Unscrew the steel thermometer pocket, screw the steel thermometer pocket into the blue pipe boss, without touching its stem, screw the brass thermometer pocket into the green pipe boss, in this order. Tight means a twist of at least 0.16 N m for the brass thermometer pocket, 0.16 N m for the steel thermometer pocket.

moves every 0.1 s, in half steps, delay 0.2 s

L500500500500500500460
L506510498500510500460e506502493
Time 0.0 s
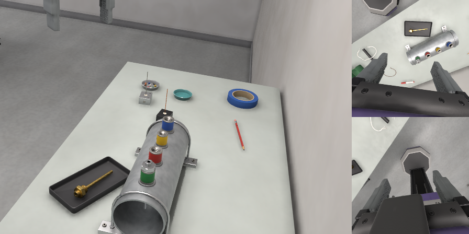C531 R382571344500600500425500434094e302516318 L462558420500600500576500565094e379507413

L515526494500524500460e517506484
L534556488500554500500e536512472
L557588480500584500500e556518469
L574616475500612500500e577518482
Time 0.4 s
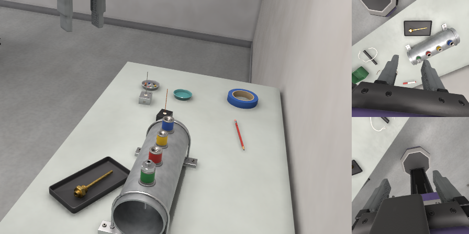C531 R382571344500600500425500434094e302516318 L463560420500600500580500560050e379507412

L585634470500628500500e590520501
L589640468499634498500e598522515
L589642468499638498500e603528523
L589642468499638498500e610536527
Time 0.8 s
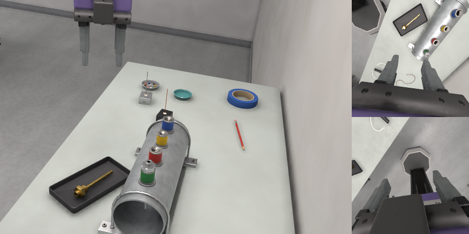C531 R382571344500600500425500434094e302516318 L474577416499600500600501508050e390510409

L588642467499638498500e612546528
L584636468498630496500e608552528
L577622471498618496500e598556525
L562598478498596496500e579552521
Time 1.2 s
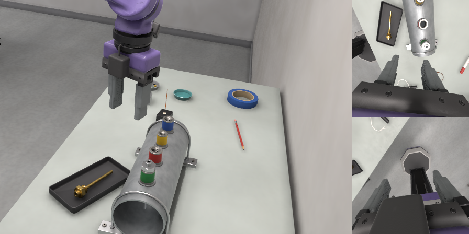C531 R382571344500600500425500434094e302516318 L487599411498600501579502439050e407515413

L545570483498570496500e556542515
L528544488498544496500
hold
L506508498499510498500
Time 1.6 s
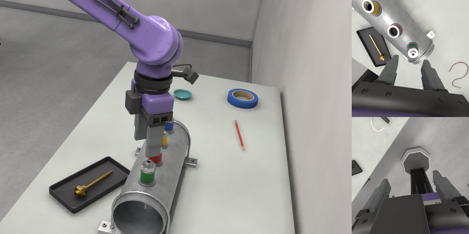C531 R382571344500600500425500434094e302516318 L497614408499600500540501408050e420524416

hold
hold
hold
L500514500500502500491
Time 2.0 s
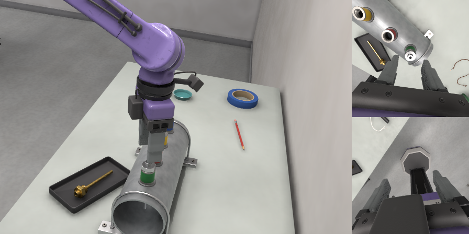C531 R382571344500600500425500434094e302516318 L498616407500600500534500406050e423525417

L500528500500504500500
L500540500500506500500
L500544500
L500540500500504500500
L500534500500504500500
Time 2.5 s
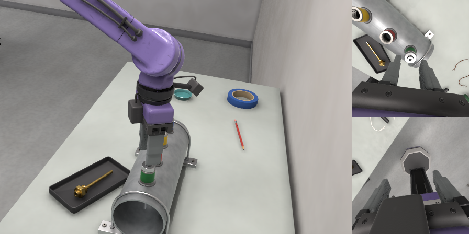C531 R382571344500600500425500434094e302516318 L498619407500600500532500405041e424526417

L500526500
L498518501
hold
L500504500500500500460
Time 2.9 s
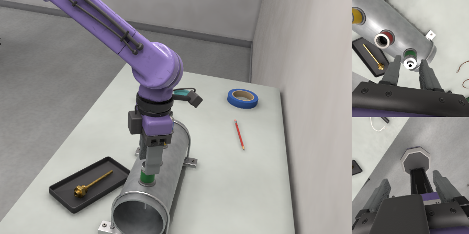C531 R382571344500600500425500434094e302516318 L498625407500600500530500405041e426528417

hold
hold
hold
L500500500500494500500
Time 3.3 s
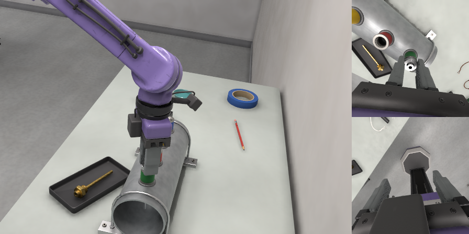C531 R382571344500600500425500434094e302516318 L498626407500600500530500405027e426529417

L500500500500454500500
L500500500500406500500e492504460
L500500500500364500500
L500500500500344500500
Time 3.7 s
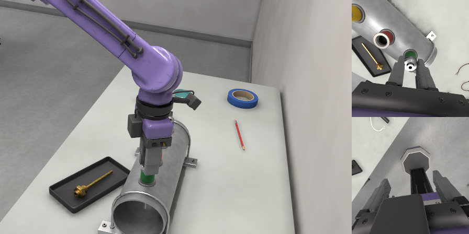C531 R382571344500600500425500434094e302516318 L498626407500600500539500408027e426529416

L499500498502338499500e488516442
L499500498502338499500
L500500500500338500500
L500500500500338500500e490522452
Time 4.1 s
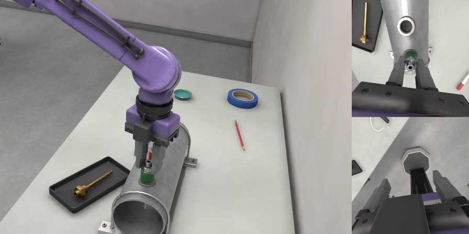C531 R382571344500600500425500434094e302516318 L498626407500600500593500464026e425530409

L500500500500336500500
L500500500500336500500
L500500500500336500500
L500500500500338500500e494522466
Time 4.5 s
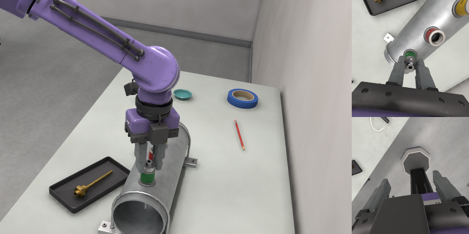C531 R382571344500600500425500434094e302516318 L498626407500600500588500548026e423533401

L500500500500338500500
L499500498500338500500
L499500498498336501500e497520473
L500500500498336501500
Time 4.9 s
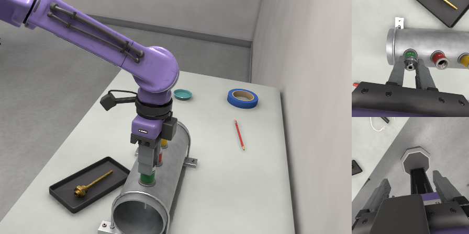C531 R382571344500600500425500434094e302516318 L498626407500600500520500598026e422536396

L500500500498336501500
L500500500498338501500e498518481
L500500500500336500500
L500500500500336500500
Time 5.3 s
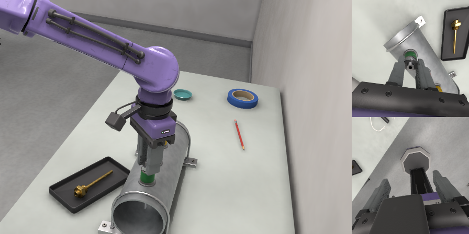C531 R382571344500600500425500434094e302516318 L498626407500600500438500578026e422539392

L500500500500336500500e497518484
L500500500500338500500
L500500500500338500500
L500500500499338498500e497512488
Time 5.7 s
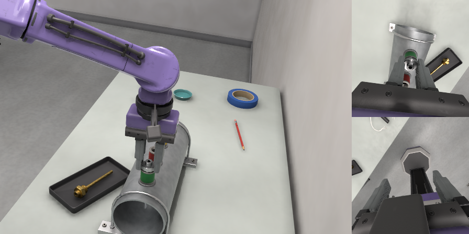C531 R382571344500600500425500434094e302516318 L498626407500600500400500503026e421542390

L500500500500336500500
L500500500500344500500e496514486
L499500498500384500500
L499500498500432500500
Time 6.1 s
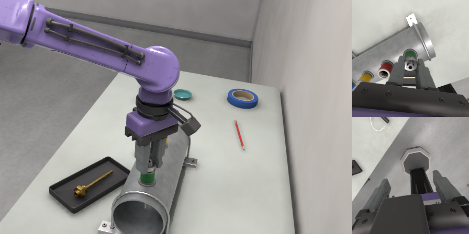C531 R382571344500600500425500434094e302516318 L498625407500600500433500426026e421544388

hold
hold
hold
L500500500
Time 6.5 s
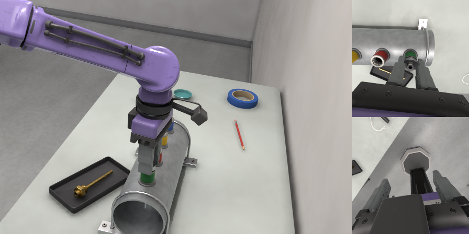C531 R382571344500600500425500434094e302516318 L498625407500600500467500406026e421545387

L500500500500500500515
hold
hold
hold
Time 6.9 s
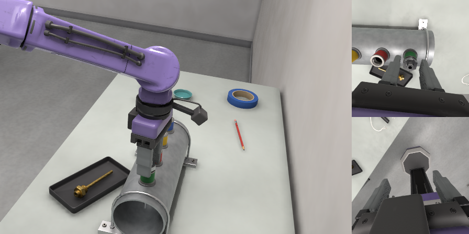C531 R382571344500600500425500434094e302516318 L498625407500600500468500405041e421545387

L498500501499508498500
L498500501500548500500
L498500501500596500500e500494504
L500498500500634500500
L500498500500654500500
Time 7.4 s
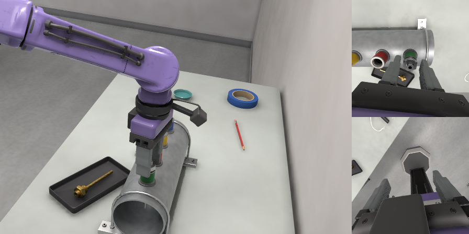C531 R382571344500600500425500434094e302516318 L498626407500600500457500410041e421545387

L500498500500660500500e500488511
L500500500500664500500
L500500500500664500500e499490509
L499500498500664500500
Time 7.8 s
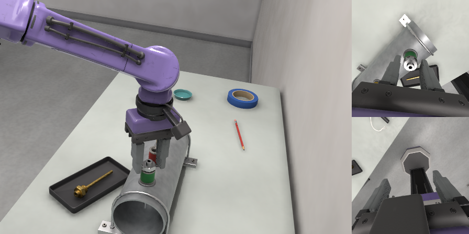C531 R382571344500600500425500434094e302516318 L498625407500600500406500467041e421543389

L500498500500664500500
L498500501500664500500e502486514
L500500500500664500500
L500500500500664500500
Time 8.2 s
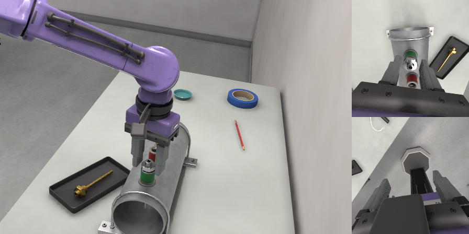C531 R382571344500600500425500434094e302516318 L498626407500600500414500552041e421541390

L500500500500664500500e503484518
L500498500500664500500
L500500500500664500500
L498500501502662499500e502482525
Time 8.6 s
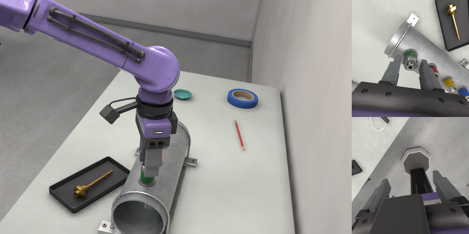C531 R382571344500600500425500434094e302516318 L498625407500600500485500599041e422538394

L500500500500662500500
L498498501500662500500e504482529
L500498500500664500500
L500498500500664500500
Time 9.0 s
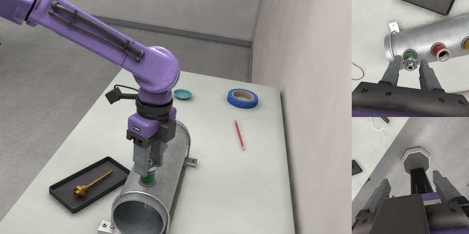C531 R382571344500600500425500434094e302516318 L498626407500600500565500576041e423536397

L500500500500664500500e506480539
L499500498499664498500
L500500500499660498500
L500500500499650498500e506484543
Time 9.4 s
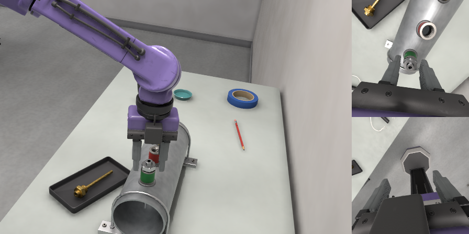C531 R382571344500600500425500434094e302516318 L498625407499600500600501498041e424532403

L500500500502612499500
L500500500502570499460
hold
L500498500500512500500
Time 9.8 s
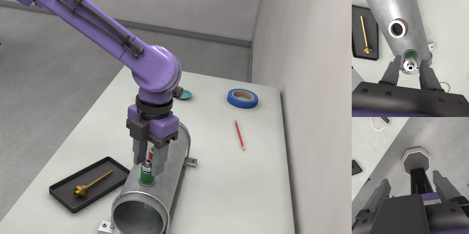C531 R382571344500600500425500434094e302516318 L498626407500600500572500431041e425530410

hold
L500498500500492500500
L500498500500452500500
L500498500500404500500
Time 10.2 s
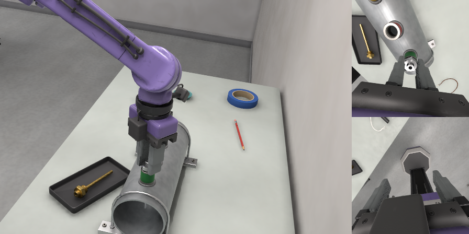C531 R382571344500600500425500434094e302516318 L498626407500600500566500425026e425530411

L500498500500366500500e493514457
L500498500500346500500
L499498498500338500500
L499498498500336500500e491520454
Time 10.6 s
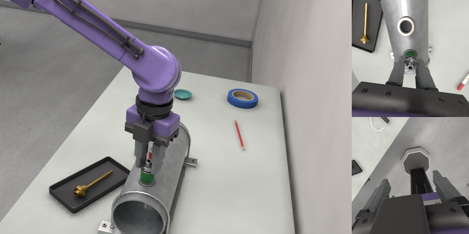C531 R382571344500600500425500434094e302516318 L498626407500600500593500463026e424531408

L500498500500336500500
L500498500500338500500
L500498500500338500500e493522464
L500498500500336500500
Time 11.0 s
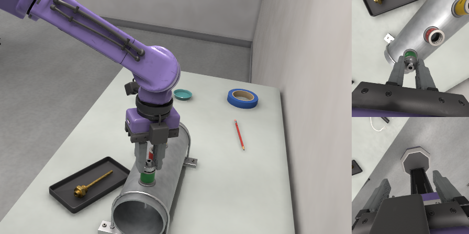C531 R382571344500600500425500434094e302516318 L498626407500600500588500547026e423533401

L500498500500336500500
L500498500500336500500e494520472
L500498500500336500500
L500498500500336500500
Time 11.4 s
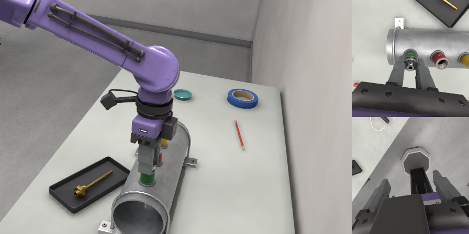C531 R382571344500600500425500434094e302516318 L498625407500600500521500598026e422537396

L500498500500336500500e495518478
L500498500500336500500
L500498500500336500500
L500498500500336500500e497516482
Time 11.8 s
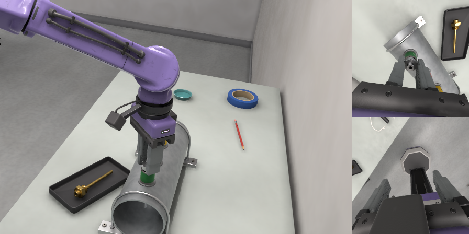C531 R382571344500600500425500434094e302516318 L498625407500600500438500579026e422539392

L500498500500336500500
L500498500500336500500
L500498500500336500500e496514486
L500498500500336500500
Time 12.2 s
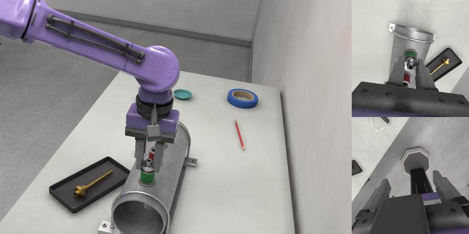C531 R382571344500600500425500434094e302516318 L498625407500600500400500503026e421542389

L500498500500336500500e496516486
L500498500500344500500
L500498500500386500500
L500498500500432500500
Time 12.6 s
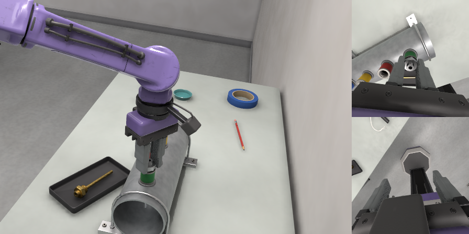C531 R382571344500600500425500434094e302516318 L498625407500600500433500425026e421544388

hold
hold
hold
hold
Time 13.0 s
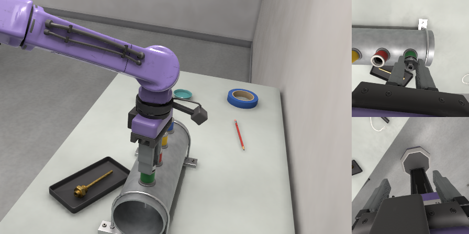C531 R382571344500600500425500434094e302516318 L498625407500600500467500406026e421545387

L500498500500500500515
hold
hold
L498500501
L498500501500508500500
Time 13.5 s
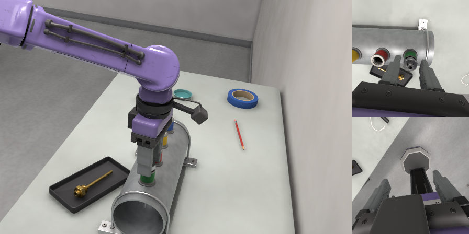C531 R382571344500600500425500434094e302516318 L498625407500600500468500405041e421545387

L498500501500548500500e499500498
L499500498500596500500
L499500498500636500500
L500500500500654500500e501490508
L500500500500660500500
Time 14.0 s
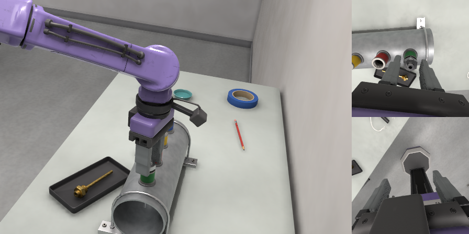C531 R382571344500600500425500434094e302516318 L498625407500600500451500413041e421544387

L500500500500662500500e499490509
L500500500500664500500
L500500500500664500500e500488511
L500498500500664500500
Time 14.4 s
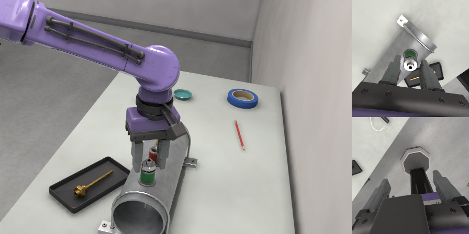C531 R382571344500600500425500434094e302516318 L498625407500600500403500477041e421543389

L498498501500664500500
L498500501500664500500e501484517
L500500500500664500500
L500500500500664500500e503488516
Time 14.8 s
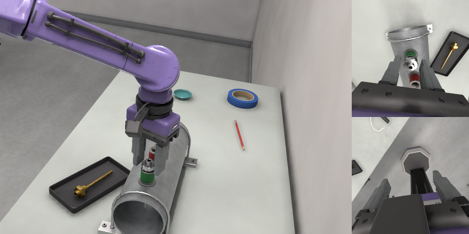C531 R382571344500600500425500434094e302516318 L498625407500600500420500560041e421540391

L500500500500664500500
L500498500500664500500
L499500498500664500500e504482524
L500498500500664500500
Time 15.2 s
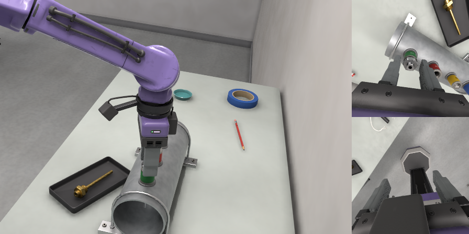C531 R382571344500600500425500434094e302516318 L498625407500600500495500600041e422538394

L500500500502664499500
L500498500500664500500e503480532
L500500500500662500500
L498498501500662500500
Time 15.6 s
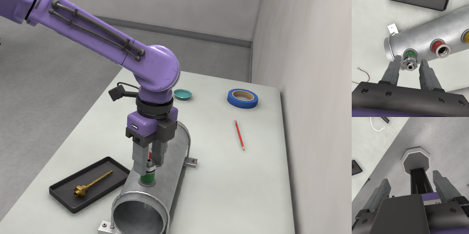C531 R382571344500600500425500434094e302516318 L498625407500600500574500568041e423535398

L500500500500662500500e507482541
L500498500499660498500
L500500500499652498500
L500500500499614498500
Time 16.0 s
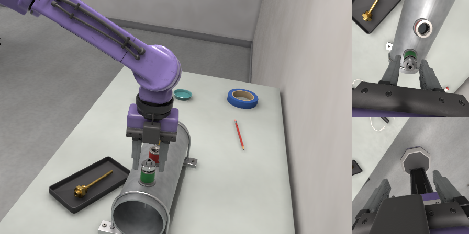C531 R382571344500600500425500434094e302516318 L498625407499600500599501488041e424532404

L500500500500570500460
hold
hold
hold
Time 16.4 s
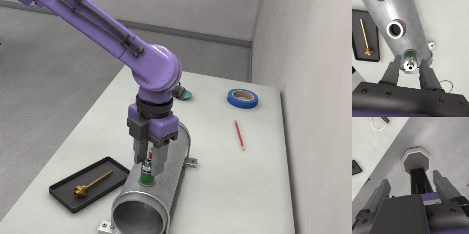C531 R382571344500600500425500434094e302516318 L498625407500600500569500428030e425530410

L499498498500492500500
L500498500500452500500e494506476
L498498501500404500500
L500498500500366500500
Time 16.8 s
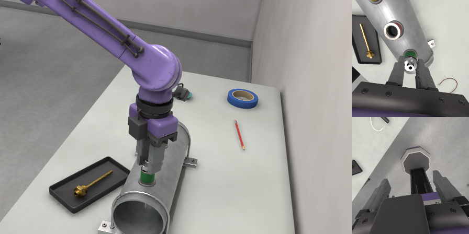C531 R382571344500600500425500434094e302516318 L498625407500600500566500425026e425530411

L499498498500346500500
L499498498500340500500e492520451
L499498498500338500500
L499498498500336500500
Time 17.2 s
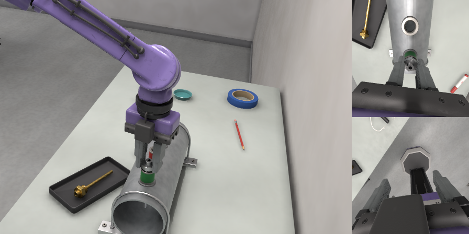C531 R382571344500600500425500434094e302516318 L498625407500600500596500473026e424531405

L499498498500336500500e495522463
L500498500500336500500
L500498500500336500500e495524467
L500498500498336501500
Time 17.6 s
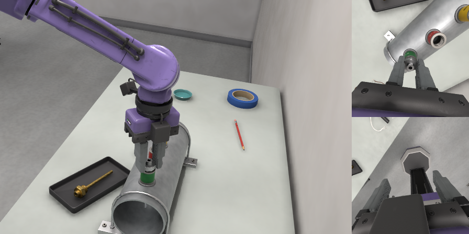C531 R382571344500600500425500434094e302516318 L498625407500600500583500557026e422534399

L500498500498336501500
L500498500498338501500e498520475
L500498500500338500500
L500498500500338500500
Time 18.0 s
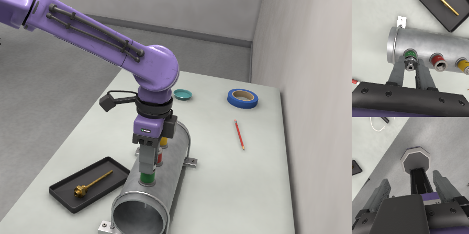C531 R382571344500600500425500434094e302516318 L498625407500600500510500600026e422537394

L500498500500336500500e497516482
L500498500499336498500
L500498500500336500500e497516484
L500498500500336500500
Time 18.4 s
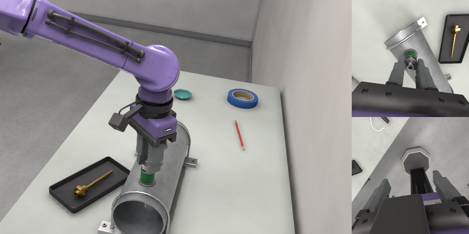C531 R382571344500600500425500434094e302516318 L498625407500600500430500572026e421540391

L500498500500336500500e498516486
L500498500500336500500
L500498500500336500500
L500498500499336498500e497512488
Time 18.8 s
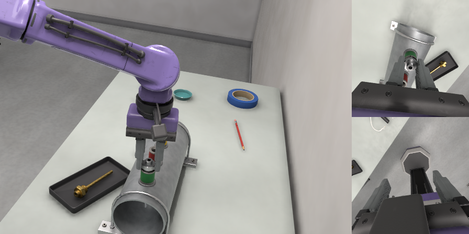C531 R382571344500600500425500434094e302516318 L498625407500600500400500493026e421542389

L500498500500344500500
L498498501500384500500
hold
hold
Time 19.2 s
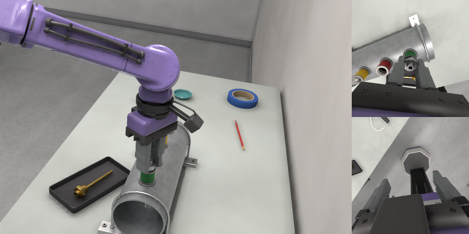C531 R382571344500600500425500434094e302516318 L498625407500600500441500419026e421544387

hold
hold
hold
L498498501500498500515
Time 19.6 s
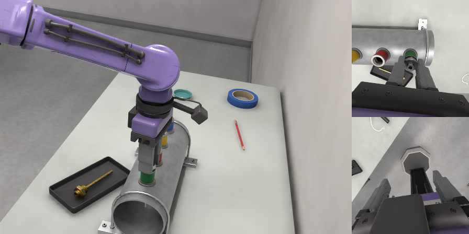C531 R382571344500600500425500434094e302516318 L498625407500600500467500406026e421544387

hold
hold
L500500500
L500500500500508500500
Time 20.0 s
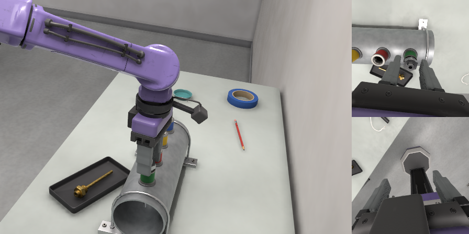C531 R382571344500600500425500434094e302516318 L498625407500600500468500405041e421544387

L502502499500550500500e499502498
L500500500500596500500
L499500498500636500500
L499498498500654500500e499490507
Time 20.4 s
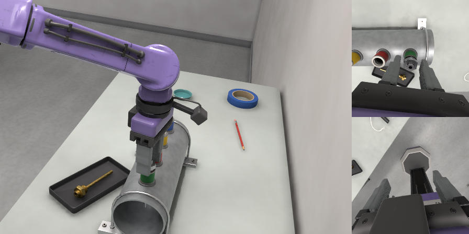C531 R382571344500600500425500434094e302516318 L498625407500600500457500410041e421544387

L499500498500660500500
L500500500500662500500e499490507
L500500500500664500500
L500500500500664500500e500488511
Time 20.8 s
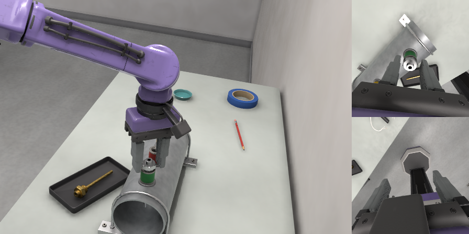C531 R382571344500600500425500434094e302516318 L498625407500600500405500467041e421543388

L500498500500664500500
L498498501500664500500e502486514
L498500501500664500500
L498500501500664500500e503484516
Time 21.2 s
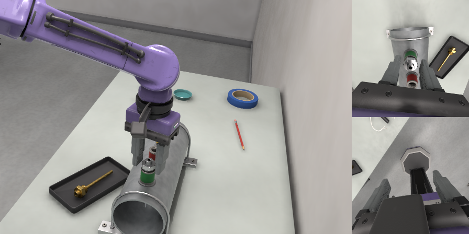C531 R382571344500600500425500434094e302516318 L498625407500600500414500552041e421541390

L500500500500664500500
L500500500500664500500
L500498500500664500500e503484523
L500498500500664500500
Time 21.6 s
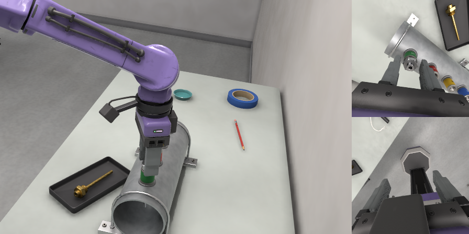C531 R382571344500600500425500434094e302516318 L498625407500600500485500599041e421539393

L500498500500664500500
L500500500500662500500e504482529
L500500500500662500500
L500500500502662499500
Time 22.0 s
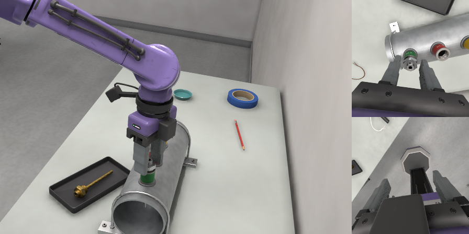C531 R382571344500600500425500434094e302516318 L498625407500600500566500575041e422536397

L500498500499664498500e504480535
L500498500499664498500
L500498500500662500500
L498500501502650499500
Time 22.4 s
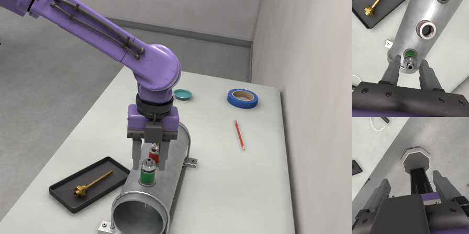C531 R382571344500600500425500434094e302516318 L498625407500600500600500498041e423533402

L500500500502612499500
L500500500500568500460
L500500500500532500500
hold
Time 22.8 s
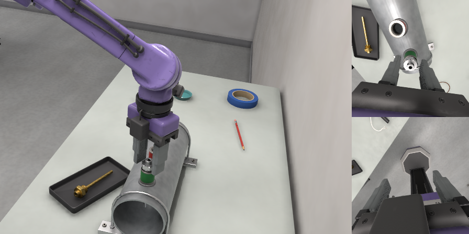C531 R382571344500600500425500434094e302516318 L498625407500600500572500430041e424530408

hold
L499498498500492500500e498502490
L499498498500452500500e495506478
L499498498500404500500
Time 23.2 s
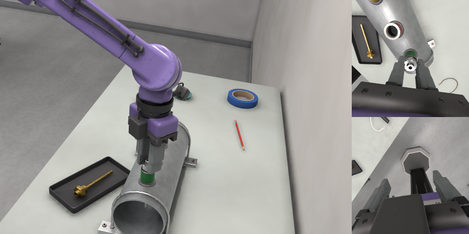C531 R382571344500600500425500434094e302516318 L498625407500600500565500424026e425530410

L499498498500366500500
L500498500500346500500e491518454
L500498500500340500500
L500498500500338500500
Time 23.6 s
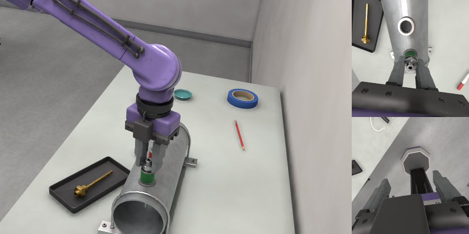C531 R382571344500600500425500434094e302516318 L498625407500600500593500463026e424531406

L499498498500336500500e492520460
L499498498500336500500
L500498500500336500500
L500498500500336500500e496520469
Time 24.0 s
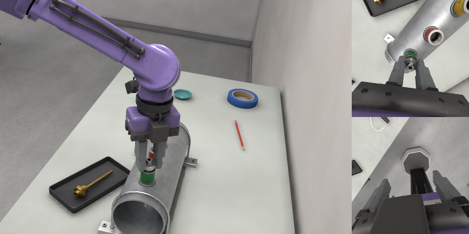C531 R382571344500600500425500434094e302516318 L498625407500600500588500547026e423534400

L500498500500336500500
L500498500500336500500
L500498500500336500500e496520476
L500498500500336500500
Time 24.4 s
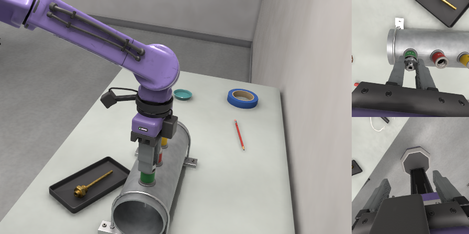C531 R382571344500600500425500434094e302516318 L498625407500600500521500598026e422537395

L500498500500336500500
L500498500500336500500e497518482
L500498500500336500500
L500498500500336500500
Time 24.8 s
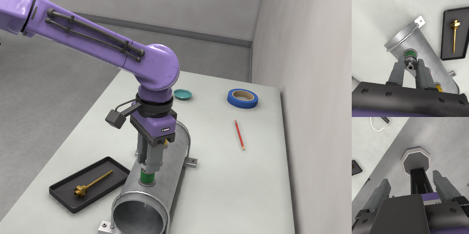C531 R382571344500600500425500434094e302516318 L498625407500600500438500579026e421539392

L500498500500336500500e497516484
L500498500500336500500
L500498500500336500500
L500498500500338500500e497512488
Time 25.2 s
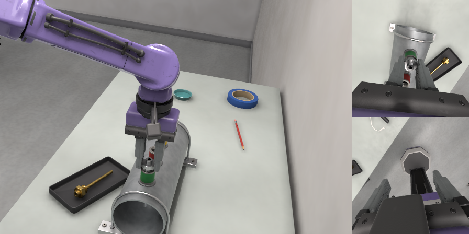C531 R382571344500600500425500434094e302516318 L498624407500600500400500503026e421542389

L500498500500336500500
L500498500500344500500e497514488
L498498501500384500500
hold
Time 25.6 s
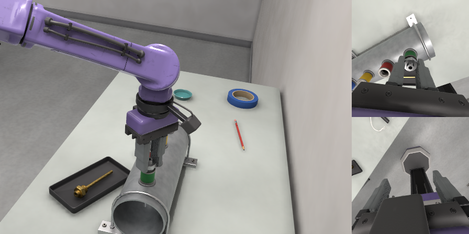C531 R382571344500600500425500434094e302516318 L498624407500600500433500426026e421544387

L498500501500472500500
hold
hold
hold
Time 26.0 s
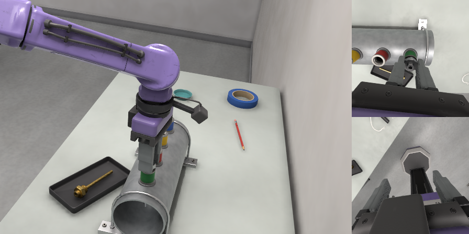C531 R382571344500600500425500434094e302516318 L498624407500600500467500406026e421545386

L498500501500500500515
hold
hold
L499498498
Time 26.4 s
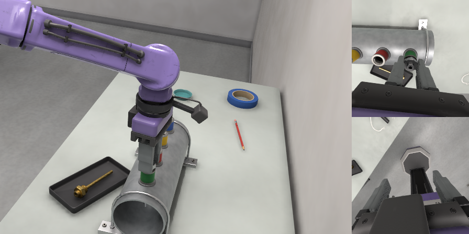C531 R382571344500600500425500434094e302516318 L498624407500600500467500406041e421545386

L499498498500508500500
L499498498500548500500
L500500500500596500500e500494504
L500500500500634500500
L501500502500654500500e501492508
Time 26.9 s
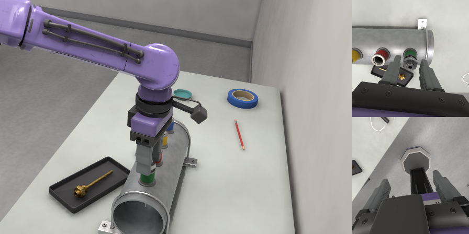C531 R382571344500600500425500434094e302516318 L498624407500600500462500407041e420545387

L500498500500660500500
L500500500500664500500e501490508
L500500500500664500500
L500500500500664500500
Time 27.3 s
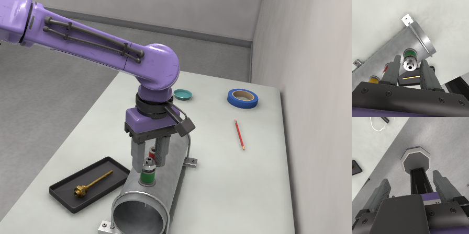C531 R382571344500600500425500434094e302516318 L498624407500600500410500457041e421543388

L500498500500664500500e501486513
L500498500500664500500
L500500500500662500500
L498500501500664500500e503486516
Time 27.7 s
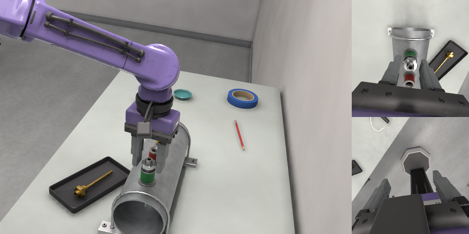C531 R382571344500600500425500434094e302516318 L498624407500600500409500542041e421541390

L500500500500664500500
L500500500500664500500
L500498500500664500500e502484521
L500498500502662499500
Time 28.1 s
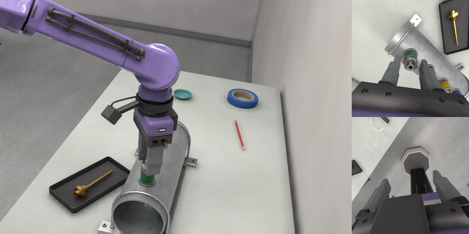C531 R382571344500600500425500434094e302516318 L498624407500600500474500597041e421539392

L500498500502664499500
L498500501502664499500e503480527
L498500501500664500500
L498500501500664500500e505480533
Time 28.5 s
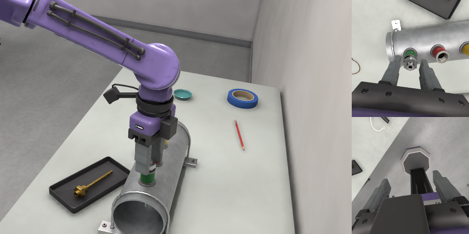C531 R382571344500600500425500434094e302516318 L498624407500600500557500582041e422536396

L500500500500662500500
L500500500500662500500
L499498498500660500500e507482541
L500498500500650500500
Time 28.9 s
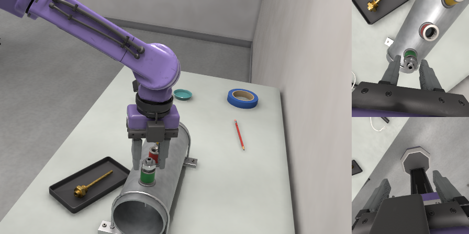C531 R382571344500600500425500434094e302516318 L498624407500600500600500509041e423533401

L500498500499614498500
L500500500499570498460
hold
hold
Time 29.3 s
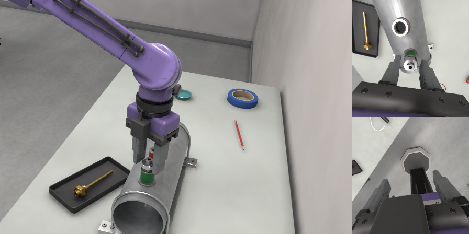C531 R382571344500600500425500434094e302516318 L498624407500600500576500435041e424530408

hold
L500500500500492500500
L500500500500452500500
L500500500500404500500e494512466
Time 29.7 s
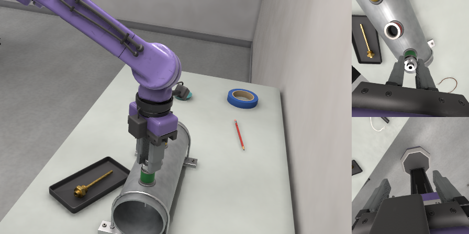C531 R382571344500600500425500434094e302516318 L498624407500600500566500424026e424530409

L500500500500366500500
L500498500500346500500
L500498500500340500500e494522455
L500498500500338500500
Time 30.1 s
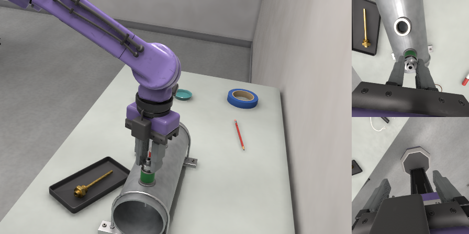C531 R382571344500600500425500434094e302516318 L498624407500600500589500454026e423531406

L500500500500336500500
L500500500500336500500e496522465
L500500500498336501500
L500500500498336501500e496522469
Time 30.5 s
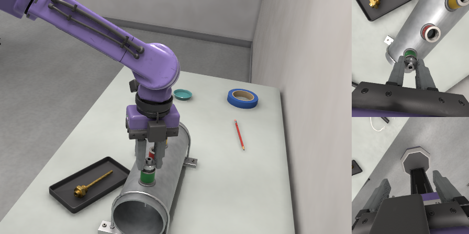C531 R382571344500600500425500434094e302516318 L498624407500600500593500537026e422534399

L500500500498336501500
L500498500498336501500
L500500500498336501500e497520477
L500500500498338501500
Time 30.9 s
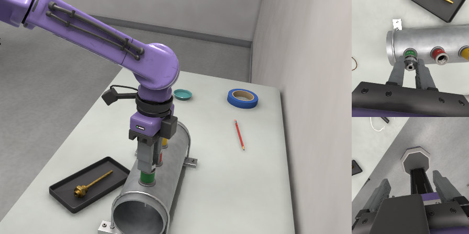C531 R382571344500600500425500434094e302516318 L498624407500600500531500595026e422537394

L500500500500338500500
L500500500500336500500e497516482
L500500500500336500500
L500500500500336500500e497518482
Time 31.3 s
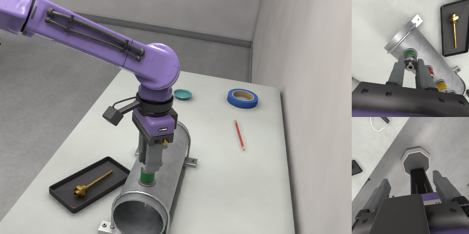C531 R382571344500600500425500434094e302516318 L498624407500600500448500585026e421540391

L500500500499336498500
L500500500500336500500
L500500500500336500500e497512488
L500500500500336500500
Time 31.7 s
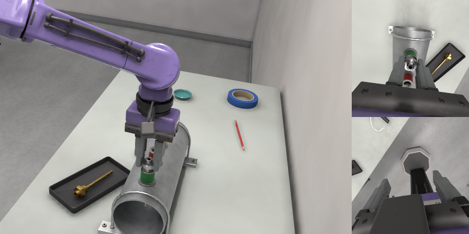C531 R382571344500600500425500434094e302516318 L498624407500600500401500515026e421542389

L500500500500336500500e496514486
L500500500500344500500
L500500500500384500500
hold
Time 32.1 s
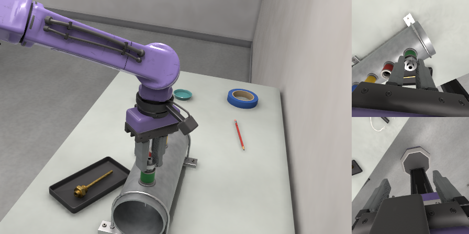C531 R382571344500600500425500434094e302516318 L498624407500600500425500434026e421544387

hold
hold
hold
hold
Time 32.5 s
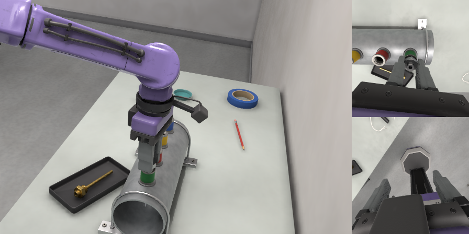C531 R382571344500600500425500434094e302516318 L498624407500600500466500406026e421545387

L500500500500500500515
hold
hold
hold
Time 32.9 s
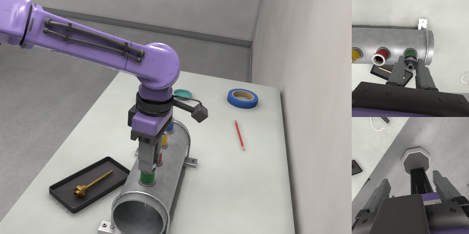C531 R382571344500600500425500434094e302516318 L498624407500600500467500406039e421545387

L500500500499508498500
L498498501499548498500e497500497
L499498498500594500500
L500498500500634500500
L499500498500654500500e501492508
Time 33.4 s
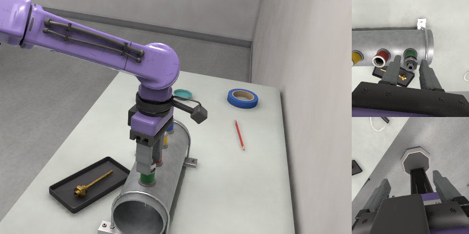C531 R382571344500600500425500434094e302516318 L498624407500600500457500410041e421544387

L500500500500660500500
L498500501500664500500
L498500501502664499500e499488509
L500500500500664500500
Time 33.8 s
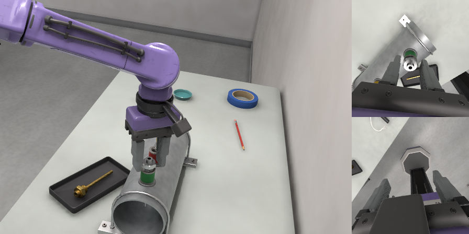C531 R382571344500600500425500434094e302516318 L498624407500600500405500467041e421543388

L500498500500664500500e501490508
L500500500500664500500
L500500500500664500500
L500500500500664500500e501484517
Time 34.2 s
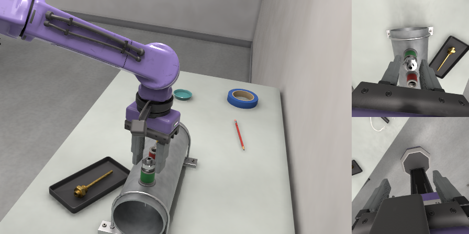C531 R382571344500600500425500434094e302516318 L498624407500600500414500552041e421541390

L500498500500664500500
L500498500500664500500e501486517
L500500500500662500500
L498500501502662499500
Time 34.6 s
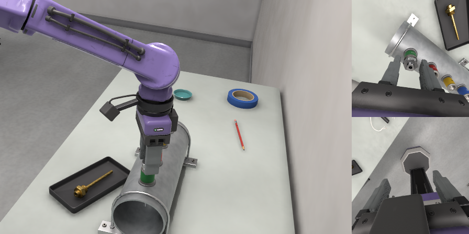C531 R382571344500600500425500434094e302516318 L498624407500600500485500599041e421539392

L500500500500664500500e499480524
L500498500500664500500
L498500501500664500500
L500498500500664500500e504480531
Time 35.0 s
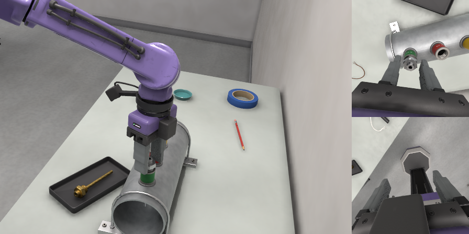C531 R382571344500600500425500434094e302516318 L498624407500600500566500575041e422536396

L498500501500664500500
L499500498500662500500
L500500500499660498500e505482537
L500498500499650498500
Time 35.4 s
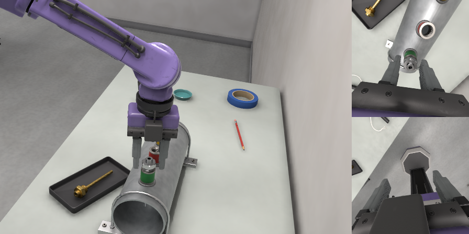C531 R382571344500600500425500434094e302516318 L498624407499600500600501498041e423533401

L500498500499612498500
L500498500500570500460
L500500500
hold
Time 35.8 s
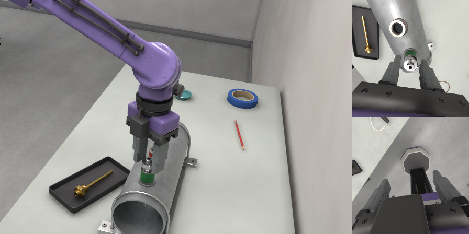C531 R382571344500600500425500434094e302516318 L498624407500600500572500431041e424530407

hold
L499500498500492500500
L499500498500452500500
L499500498500404500500
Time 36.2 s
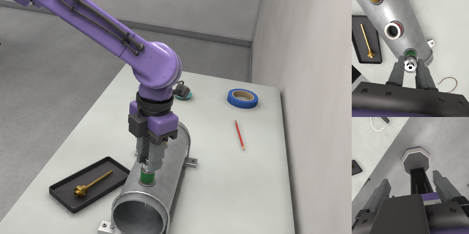C531 R382571344500600500425500434094e302516318 L498624407500600500565500424026e424530408

L500500500500366500500e493516457
L499500498500346500500
L499500498500340500500
L499500498500338500500e493522459
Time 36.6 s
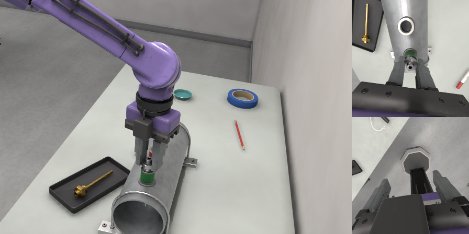C531 R382571344500600500425500434094e302516318 L498624407500600500593500463026e423531405

L500500500500336500500
L500500500500336500500
L500500500500336500500e496522469
L500500500498336501500
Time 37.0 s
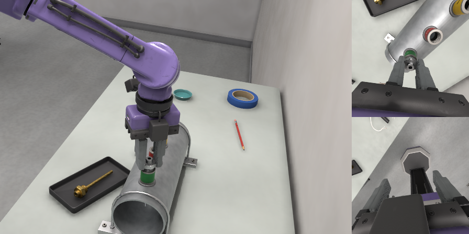C531 R382571344500600500425500434094e302516318 L498624407500600500588500547026e422534398

L500500500498336501500e496524471
L500500500498336501500
L500500500498336501500
L500500500500336500500e498518481
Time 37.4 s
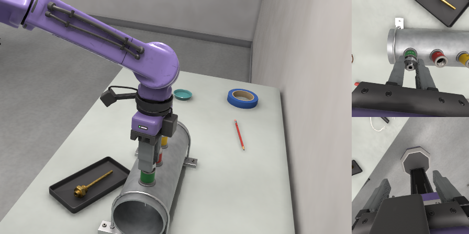C531 R382571344500600500425500434094e302516318 L498624407500600500521500598026e421537394

L500500500500336500500
L500500500500336500500e497518482
L500500500500338500500
L500500500500338500500e497516484
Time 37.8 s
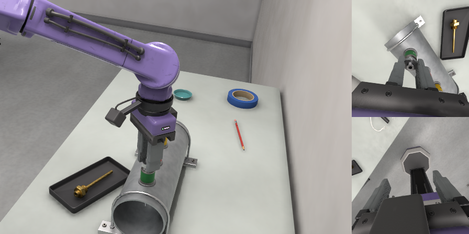C531 R382571344500600500425500434094e302516318 L498624407500600500439500579026e421540391

L500500500499336498500
L500500500499336498500
L500500500499336498500e497512488
L500500500499336498500
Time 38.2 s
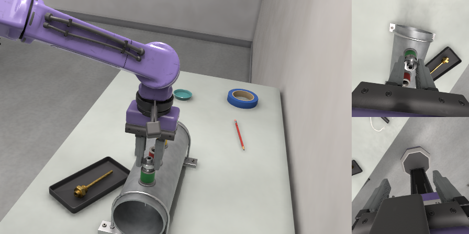C531 R382571344500600500425500434094e302516318 L498624407500600500400500504026e421542389

L500500500500336500500e497514488
L500500500500344500500
L498500501500384500500
hold
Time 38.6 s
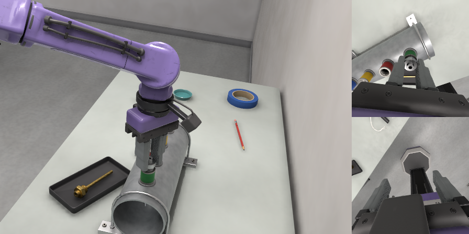C531 R382571344500600500425500434094e302516318 L498623407500600500433500426026e421544387

hold
hold
hold
hold
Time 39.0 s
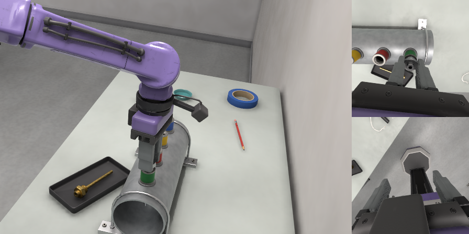C531 R382571344500600500425500434094e302516318 L498623407500600500466500406026e420544387

L498500501500500500515
hold
L499500498
hold
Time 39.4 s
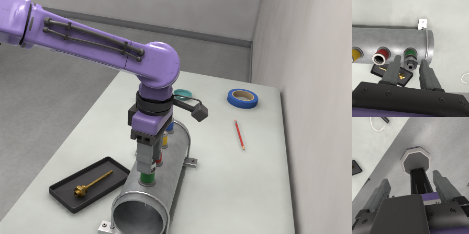C531 R382571344500600500425500434094e302516318 L498624407500600500467500406041e420544387

L502500499500508500500
L500500500500548500500e499502498
L500500500500596500500
L500500500500634500500e499496503
L500500500500654500500
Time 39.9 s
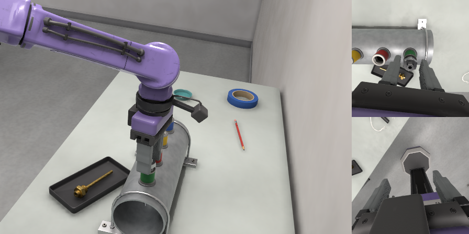C531 R382571344500600500425500434094e302516318 L498624407500600500462500407041e421544387

L500498500500660500500e501492506
L500498500500664500500
L498500501500664500500
L498500501500664500500e500486511
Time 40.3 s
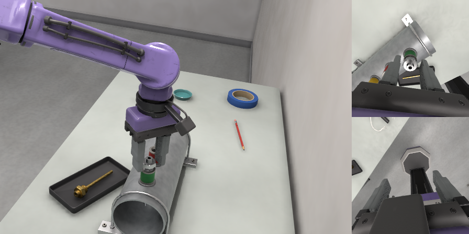C531 R382571344500600500425500434094e302516318 L498624407500600500409500458041e421543388

L500500500500664500500
L500498500500664500500e500488511
L500500500500664500500
L500500500500662500500e502486514
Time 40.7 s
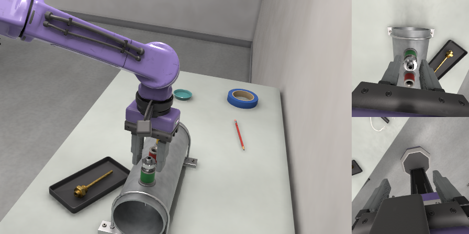C531 R382571344500600500425500434094e302516318 L498624407500600500409500542041e421541389

L500500500500662500500
L498500501500664500500e501484517
L500498500500664500500
L500498500500664500500
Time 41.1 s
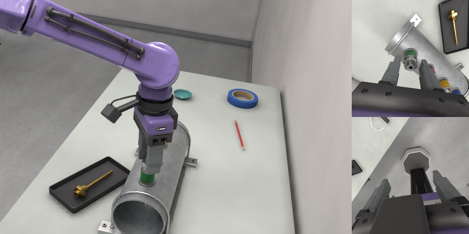C531 R382571344500600500425500434094e302516318 L498624407500600500474500597041e421539392

L500500500502664499500e504482524
L500500500500664500500
L498500501500664500500e502484525
L500498500500664500500
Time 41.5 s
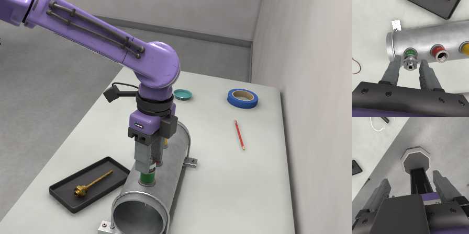C531 R382571344500600500425500434094e302516318 L498624407500600500557500582041e422536396

L500500500500664500500
L500498500500662500500e504480535
L500500500499660498500
L499498498499650498500
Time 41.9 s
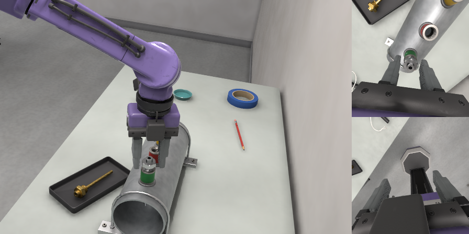C531 R382571344500600500425500434094e302516318 L498624407499600500600501508041e422533400

L500500500499612498500
L500498500502570499460
L500500500
hold
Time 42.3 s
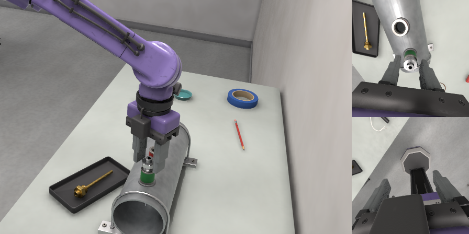C531 R382571344500600500425500434094e302516318 L498624407500600500575500434041e424530406

hold
L497500499500492500500e498502490
L497500499500452500500e495508478
L497500499500404500500
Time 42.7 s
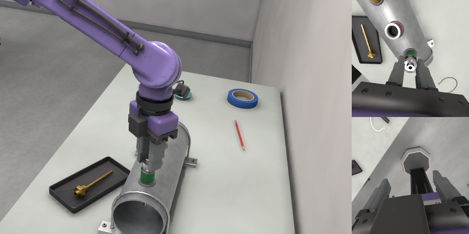C531 R382571344500600500425500434094e302516318 L498624407500600500565500424026e424530408

L497500499500364500500
L499500498500346500500e493520459
L499500498500340500500
L499500498500338500500e493522459
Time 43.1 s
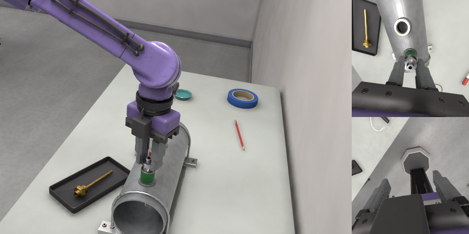C531 R382571344500600500425500434094e302516318 L498624407500600500588500453026e423531404

L499500498500336500500
L499500498500336500500e494522466
L499500498500336500500
L499500498499336498500e496522471
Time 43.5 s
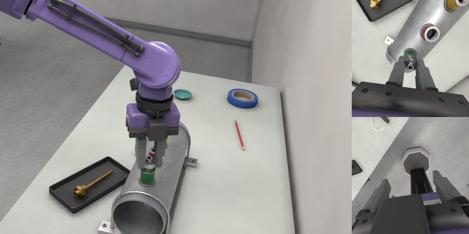C531 R382571344500600500425500434094e302516318 L498623407500600500593500536026e422534398

L500500500499336498500
L500500500499336498500e496518476
L500500500499336498500
L500500500499336498500e498518479
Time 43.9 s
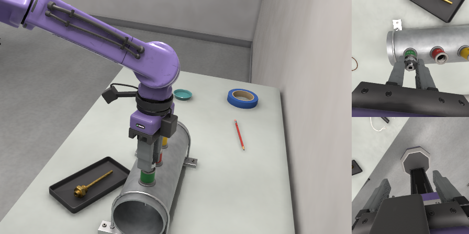C531 R382571344500600500425500434094e302516318 L498623407500600500532500595026e421537394

L500500500499336498500
L500500500499336498500e498518481
L500500500499336498500
L500500500500336500500e497516484
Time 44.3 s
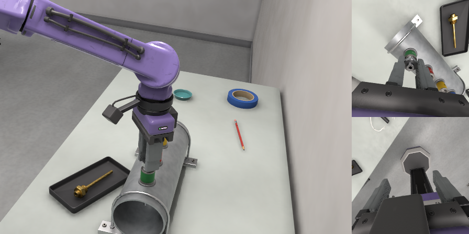C531 R382571344500600500425500434094e302516318 L498623407500600500448500585026e421540391

L500500500500336500500
L500500500500336500500e496514486
L500500500500336500500
L500500500500336500500e497512488
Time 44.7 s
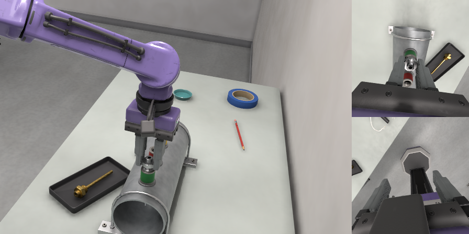C531 R382571344500600500425500434094e302516318 L498623407500600500401500515026e421542389

L500500500500338500500
L498500501500344500500e497512488
L498500501500386500500
L498500501500432500500
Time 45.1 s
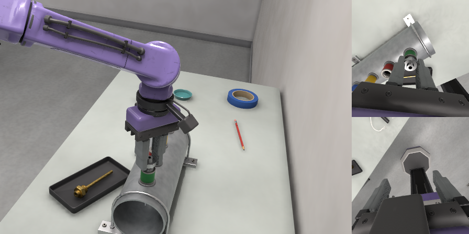C531 R382571344500600500425500434094e302516318 L498623407500600500425500434026e421544387

hold
hold
hold
hold
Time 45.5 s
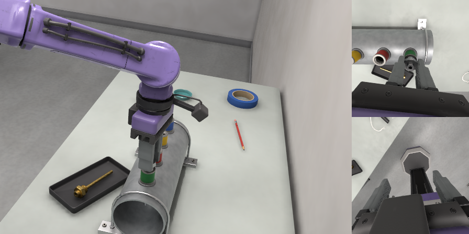C531 R382571344500600500425500434094e302516318 L498623407500600500466500406026e420545386

L498500501500500500515
hold
hold
hold
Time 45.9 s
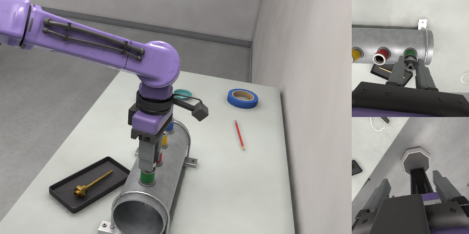C531 R382571344500600500425500434094e302516318 L498623407500600500467500406034e420545386

L500500500500508500500
L500500500500540500500
L500500500500576500500
L500498500500608500500e500494504
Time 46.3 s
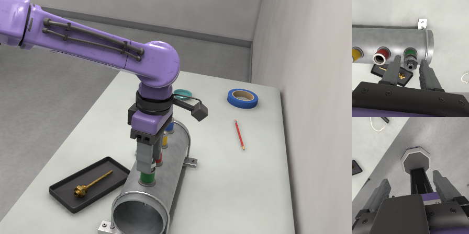C531 R382571344500600500425500434094e302516318 L498623407500600500466500406041e420545386

L499498498500622500500
L500498500500626500500
L500500500500620500500e500494504
L500500500499590498500
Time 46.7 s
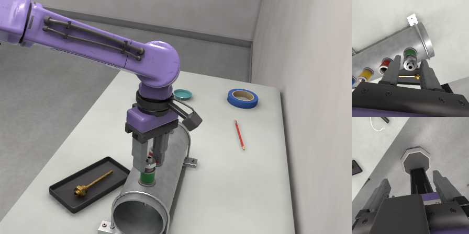C531 R382571344500600500425500434094e302516318 L498623407500600500422500437041e421544387

L500500500500556500460
hold
L500500500500510500500
hold
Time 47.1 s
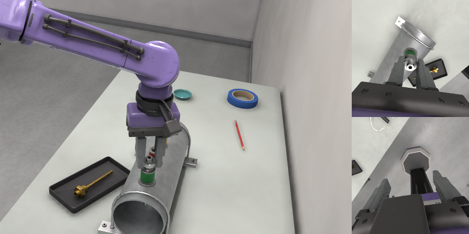C531 R382571344500600500425500434094e302516318 L498623407500600500402500479027e420543388

L500500500500494500500
L500500500500460500500
L500500500500422500500
L500498500500392500500e497508493
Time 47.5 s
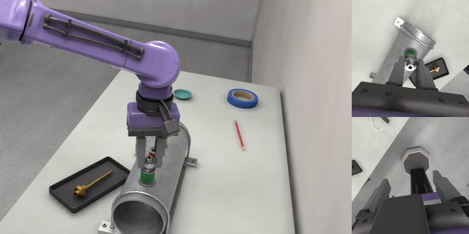C531 R382571344500600500425500434094e302516318 L498623407500600500402500480026e421543388

L500496500500378500500
L500494500500372500500
L500492500500376500500e497506493
L500492500500408500500
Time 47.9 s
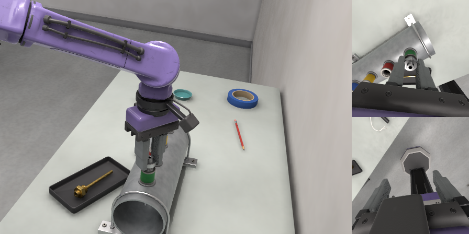C531 R382571344500600500425500434094e302516318 L498623407500600500426500433026e420544387

L497494499500446500500
L499498498
hold
hold
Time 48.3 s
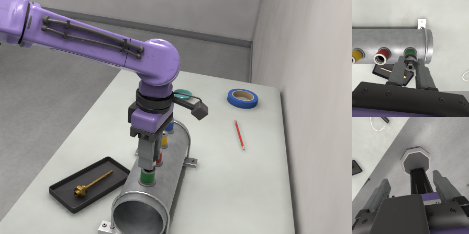C531 R382571344500600500425500434094e302516318 L498622407500600500465500406026e420544386

hold
L498480501500506500500
L498458501500512500500
L500420500500524500500
L500388500500534500500e480454519
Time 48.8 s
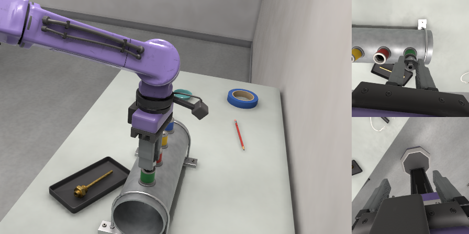C531 R382571344500600500425500434094e302516318 L498622407500600500466500406026e420544386

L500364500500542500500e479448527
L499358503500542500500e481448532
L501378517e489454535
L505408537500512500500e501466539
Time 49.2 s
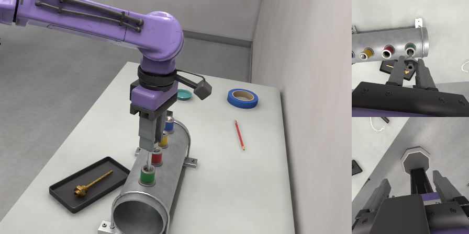C531 R382571344500600500425500434094e302516318 L498608407500600500453500412026e417538389

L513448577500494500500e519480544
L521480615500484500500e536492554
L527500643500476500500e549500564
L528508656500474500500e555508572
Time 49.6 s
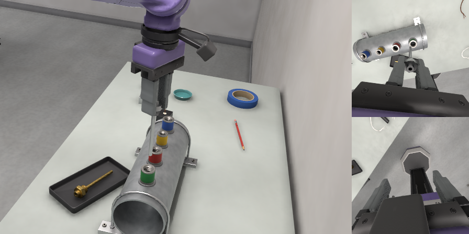C531 R382571344500600500425500434094e302516318 L499591411500600500443500418026e417532394

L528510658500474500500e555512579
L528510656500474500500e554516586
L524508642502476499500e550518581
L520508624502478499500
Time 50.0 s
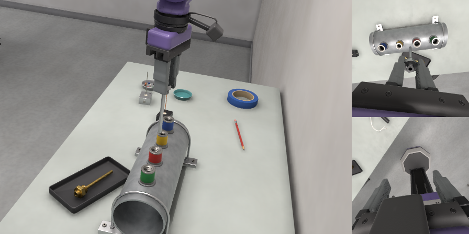C531 R382571344500600500425500434094e302516318 L503592434500600500454499411026e424532405

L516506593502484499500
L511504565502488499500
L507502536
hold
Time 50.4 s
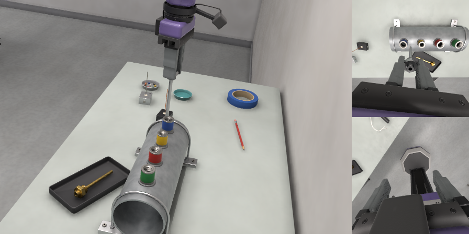C531 R382571344500600500425500434094e302516318 L507593454499600500465500406026e432535417

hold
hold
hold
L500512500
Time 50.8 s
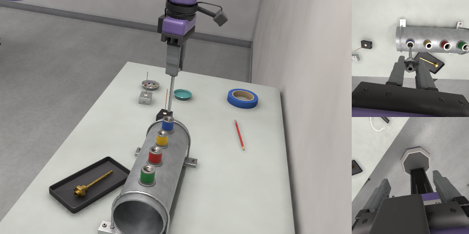C531 R382571344500600500425500434094e302516318 L508593459500600500468500405026e433536421

L500530500
L500558500
L500582500
L500600500e517536480
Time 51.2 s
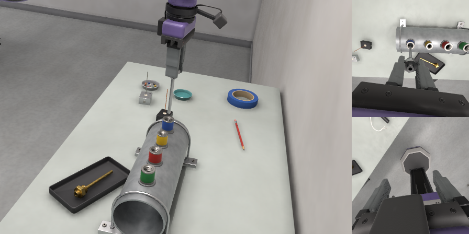C531 R382571344500600500425500434094e302516318 L508596459500600500468500405026e433536420

L500610500e519542479
L500610500e521546482
L500602500e519542488
L498578501e514534492
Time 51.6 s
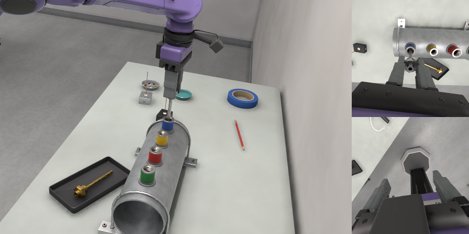C531 R382571344500600500425500434094e302516318 L508611459499600500468500405026e436541418

L497554499499500498500
L497532499
L497518499499508498500
L500508500500546500500
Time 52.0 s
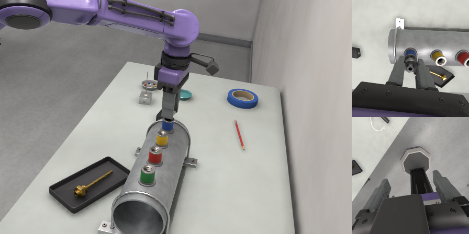C531 R382571344500600500425500434094e302516318 L508623459500600500468500405026e438547416

L500506500500592500500e500498504
L500506500500630500500
L500506500500648500500
L498506501500656500500e497490508
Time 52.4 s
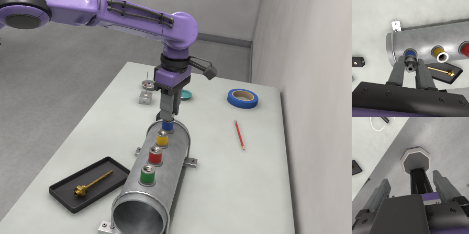C531 R382571344500600500425500434094e302516318 L508624459500600500444500417026e439547417

L498506501500658500500
L498506501502660499500
L498506501502660499500
L498506501502660499500e497488512
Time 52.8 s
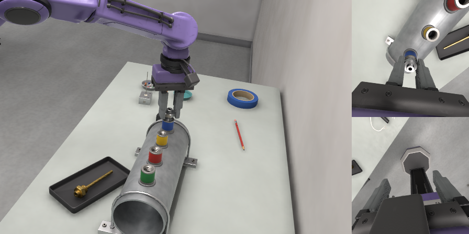C531 R382571344500600500425500434094e302516318 L508624459500600500401500484026e438546418

L498504501501658502500
L498504501501658502500
L498504501501658502500e497488519
L498504501503660501500
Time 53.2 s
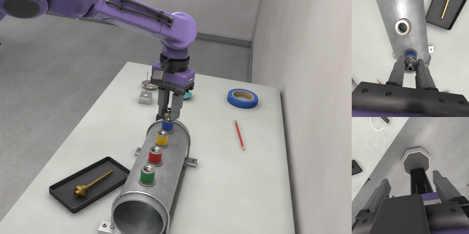C531 R382571344500600500425500434094e302516318 L508624459501600500422501563026e437543420

L500504500503660501500
L500504500503660501500
L501504502501660502500e496488526
L501504502500660500500
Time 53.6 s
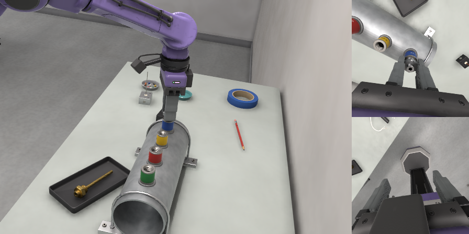C531 R382571344500600500425500434094e302516318 L507624459500600500495500600026e437541424

L501504502500660500500
L500504500500658500500
L500504500502658499500e493488534
L500504500502658499500
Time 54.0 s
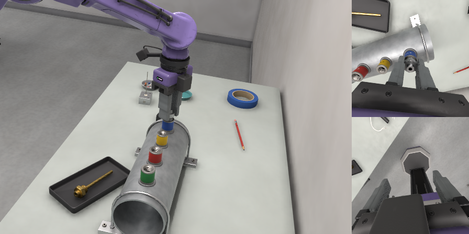C531 R382571344500600500425500434094e302516318 L508625459500600500571500570026e436539428

L500502500502660499500
L500502500502660499500
L500502500500660500500e493492544
L500500500500660500500
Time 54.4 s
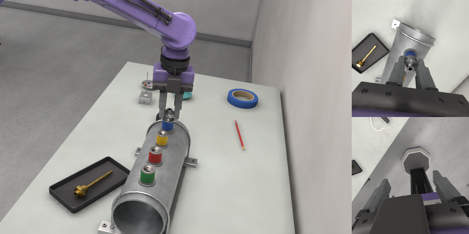C531 R382571344500600500425500434094e302516318 L508625459500600500600500494026e435537434

L500498500500658500500
L500496500500658500500
L500492500500650500500
L500492500500612500500
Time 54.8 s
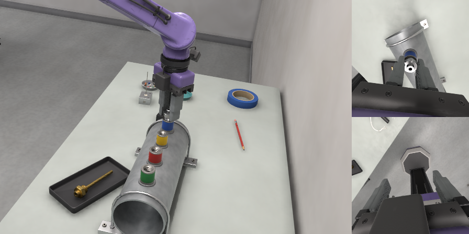C531 R382571344500600500425500434094e302516318 L508625459500600500562500421026e433536441

L500492500500566500500
hold
hold
hold
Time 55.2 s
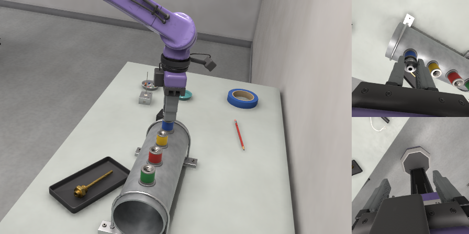C531 R382571344500600500425500434094e302516318 L508625459500600500508500400026e432536448

hold
L498492501500500500515
hold
hold
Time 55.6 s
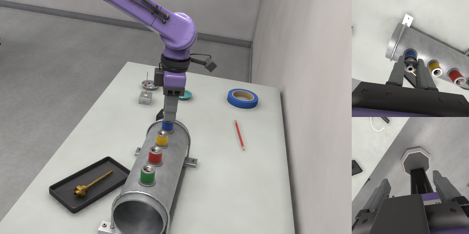C531 R382571344500600500425500434094e302516318 L508625459500600500506500400029e432536448

hold
L500502500500492500500
L500500500500450500500
L499498498500404500500e506496458
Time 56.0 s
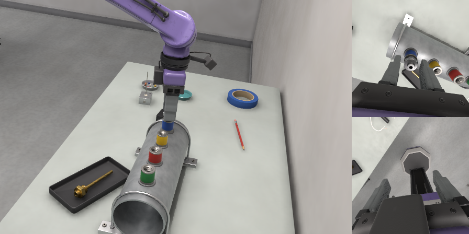C531 R382571344500600500425500434094e302516318 L508624459500600500506500400041e431535448

L497498499500364500500
L499498498500346500500
L500500500500340500500
L500500500500338500500
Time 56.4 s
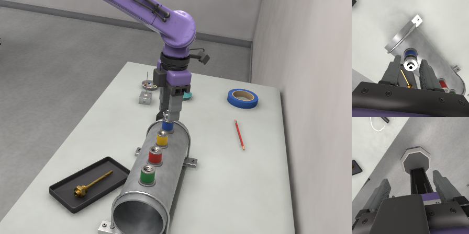C531 R382571344500600500425500434094e302516318 L508624459500600500552500414041e432535444

L500500500500338500500e510510448
L500500500500336500500
L499500498500336500500
L499500498498336501500
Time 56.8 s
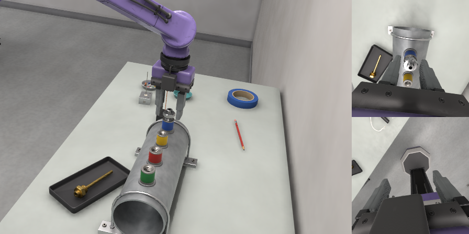C531 R382571344500600500425500434094e302516318 L508624459500600500599500484041e434535436

L500498500498338501500e509516461
L500500500498338501500
L500498500500338500500
L500500500500336500500
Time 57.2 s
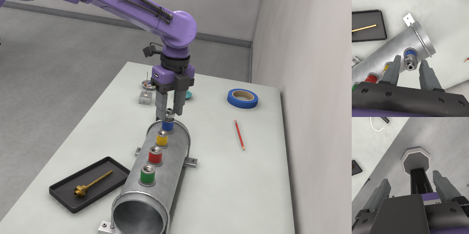C531 R382571344500600500425500434094e302516318 L508624459500600500576500565041e435538430

L500500500500336500500e507518471
L498500501500336500500
L500500500500336500500
L500500500498336501500e505518476
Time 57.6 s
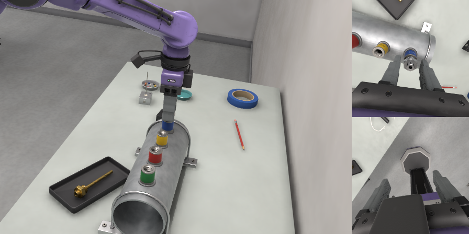C531 R382571344500600500425500434094e302516318 L508624459500600500499500600041e436540425

L500500500497336499500
L500498500499338498500
L500500500500338500500e505518481
L500500500500338500500
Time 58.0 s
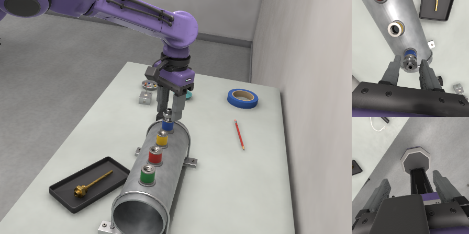C531 R382571344500600500425500434094e302516318 L508624459500600500422500563041e437543421

L500500500500340500500
L499500498500348500500
L500498500500386500500e502510490
L500498500499430498460
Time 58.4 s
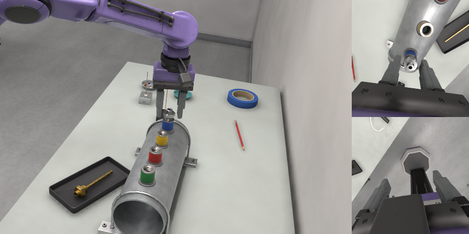C531 R382571344500600500425500434094e302516318 L508624459500600500402500482041e438545418

hold
L500500500
L500500500500496500500
L500500500500506500500
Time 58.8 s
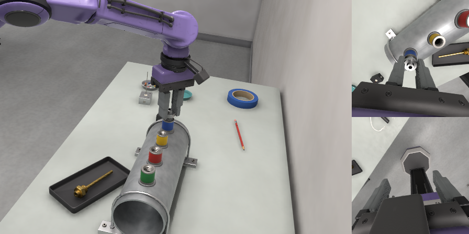C531 R382571344500600500425500434094e302516318 L508624459500600500416500445026e438546417

L500500500500548500500
L500500500500594500500
L500500500500634500500e498490510
L500500500500652500500
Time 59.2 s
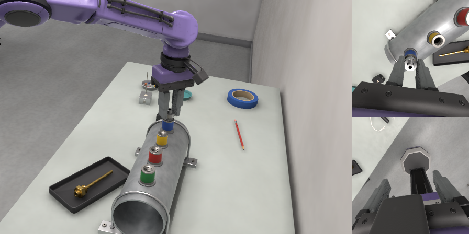C531 R382571344500600500425500434094e302516318 L508624459500600500411500454026e438546417

L500500500500658500500
L500500500500660500500e496488515
L500500500500662500500
L500500500500662500500
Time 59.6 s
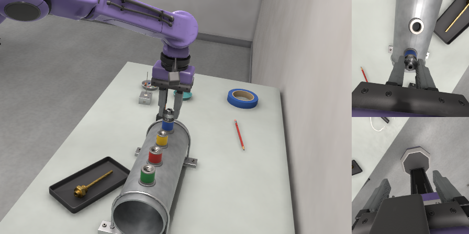C531 R382571344500600500425500434094e302516318 L508624459500600500405500530026e438544419

L500500500500662500500e494486518
L500500500502662499500
L500500500502662499500
L500500500502662499500
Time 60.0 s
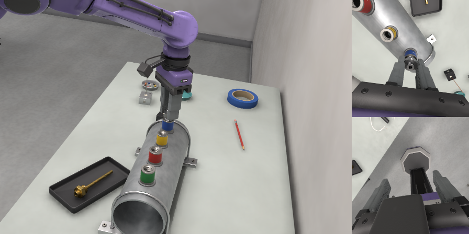C531 R382571344500600500425500434094e302516318 L508624459500600500461500592026e437542422

L500500500500662500500e494486527
L500500500500662500500
L500500500500662500500
L500500500500662500500
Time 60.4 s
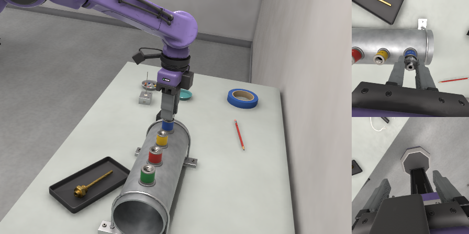C531 R382571344500600500425500434094e302516318 L508624459500600500544500590026e436540426

L500500500500662500500e491486534
L500500500502662499500
L500500500500662500500
L500500500500662500500
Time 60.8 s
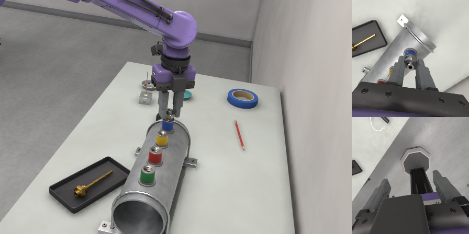C531 R382571344500600500425500434094e302516318 L508624459500600500597500524026e435537431

L498500501500662500500
L498500501500660500500e489492546
L498500501500660500500
L500500500500654500500
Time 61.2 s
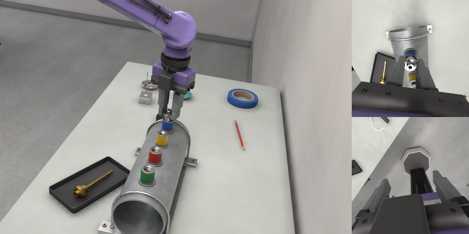C531 R382571344500600500425500434094e302516318 L508624459500600500581500442026e434536438

L500500500500614500500
L500500500500568500500
hold
hold
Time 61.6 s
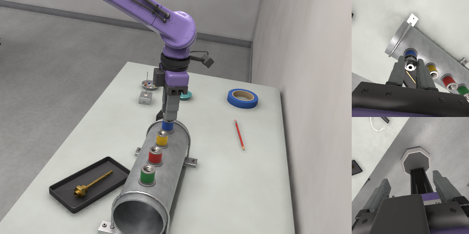C531 R382571344500600500425500434094e302516318 L508624459500600500520500402026e432535445

hold
hold
L500500500500500500515
hold
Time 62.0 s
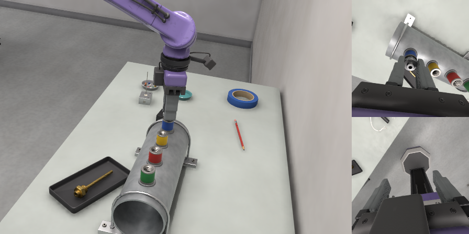C531 R382571344500600500425500434094e302516318 L508624459500600500513500401026e432535447

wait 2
L498500501500492500500
L498500501500452500500
L500500500500404500500e506498463
L499498498500364500500
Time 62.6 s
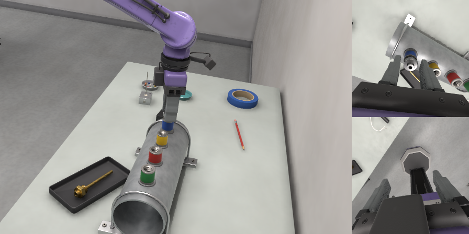C531 R382571344500600500425500434094e302516318 L508624459500600500513500401041e432535447

L501498497500346500500
L499498498500340500500
L500500500500338500500e510510448
L500500500500336500500
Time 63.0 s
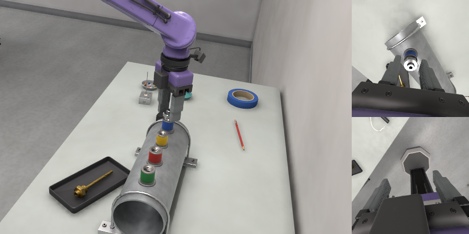C531 R382571344500600500425500434094e302516318 L508624459500600500565500424041e433535441

L500500500500336500500
L500498500500336500500
L500500500500338500500e509516459
L500500500500338500500
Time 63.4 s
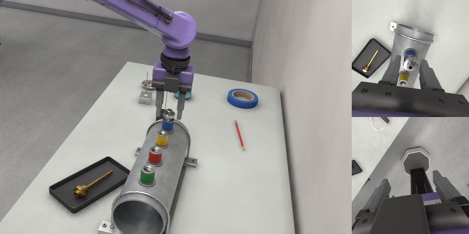C531 R382571344500600500425500434094e302516318 L508624459500600500600500501041e435537433

L500500500500338500500
L499500498500336500500
L500500500500336500500e506518469
L498500501500336500500
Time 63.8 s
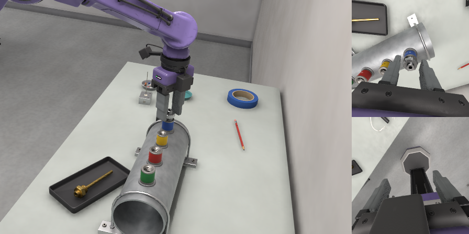C531 R382571344500600500425500434094e302516318 L508624459500600500564500577041e436539427

L500498500500336500500
L500500500499336498500e507518475
L500500500499336498500
L500500500499338498500
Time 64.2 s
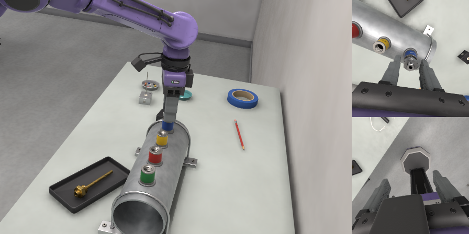C531 R382571344500600500425500434094e302516318 L508624459500600500481500598041e437541423

L500500500498338501500e506518482
L499500498498338501500
L500500500500336500500
L499498498500338500500
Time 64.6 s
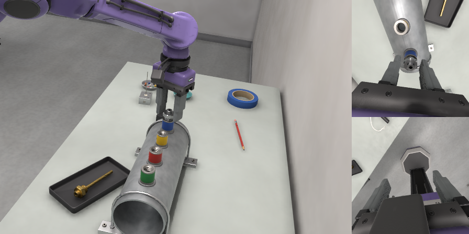C531 R382571344500600500425500434094e302516318 L508624459500600500413500549041e438544420

L500498500500348500500e503512486
L500498500499388498500
L498500501500432500460
L500500500500468500500
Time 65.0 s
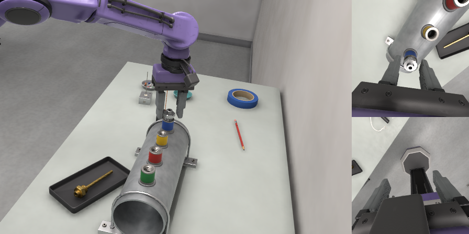C531 R382571344500600500425500434094e302516318 L508624459500600500406500466041e438546418

hold
hold
L498500501500508500500
L498500501500548500500
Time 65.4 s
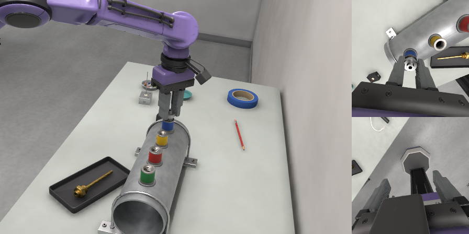C531 R382571344500600500425500434094e302516318 L508624459500600500420500440026e438547417

L498500501500596500500
L500500500500634500500e498492510
L500500500500654500500
L500500500500660500500
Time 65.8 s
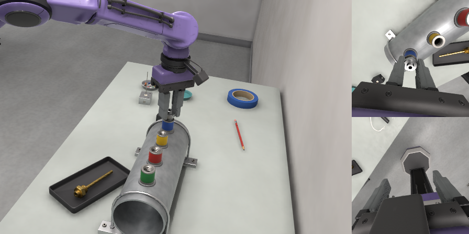C531 R382571344500600500425500434094e302516318 L508624459500600500411500455026e438546417

L500500500500662500500e497488514
L500500500500664500500
L500500500500664500500
L500500500500664500500e494486518
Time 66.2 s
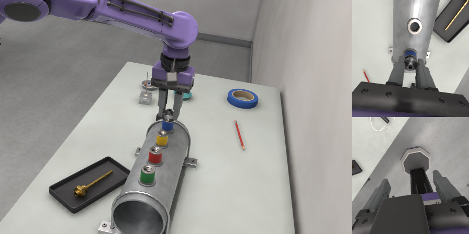C531 R382571344500600500425500434094e302516318 L508624459500600500406500535026e438544420

L500500500500662500500
L500500500500662500500
L500500500500662500500
L500500500500664500500e493484525
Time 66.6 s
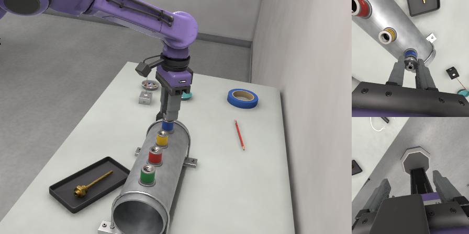C531 R382571344500600500425500434094e302516318 L507624459500600500467500594026e437542422

L500500500500664500500
L500500500500664500500
L500500500500664500500
L500500500500664500500e492486532
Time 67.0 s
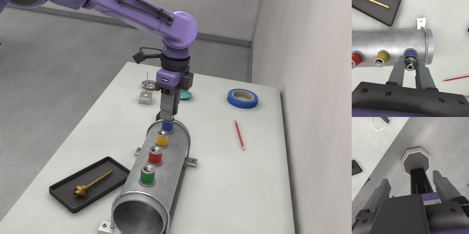C531 R382571344500600500425500434094e302516318 L508624459500600500550500586026e436540426

L499500498500664500500
L499500498500662500500
L499500498500662500500
L499500498499662498500
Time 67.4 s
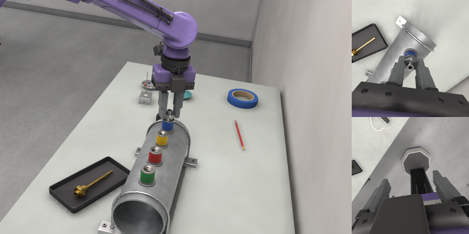C531 R382571344500600500425500434094e302516318 L508624459499600500599500517026e435537432

L499500498499664498500e489492546
L499500498500664500500
L497500499500656500500
L497500499500614500500
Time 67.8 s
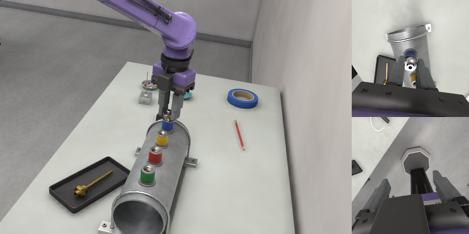C531 R382571344500600500425500434094e302516318 L508624459500600500577500436026e433535439

L497500499498568501500
hold
hold
hold
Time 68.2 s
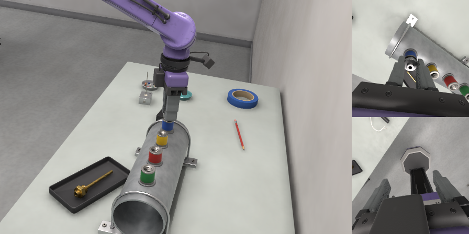C531 R382571344500600500425500434094e302516318 L508624459500600500518500402026e432535445

hold
L497500499500498500515
hold
hold
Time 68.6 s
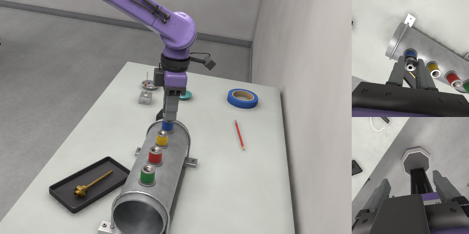C531 R382571344500600500425500434094e302516318 L508624459500600500514500401026e432535445

hold
L500500500498492501500
L500500500498452501500
L500500500500404500500
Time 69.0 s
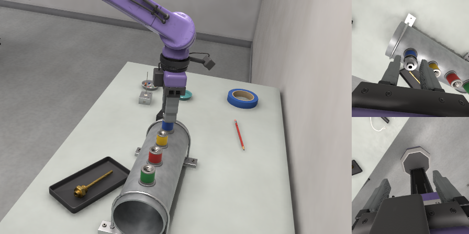C531 R382571344500600500425500434094e302516318 L508624459500600500515500401041e432535445

L500498500500366500500e510502452
L500498500500346500500
L500498500500340500500
L500500500500338500500
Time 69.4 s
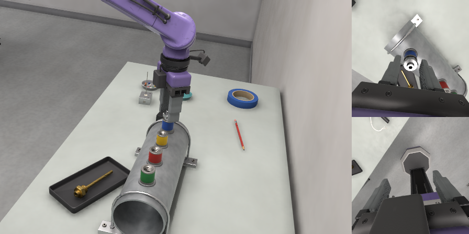C531 R382571344500600500425500434094e302516318 L508624459500600500550500413041e433535442

L500500500500338500500e510512452
L500500500500336500500
L499500498500336500500
L499500498500336500500
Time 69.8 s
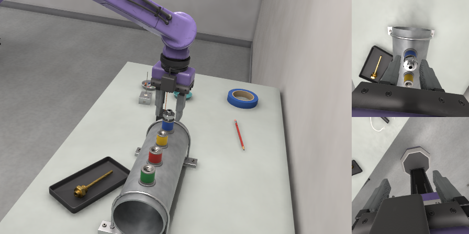C531 R382571344500600500425500434094e302516318 L508624459500600500598500481041e434536434

L500500500500338500500e508516464
L500500500500338500500
L500500500500338500500
L500500500500336500500e507518471
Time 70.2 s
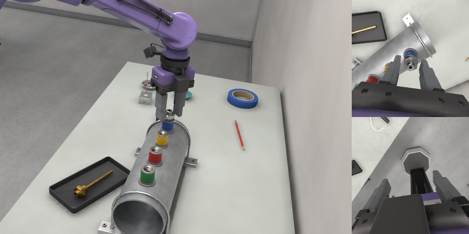C531 R382571344500600500425500434094e302516318 L508624459500600500577500563041e436539428

L500498500500336500500
L500498500499336498500
L500498500499336498500e505516476
L500500500499336498500
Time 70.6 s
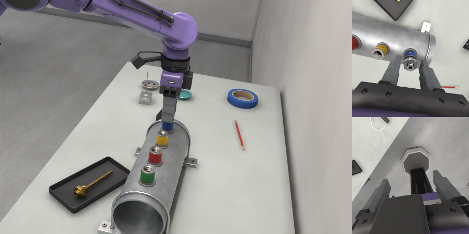C531 R382571344500600500425500434094e302516318 L508624459500600500502500600041e437541423

L500500500498336501500
L500500500498336501500e506518482
L499500498498336501500
L500500500500338500500
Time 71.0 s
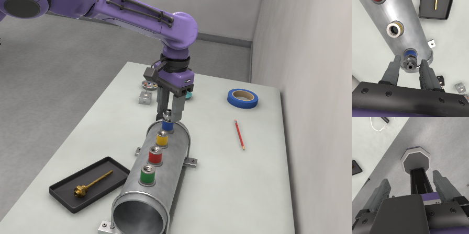C531 R382571344500600500425500434094e302516318 L508624459500600500424500565041e437544420

L499500498500340500500e502514484
L500500500500350500500
L500500500500388500500
L500500500500430500460
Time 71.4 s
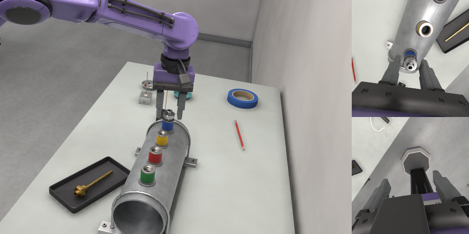C531 R382571344500600500425500434094e302516318 L508624459500600500401500484041e438546418

hold
hold
hold
L500498500500508500500
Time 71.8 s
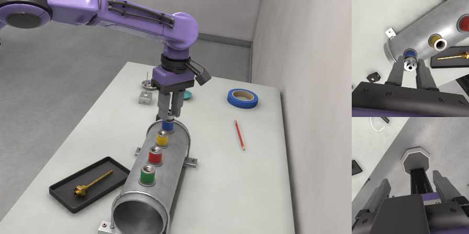C531 R382571344500600500425500434094e302516318 L508624459500600500421500439027e439547417

L500498500500548500500
L500498500500596500500e497494503
L500500500500634500500
L500500500500654500500e496490506
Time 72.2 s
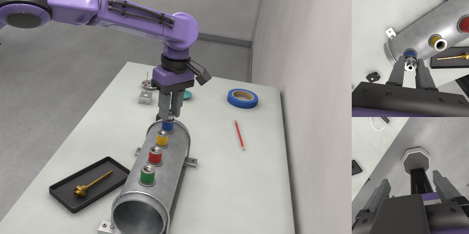C531 R382571344500600500425500434094e302516318 L508624459499600500418499442026e439547417

L500500500500660500500
L500500500500662500500e496488511
L500500500500662500500
L500500500500662500500
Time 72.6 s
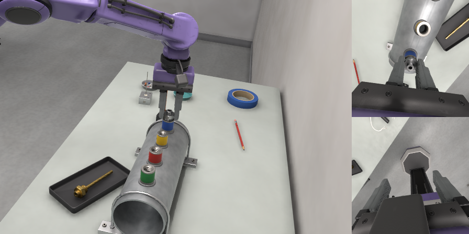C531 R382571344500600500425500434094e302516318 L508625459500600500401500513026e438545419

L500500500500662500500e494484518
L500500500500664500500
L500500500500664500500e494486518
L500500500500664500500
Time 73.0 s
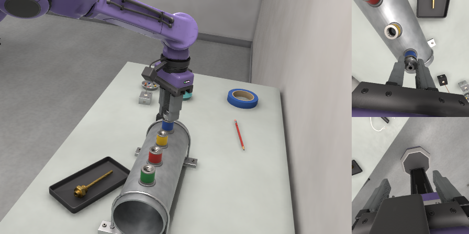C531 R382571344500600500425500434094e302516318 L508625459500600500445500584026e438543421

L500500500500662500500
L500500500500662500500e492484527
L500500500500662500500
L500500500500664500500
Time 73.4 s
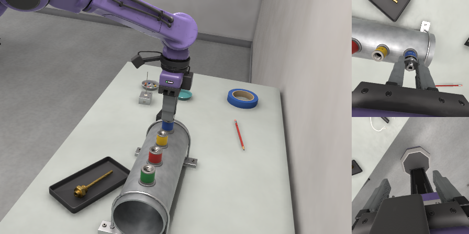C531 R382571344500600500425500434094e302516318 L508625459500600500529500596026e437541425

L500500500500664500500e492484532
L500500500500664500500
L499500498500664500500
L499500498500662500500
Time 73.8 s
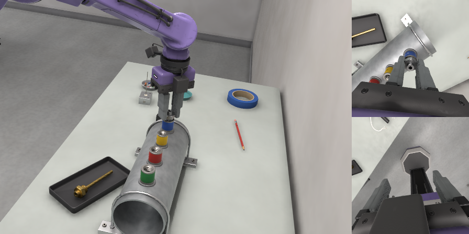C531 R382571344500600500425500434094e302516318 L508625459500600500592500540026e436538430

L499500498500662500500e489490541
L499500498500662500500
L499500498500664500500
L499500498500656500500
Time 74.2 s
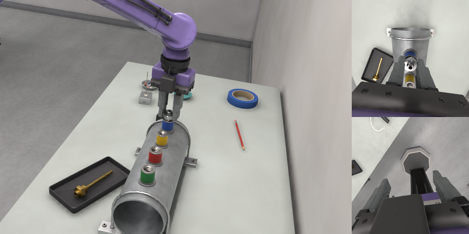C531 R382571344500600500425500434094e302516318 L508625459500600500590500456026e434536436

L497498499500616500500
hold
L497498499500528500500
hold
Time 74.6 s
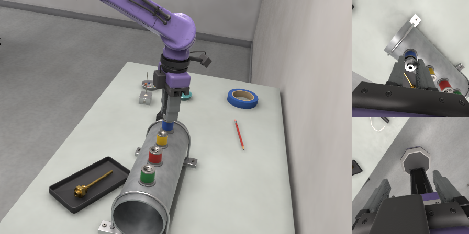C531 R382571344500600500425500434094e302516318 L508625459500600500529500404026e433535443

hold
hold
L497498499500500500515
hold
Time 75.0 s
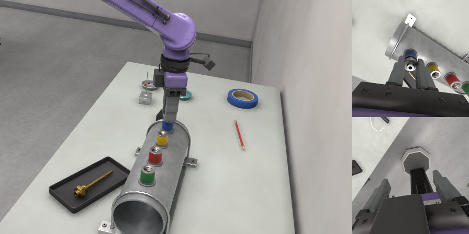C531 R382571344500600500425500434094e302516318 L508625459500600500517500401026e432535445

hold
hold
L500500500500490500500
L501500502500450500500e506502478
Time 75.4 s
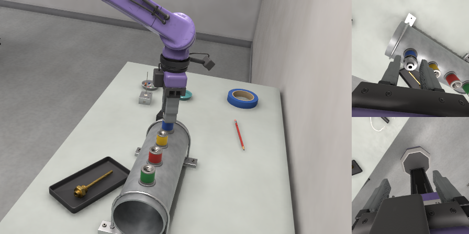C531 R382571344500600500425500434094e302516318 L507625459500600500516500401041e432535445

L500500500500404500500
L500500500500366500500
L499500498500346500500
L500500500500340500500e511510450
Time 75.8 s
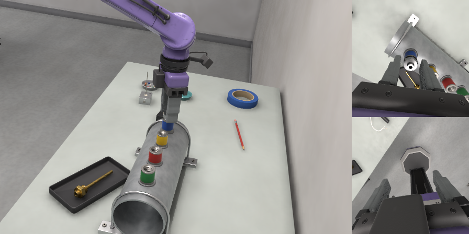C531 R382571344500600500425500434094e302516318 L508625459500600500535500406041e433535442

L500500500500338500500
L500500500500336500500
L500498500500336500500
L500500500500336500500e511516459
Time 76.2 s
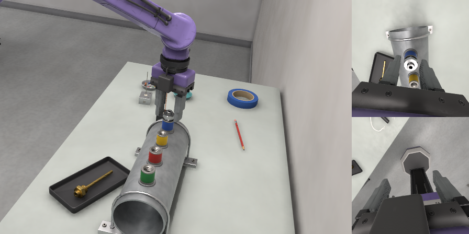C531 R382571344500600500425500434094e302516318 L508625459500600500593500462041e434536435

L500498500500338500500
L500500500500338500500
L501500497500338500500e507518466
L500500500500336500500
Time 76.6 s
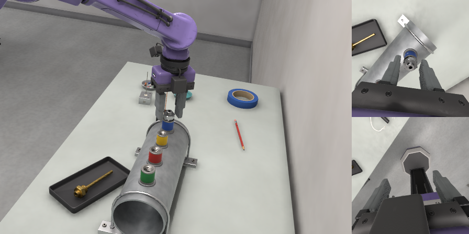C531 R382571344500600500425500434094e302516318 L508625459500600500588500547041e436539429

L500500500499336498500
L500498500499336498500e506518473
L500500500499336498500
L500500500498336501500
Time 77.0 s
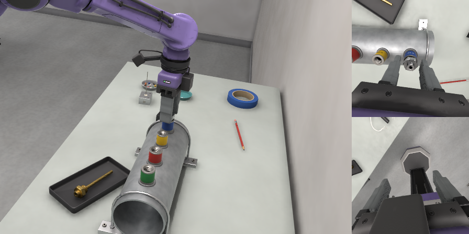C531 R382571344500600500425500434094e302516318 L508625459500600500521500598041e437541424

L499500498498336501500e507518480
L500500500498336501500
L500500500500338500500
L500500500500338500500e504514483
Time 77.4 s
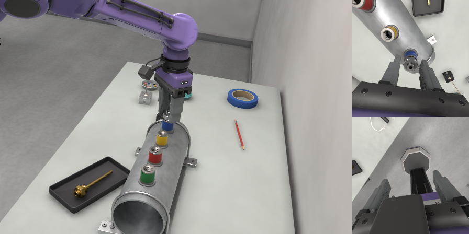C531 R382571344500600500425500434094e302516318 L508625459500600500438500579041e438544421

L498498501500338500500
L499498498500340500500
L500500500499348498500e503512486
L500500500500386500500
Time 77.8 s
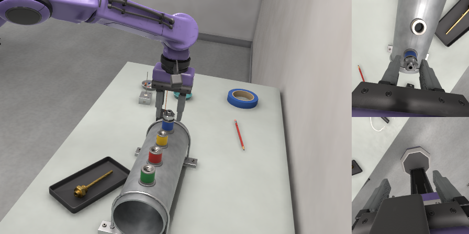C531 R382571344500600500425500434094e302516318 L508625459500600500400500504041e438546418

L500500500500430500460
L500500500500468500500
hold
hold
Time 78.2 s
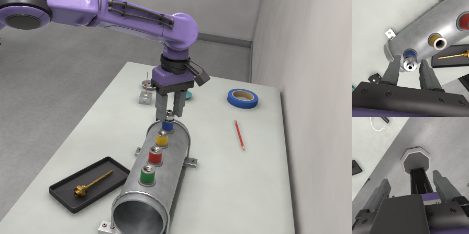C531 R382571344500600500425500434094e302516318 L508625459500600500420500440034e439547417

L498500501500508500500
L498500501500548500500
L498500501500596500500
L498500501500634500500e497490508
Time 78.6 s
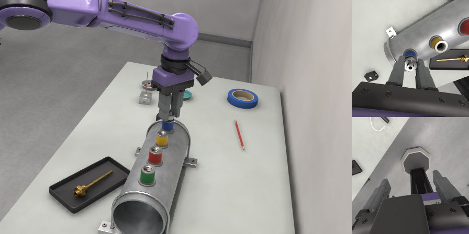C531 R382571344500600500425500434094e302516318 L508625459500600500423500437026e439548416

L498500501500654500500
L500500500500660500500
L500500500500662500500e497490512
L500500500500664500500
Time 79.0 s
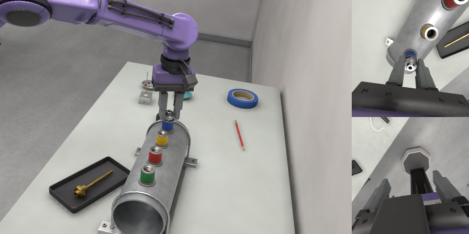C531 R382571344500600500425500434094e302516318 L508625459500600500401500489026e438546418

L500500500500664500500
L500500500500664500500e496486515
L500500500500664500500
L500500500500664500500
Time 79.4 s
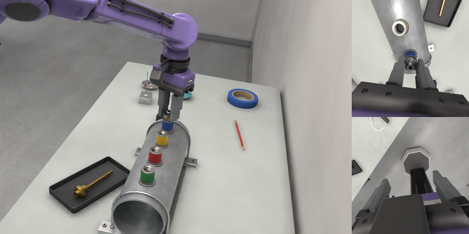C531 R382571344500600500425500434094e302516318 L507625459500600500427500569026e438544420

L500500500500664500500e494484522
L502500499500662500500
L502500499500662500500
L502500499500662500500e492484527
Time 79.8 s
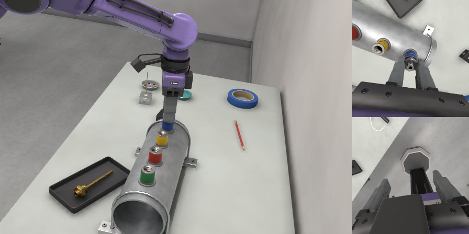C531 R382571344500600500425500434094e302516318 L507625459500600500506500600026e437542423

L502500499500664500500
L500500500500664500500
L500500500500664500500e491484534
L499500498500664500500
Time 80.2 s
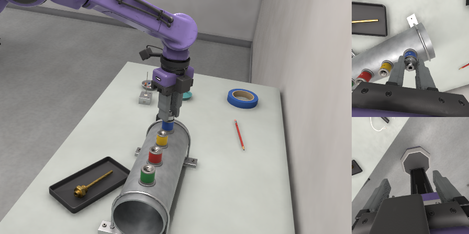C531 R382571344500600500425500434094e302516318 L508625459500600500580500560026e436539428

L499500498500664500500
L499500498500664500500e491490541
L499500498500664500500
L499500498500664500500
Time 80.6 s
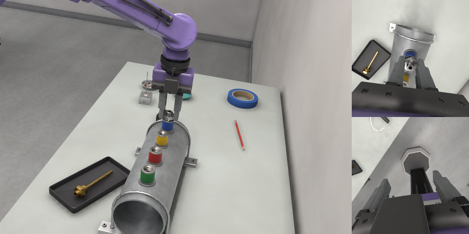C531 R382571344500600500425500434094e302516318 L508625459500600500597500477026e435537434

L499500498500654500500
L497500499500614500500
L497500499500568500500
hold
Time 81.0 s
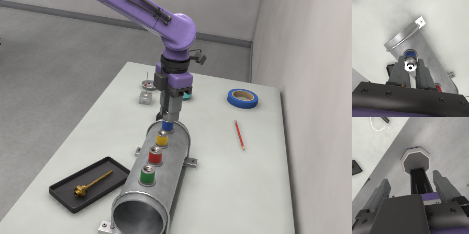C531 R382571344500600500425500434094e302516318 L508625459500600500546500411026e433536441

hold
hold
hold
L497500499500500500515
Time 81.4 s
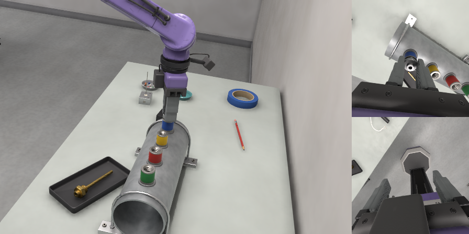C531 R382571344500600500425500434094e302516318 L508625459500600500518500402026e433535444

hold
hold
hold
L500500500500490500500e502500490
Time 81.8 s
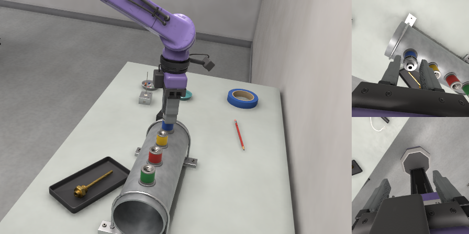C531 R382571344500600500425500434094e302516318 L508625459500600500517500401041e432535444

L500500500500450500500e505502476
L500498500500404500500
L500498500500366500500
L500498500500346500500
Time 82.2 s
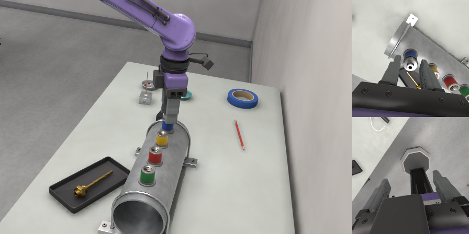C531 R382571344500600500425500434094e302516318 L508625459500600500528500404041e433535443

L500500500500340500500e512510451
L500500500500336500500
L500500500500336500500
L500498500499336498500e510514457
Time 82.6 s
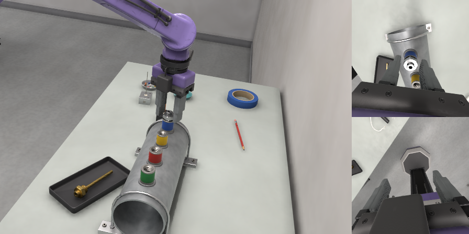C531 R382571344500600500425500434094e302516318 L508625459500600500589500453041e434536436

L500498500499338498500
L499498498499338498500
L499500498498338501500
L500500500498336501500e508520468
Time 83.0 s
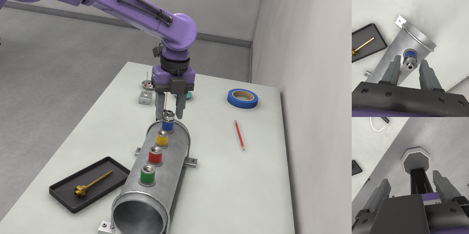C531 R382571344500600500425500434094e302516318 L508625459500600500592500538041e436538429

L500500500498336501500
L500500500500336500500
L499500498500336500500
L500500500500336500500e505518476
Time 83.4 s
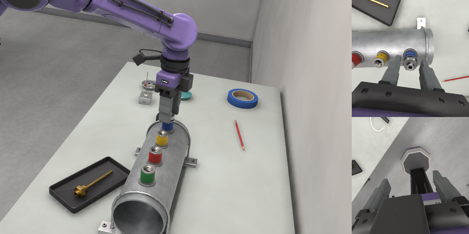C531 R382571344500600500425500434094e302516318 L508625459500600500530500595041e437541425

L500500500500336500500
L500500500500338500500
L500500500499338498500e505516481
L500500500499338498500
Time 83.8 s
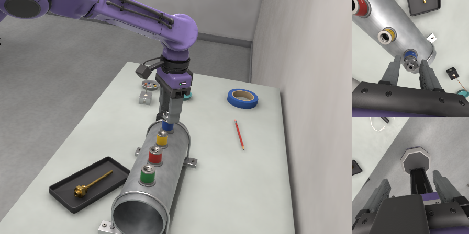C531 R382571344500600500425500434094e302516318 L508625459500600500446500584041e438543421

L500500500499336498500
L500498500498336501500e503514488
L499498498498338501500
L500500500500350500500
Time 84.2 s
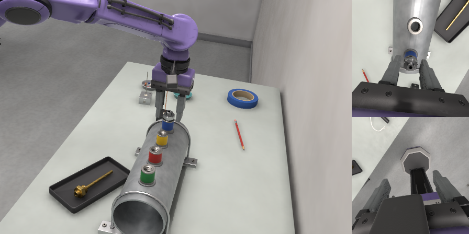C531 R382571344500600500425500434094e302516318 L508625459500600500401500514041e438546418

L500500500500388500500
L500500500500430500460
hold
hold
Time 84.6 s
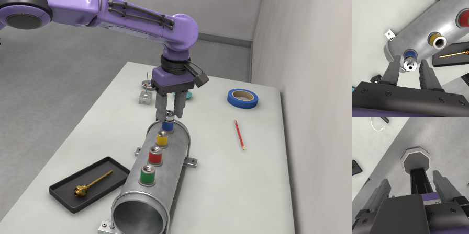C531 R382571344500600500425500434094e302516318 L508625459500600500418500443041e439547417

hold
L498500501500508500500
L498500501500548500500e498500496
L498500501500596500500
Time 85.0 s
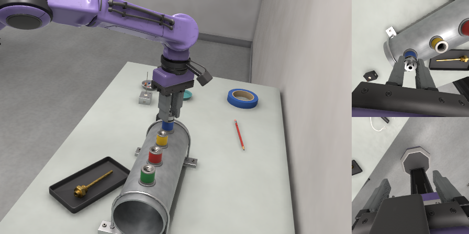C531 R382571344500600500425500434094e302516318 L508625459500600500424500435026e439547417

L500500500500634500500
L500500500500654500500e497492508
L500500500500660500500
L500500500500662500500
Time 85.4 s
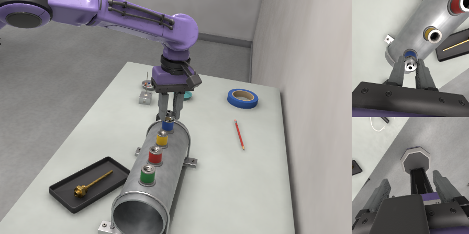C531 R382571344500600500425500434094e302516318 L508625459500600500403500478026e439547417

L500500500500664500500e495486513
L500500500500664500500
L500500500500664500500
L500500500500662500500e496486517
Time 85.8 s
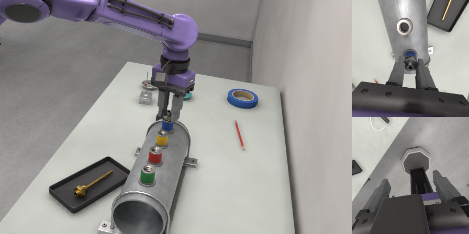C531 R382571344500600500425500434094e302516318 L508625459500600500420500560026e438545419

L500500500500664500500
L500500500500664500500
L500500500500664500500e494486522
L500500500500664500500
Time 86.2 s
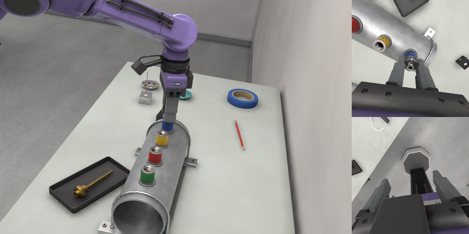C531 R382571344500600500425500434094e302516318 L507625459500600500494500600026e437543422

L500500500500662500500
L500500500500662500500e493484529
L500500500500662500500
L499500498500664500500
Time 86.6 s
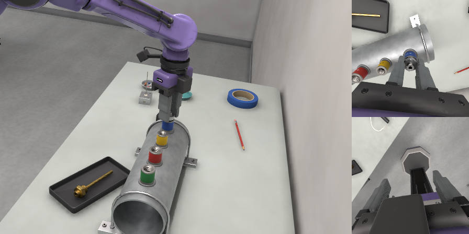C531 R382571344500600500425500434094e302516318 L508625459500600500572500569026e436540426

L499500498500664500500e492486536
L499500498500664500500
L499500498500664500500
L499500498500664500500e490490543
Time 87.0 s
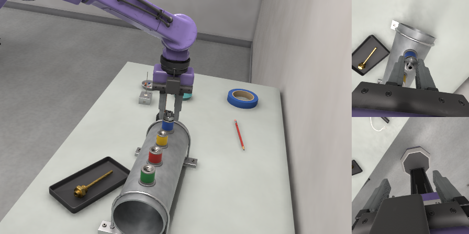C531 R382571344500600500425500434094e302516318 L508625459500600500599500489026e435538431

L499500498500664500500
L499500498500654500500
L497500499500614500500
L497500499500568500500
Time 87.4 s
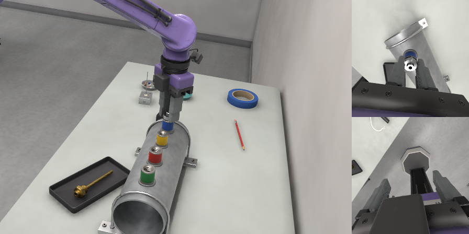C531 R382571344500600500425500434094e302516318 L508625459500600500556500417026e434536438

hold
hold
hold
hold
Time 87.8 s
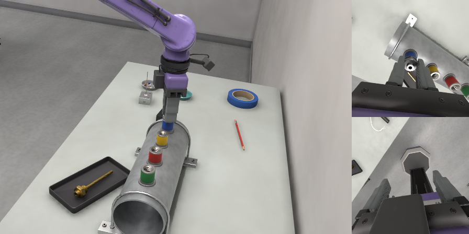C531 R382571344500600500425500434094e302516318 L508625459500600500519500402026e433536443

L497500499500500500515
hold
hold
L500498500
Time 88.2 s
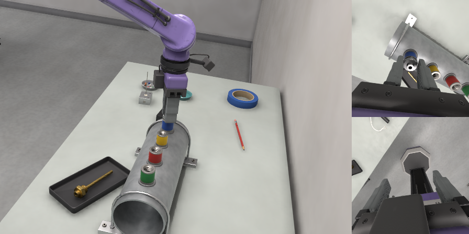C531 R382571344500600500425500434094e302516318 L508626459500600500518500402041e433536443

L500500500500490500500
L500500500500450500500
L500500500500404500500e508502464
L500498500500366500500
L500498500500346500500
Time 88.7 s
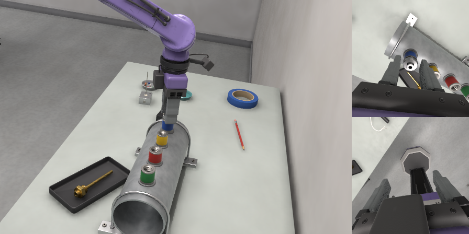C531 R382571344500600500425500434094e302516318 L508626459500600500524500403041e433536442

L500500500500340500500
L500500500500336500500e510514452
L500500500500336500500
L500500500500336500500
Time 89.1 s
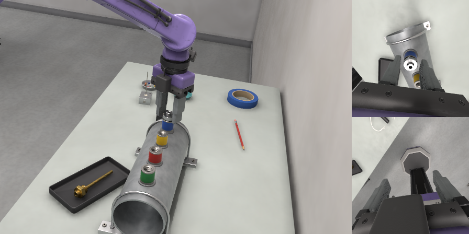C531 R382571344500600500425500434094e302516318 L508625459500600500584500445041e434536436

L500498500500338500500
L500500500500338500500e508518464
L500498500500338500500
L499500498500336500500
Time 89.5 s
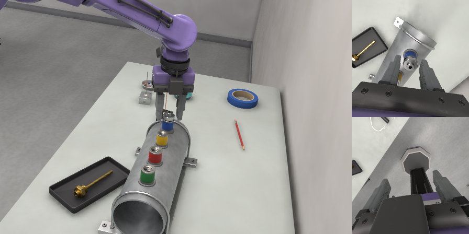C531 R382571344500600500425500434094e302516318 L508626459500600500596500529041e436539429

L499500498500336500500e507518471
L500500500500336500500
L500500500499336498500
L500500500499336498500e506518478
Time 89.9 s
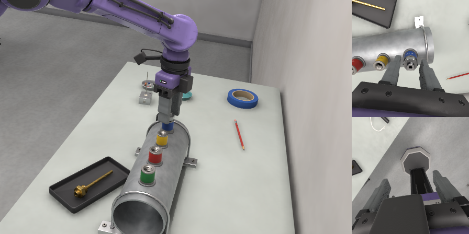C531 R382571344500600500425500434094e302516318 L508626459500600500539500592041e437541424

L500500500499336498500
L500500500498338501500
L500500500498338501500e504516483
L500500500498338501500
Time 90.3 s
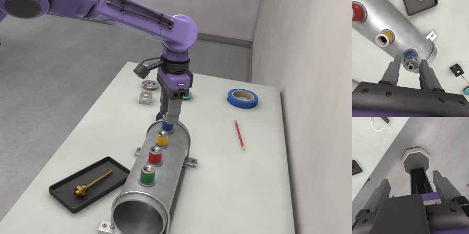C531 R382571344500600500425500434094e302516318 L508626459500600500455500589041e438544420

L500498500500336500500
L500498500500336500500e502514484
L499498498500338500500
L499500498500348500500
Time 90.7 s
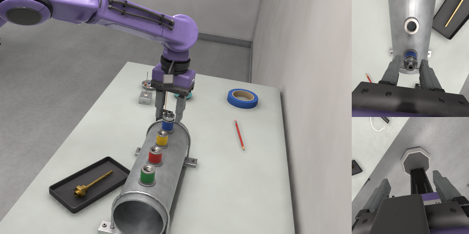C531 R382571344500600500425500434094e302516318 L508626459500600500403500523041e438546418

L499500498500388500500
L500500500500430500460
hold
L498500501
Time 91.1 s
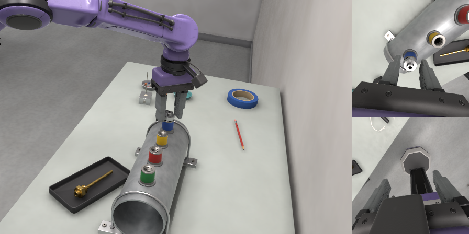C531 R382571344500600500425500434094e302516318 L508625459500600500416500445041e439548417

hold
L498500501500508500500
L498500501500548500500e499500498
L498500501500596500500
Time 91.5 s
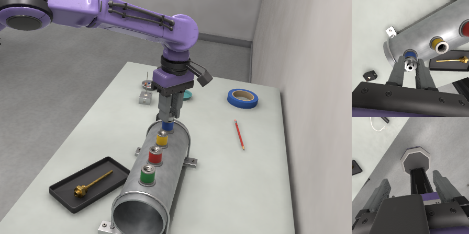C531 R382571344500600500425500434094e302516318 L508625459500600500425500434026e439548417

L498500501500634500500e497494503
L498500501500654500500
L498500501500660500500
L500500500500662500500e496488511
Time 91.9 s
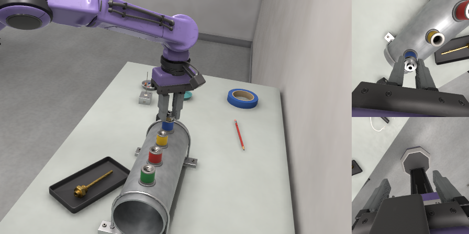C531 R382571344500600500425500434094e302516318 L508625459500600500406500467026e439547417

L500500500500662500500
L500500500500664500500
L500500500500664500500e496486515
L501500502500664500500
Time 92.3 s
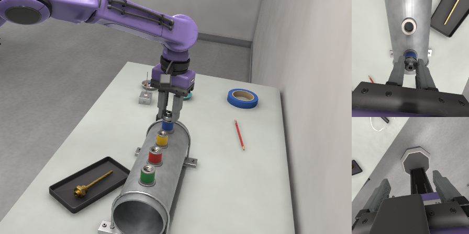C531 R382571344500600500425500434094e302516318 L508626459500600500413500549026e438545419

L501500502500664500500e496488517
L502500499500662500500
L502500499500662500500
L502500499500662500500e494484522
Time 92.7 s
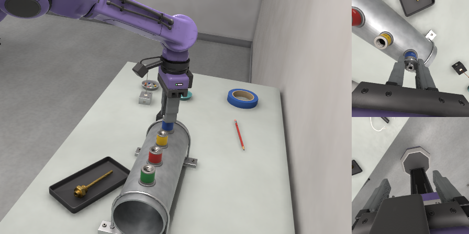C531 R382571344500600500425500434094e302516318 L507626459500600500482500598026e438543422

L502500499500664500500
L502500499500664500500
L502500499500664500500e493486529
L499500498500664500500
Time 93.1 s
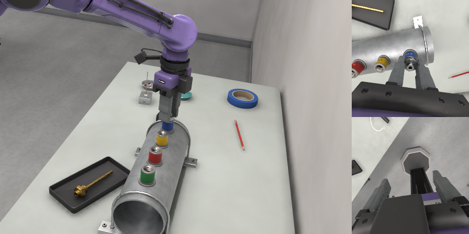C531 R382571344500600500425500434094e302516318 L507626459500600500563500578026e437541425

L499500498500664500500
L499500498500664500500
L499500498500662500500e491486541
L499500498500662500500
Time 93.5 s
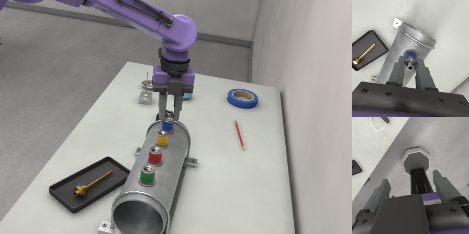C531 R382571344500600500425500434094e302516318 L508626459500600500600500502026e436538430

L499500498500662500500
L499500498500656500500e490492543
L497500499500616500500
hold
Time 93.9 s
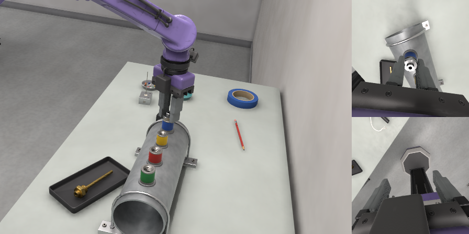C531 R382571344500600500425500434094e302516318 L508626459500600500566500425026e434536437

L497500499500528500500
hold
hold
hold
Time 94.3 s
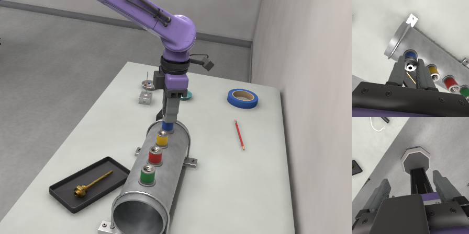C531 R382571344500600500425500434094e302516318 L508626459500600500522500402026e433536441

L497500499500500500515
hold
hold
hold
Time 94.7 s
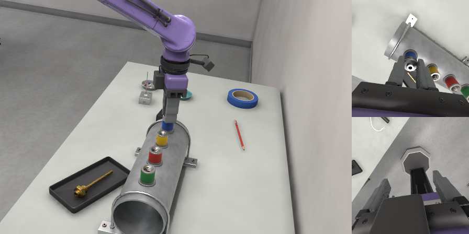C531 R382571344500600500425500434094e302516318 L508626459500600500521500402040e433536441

L500500500500492500500
L500500500500460500500
L500498500500422500500
L500498500500392500500
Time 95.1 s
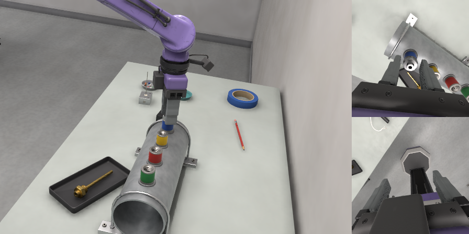C531 R382571344500600500425500434094e302516318 L508626459500600500522500403041e433536441

L500500500500378500500e508508462
L500500500500372500500
L500500500500376500500
L500500500500408500500
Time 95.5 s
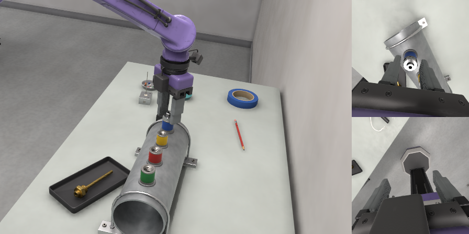C531 R382571344500600500425500434094e302516318 L508626459500600500569500428041e434536437

hold
hold
L498498501500494500460
hold
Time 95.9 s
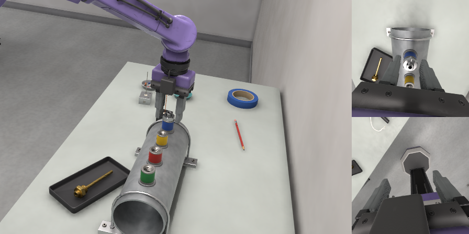C531 R382571344500600500425500434094e302516318 L508626459500600500595500468041e435537433

hold
hold
L499500498500508500500
L499500498500546500500e499498507
L499500498500588500500
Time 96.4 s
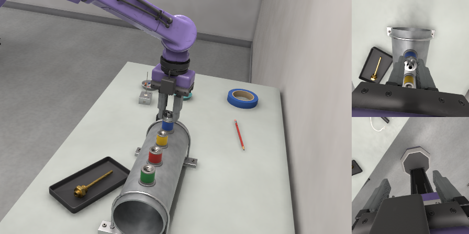C531 R382571344500600500425500434094e302516318 L508626459500600500595500469026e435537433

L499500498500610500500
L500500500500604500500
L500500500500574500500
hold
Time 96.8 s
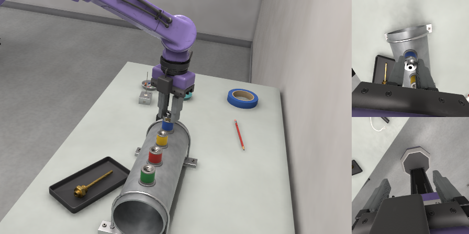C531 R382571344500600500425500434094e302516318 L508626459500600500580500440026e435537435

hold
hold
L499500498500506500500
hold
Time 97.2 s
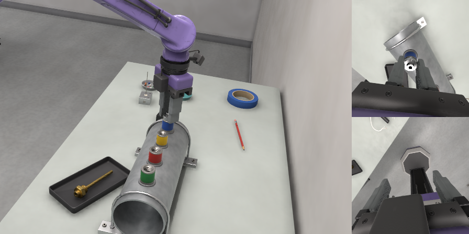C531 R382571344500600500425500434094e302516318 L508626459500600500558500419027e434536438

L499500498500506500523
hold
L500498500
hold
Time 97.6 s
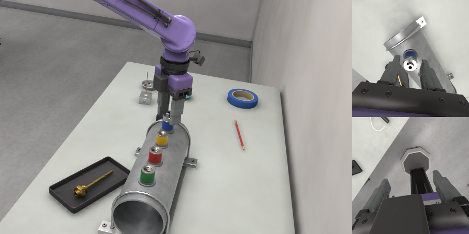C531 R382571344500600500425500434094e302516318 L508626459500600500557500418050e434536438

L498496501
L498482501
L497464499500498500496e491486493
L493440494500486500500e481474486
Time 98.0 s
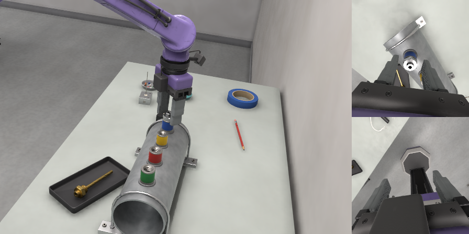C531 R382571344500600500425500434094e302516318 L508626459500600500556500417050e434536438

L482426488500470500500e473462477
L460436473500438500500e462452457
L440458462500406500500e455448436
L424480450498378501500e451452416
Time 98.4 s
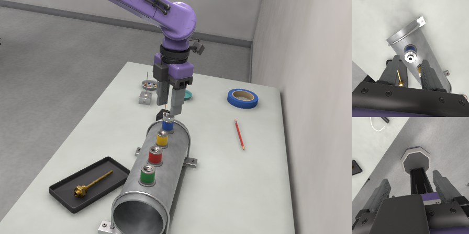C531 R382571344500600500425500434094e302516318 L506617458500600500563500422046e432533437

L418496446498364501500e452460408
L417510444498358501500e454472402
L418524446500356500500e457484405
L421538449499356503500e464498407
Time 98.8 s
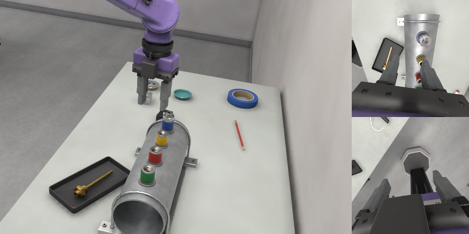C531 R382571344500600500425500434094e302516318 L495614451501600500596499473046e424525426

L424548450499354503500
L429558452498354501500
L434566452498356501500e482522423
L436572453498356501500e486528426
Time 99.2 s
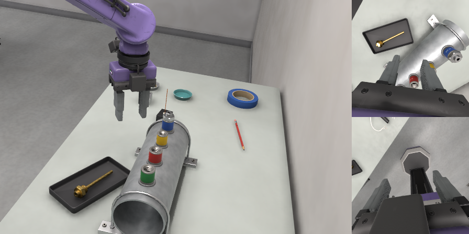C531 R382571344500600500425500434094e302516318 L483619443500600500588500548046e418523411

L437574455498356501500e487532429
L437574455498356501500e486534436
L437574455500356500500e486534441
L440574456500356500500e485534445
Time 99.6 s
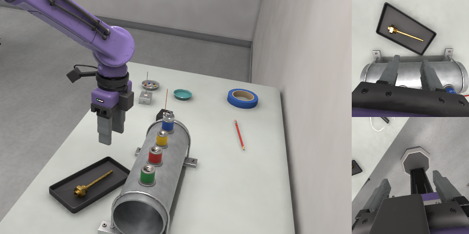C531 R382571344500600500425500434094e302516318 L474630435501600500530500596046e415527399

L442572455498358501500e488532451
L446568460498368501500e489530459
L452560464498382501500e489526465
L462546473500410500500
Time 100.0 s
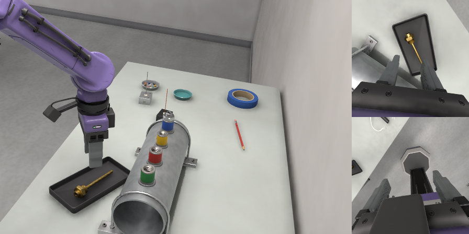C531 R382571344500600500425500434094e302516318 L465641428500600500455500589046e413532390

L474532481500436500500
L485518489500464500500
hold
hold
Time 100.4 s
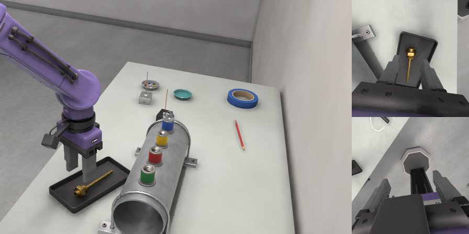C531 R382571344500600500425500434094e302516318 L459649424500600501418500558046e411536385

hold
hold
L499514498500500500491
L499532498
L499552498
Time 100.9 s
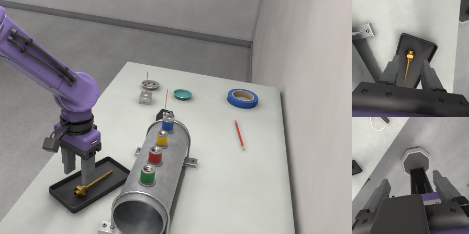C531 R382571344500600500425500434094e302516318 L458649424500600500416500554046e411536385

L499564498e536534502
L501562497e536536502
L499556498e531534502
L500542500e523526503
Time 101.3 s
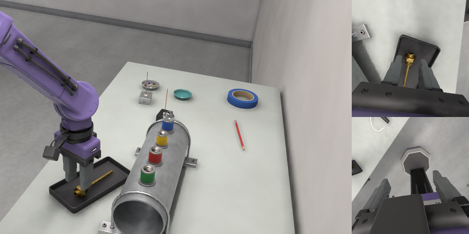C531 R382571344500600500425500434094e302516318 L458656423500600500416500554037e415539386

L498530501
hold
hold
hold
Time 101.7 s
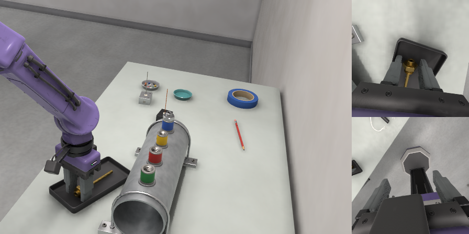C531 R382571344500600500425500434094e302516318 L458663423500600500416500554037e419544386

L500502500500498500463
hold
hold
L500500500
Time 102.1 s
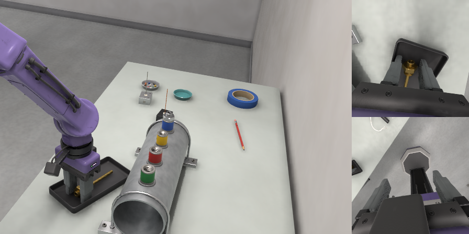C531 R382571344500600500425500434094e302516318 L458664423500600500416500554030e420544386

L500498500
L500484500
L500464500
L500430500
L499400498e441446490
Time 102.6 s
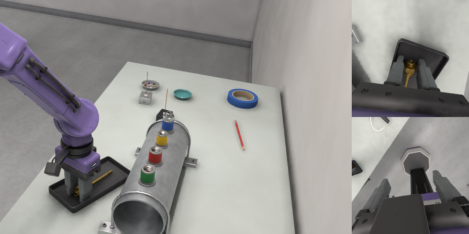C531 R382571344500600500425500434094e302516318 L458664423500600500415500553030e420544386

L500386500e434444489
L498390501e435452491
L498414501e450464495
L498440501e464476498
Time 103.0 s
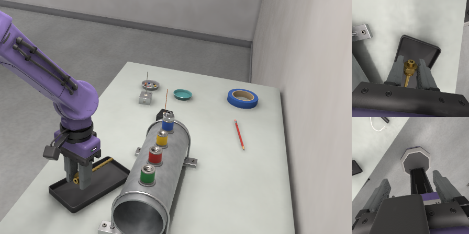C531 R382571344500600500425500434094e302516318 L458652423500600500415500553030e412537385

L500466500
hold
hold
hold
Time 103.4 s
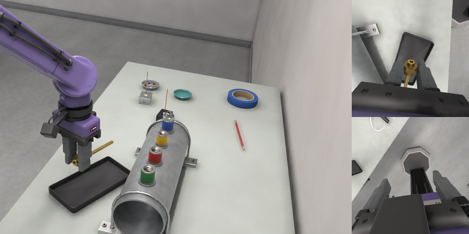C531 R382571344500600500425500434094e302516318 L458640423500600500415500553030e406532385

L500498500
hold
L500496500500504500500
L504482498507514501500
L507460497516530502500e468494486
L515424494531558506500e444480487
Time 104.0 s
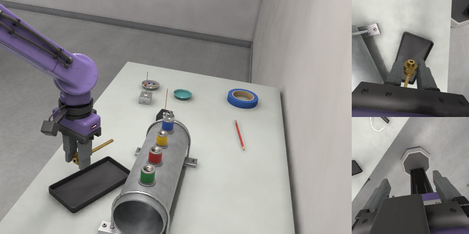C531 R382571344500600500425500434094e302516318 L458639423500600500415500553030e405532385

L519392494547582513500e430464499
L524370494555598522500e432452518
L529358496561606530500e444446537
L533354497562606539500e467442555
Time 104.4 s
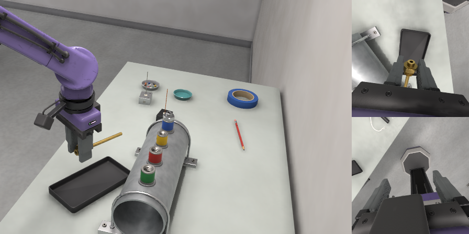C531 R382571344500600500425500434094e302516318 L460631422499599513431490572030e399529383

L540354496564604547500e485456550
L546368491563600556500e507480527
L554388488564594564500
L564420481564588573500
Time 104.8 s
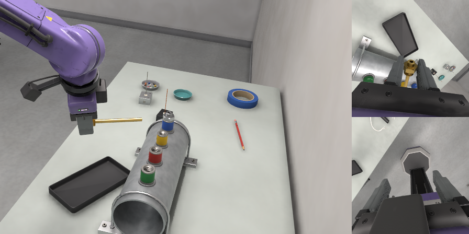C531 R382571344500600500425500434094e302516318 L464609422498590544483456588030e391521390

L572448476563582582500
L581474472562574589500
L587488469562568595500
L591496468562560600500
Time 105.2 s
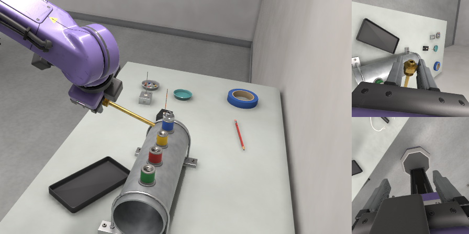C531 R382571344500600500425500434094e302516318 L473594419498569572542435563030e398523389

L591498468561552602500e599620477
L584500468558540599500
L575500472553530593500
L558500477542520573500
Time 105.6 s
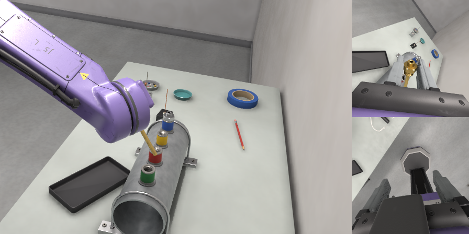C531 R382571344500600500425500434094e302516318 L486592414497540591587456522030e413538386

L540500487529512553500
L521500493518506532500
L510500498
hold
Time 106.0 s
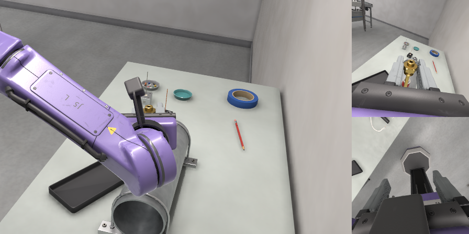C531 R382571344500600500425500434094e302516318 L497592410498516599600493503030e424555385

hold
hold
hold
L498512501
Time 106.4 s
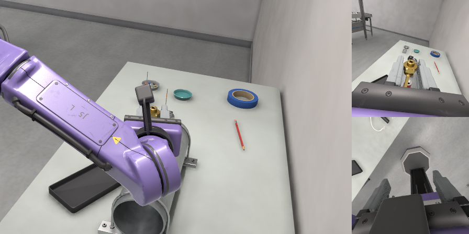C531 R382571344500600500425500434094e302516318 L498592410498512599600500502030e426558385

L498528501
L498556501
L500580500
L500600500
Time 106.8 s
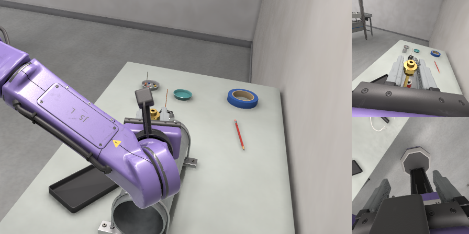C531 R382571344500600500425500434094e302516318 L498594410498512599600500502030e426558385

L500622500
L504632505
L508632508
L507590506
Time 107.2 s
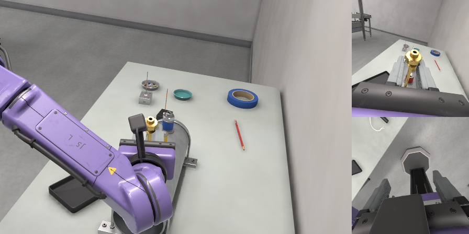C531 R380571344501600500424501435094e302516318 L497606409498509600600499502012e428567384

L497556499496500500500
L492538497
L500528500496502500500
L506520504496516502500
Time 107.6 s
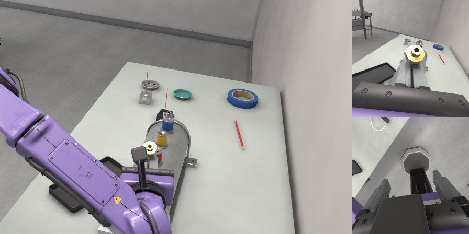C531 R381571344500600500425500434094e303516318 L498619409498510600600500502008e430578386

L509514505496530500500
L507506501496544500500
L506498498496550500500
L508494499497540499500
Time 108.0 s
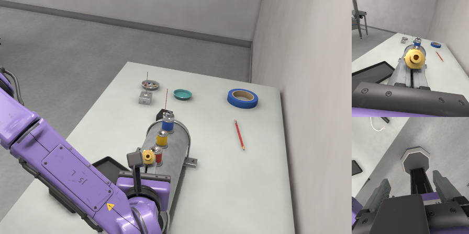C531 R382571344500600500425500434094e302516318 L498622410505510599600500495008e428576384

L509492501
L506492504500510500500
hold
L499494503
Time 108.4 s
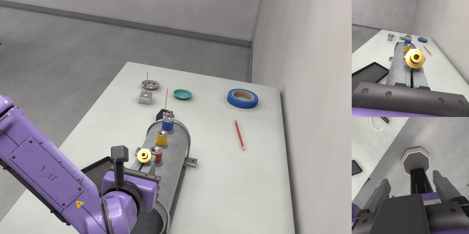C531 R382571344500600500425500434094e302516318 L499622409525512596597500475007e421565378

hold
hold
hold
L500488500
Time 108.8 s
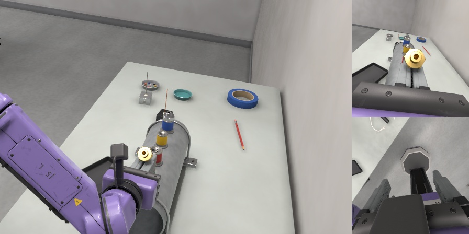C531 R382571344500600500425500434094e302516318 L499621409526512596597500474007e421564378

L499476498
L498454494e495468504
L497438488
L496426485
L495422483499498498500
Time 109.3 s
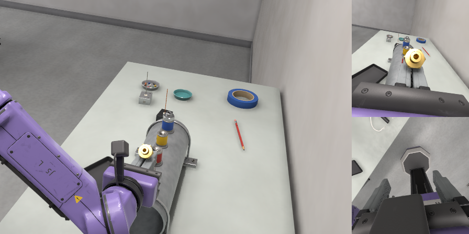C531 R382571344500600500425500434094e302516318 L499618409526511596597500474007e420562378

L493434488490498482500
L489454496480494463500
L486482508465490433500
L482506519449484407500
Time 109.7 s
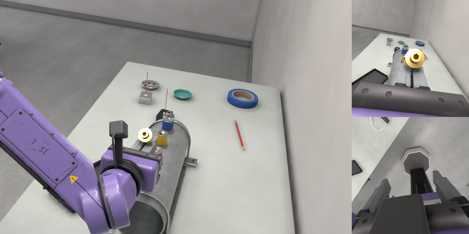C531 R382571344500600500425500434094e302516318 L498607407526512596597498474007e418555379

L477518527439476387500
L473522533434470381500e455458491
L466518538429462380500e462442508
L462516544429456380500e469428524
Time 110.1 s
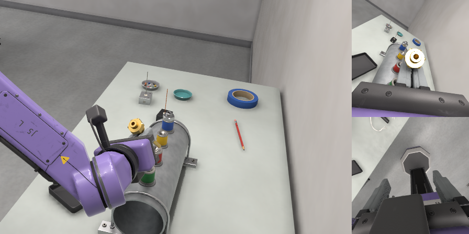C531 R382571344500600500425500434094e302516318 L496606409527522594588454486007e412550376

L458514549428450383500e470426530
L453514553429444385500e467424536
L446514558429440389500e465426539
L441516560428434392500e462426544
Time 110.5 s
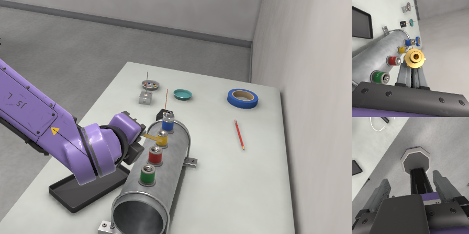C531 R382571344500600500425500434094e302516318 L490609415528539588541412526007e406541378

L434518565429428395500e462428549
L429522567429424400500e460434550
L423528568429418404500e458444540
L420536567431416410500e456462523
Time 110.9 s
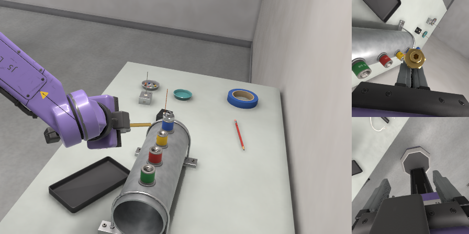C531 R382571344500600500425500434094e302516318 L482612424529555578474425562007e400529384

L427552558438422422500
L437570546449434437500
L457594532465454459500
L473614518479472476500
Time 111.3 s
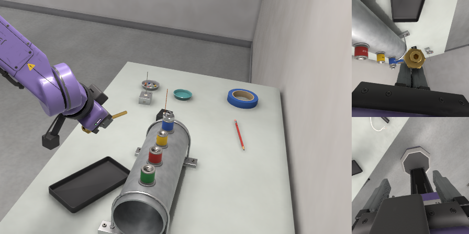C531 R382571344500600500425500434094e302516318 L470617435528569567422476557007e394522389

L489628509489486489500
L495634504
L496630502
L497618499
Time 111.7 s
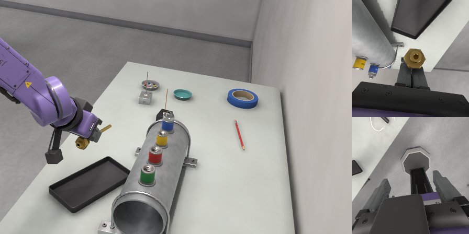C531 R382571344500600500425500434094e302516318 L465633439527573562409499541007e398530382

L497592499
L497564499
L497536499
hold
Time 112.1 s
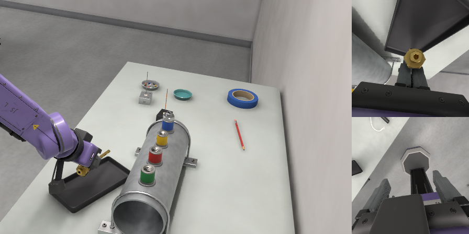C531 R382571344500600500425500434094e302516318 L465652439527574562408500540007e407546375

hold
hold
L500500500
hold
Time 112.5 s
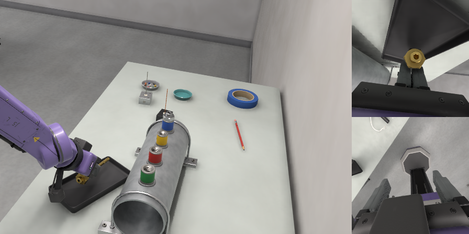C531 R382571344500600500425500434094e302516318 L464656439527574561409500541007e408550374

hold
hold
L500500500500500500533
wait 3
L500498500500500500504
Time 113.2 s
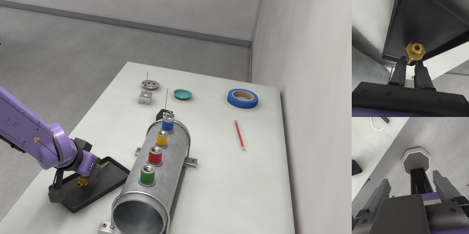C531 R382571344500600500425500434094e302516318 L464657439527574562409500541037e408550374

L500488500
L499478498498500501500
L494474485493500503500
L487476471483500507500e503432542
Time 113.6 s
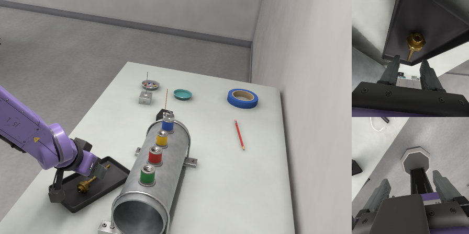C531 R382571344500600500425500434094e302516318 L464656439527574562409500541044e408550374

L479486457474500511500
L475494446467500514500
L474500444465500515500
L477502447469500513500
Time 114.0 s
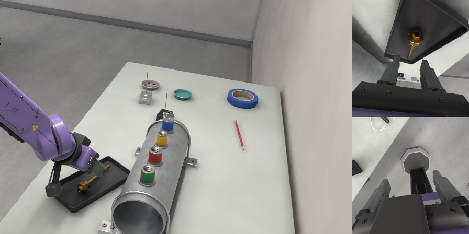C531 R382571344500600500425500434094e302516318 L463653436525579557409500541044e408541379

L483500460476500510500
L487500471483500507500
hold
hold
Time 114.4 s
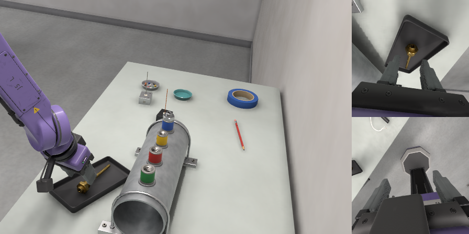C531 R382571344500600500425500434094e302516318 L459653428520588543409500541044e410531389

hold
hold
L502514506498500501493
L505528511
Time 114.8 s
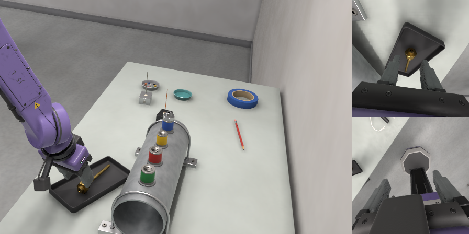C531 R382571344500600500425500434094e302516318 L458653426518590539409500541044e411529392

L506540515
L508544514500502500500
L507542510
L504536509
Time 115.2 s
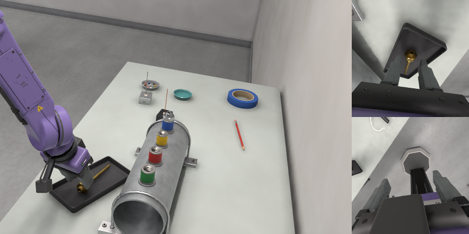C531 R382571344500600500425500434094e302516318 L459656427517591538409500541037e414531392

L501528506
L502518504500500500500
L501510502
hold
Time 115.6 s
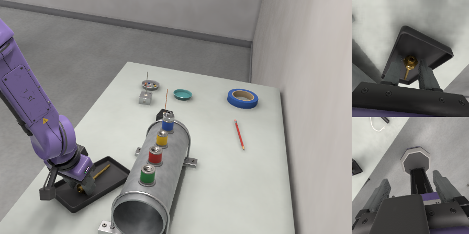C531 R382571344500600500425500434094e302516318 L460662428518591538409500542037e417537390

hold
L500500500500500500463
hold
hold
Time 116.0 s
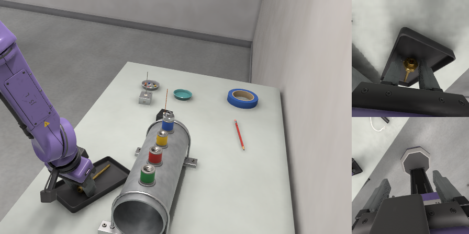C531 R382571344500600500425500434094e302516318 L460663429518591538409500542037e418538390

hold
L500498500
L500484500
L500464500
L500428500
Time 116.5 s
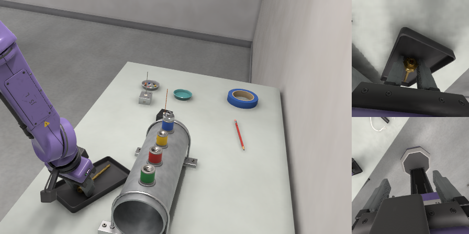C531 R382571344500600500425500434094e302516318 L460663429518591538409500542030e418538390

L500400500e450418545
L498386501e441410556
L499392503
L499414503
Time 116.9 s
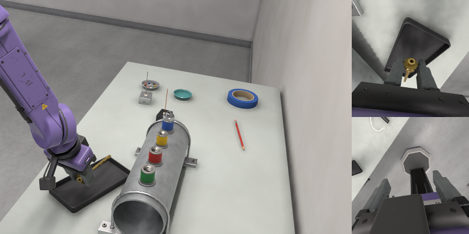C531 R382571344500600500425500434094e302516318 L460653428518591538409501542030e414531393

L499440503
L500464500
hold
hold
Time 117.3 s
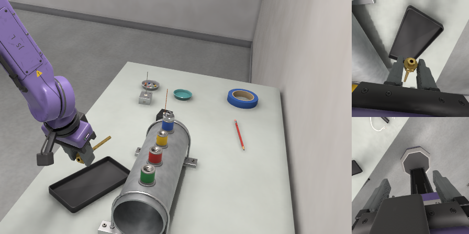C531 R382571344500600500425500434094e302516318 L460640429518591538409500542030e406520401

L500498500
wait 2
L504484498507514506500
L507464495514532512500
L516430491526560526500
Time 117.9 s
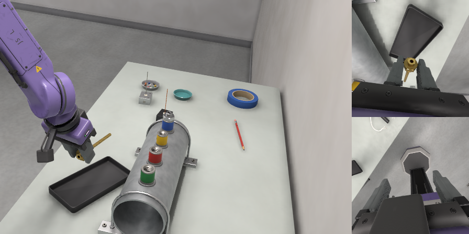C531 R382571344500600500425500434094e302516318 L460638429518591538409500542030e404518402

L521400489538584538500
L525378487546602548500e458460564
L527368486552610556500e464462574
L529364486555612561500
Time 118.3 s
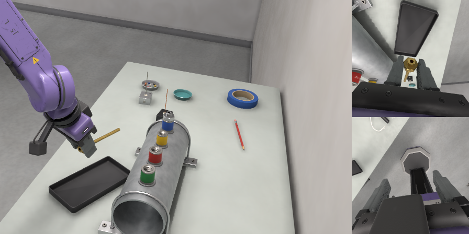C531 R382571344500600500425500434094e302516318 L462630428519588543423486562030e400515405

L531364487557610567500
L536374482557608571500
L543390479558604575500
L553416471560600579500e549512529
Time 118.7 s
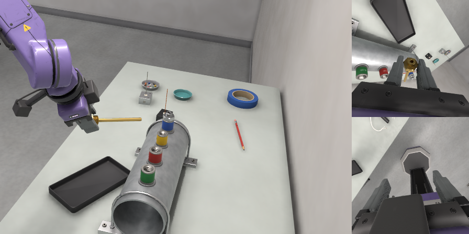C531 R382571344500600500425500434094e302516318 L466610425522581555478449583030e395509416

L566440465561598581500
L578468458560594585500
L588486456562592589500
L591498452562588593500e604566473
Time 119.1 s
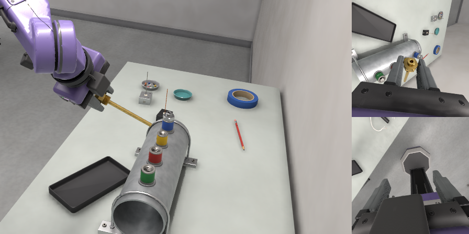C531 R382571344500600500425500434094e302516318 L473595422524571566545431558030e400510422

L591502452562582593500e600574470
L583504456558572589500
L575504461552562580500
L557504471540548563500
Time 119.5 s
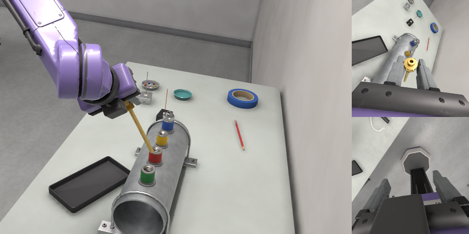C531 R382571344500600500425500434094e302516318 L487593414526560576589455505030e415519419

L541504478528534545500
L523502488515520526500
hold
hold
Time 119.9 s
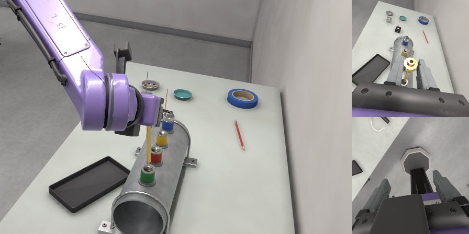C531 R382571344500600500425500434094e302516318 L497593409528551582596494471030e425528414

hold
hold
L500506500502500499500
L500512500
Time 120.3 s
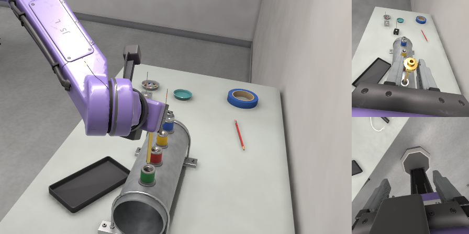C531 R382571344500600500425500434094e302516318 L499593408528550582594500467030e426530413

L500522500
L500528500502500499500
L500532500
L500530500
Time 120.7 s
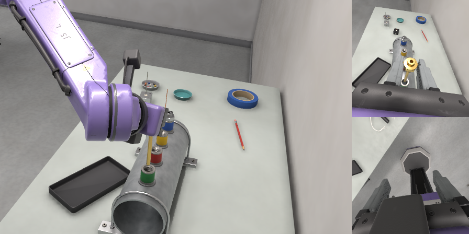C531 R382571344500600500425500434094e302516318 L499596408528549582594500467030e426531413

hold
hold
L498504501
hold
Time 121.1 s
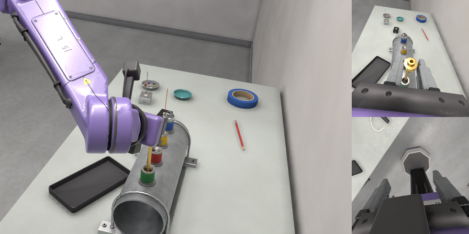C531 R382571344500600500425500434094e302516318 L499600408529549583594501467030e428532411

hold
hold
L500506500e506506504
L499514498
L499532498
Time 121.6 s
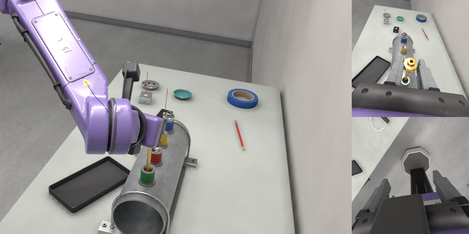C531 R382571344500600500425500434094e302516318 L499600408529549583594501467030e428533411

L499546498
L500558500
L500564500
L500566500
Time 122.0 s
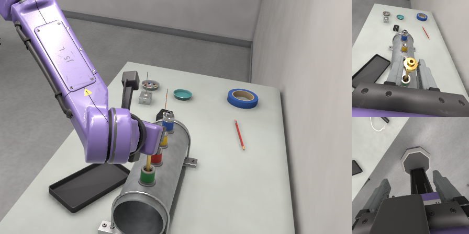C531 R382571344500600500425500434094e302516318 L499605408529549583594500467030e429535411

L498566501e519534489
L500562500
L498556501
L500546500
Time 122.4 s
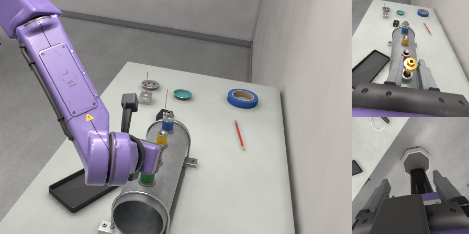C531 R382571344500600500425500434094e302516318 L499615408528548583594501467030e431539408

L500534500
L499522498
L498514501499502498500
L499506498499516498500
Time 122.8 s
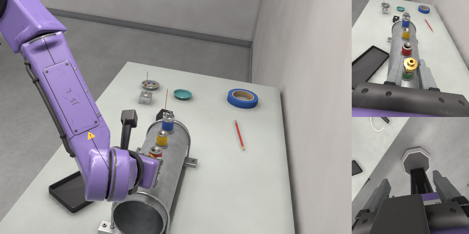C531 R382571344500600500425500434094e302516318 L499623408528549583594501467030e434544407

L500506500500530500500
L502504499498542501500e493462540
L501502497499546503500
L499498498499534503500
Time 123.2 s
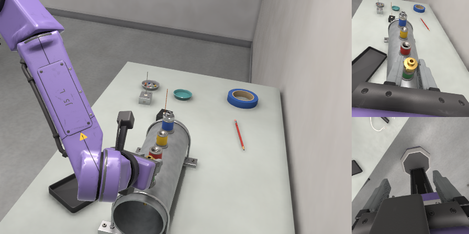C531 R382571344500600500425500434094e302516318 L499623408537548580591500459030e433543408

L499494498499520503500
hold
hold
hold
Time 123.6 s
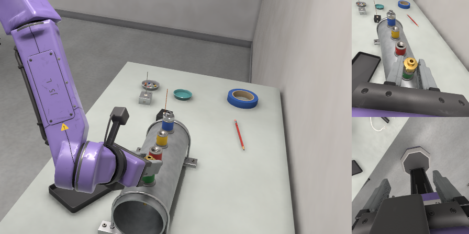C531 R382571344500600500425500434094e302516318 L499623408550549572582500443030e432538413

hold
L499492498502502499516
hold
L497494499
L496500502500500500500
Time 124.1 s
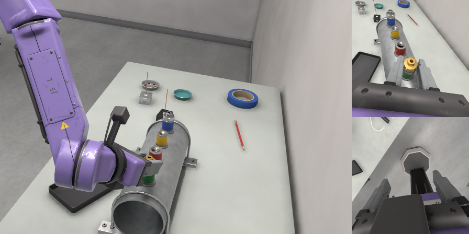C531 R382571344500600500425500434094e302516318 L499623408550549572582500443032e432537414

L498502501498500501500
L500502500490500507500
L499502498480500515500
L497500499461498525500e512490593
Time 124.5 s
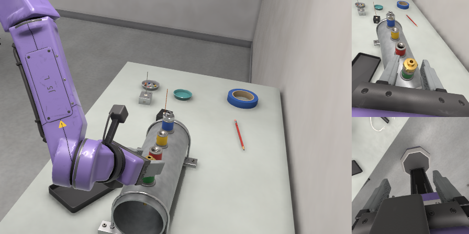C531 R382571344500600500425500434094e302516318 L499622408550549571582500442046e432537414

L496500500444494531500
L497500499431478523500
L497500499425460508500
L498500496429432487500e497498569
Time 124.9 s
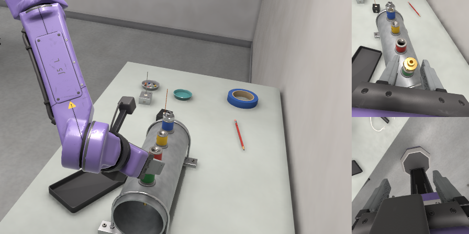C531 R382571344500600500425500434094e302516318 L499622408544564563582499443046e433535424

L498500496433408470500
L498500496438390461500
L498500496441378460500e486482502
L499500498444374461500
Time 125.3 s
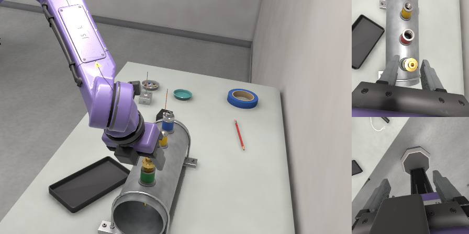C531 R382571344500600500425500434094e302516318 L498623408530585544594481472046e433534438

L500500500447370464500e487484495
L500500500449368467500
L500500500452366470500
L499500498454366474500e487484486
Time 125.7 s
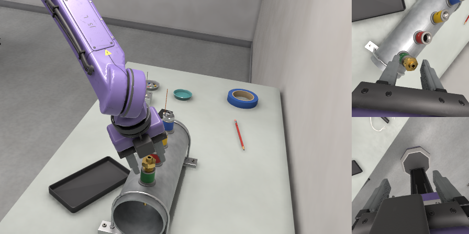C531 R382571344500600500425500434094e302516318 L498623407523591534583463543046e431532437

L499500498457364477500
L499500498459364481500
L500500500461362484500e493490483
L500500500464362487500
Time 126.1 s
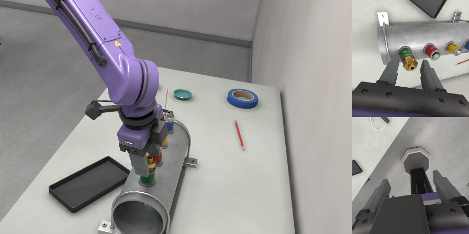C531 R382571344500600500425500434094e302516318 L498623407516596524526472592046e429529435

L500500500466360493500
L500500500470360496500e498498481
L502500499471360499500
L499500498475370502500
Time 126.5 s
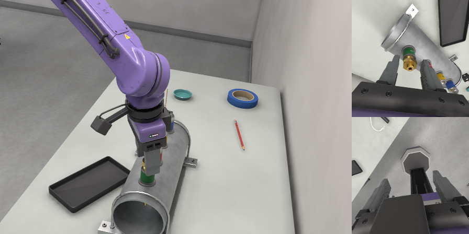C531 R382571344500600500425500434094e302516318 L498623407509599514454492589046e427527432

L502500499480384504500
L500500500485410504500
L500500500491436504500
L499498498494464502500
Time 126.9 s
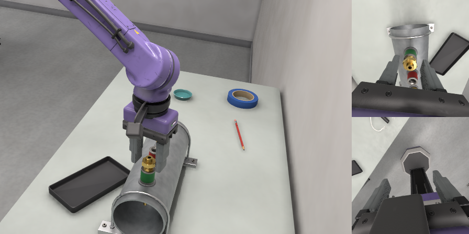C531 R382571344500600500425500434094e302516318 L498623407503600504407501537046e427527429

L498500501498482501460
L500500500498494501460
L500500500500498500471
Le501502508
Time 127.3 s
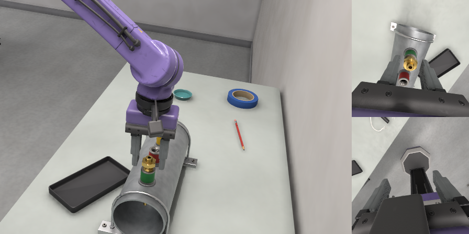C531 R382571344500600500425500434094e302516318 L498623407500600500400500510029e427528427

L500500500500508500500
L498500501500550500500
L498500501500598500500
L498502501500638500500
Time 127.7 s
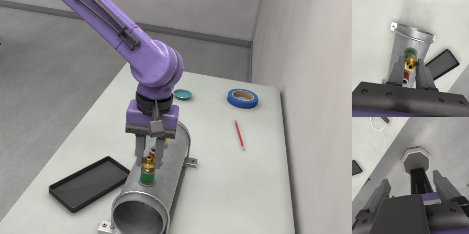C531 R382571344500600500425500434094e302516318 L498623407500600500400500509026e427528428

L498502501500658500500e517524571
L498502501501664502500
L498502501501666502500
L498502501501666502500e518542573
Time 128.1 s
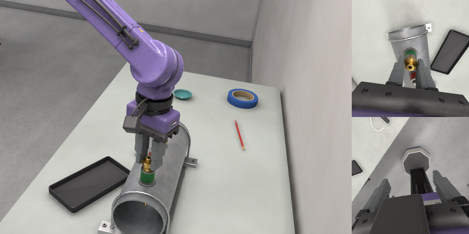C531 R382571344500600500425500434094e302516318 L498623407501600500423500563026e429529435

L498502501501668502500
L498502501500668500500
L498502501500668500500e518554562
L498502501500668500500
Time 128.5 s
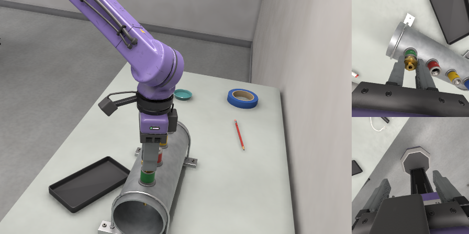C531 R382571344500600500425500434094e302516318 L498623407500600500500500600026e432535446

L498502501500668500500e517560554
L498502501500666500500
L498502501500666500500e514560542
L498502501500666500500
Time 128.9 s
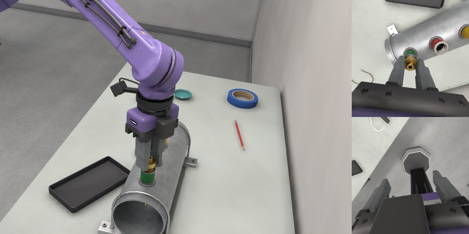C531 R382571344500600500425500434094e302516318 L498623407500600500578500562026e434543455

L498502501500668500500
L498502501500668500500e510554524
L498502501500668500500
L498502501500668500500
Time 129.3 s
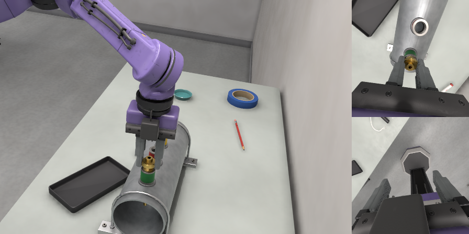C531 R382571344500600500425500434094e302516318 L498623407500600500598500478026e436551461

L498502501500668500500
L498502501500666500500
L498502501500666500500
L498502501500666500500
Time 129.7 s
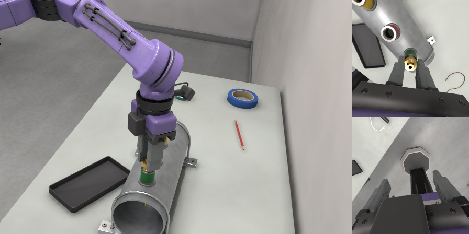C531 R382571344500600500425500434094e302516318 L498623407500600500544500410026e437558464

L498502501500668500500
L498502501500668500500
L498502501500660500500
L498502501500618500500
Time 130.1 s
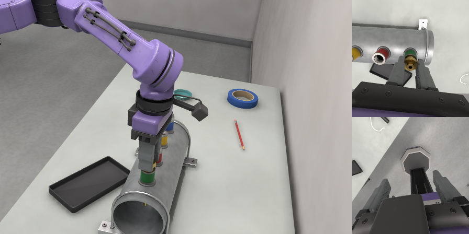C531 R382571344500600500425500434094e302516318 L498623407500600500458500409026e437562465

L498502501500570500500
hold
hold
hold
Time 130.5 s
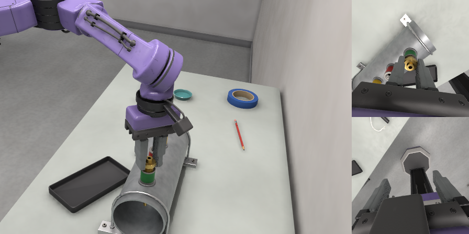C531 R382571344500600500425500434094e302516318 L498623407500600500409500458026e438564465

hold
L498502501500500500515
hold
hold
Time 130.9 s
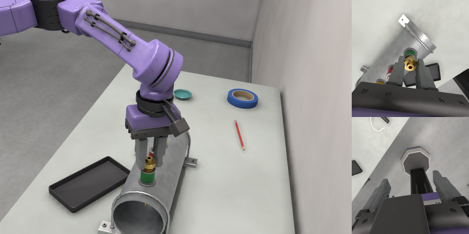C531 R382571344500600500425500434094e302516318 L498623407500600500407500462026e438564465

hold
L499498498500490500500e499506503
L499500498500450500500
L500500500500404500500
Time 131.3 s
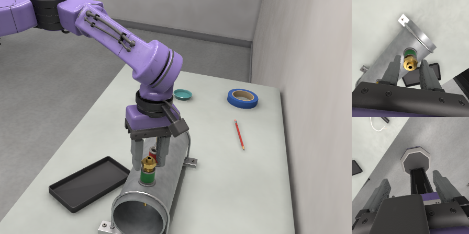C531 R382571344500600500425500434094e302516318 L498624407500600500407500462041e438564465

L500500500500364500500
L500498500500346500500
L500498500500340500500
L500498500500338500500e498478494
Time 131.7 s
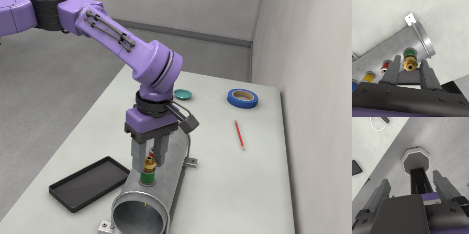C531 R382571344500600500425500434094e302516318 L498624407500600500428500431041e438564465

L500500500500336500500
L500500500500336500500
L500500500500336500500e496472491
L500498500500336500500
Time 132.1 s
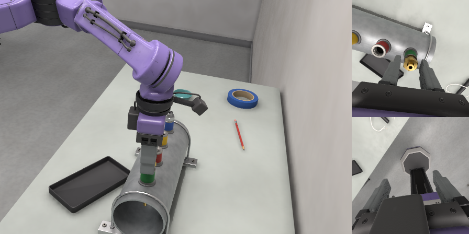C531 R382571344500600500425500434094e302516318 L498624407500600500506500400041e437560464

L500498500500336500500
L500498500500336500500e494458481
L498500501501336502500
L498500501500336500500
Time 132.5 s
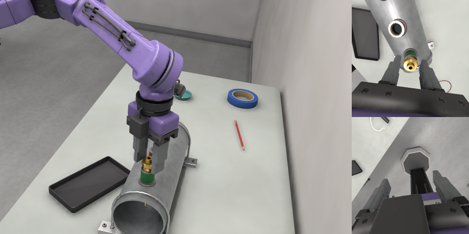C531 R382571344500600500425500434094e302516318 L498624407500600500580500440041e436555463

L500500500500336500500e490448467
L500498500500338500500
L500498500500338500500e489450459
L500498500500338500500
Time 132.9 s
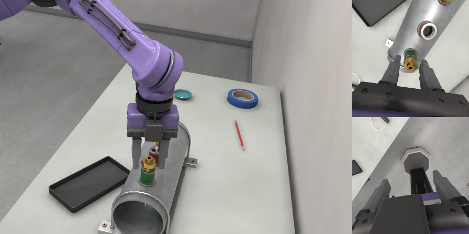C531 R382571344500600500425500434094e302516318 L498624407500600500597500523041e435547458

L500498500500336500500
L500498500500336500500e485452445
L500498500500336500500
L500498500500338500500
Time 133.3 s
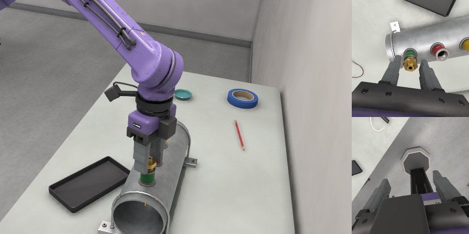C531 R382571344500600500425500434094e302516318 L498624407500600500545500589041e433539451

L501500502500340500500e484464437
L500500500500350500500
L500498500499388498500
L500498500499430498460
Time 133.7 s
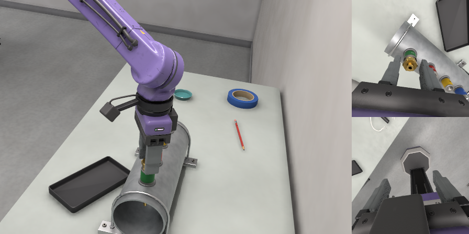C531 R382571344500600500425500434094e302516318 L498624407500600500461500592041e431532442

hold
hold
hold
L500500500500508500500
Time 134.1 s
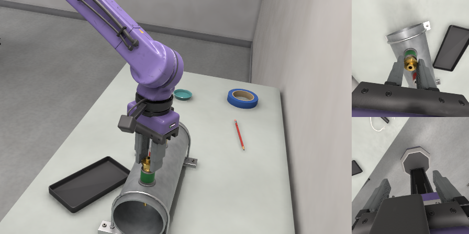C531 R382571344500600500425500434094e302516318 L498624407500600500421500562027e429530436

L500500500500548500500
L500500500500596500500e511520545
L500502500500636500500
L500502500500654500500
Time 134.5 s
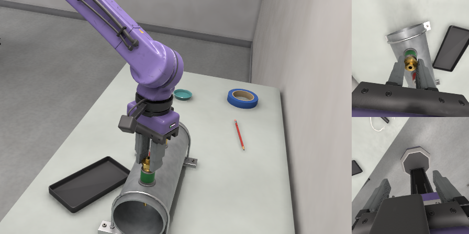C531 R382571344500600500425500434094e302516318 L498624407500600500424500565026e429530436

L500502500501660502500e518544568
L500502500501662502500
L500502500501664502500
L500502500500664500500e515554556
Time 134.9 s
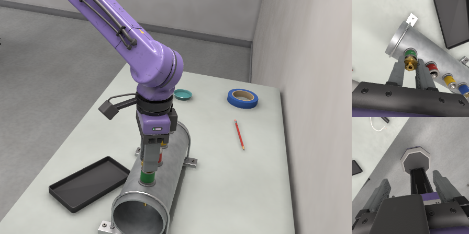C531 R382571344500600500425500434094e302516318 L498624407501600500488500599026e431534445

L500502500500664500500
L500502500500662500500e514560548
L500502500500662500500
L498502501500662500500
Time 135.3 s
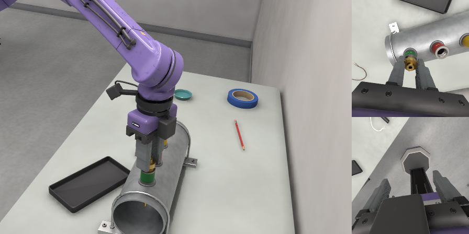C531 R382571344500600500425500434094e302516318 L498624407500600500568500573026e434542454

L498502501500664500500e512556532
L498502501500664500500
L497502499500664500500
L497502499500664500500e508546518
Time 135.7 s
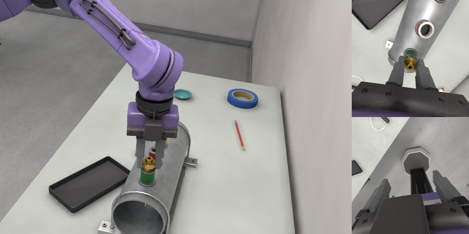C531 R382571344500600500425500434094e302516318 L498624407500600500600500495026e436550460

L497502499500664500500
L497502499500664500500
L498502501500664500500
L498502501500662500500
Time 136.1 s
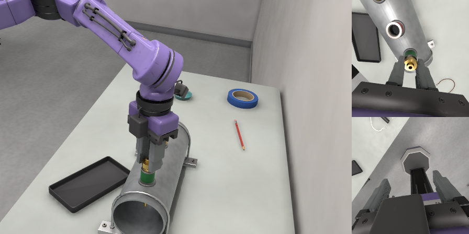C531 R382571344500600500425500434094e302516318 L498624407500600500560500420026e437557463

L498502501500662500500
L498502501500664500500
L498502501500664500500
L498502501500656500500
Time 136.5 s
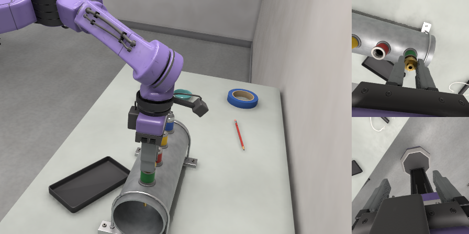C531 R382571344500600500425500434094e302516318 L498624407500600500478500402026e437561465

L498502501500616500500
hold
hold
hold
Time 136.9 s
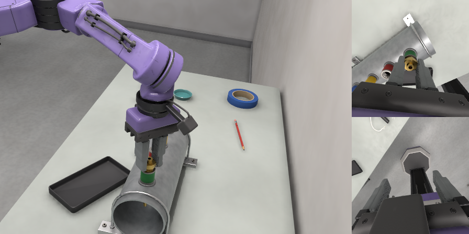C531 R382571344500600500425500434094e302516318 L498624407500600500414500450026e438564465

hold
hold
L498502501500500500515
hold
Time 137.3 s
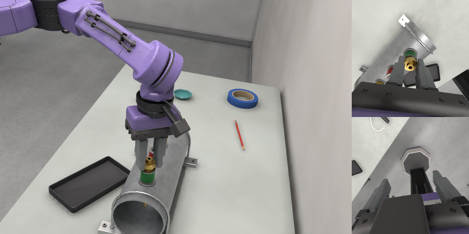C531 R382571344500600500425500434094e302516318 L498624407500600500408500461026e438564465

hold
hold
L499498498500492500500
L499498498500452500500e500502500
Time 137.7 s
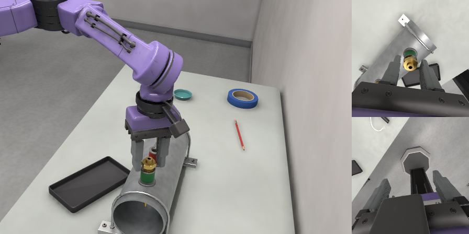C531 R382571344500600500425500434094e302516318 L498624407500600500408500461041e438564465

L500498500500404500500
L500500500500364500500
L500500500500346500500
L500500500500338500500
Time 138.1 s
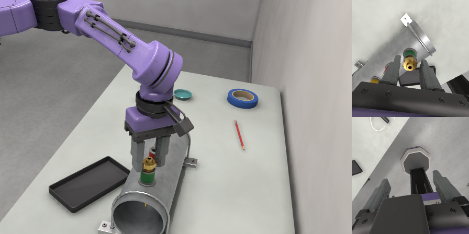C531 R382571344500600500425500434094e302516318 L498624407500600500417500445041e438564465

L500498500500336500500e498484496
L498500501500336500500
L498500501500336500500
L500500500500338500500
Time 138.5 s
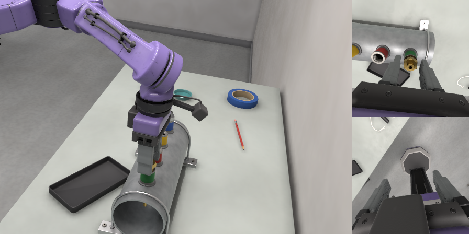C531 R382571344500600500425500434094e302516318 L498624407500600500485500401041e437562465

L500498500500336500500
L500498500501336502500e495460483
L500498500501336502500
L500498500501336502500
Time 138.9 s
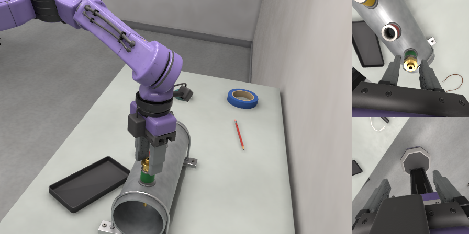C531 R382571344500600500425500434094e302516318 L498624407500600500566499425041e437558464

L500500500500336500500e491450473
L500498500500336500500
L498500501500338500500e490450467
L500498500500338500500
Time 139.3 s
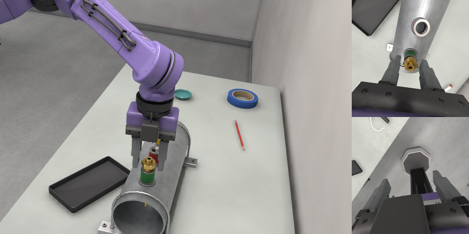C531 R382571344500600500425500434094e302516318 L498624407500600500600500503041e436550460

L500498500500338500500e487448455
L500498500500336500500
L500498500500336500500e485452445
L501500502500336500500
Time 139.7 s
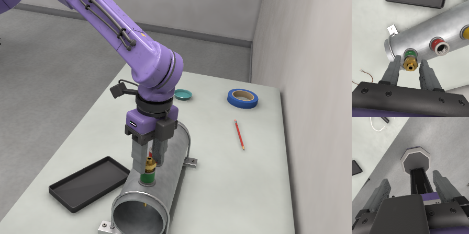C531 R382571344500600500425500434094e302516318 L498624407500600500563500578041e434542454

L500498500500338500500
L500498500500340500500e486464436
L500498500500350500500
L500498500500388500500
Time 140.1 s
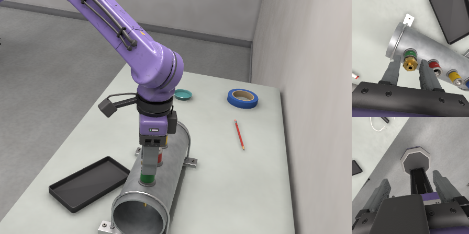C531 R382571344500600500425500434094e302516318 L498624407500600500480500598041e432534445

L501500502500430500460
hold
hold
hold
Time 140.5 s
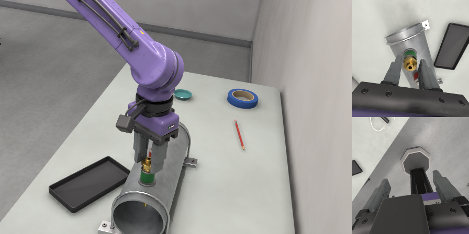C531 R382571344500600500425500434094e302516318 L498624407500600500423500564027e430531437

L500500500500508500500
L500500500500548500500
L500500500500596500500e511518545
L500500500500636500500
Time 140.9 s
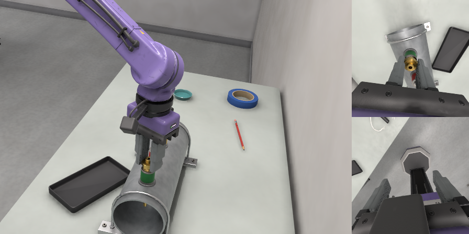C531 R382571344500600500425500434094e302516318 L498624407500600500420500560026e430530436

L500502500500654500500
L500502500500660500500e516544567
L500502500500662500500
L500502500500664500500
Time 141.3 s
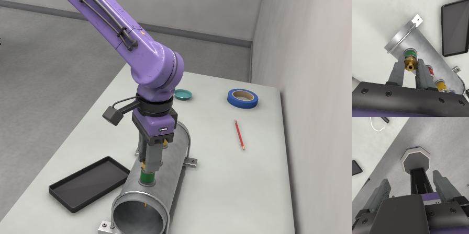C531 R382571344500600500425500434094e302516318 L498624407500600500467500594026e431533443

L500502500500664500500e515554556
L500502500500664500500
L500502500500664500500e514560548
L498502501500664500500
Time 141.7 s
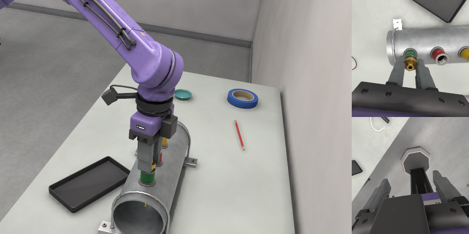C531 R382571344500600500425500434094e302516318 L498624407500600500550500586026e434541453

L498502501500662500500
L498502501500662500500e511556530
L498502501500662500500
L498502501500664500500
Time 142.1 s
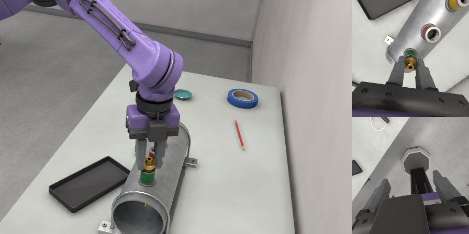C531 R382571344500600500425500434094e302516318 L498624407500600500599500517026e435549460

L498502501500664500500
L497502499500664500500e507540512
L497502499500664500500
L497502499500664500500
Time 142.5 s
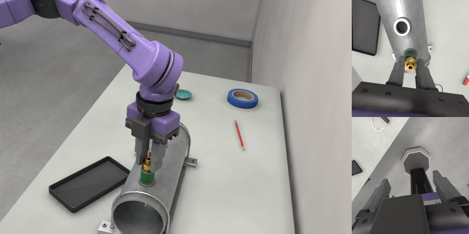C531 R382571344500600500425500434094e302516318 L498624407500600500576500435026e437556463

L498502501500664500500
L498502501500664500500
L498502501500664500500
L498502501500664500500
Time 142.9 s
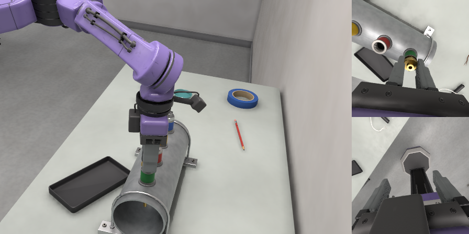C531 R382571344500600500425500434094e302516318 L498624407500600500500500400026e437561464

L498502501500656500500
L498502501500616500500
hold
hold
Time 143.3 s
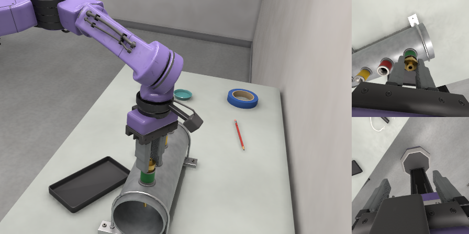C531 R382571344500600500425500434094e302516318 L498624407500600500423500436026e438564465

hold
hold
hold
L498502501500500500515
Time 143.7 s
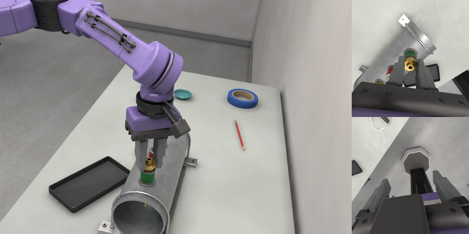C531 R382571344500600500425500434094e302516318 L498624407500600500408500460026e438564465

hold
hold
hold
L499498498500492500500
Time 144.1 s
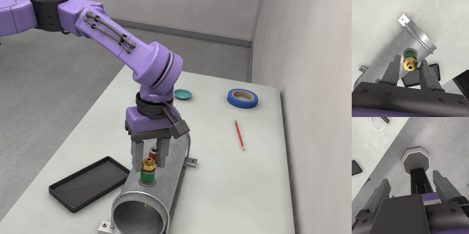C531 R382571344500600500425500434094e302516318 L498624407500600500408500461041e438564465

L499498498500452500500
L500498500500404500500e500498500
L500500500500366500500
L500500500500346500500
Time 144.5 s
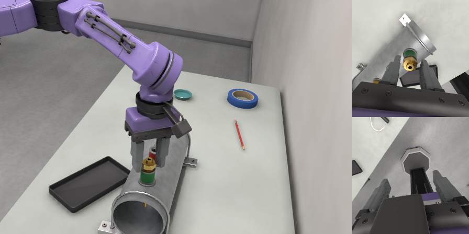C531 R382571344500600500425500434094e302516318 L498624407500600500413500451041e438564465

L500500500500340500500
L500498500500336500500
L500498500500336500500
L500498500500336500500e497476493
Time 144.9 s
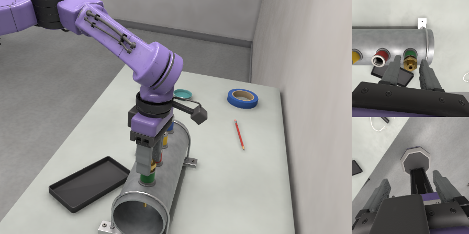C531 R382571344500600500425500434094e302516318 L498625407500600500474500403041e438563465

L498500501500336500500
L500500500500336500500
L500500500501336502500e496464485
L500498500501336502500
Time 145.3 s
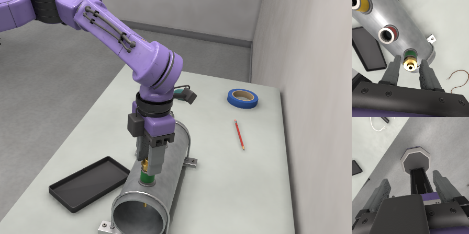C531 R382571344500600500425500434094e302516318 L498624407500600500558500418041e437559464

L500498500501336502500
L500498500500336500500e493452475
L500498500500338500500
L498498501500338500500e490450467
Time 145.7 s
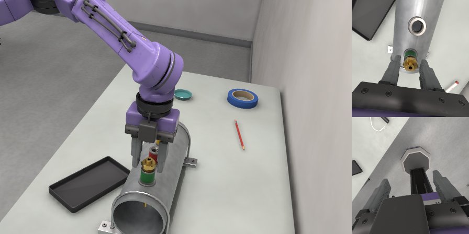C531 R382571344500600500425500434094e302516318 L498625407500600500600500492041e436553461

L498500501500338500500
L500500500501336502500e487448455
L500498500500336500500
L500498500500336500500e488452446
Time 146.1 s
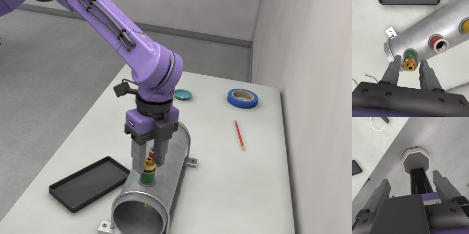C531 R382571344500600500425500434094e302516318 L498625407500600500571500571041e435545456

L500498500500336500500
L500498500500338500500
L500498500500340500500e487462438
L500498500500350500500
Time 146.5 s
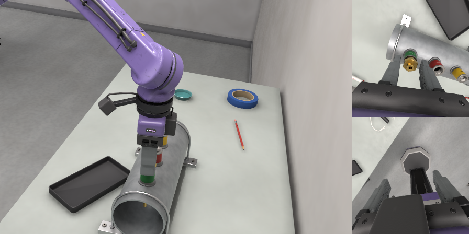C531 R382571344500600500425500434094e302516318 L498624407500600500491500600041e432537448

L500498500500388500500
L500500500500430500460
hold
hold
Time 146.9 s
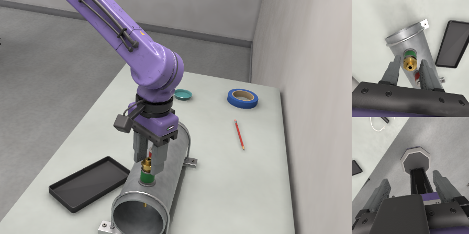C531 R382571344500600500425500434094e302516318 L498624407500600500426500567041e430531439

hold
L500500500500508500500
L500500500500548500500
L500500500500596500500e510520544
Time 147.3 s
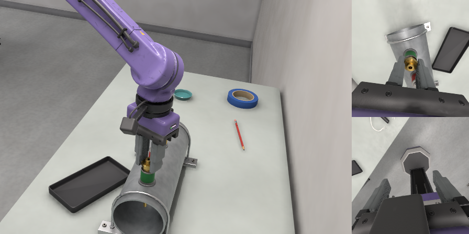C531 R382571344500600500425500434094e302516318 L498624407500600500420500560026e430531437

L500500500500636500500
L500500500500654500500
L500500500500660500500e516544567
L500500500500662500500
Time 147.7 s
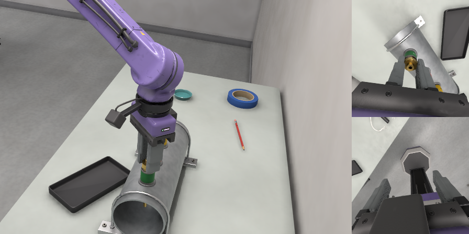C531 R382571344500600500425500434094e302516318 L498624407500600500457500590026e431533442

L500500500500664500500
L500502500500664500500e515556555
L500502500500664500500
L500502500500664500500
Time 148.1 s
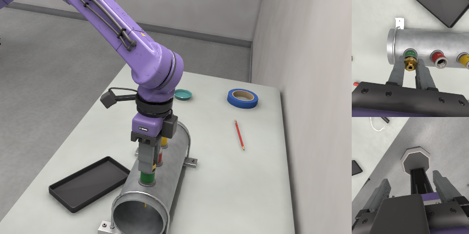C531 R382571344500600500425500434094e302516317 L498624407500600500541500591026e433539451

L500502500500664500500e510558539
L500502500500664500500
L500502500500662500500
L497502499500662500500e508550525
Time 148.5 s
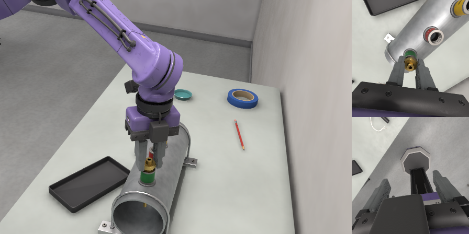C531 R382571344500600500425500434094e302516318 L498624407500600500596500527026e435548458

L497502499500662500500
L497502499500664500500
L497502499500664500500
L497502499500664500500e505536511
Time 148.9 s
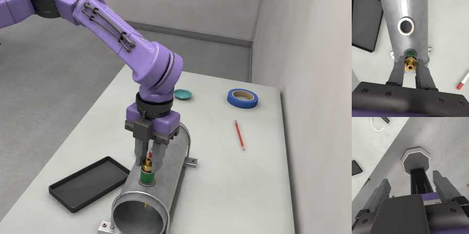C531 R382571344500600500425500434094e302516318 L498624407500600500583500444026e437555463

L497502499500664500500
L497502499500664500500
L498502501500664500500
L498502501500664500500
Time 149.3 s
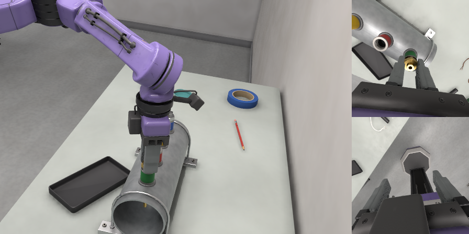C531 R382571344500600500425500434094e302516318 L498624407500600500511500401026e437561464

L498502501500664500500
L498502501500656500500
L498502501500616500500
hold
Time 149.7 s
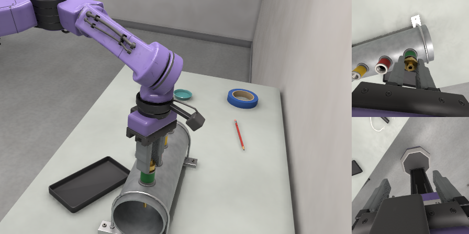C531 R382571344500600500425500434094e302516318 L498625407500600500431500428026e438564465

hold
hold
hold
hold
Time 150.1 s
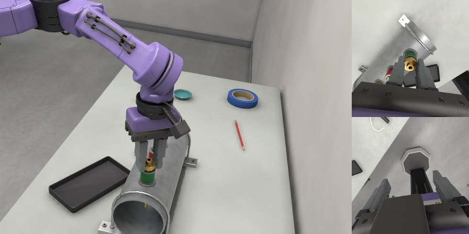C531 R382571344500600500425500434094e302516318 L498625407500600500408500460026e438565465

L498502501500500500515
hold
hold
hold
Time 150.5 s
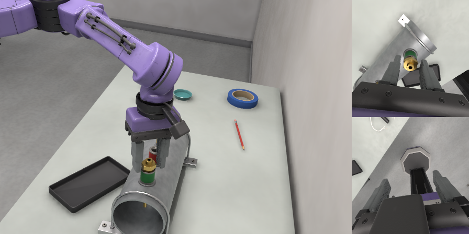C531 R382571344500600500425500434094e302516318 L498625407500600500408500461041e438565465

L499498498500492500500
L499498498500452500500
L500498500500404500500e500498500
L500500500500364500500
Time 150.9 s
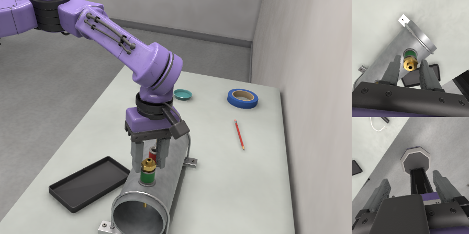C531 R382571344500600500425500434094e302516318 L498625407500600500409500459041e438565465

L500500500500346500500
L500500500500340500500
L500498500500338500500
L498498501500336500500
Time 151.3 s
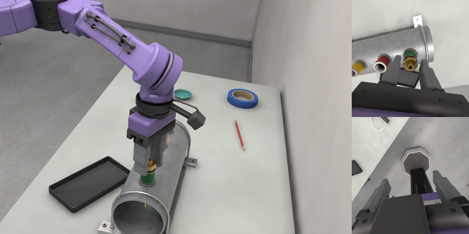C531 R382571344500600500425500434094e302516318 L498625407500600500454500411041e438564465

L498498501500336500500
L498500501501336502500e497476493
L500500500501336502500
L500500500501336502500
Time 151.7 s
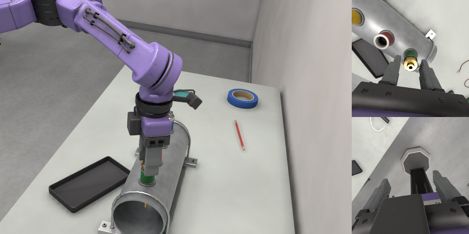C531 R382571344500600500425500434094e302516318 L498625407500600500538499408041e437561465

L500498500500336500500
L500498500500336500500e494456481
L500498500500336500500
L500498500500336500500e492450471
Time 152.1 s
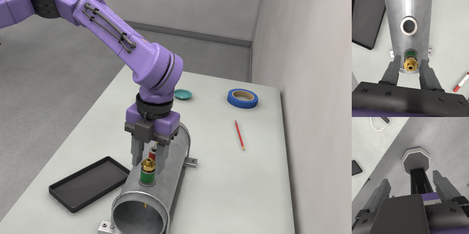C531 R382571344500600500425500434094e302516318 L498625407500600500595500470041e437556463

L500498500500336500500
L500500500500336500500e490448461
L500500500500338500500
L500498500500338500500e488450453
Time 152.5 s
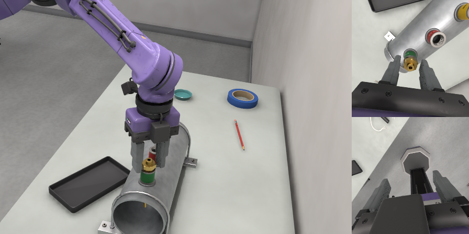C531 R382571344500600500425500434094e302516318 L498625407500600500584500554041e435548459

L500498500500338500500
L500498500500336500500
L500498500500336500500e486456441
L500498500500340500500
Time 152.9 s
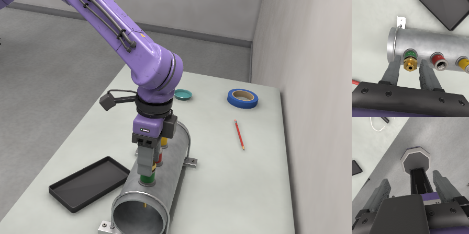C531 R382571344500600500425500434094e302516318 L498625407500600500513500599041e433540451

L500498500500350500500
L500500500500388500500
L500500500500430500460
hold
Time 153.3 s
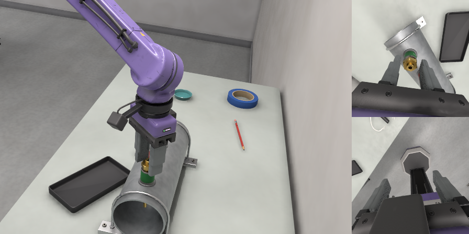C531 R382571344500600500425500434094e302516318 L498625407500600500435500576041e431533442

hold
hold
L501500502500508500500
L501500502500548500500e506512528
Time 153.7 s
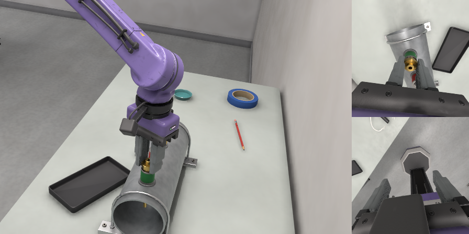C531 R382571344500600500425500434094e302516318 L498625407500600500420500560026e430531437

L501500502500596500500
L501500502500634500500
L501500502498654501500e515538565
L500500500500660500500
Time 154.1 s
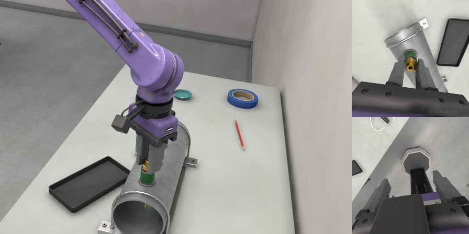C531 R382571344500600500425500434094e302516318 L498625407500600500440500580026e431532440

L500500500500664500500e515552565
L500500500498664501500
L500500500498664501500
L500500500500664500500e514558548
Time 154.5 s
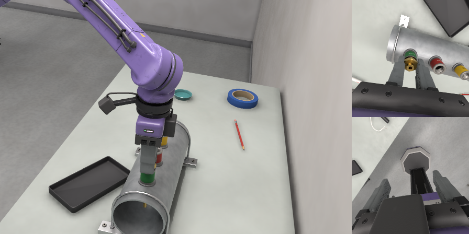C531 R382571344500600500425500434094e302516318 L498625407500600500520500598026e433538450

L500500500500662500500
L500500500500662500500
L500500500500662500500e512556532
L499500498500664500500
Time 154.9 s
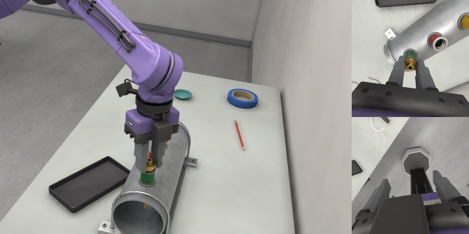C531 R382571344500600500425500434094e302516318 L498625407500600500588500548026e435547458

L499500498500664500500
L497500499500664500500
L497500499500664500500e506542515
L497500499500664500500
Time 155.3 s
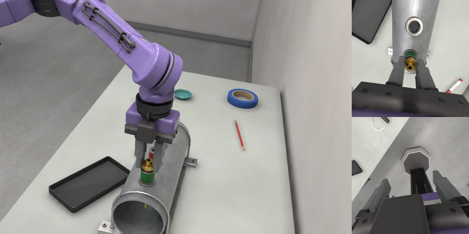C531 R382571344500600500425500434094e302516318 L498625407500600500593500463026e437555462

L497500499500664500500
L497500499500664500500
L497500499500664500500
L497500499500664500500
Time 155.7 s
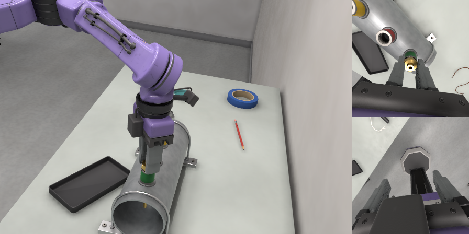C531 R382571344500600500425500434094e302516318 L499625407500600500532500405026e437560464

L497500499500664500500
L496500502500664500500
L496500502500656500500
L496500502500614500500
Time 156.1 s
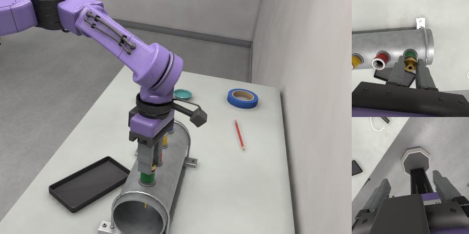C531 R382571344500600500425500434094e302516318 L499625407500600500448500415026e438563465

L498500501500568500500
hold
hold
hold
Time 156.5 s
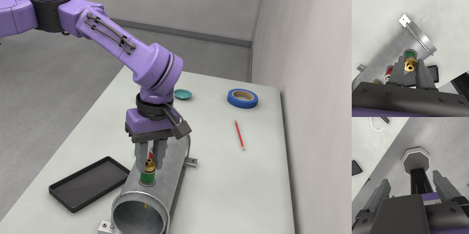C531 R382571344500600500425500434094e302516318 L498625407500600500409500459026e438565465

hold
L498500501500498500515
hold
L498500501
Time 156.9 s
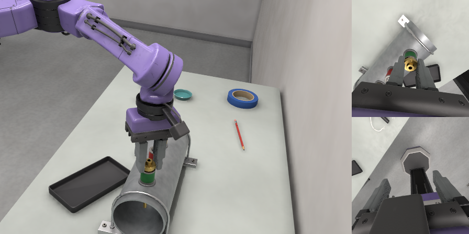C531 R382571344500600500425500434094e302516318 L498625407500600500408500462026e438565465

hold
L499500498500492500500
L499500498500452500500e500502500
L500500500500404500500
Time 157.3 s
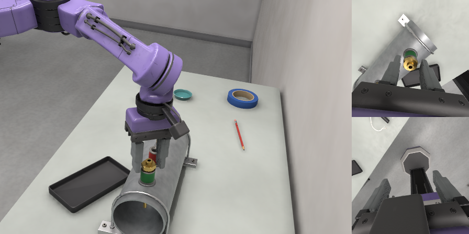C531 R382571344500600500425500434094e302516318 L498625407500600500408500461041e438565465

L498500501500366500500
L498498501500346500500
L500498500500340500500
L500498500501336502500e498484496
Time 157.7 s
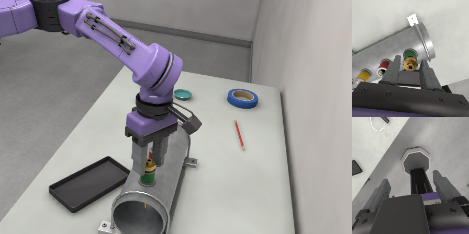C531 R382571344500600500425500434094e302516318 L498625407500600500436500423041e438565465

L500500500501336502500
L500500500501336502500
L500500500500336500500
L500498500502336499500
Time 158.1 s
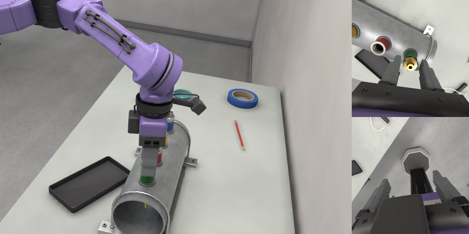C531 R382571344500600500425500434094e302516318 L498625407500600500517500402041e437562465

L500498500502336499500e493466490
L498500501500336500500
L500500500500336500500
L500500500500338500500e492454477
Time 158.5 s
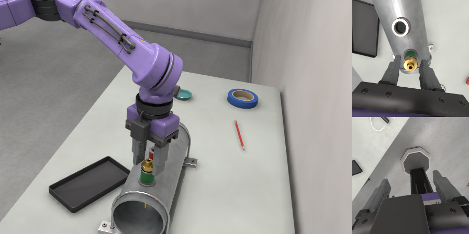C531 R382571344500600500425500434094e302516318 L498625407500600500587500450041e437557463

L500498500501338502500
L500498500500336500500e491450469
L500498500500336500500
L500498500500336500500
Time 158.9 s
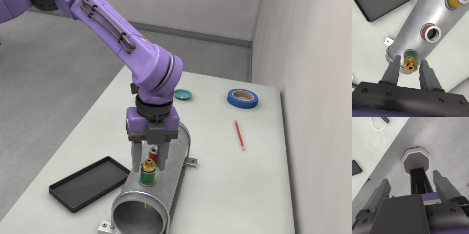C531 R382571344500600500425500434094e302516318 L498625407500600500594500534041e436551460

L500498500500336500500e487448455
L500498500500336500500
L500498500500336500500
L500500500500338500500e485456444
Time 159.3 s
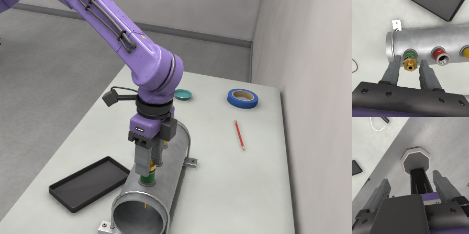C531 R382571344500600500425500434094e302516318 L498625407500600500534500594041e434542453

L500498500500340500500
L500498500500350500500
L500498500499388498500
L500500500499432498460
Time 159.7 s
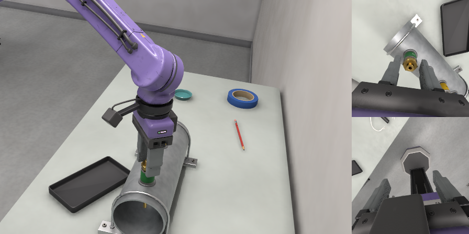C531 R382571344500600500425500434094e302516318 L498625407500600500450500587041e432535445

L500500500500468500500
hold
hold
L500500500500508500500
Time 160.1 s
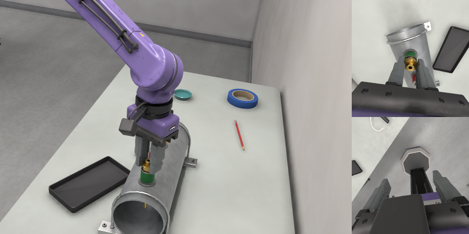C531 R382571344500600500425500434094e302516318 L498625407500600500420500561027e430532439

L500500500500550500500e506512528
L500500500500596500500
L500500500500636500500e514534564
L500500500500654500500
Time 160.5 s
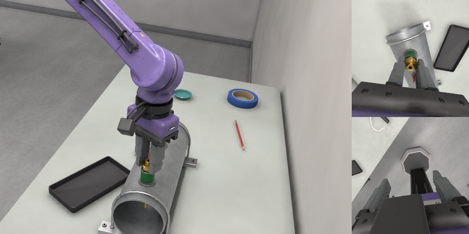C531 R382571344500600500425500434094e302516318 L498625407500600500427500568026e431532439

L500500500500660500500e517548565
L500500500500662500500
L500500500500662500500
L500500500500664500500e513556551
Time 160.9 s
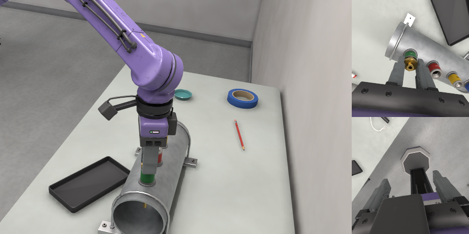C531 R382571344500600500425500434094e302516318 L498625407500600500498500600026e433537448

L500500500500664500500
L498500501500664500500e512558543
L498500501500664500500
L498500501500662500500e511556530
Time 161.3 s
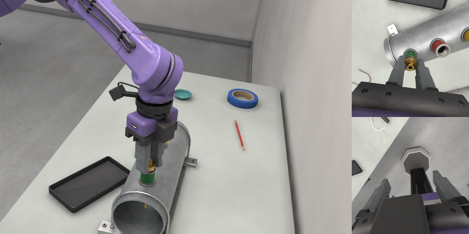C531 R382571344500600500425500434094e302516318 L498625407500600500576500565026e435545457

L498500501500662500500
L498500501500662500500
L498500501500664500500
L498500501500664500500e507540512
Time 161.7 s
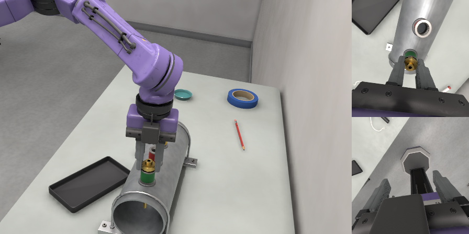C531 R382571344500600500425500434094e302516318 L498625407500600500599500485026e436554462

L497500499500664500500
L497500499500664500500
L498500501500664500500
L498502501500664500500
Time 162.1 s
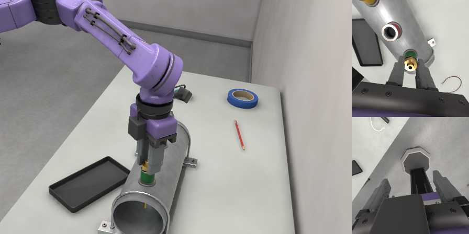C531 R382571344500600500425500434094e302516318 L498625407500600500552500414026e437560464

L498502501500664500500
L498502501500664500500
L498500501500664500500
L498500501500656500500
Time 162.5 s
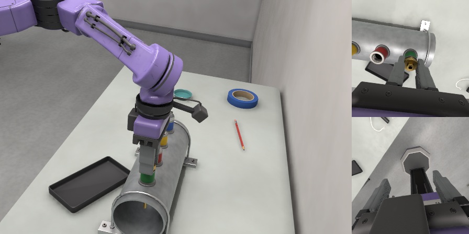C531 R382571344500600500425500434094e302516318 L498625407500600500467500405026e438563465

L498500501500614500500
L498500501500568500500
hold
hold
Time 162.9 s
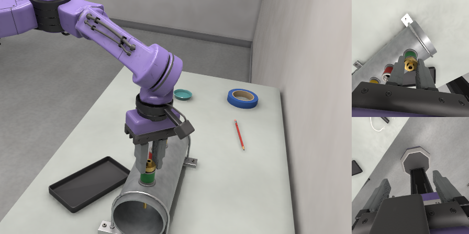C531 R382571344500600500425500434094e302516318 L498625407500600500411500454026e438565465

hold
hold
L498500501500498500515
hold
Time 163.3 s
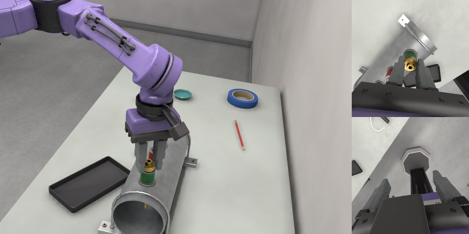C531 R382571344500600500425500434094e302516318 L498625407500600500408500461026e438565465

hold
hold
L499500498500492500500
L499500498500454500500
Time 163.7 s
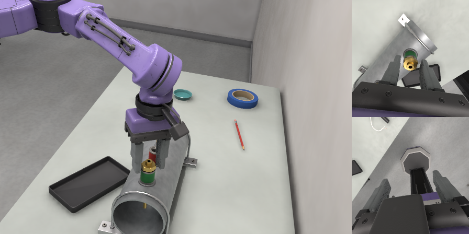C531 R382571344500600500425500434094e302516318 L498625407500600500408500461041e438565465

L500500500500408500500e500498500
L500500500500370500500
L500500500500352500500
L500500500500346500500
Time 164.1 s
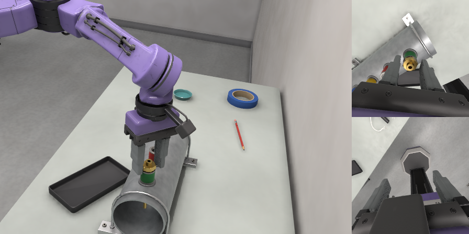C531 R382571344500600500425500434094e302516318 L498625407500600500422500438041e438565465

L500498500500344500500
L498498501500342500500
L500498500500342500500e498480494
L500500500500342500500
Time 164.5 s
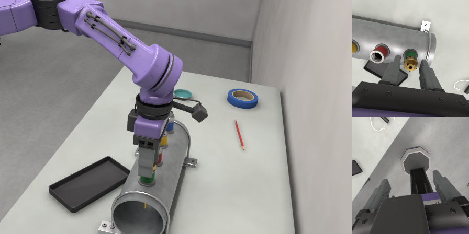C531 R382571344500600500425500434094e302516318 L498626407500600500491500400041e438563465

L500500500500344500500
L500500500500344500500e498474490
L500498500500344500500
L498498501500342500500
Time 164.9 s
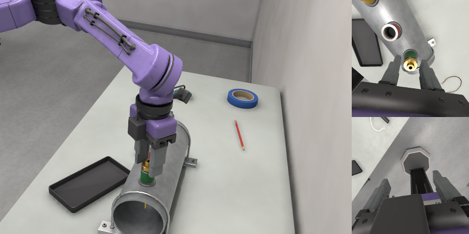C531 R382571344500600500425500434094e302516318 L498626407500600500568500427041e437560464

L498498501501342502500e494458481
L500498500501342502500
L500500500500344500500e493454473
L500500500500344500500
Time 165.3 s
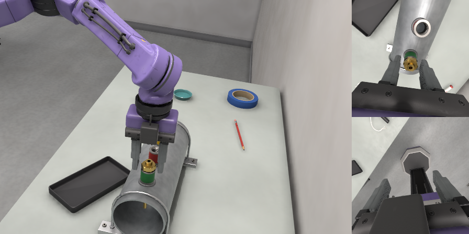C531 R382571344500600500425500434094e302516318 L498625407500600500600500502041e436554462

L500498500500344500500e490452467
L500498500500344500500
L500498500500342500500e489452459
L500500500500342500500
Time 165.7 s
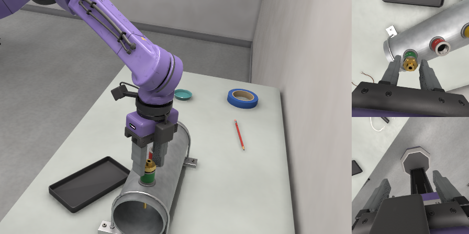C531 R382571344500600500425500434094e302516318 L498626407500600500566500575041e435547457

L500498500500342500500
L500498500500344500500e487456445
L500498500500344500500
L500498500500344500500
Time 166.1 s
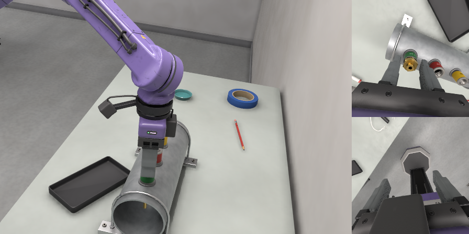C531 R382571344500600500425500434094e302516318 L498626407500600500487500599041e433539450

L500498500500344500500e484466437
L500500500500344500500
L500500500499344498500
L500500500500346500500e486480436
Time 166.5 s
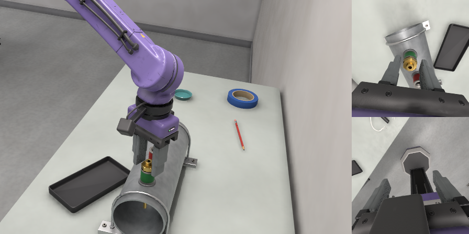C531 R382571344500600500425500434094e302516318 L498626407500600500418500557041e431533440

L500498500500356500500
L500498500500392500500
L502498499500434500460
hold
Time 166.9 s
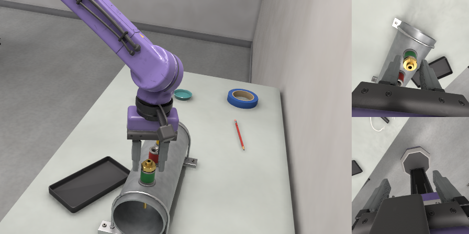C531 R382571344500600500425500434094e302516318 L498626407500600500402500480041e429529430

hold
L500500500
hold
hold
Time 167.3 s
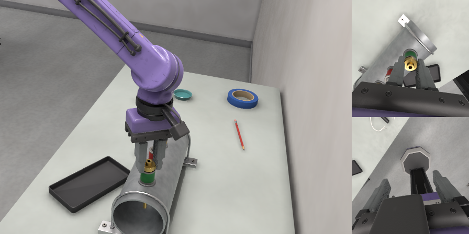C531 R382571344500600500425500434094e302516318 L498625407500600500408500461026e428529427

L500500500500548500500
L500500500500598500500e509508546
L500500500500642500500
L500500500500658500500
L500500500500664500500e514526574
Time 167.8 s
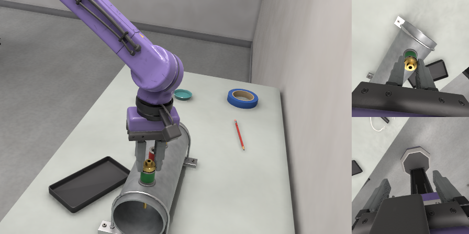C531 R382571344500600500425500434094e302516318 L498625407500600500401500487026e429529429

L500500500500666500500
L500500500500666500500
L498500501498666501500e515542572
L498500501500666500500
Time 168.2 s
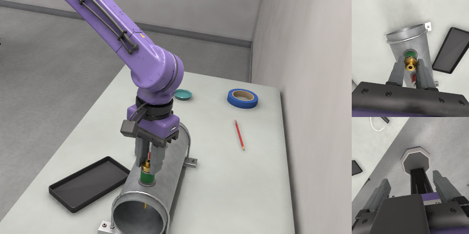C531 R382571344500600500425500434094e302516318 L498626407500600500427500568026e431532440

L498500501500666500500e516552567
L498500501500666500500
L498500501500666500500
L498500501500666500500e514558548
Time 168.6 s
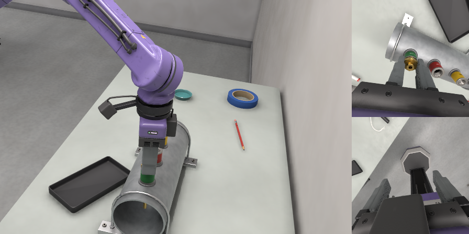C531 R382571344500600500425500434094e302516318 L498626407500600500506500600026e433538450

L498500501500666500500
L498500501500666500500e512560538
L498502501500666500500
L498502501500666500500
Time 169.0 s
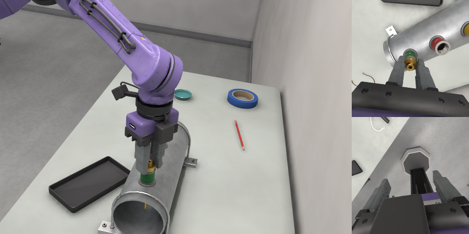C531 R382571344500600500425500434094e302516318 L498626407500600500581500558026e435547458

L498502501500666500500e508550523
L498502501500666500500
L498502501500666500500
L498502501500666500500
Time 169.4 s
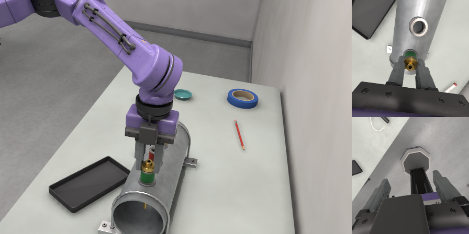C531 R382571344500600500425500434094e302516318 L498626407500600500596500474026e437555462

L498502501500666500500
L498502501500666500500
L498502501500662500500e503528507
L498502501500644500500
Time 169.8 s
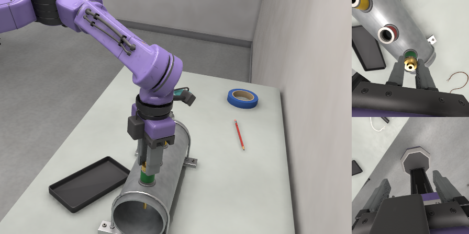C531 R382571344500600500425500434094e302516318 L498626407500600500541500409026e437560464

L498502501500618500500
L498502501500580500500
hold
hold
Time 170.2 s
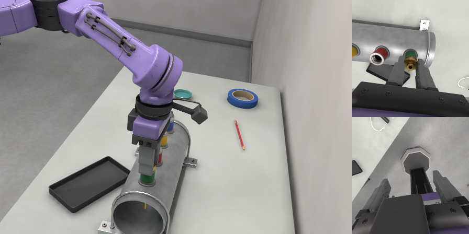C531 R382571344500600500425500434094e302516318 L498626407500600500468500405026e438564465

hold
hold
hold
L500500500500504500522
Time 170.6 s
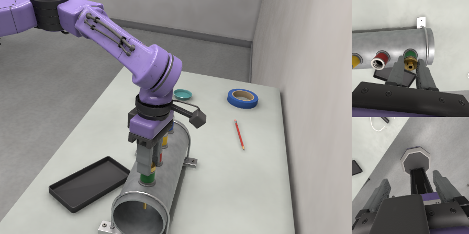C531 R382571344500600500425500434094e302516318 L498626407500600500458500409028e438564465

hold
hold
hold
L499496498
L500480500
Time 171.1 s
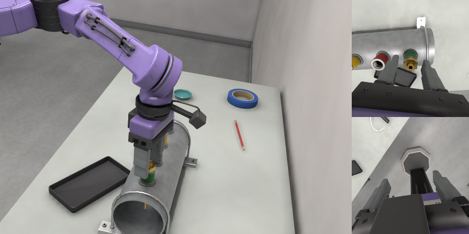C531 R382571344500600500425500434094e302516318 L498626407500600500456500410050e438564465

L497458499500500500540
L489422500500500500540
L476392499500500500537
L452372499e487496521
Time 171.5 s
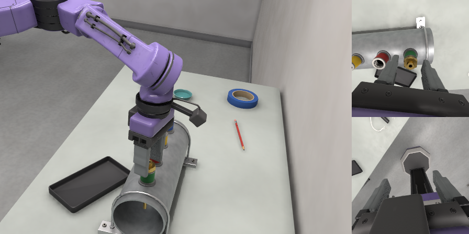C531 R382571344500600500425500434094e302516318 L498624407500600500456500410057e438564465

L434370498e489512524
L433390501e492518521
L446418501e495512513
L468452501e498506505
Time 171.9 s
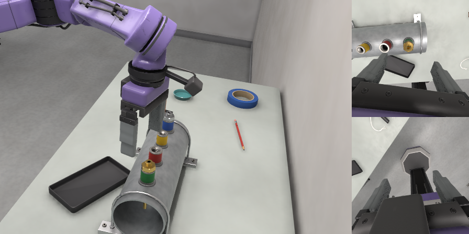C531 R382571344500600500425500434094e302516318 L493607407500600500456500410094e436563468

hold
hold
hold
hold
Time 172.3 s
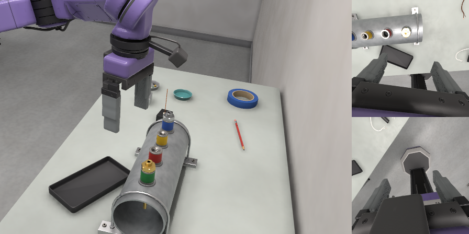C531 R382571344500600500425500434094e302516318 L486596407501600500456500410094e435565470

hold
hold
hold
hold
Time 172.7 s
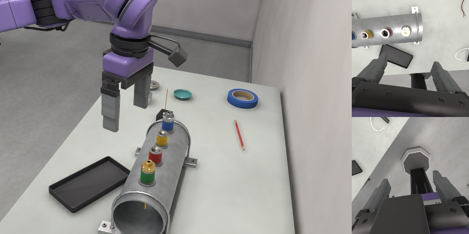C531 R382571344500600500425500434094e302516318 L486596407500600500456500410094e435565470

hold
hold
hold
hold
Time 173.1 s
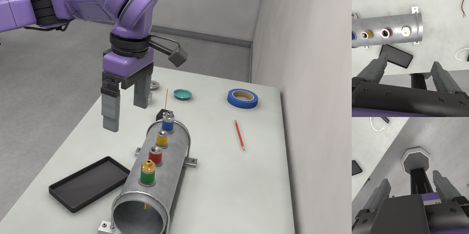C531 R382571344500600500425500434094e302516318 L486596407500600500456500410094e435565470

done
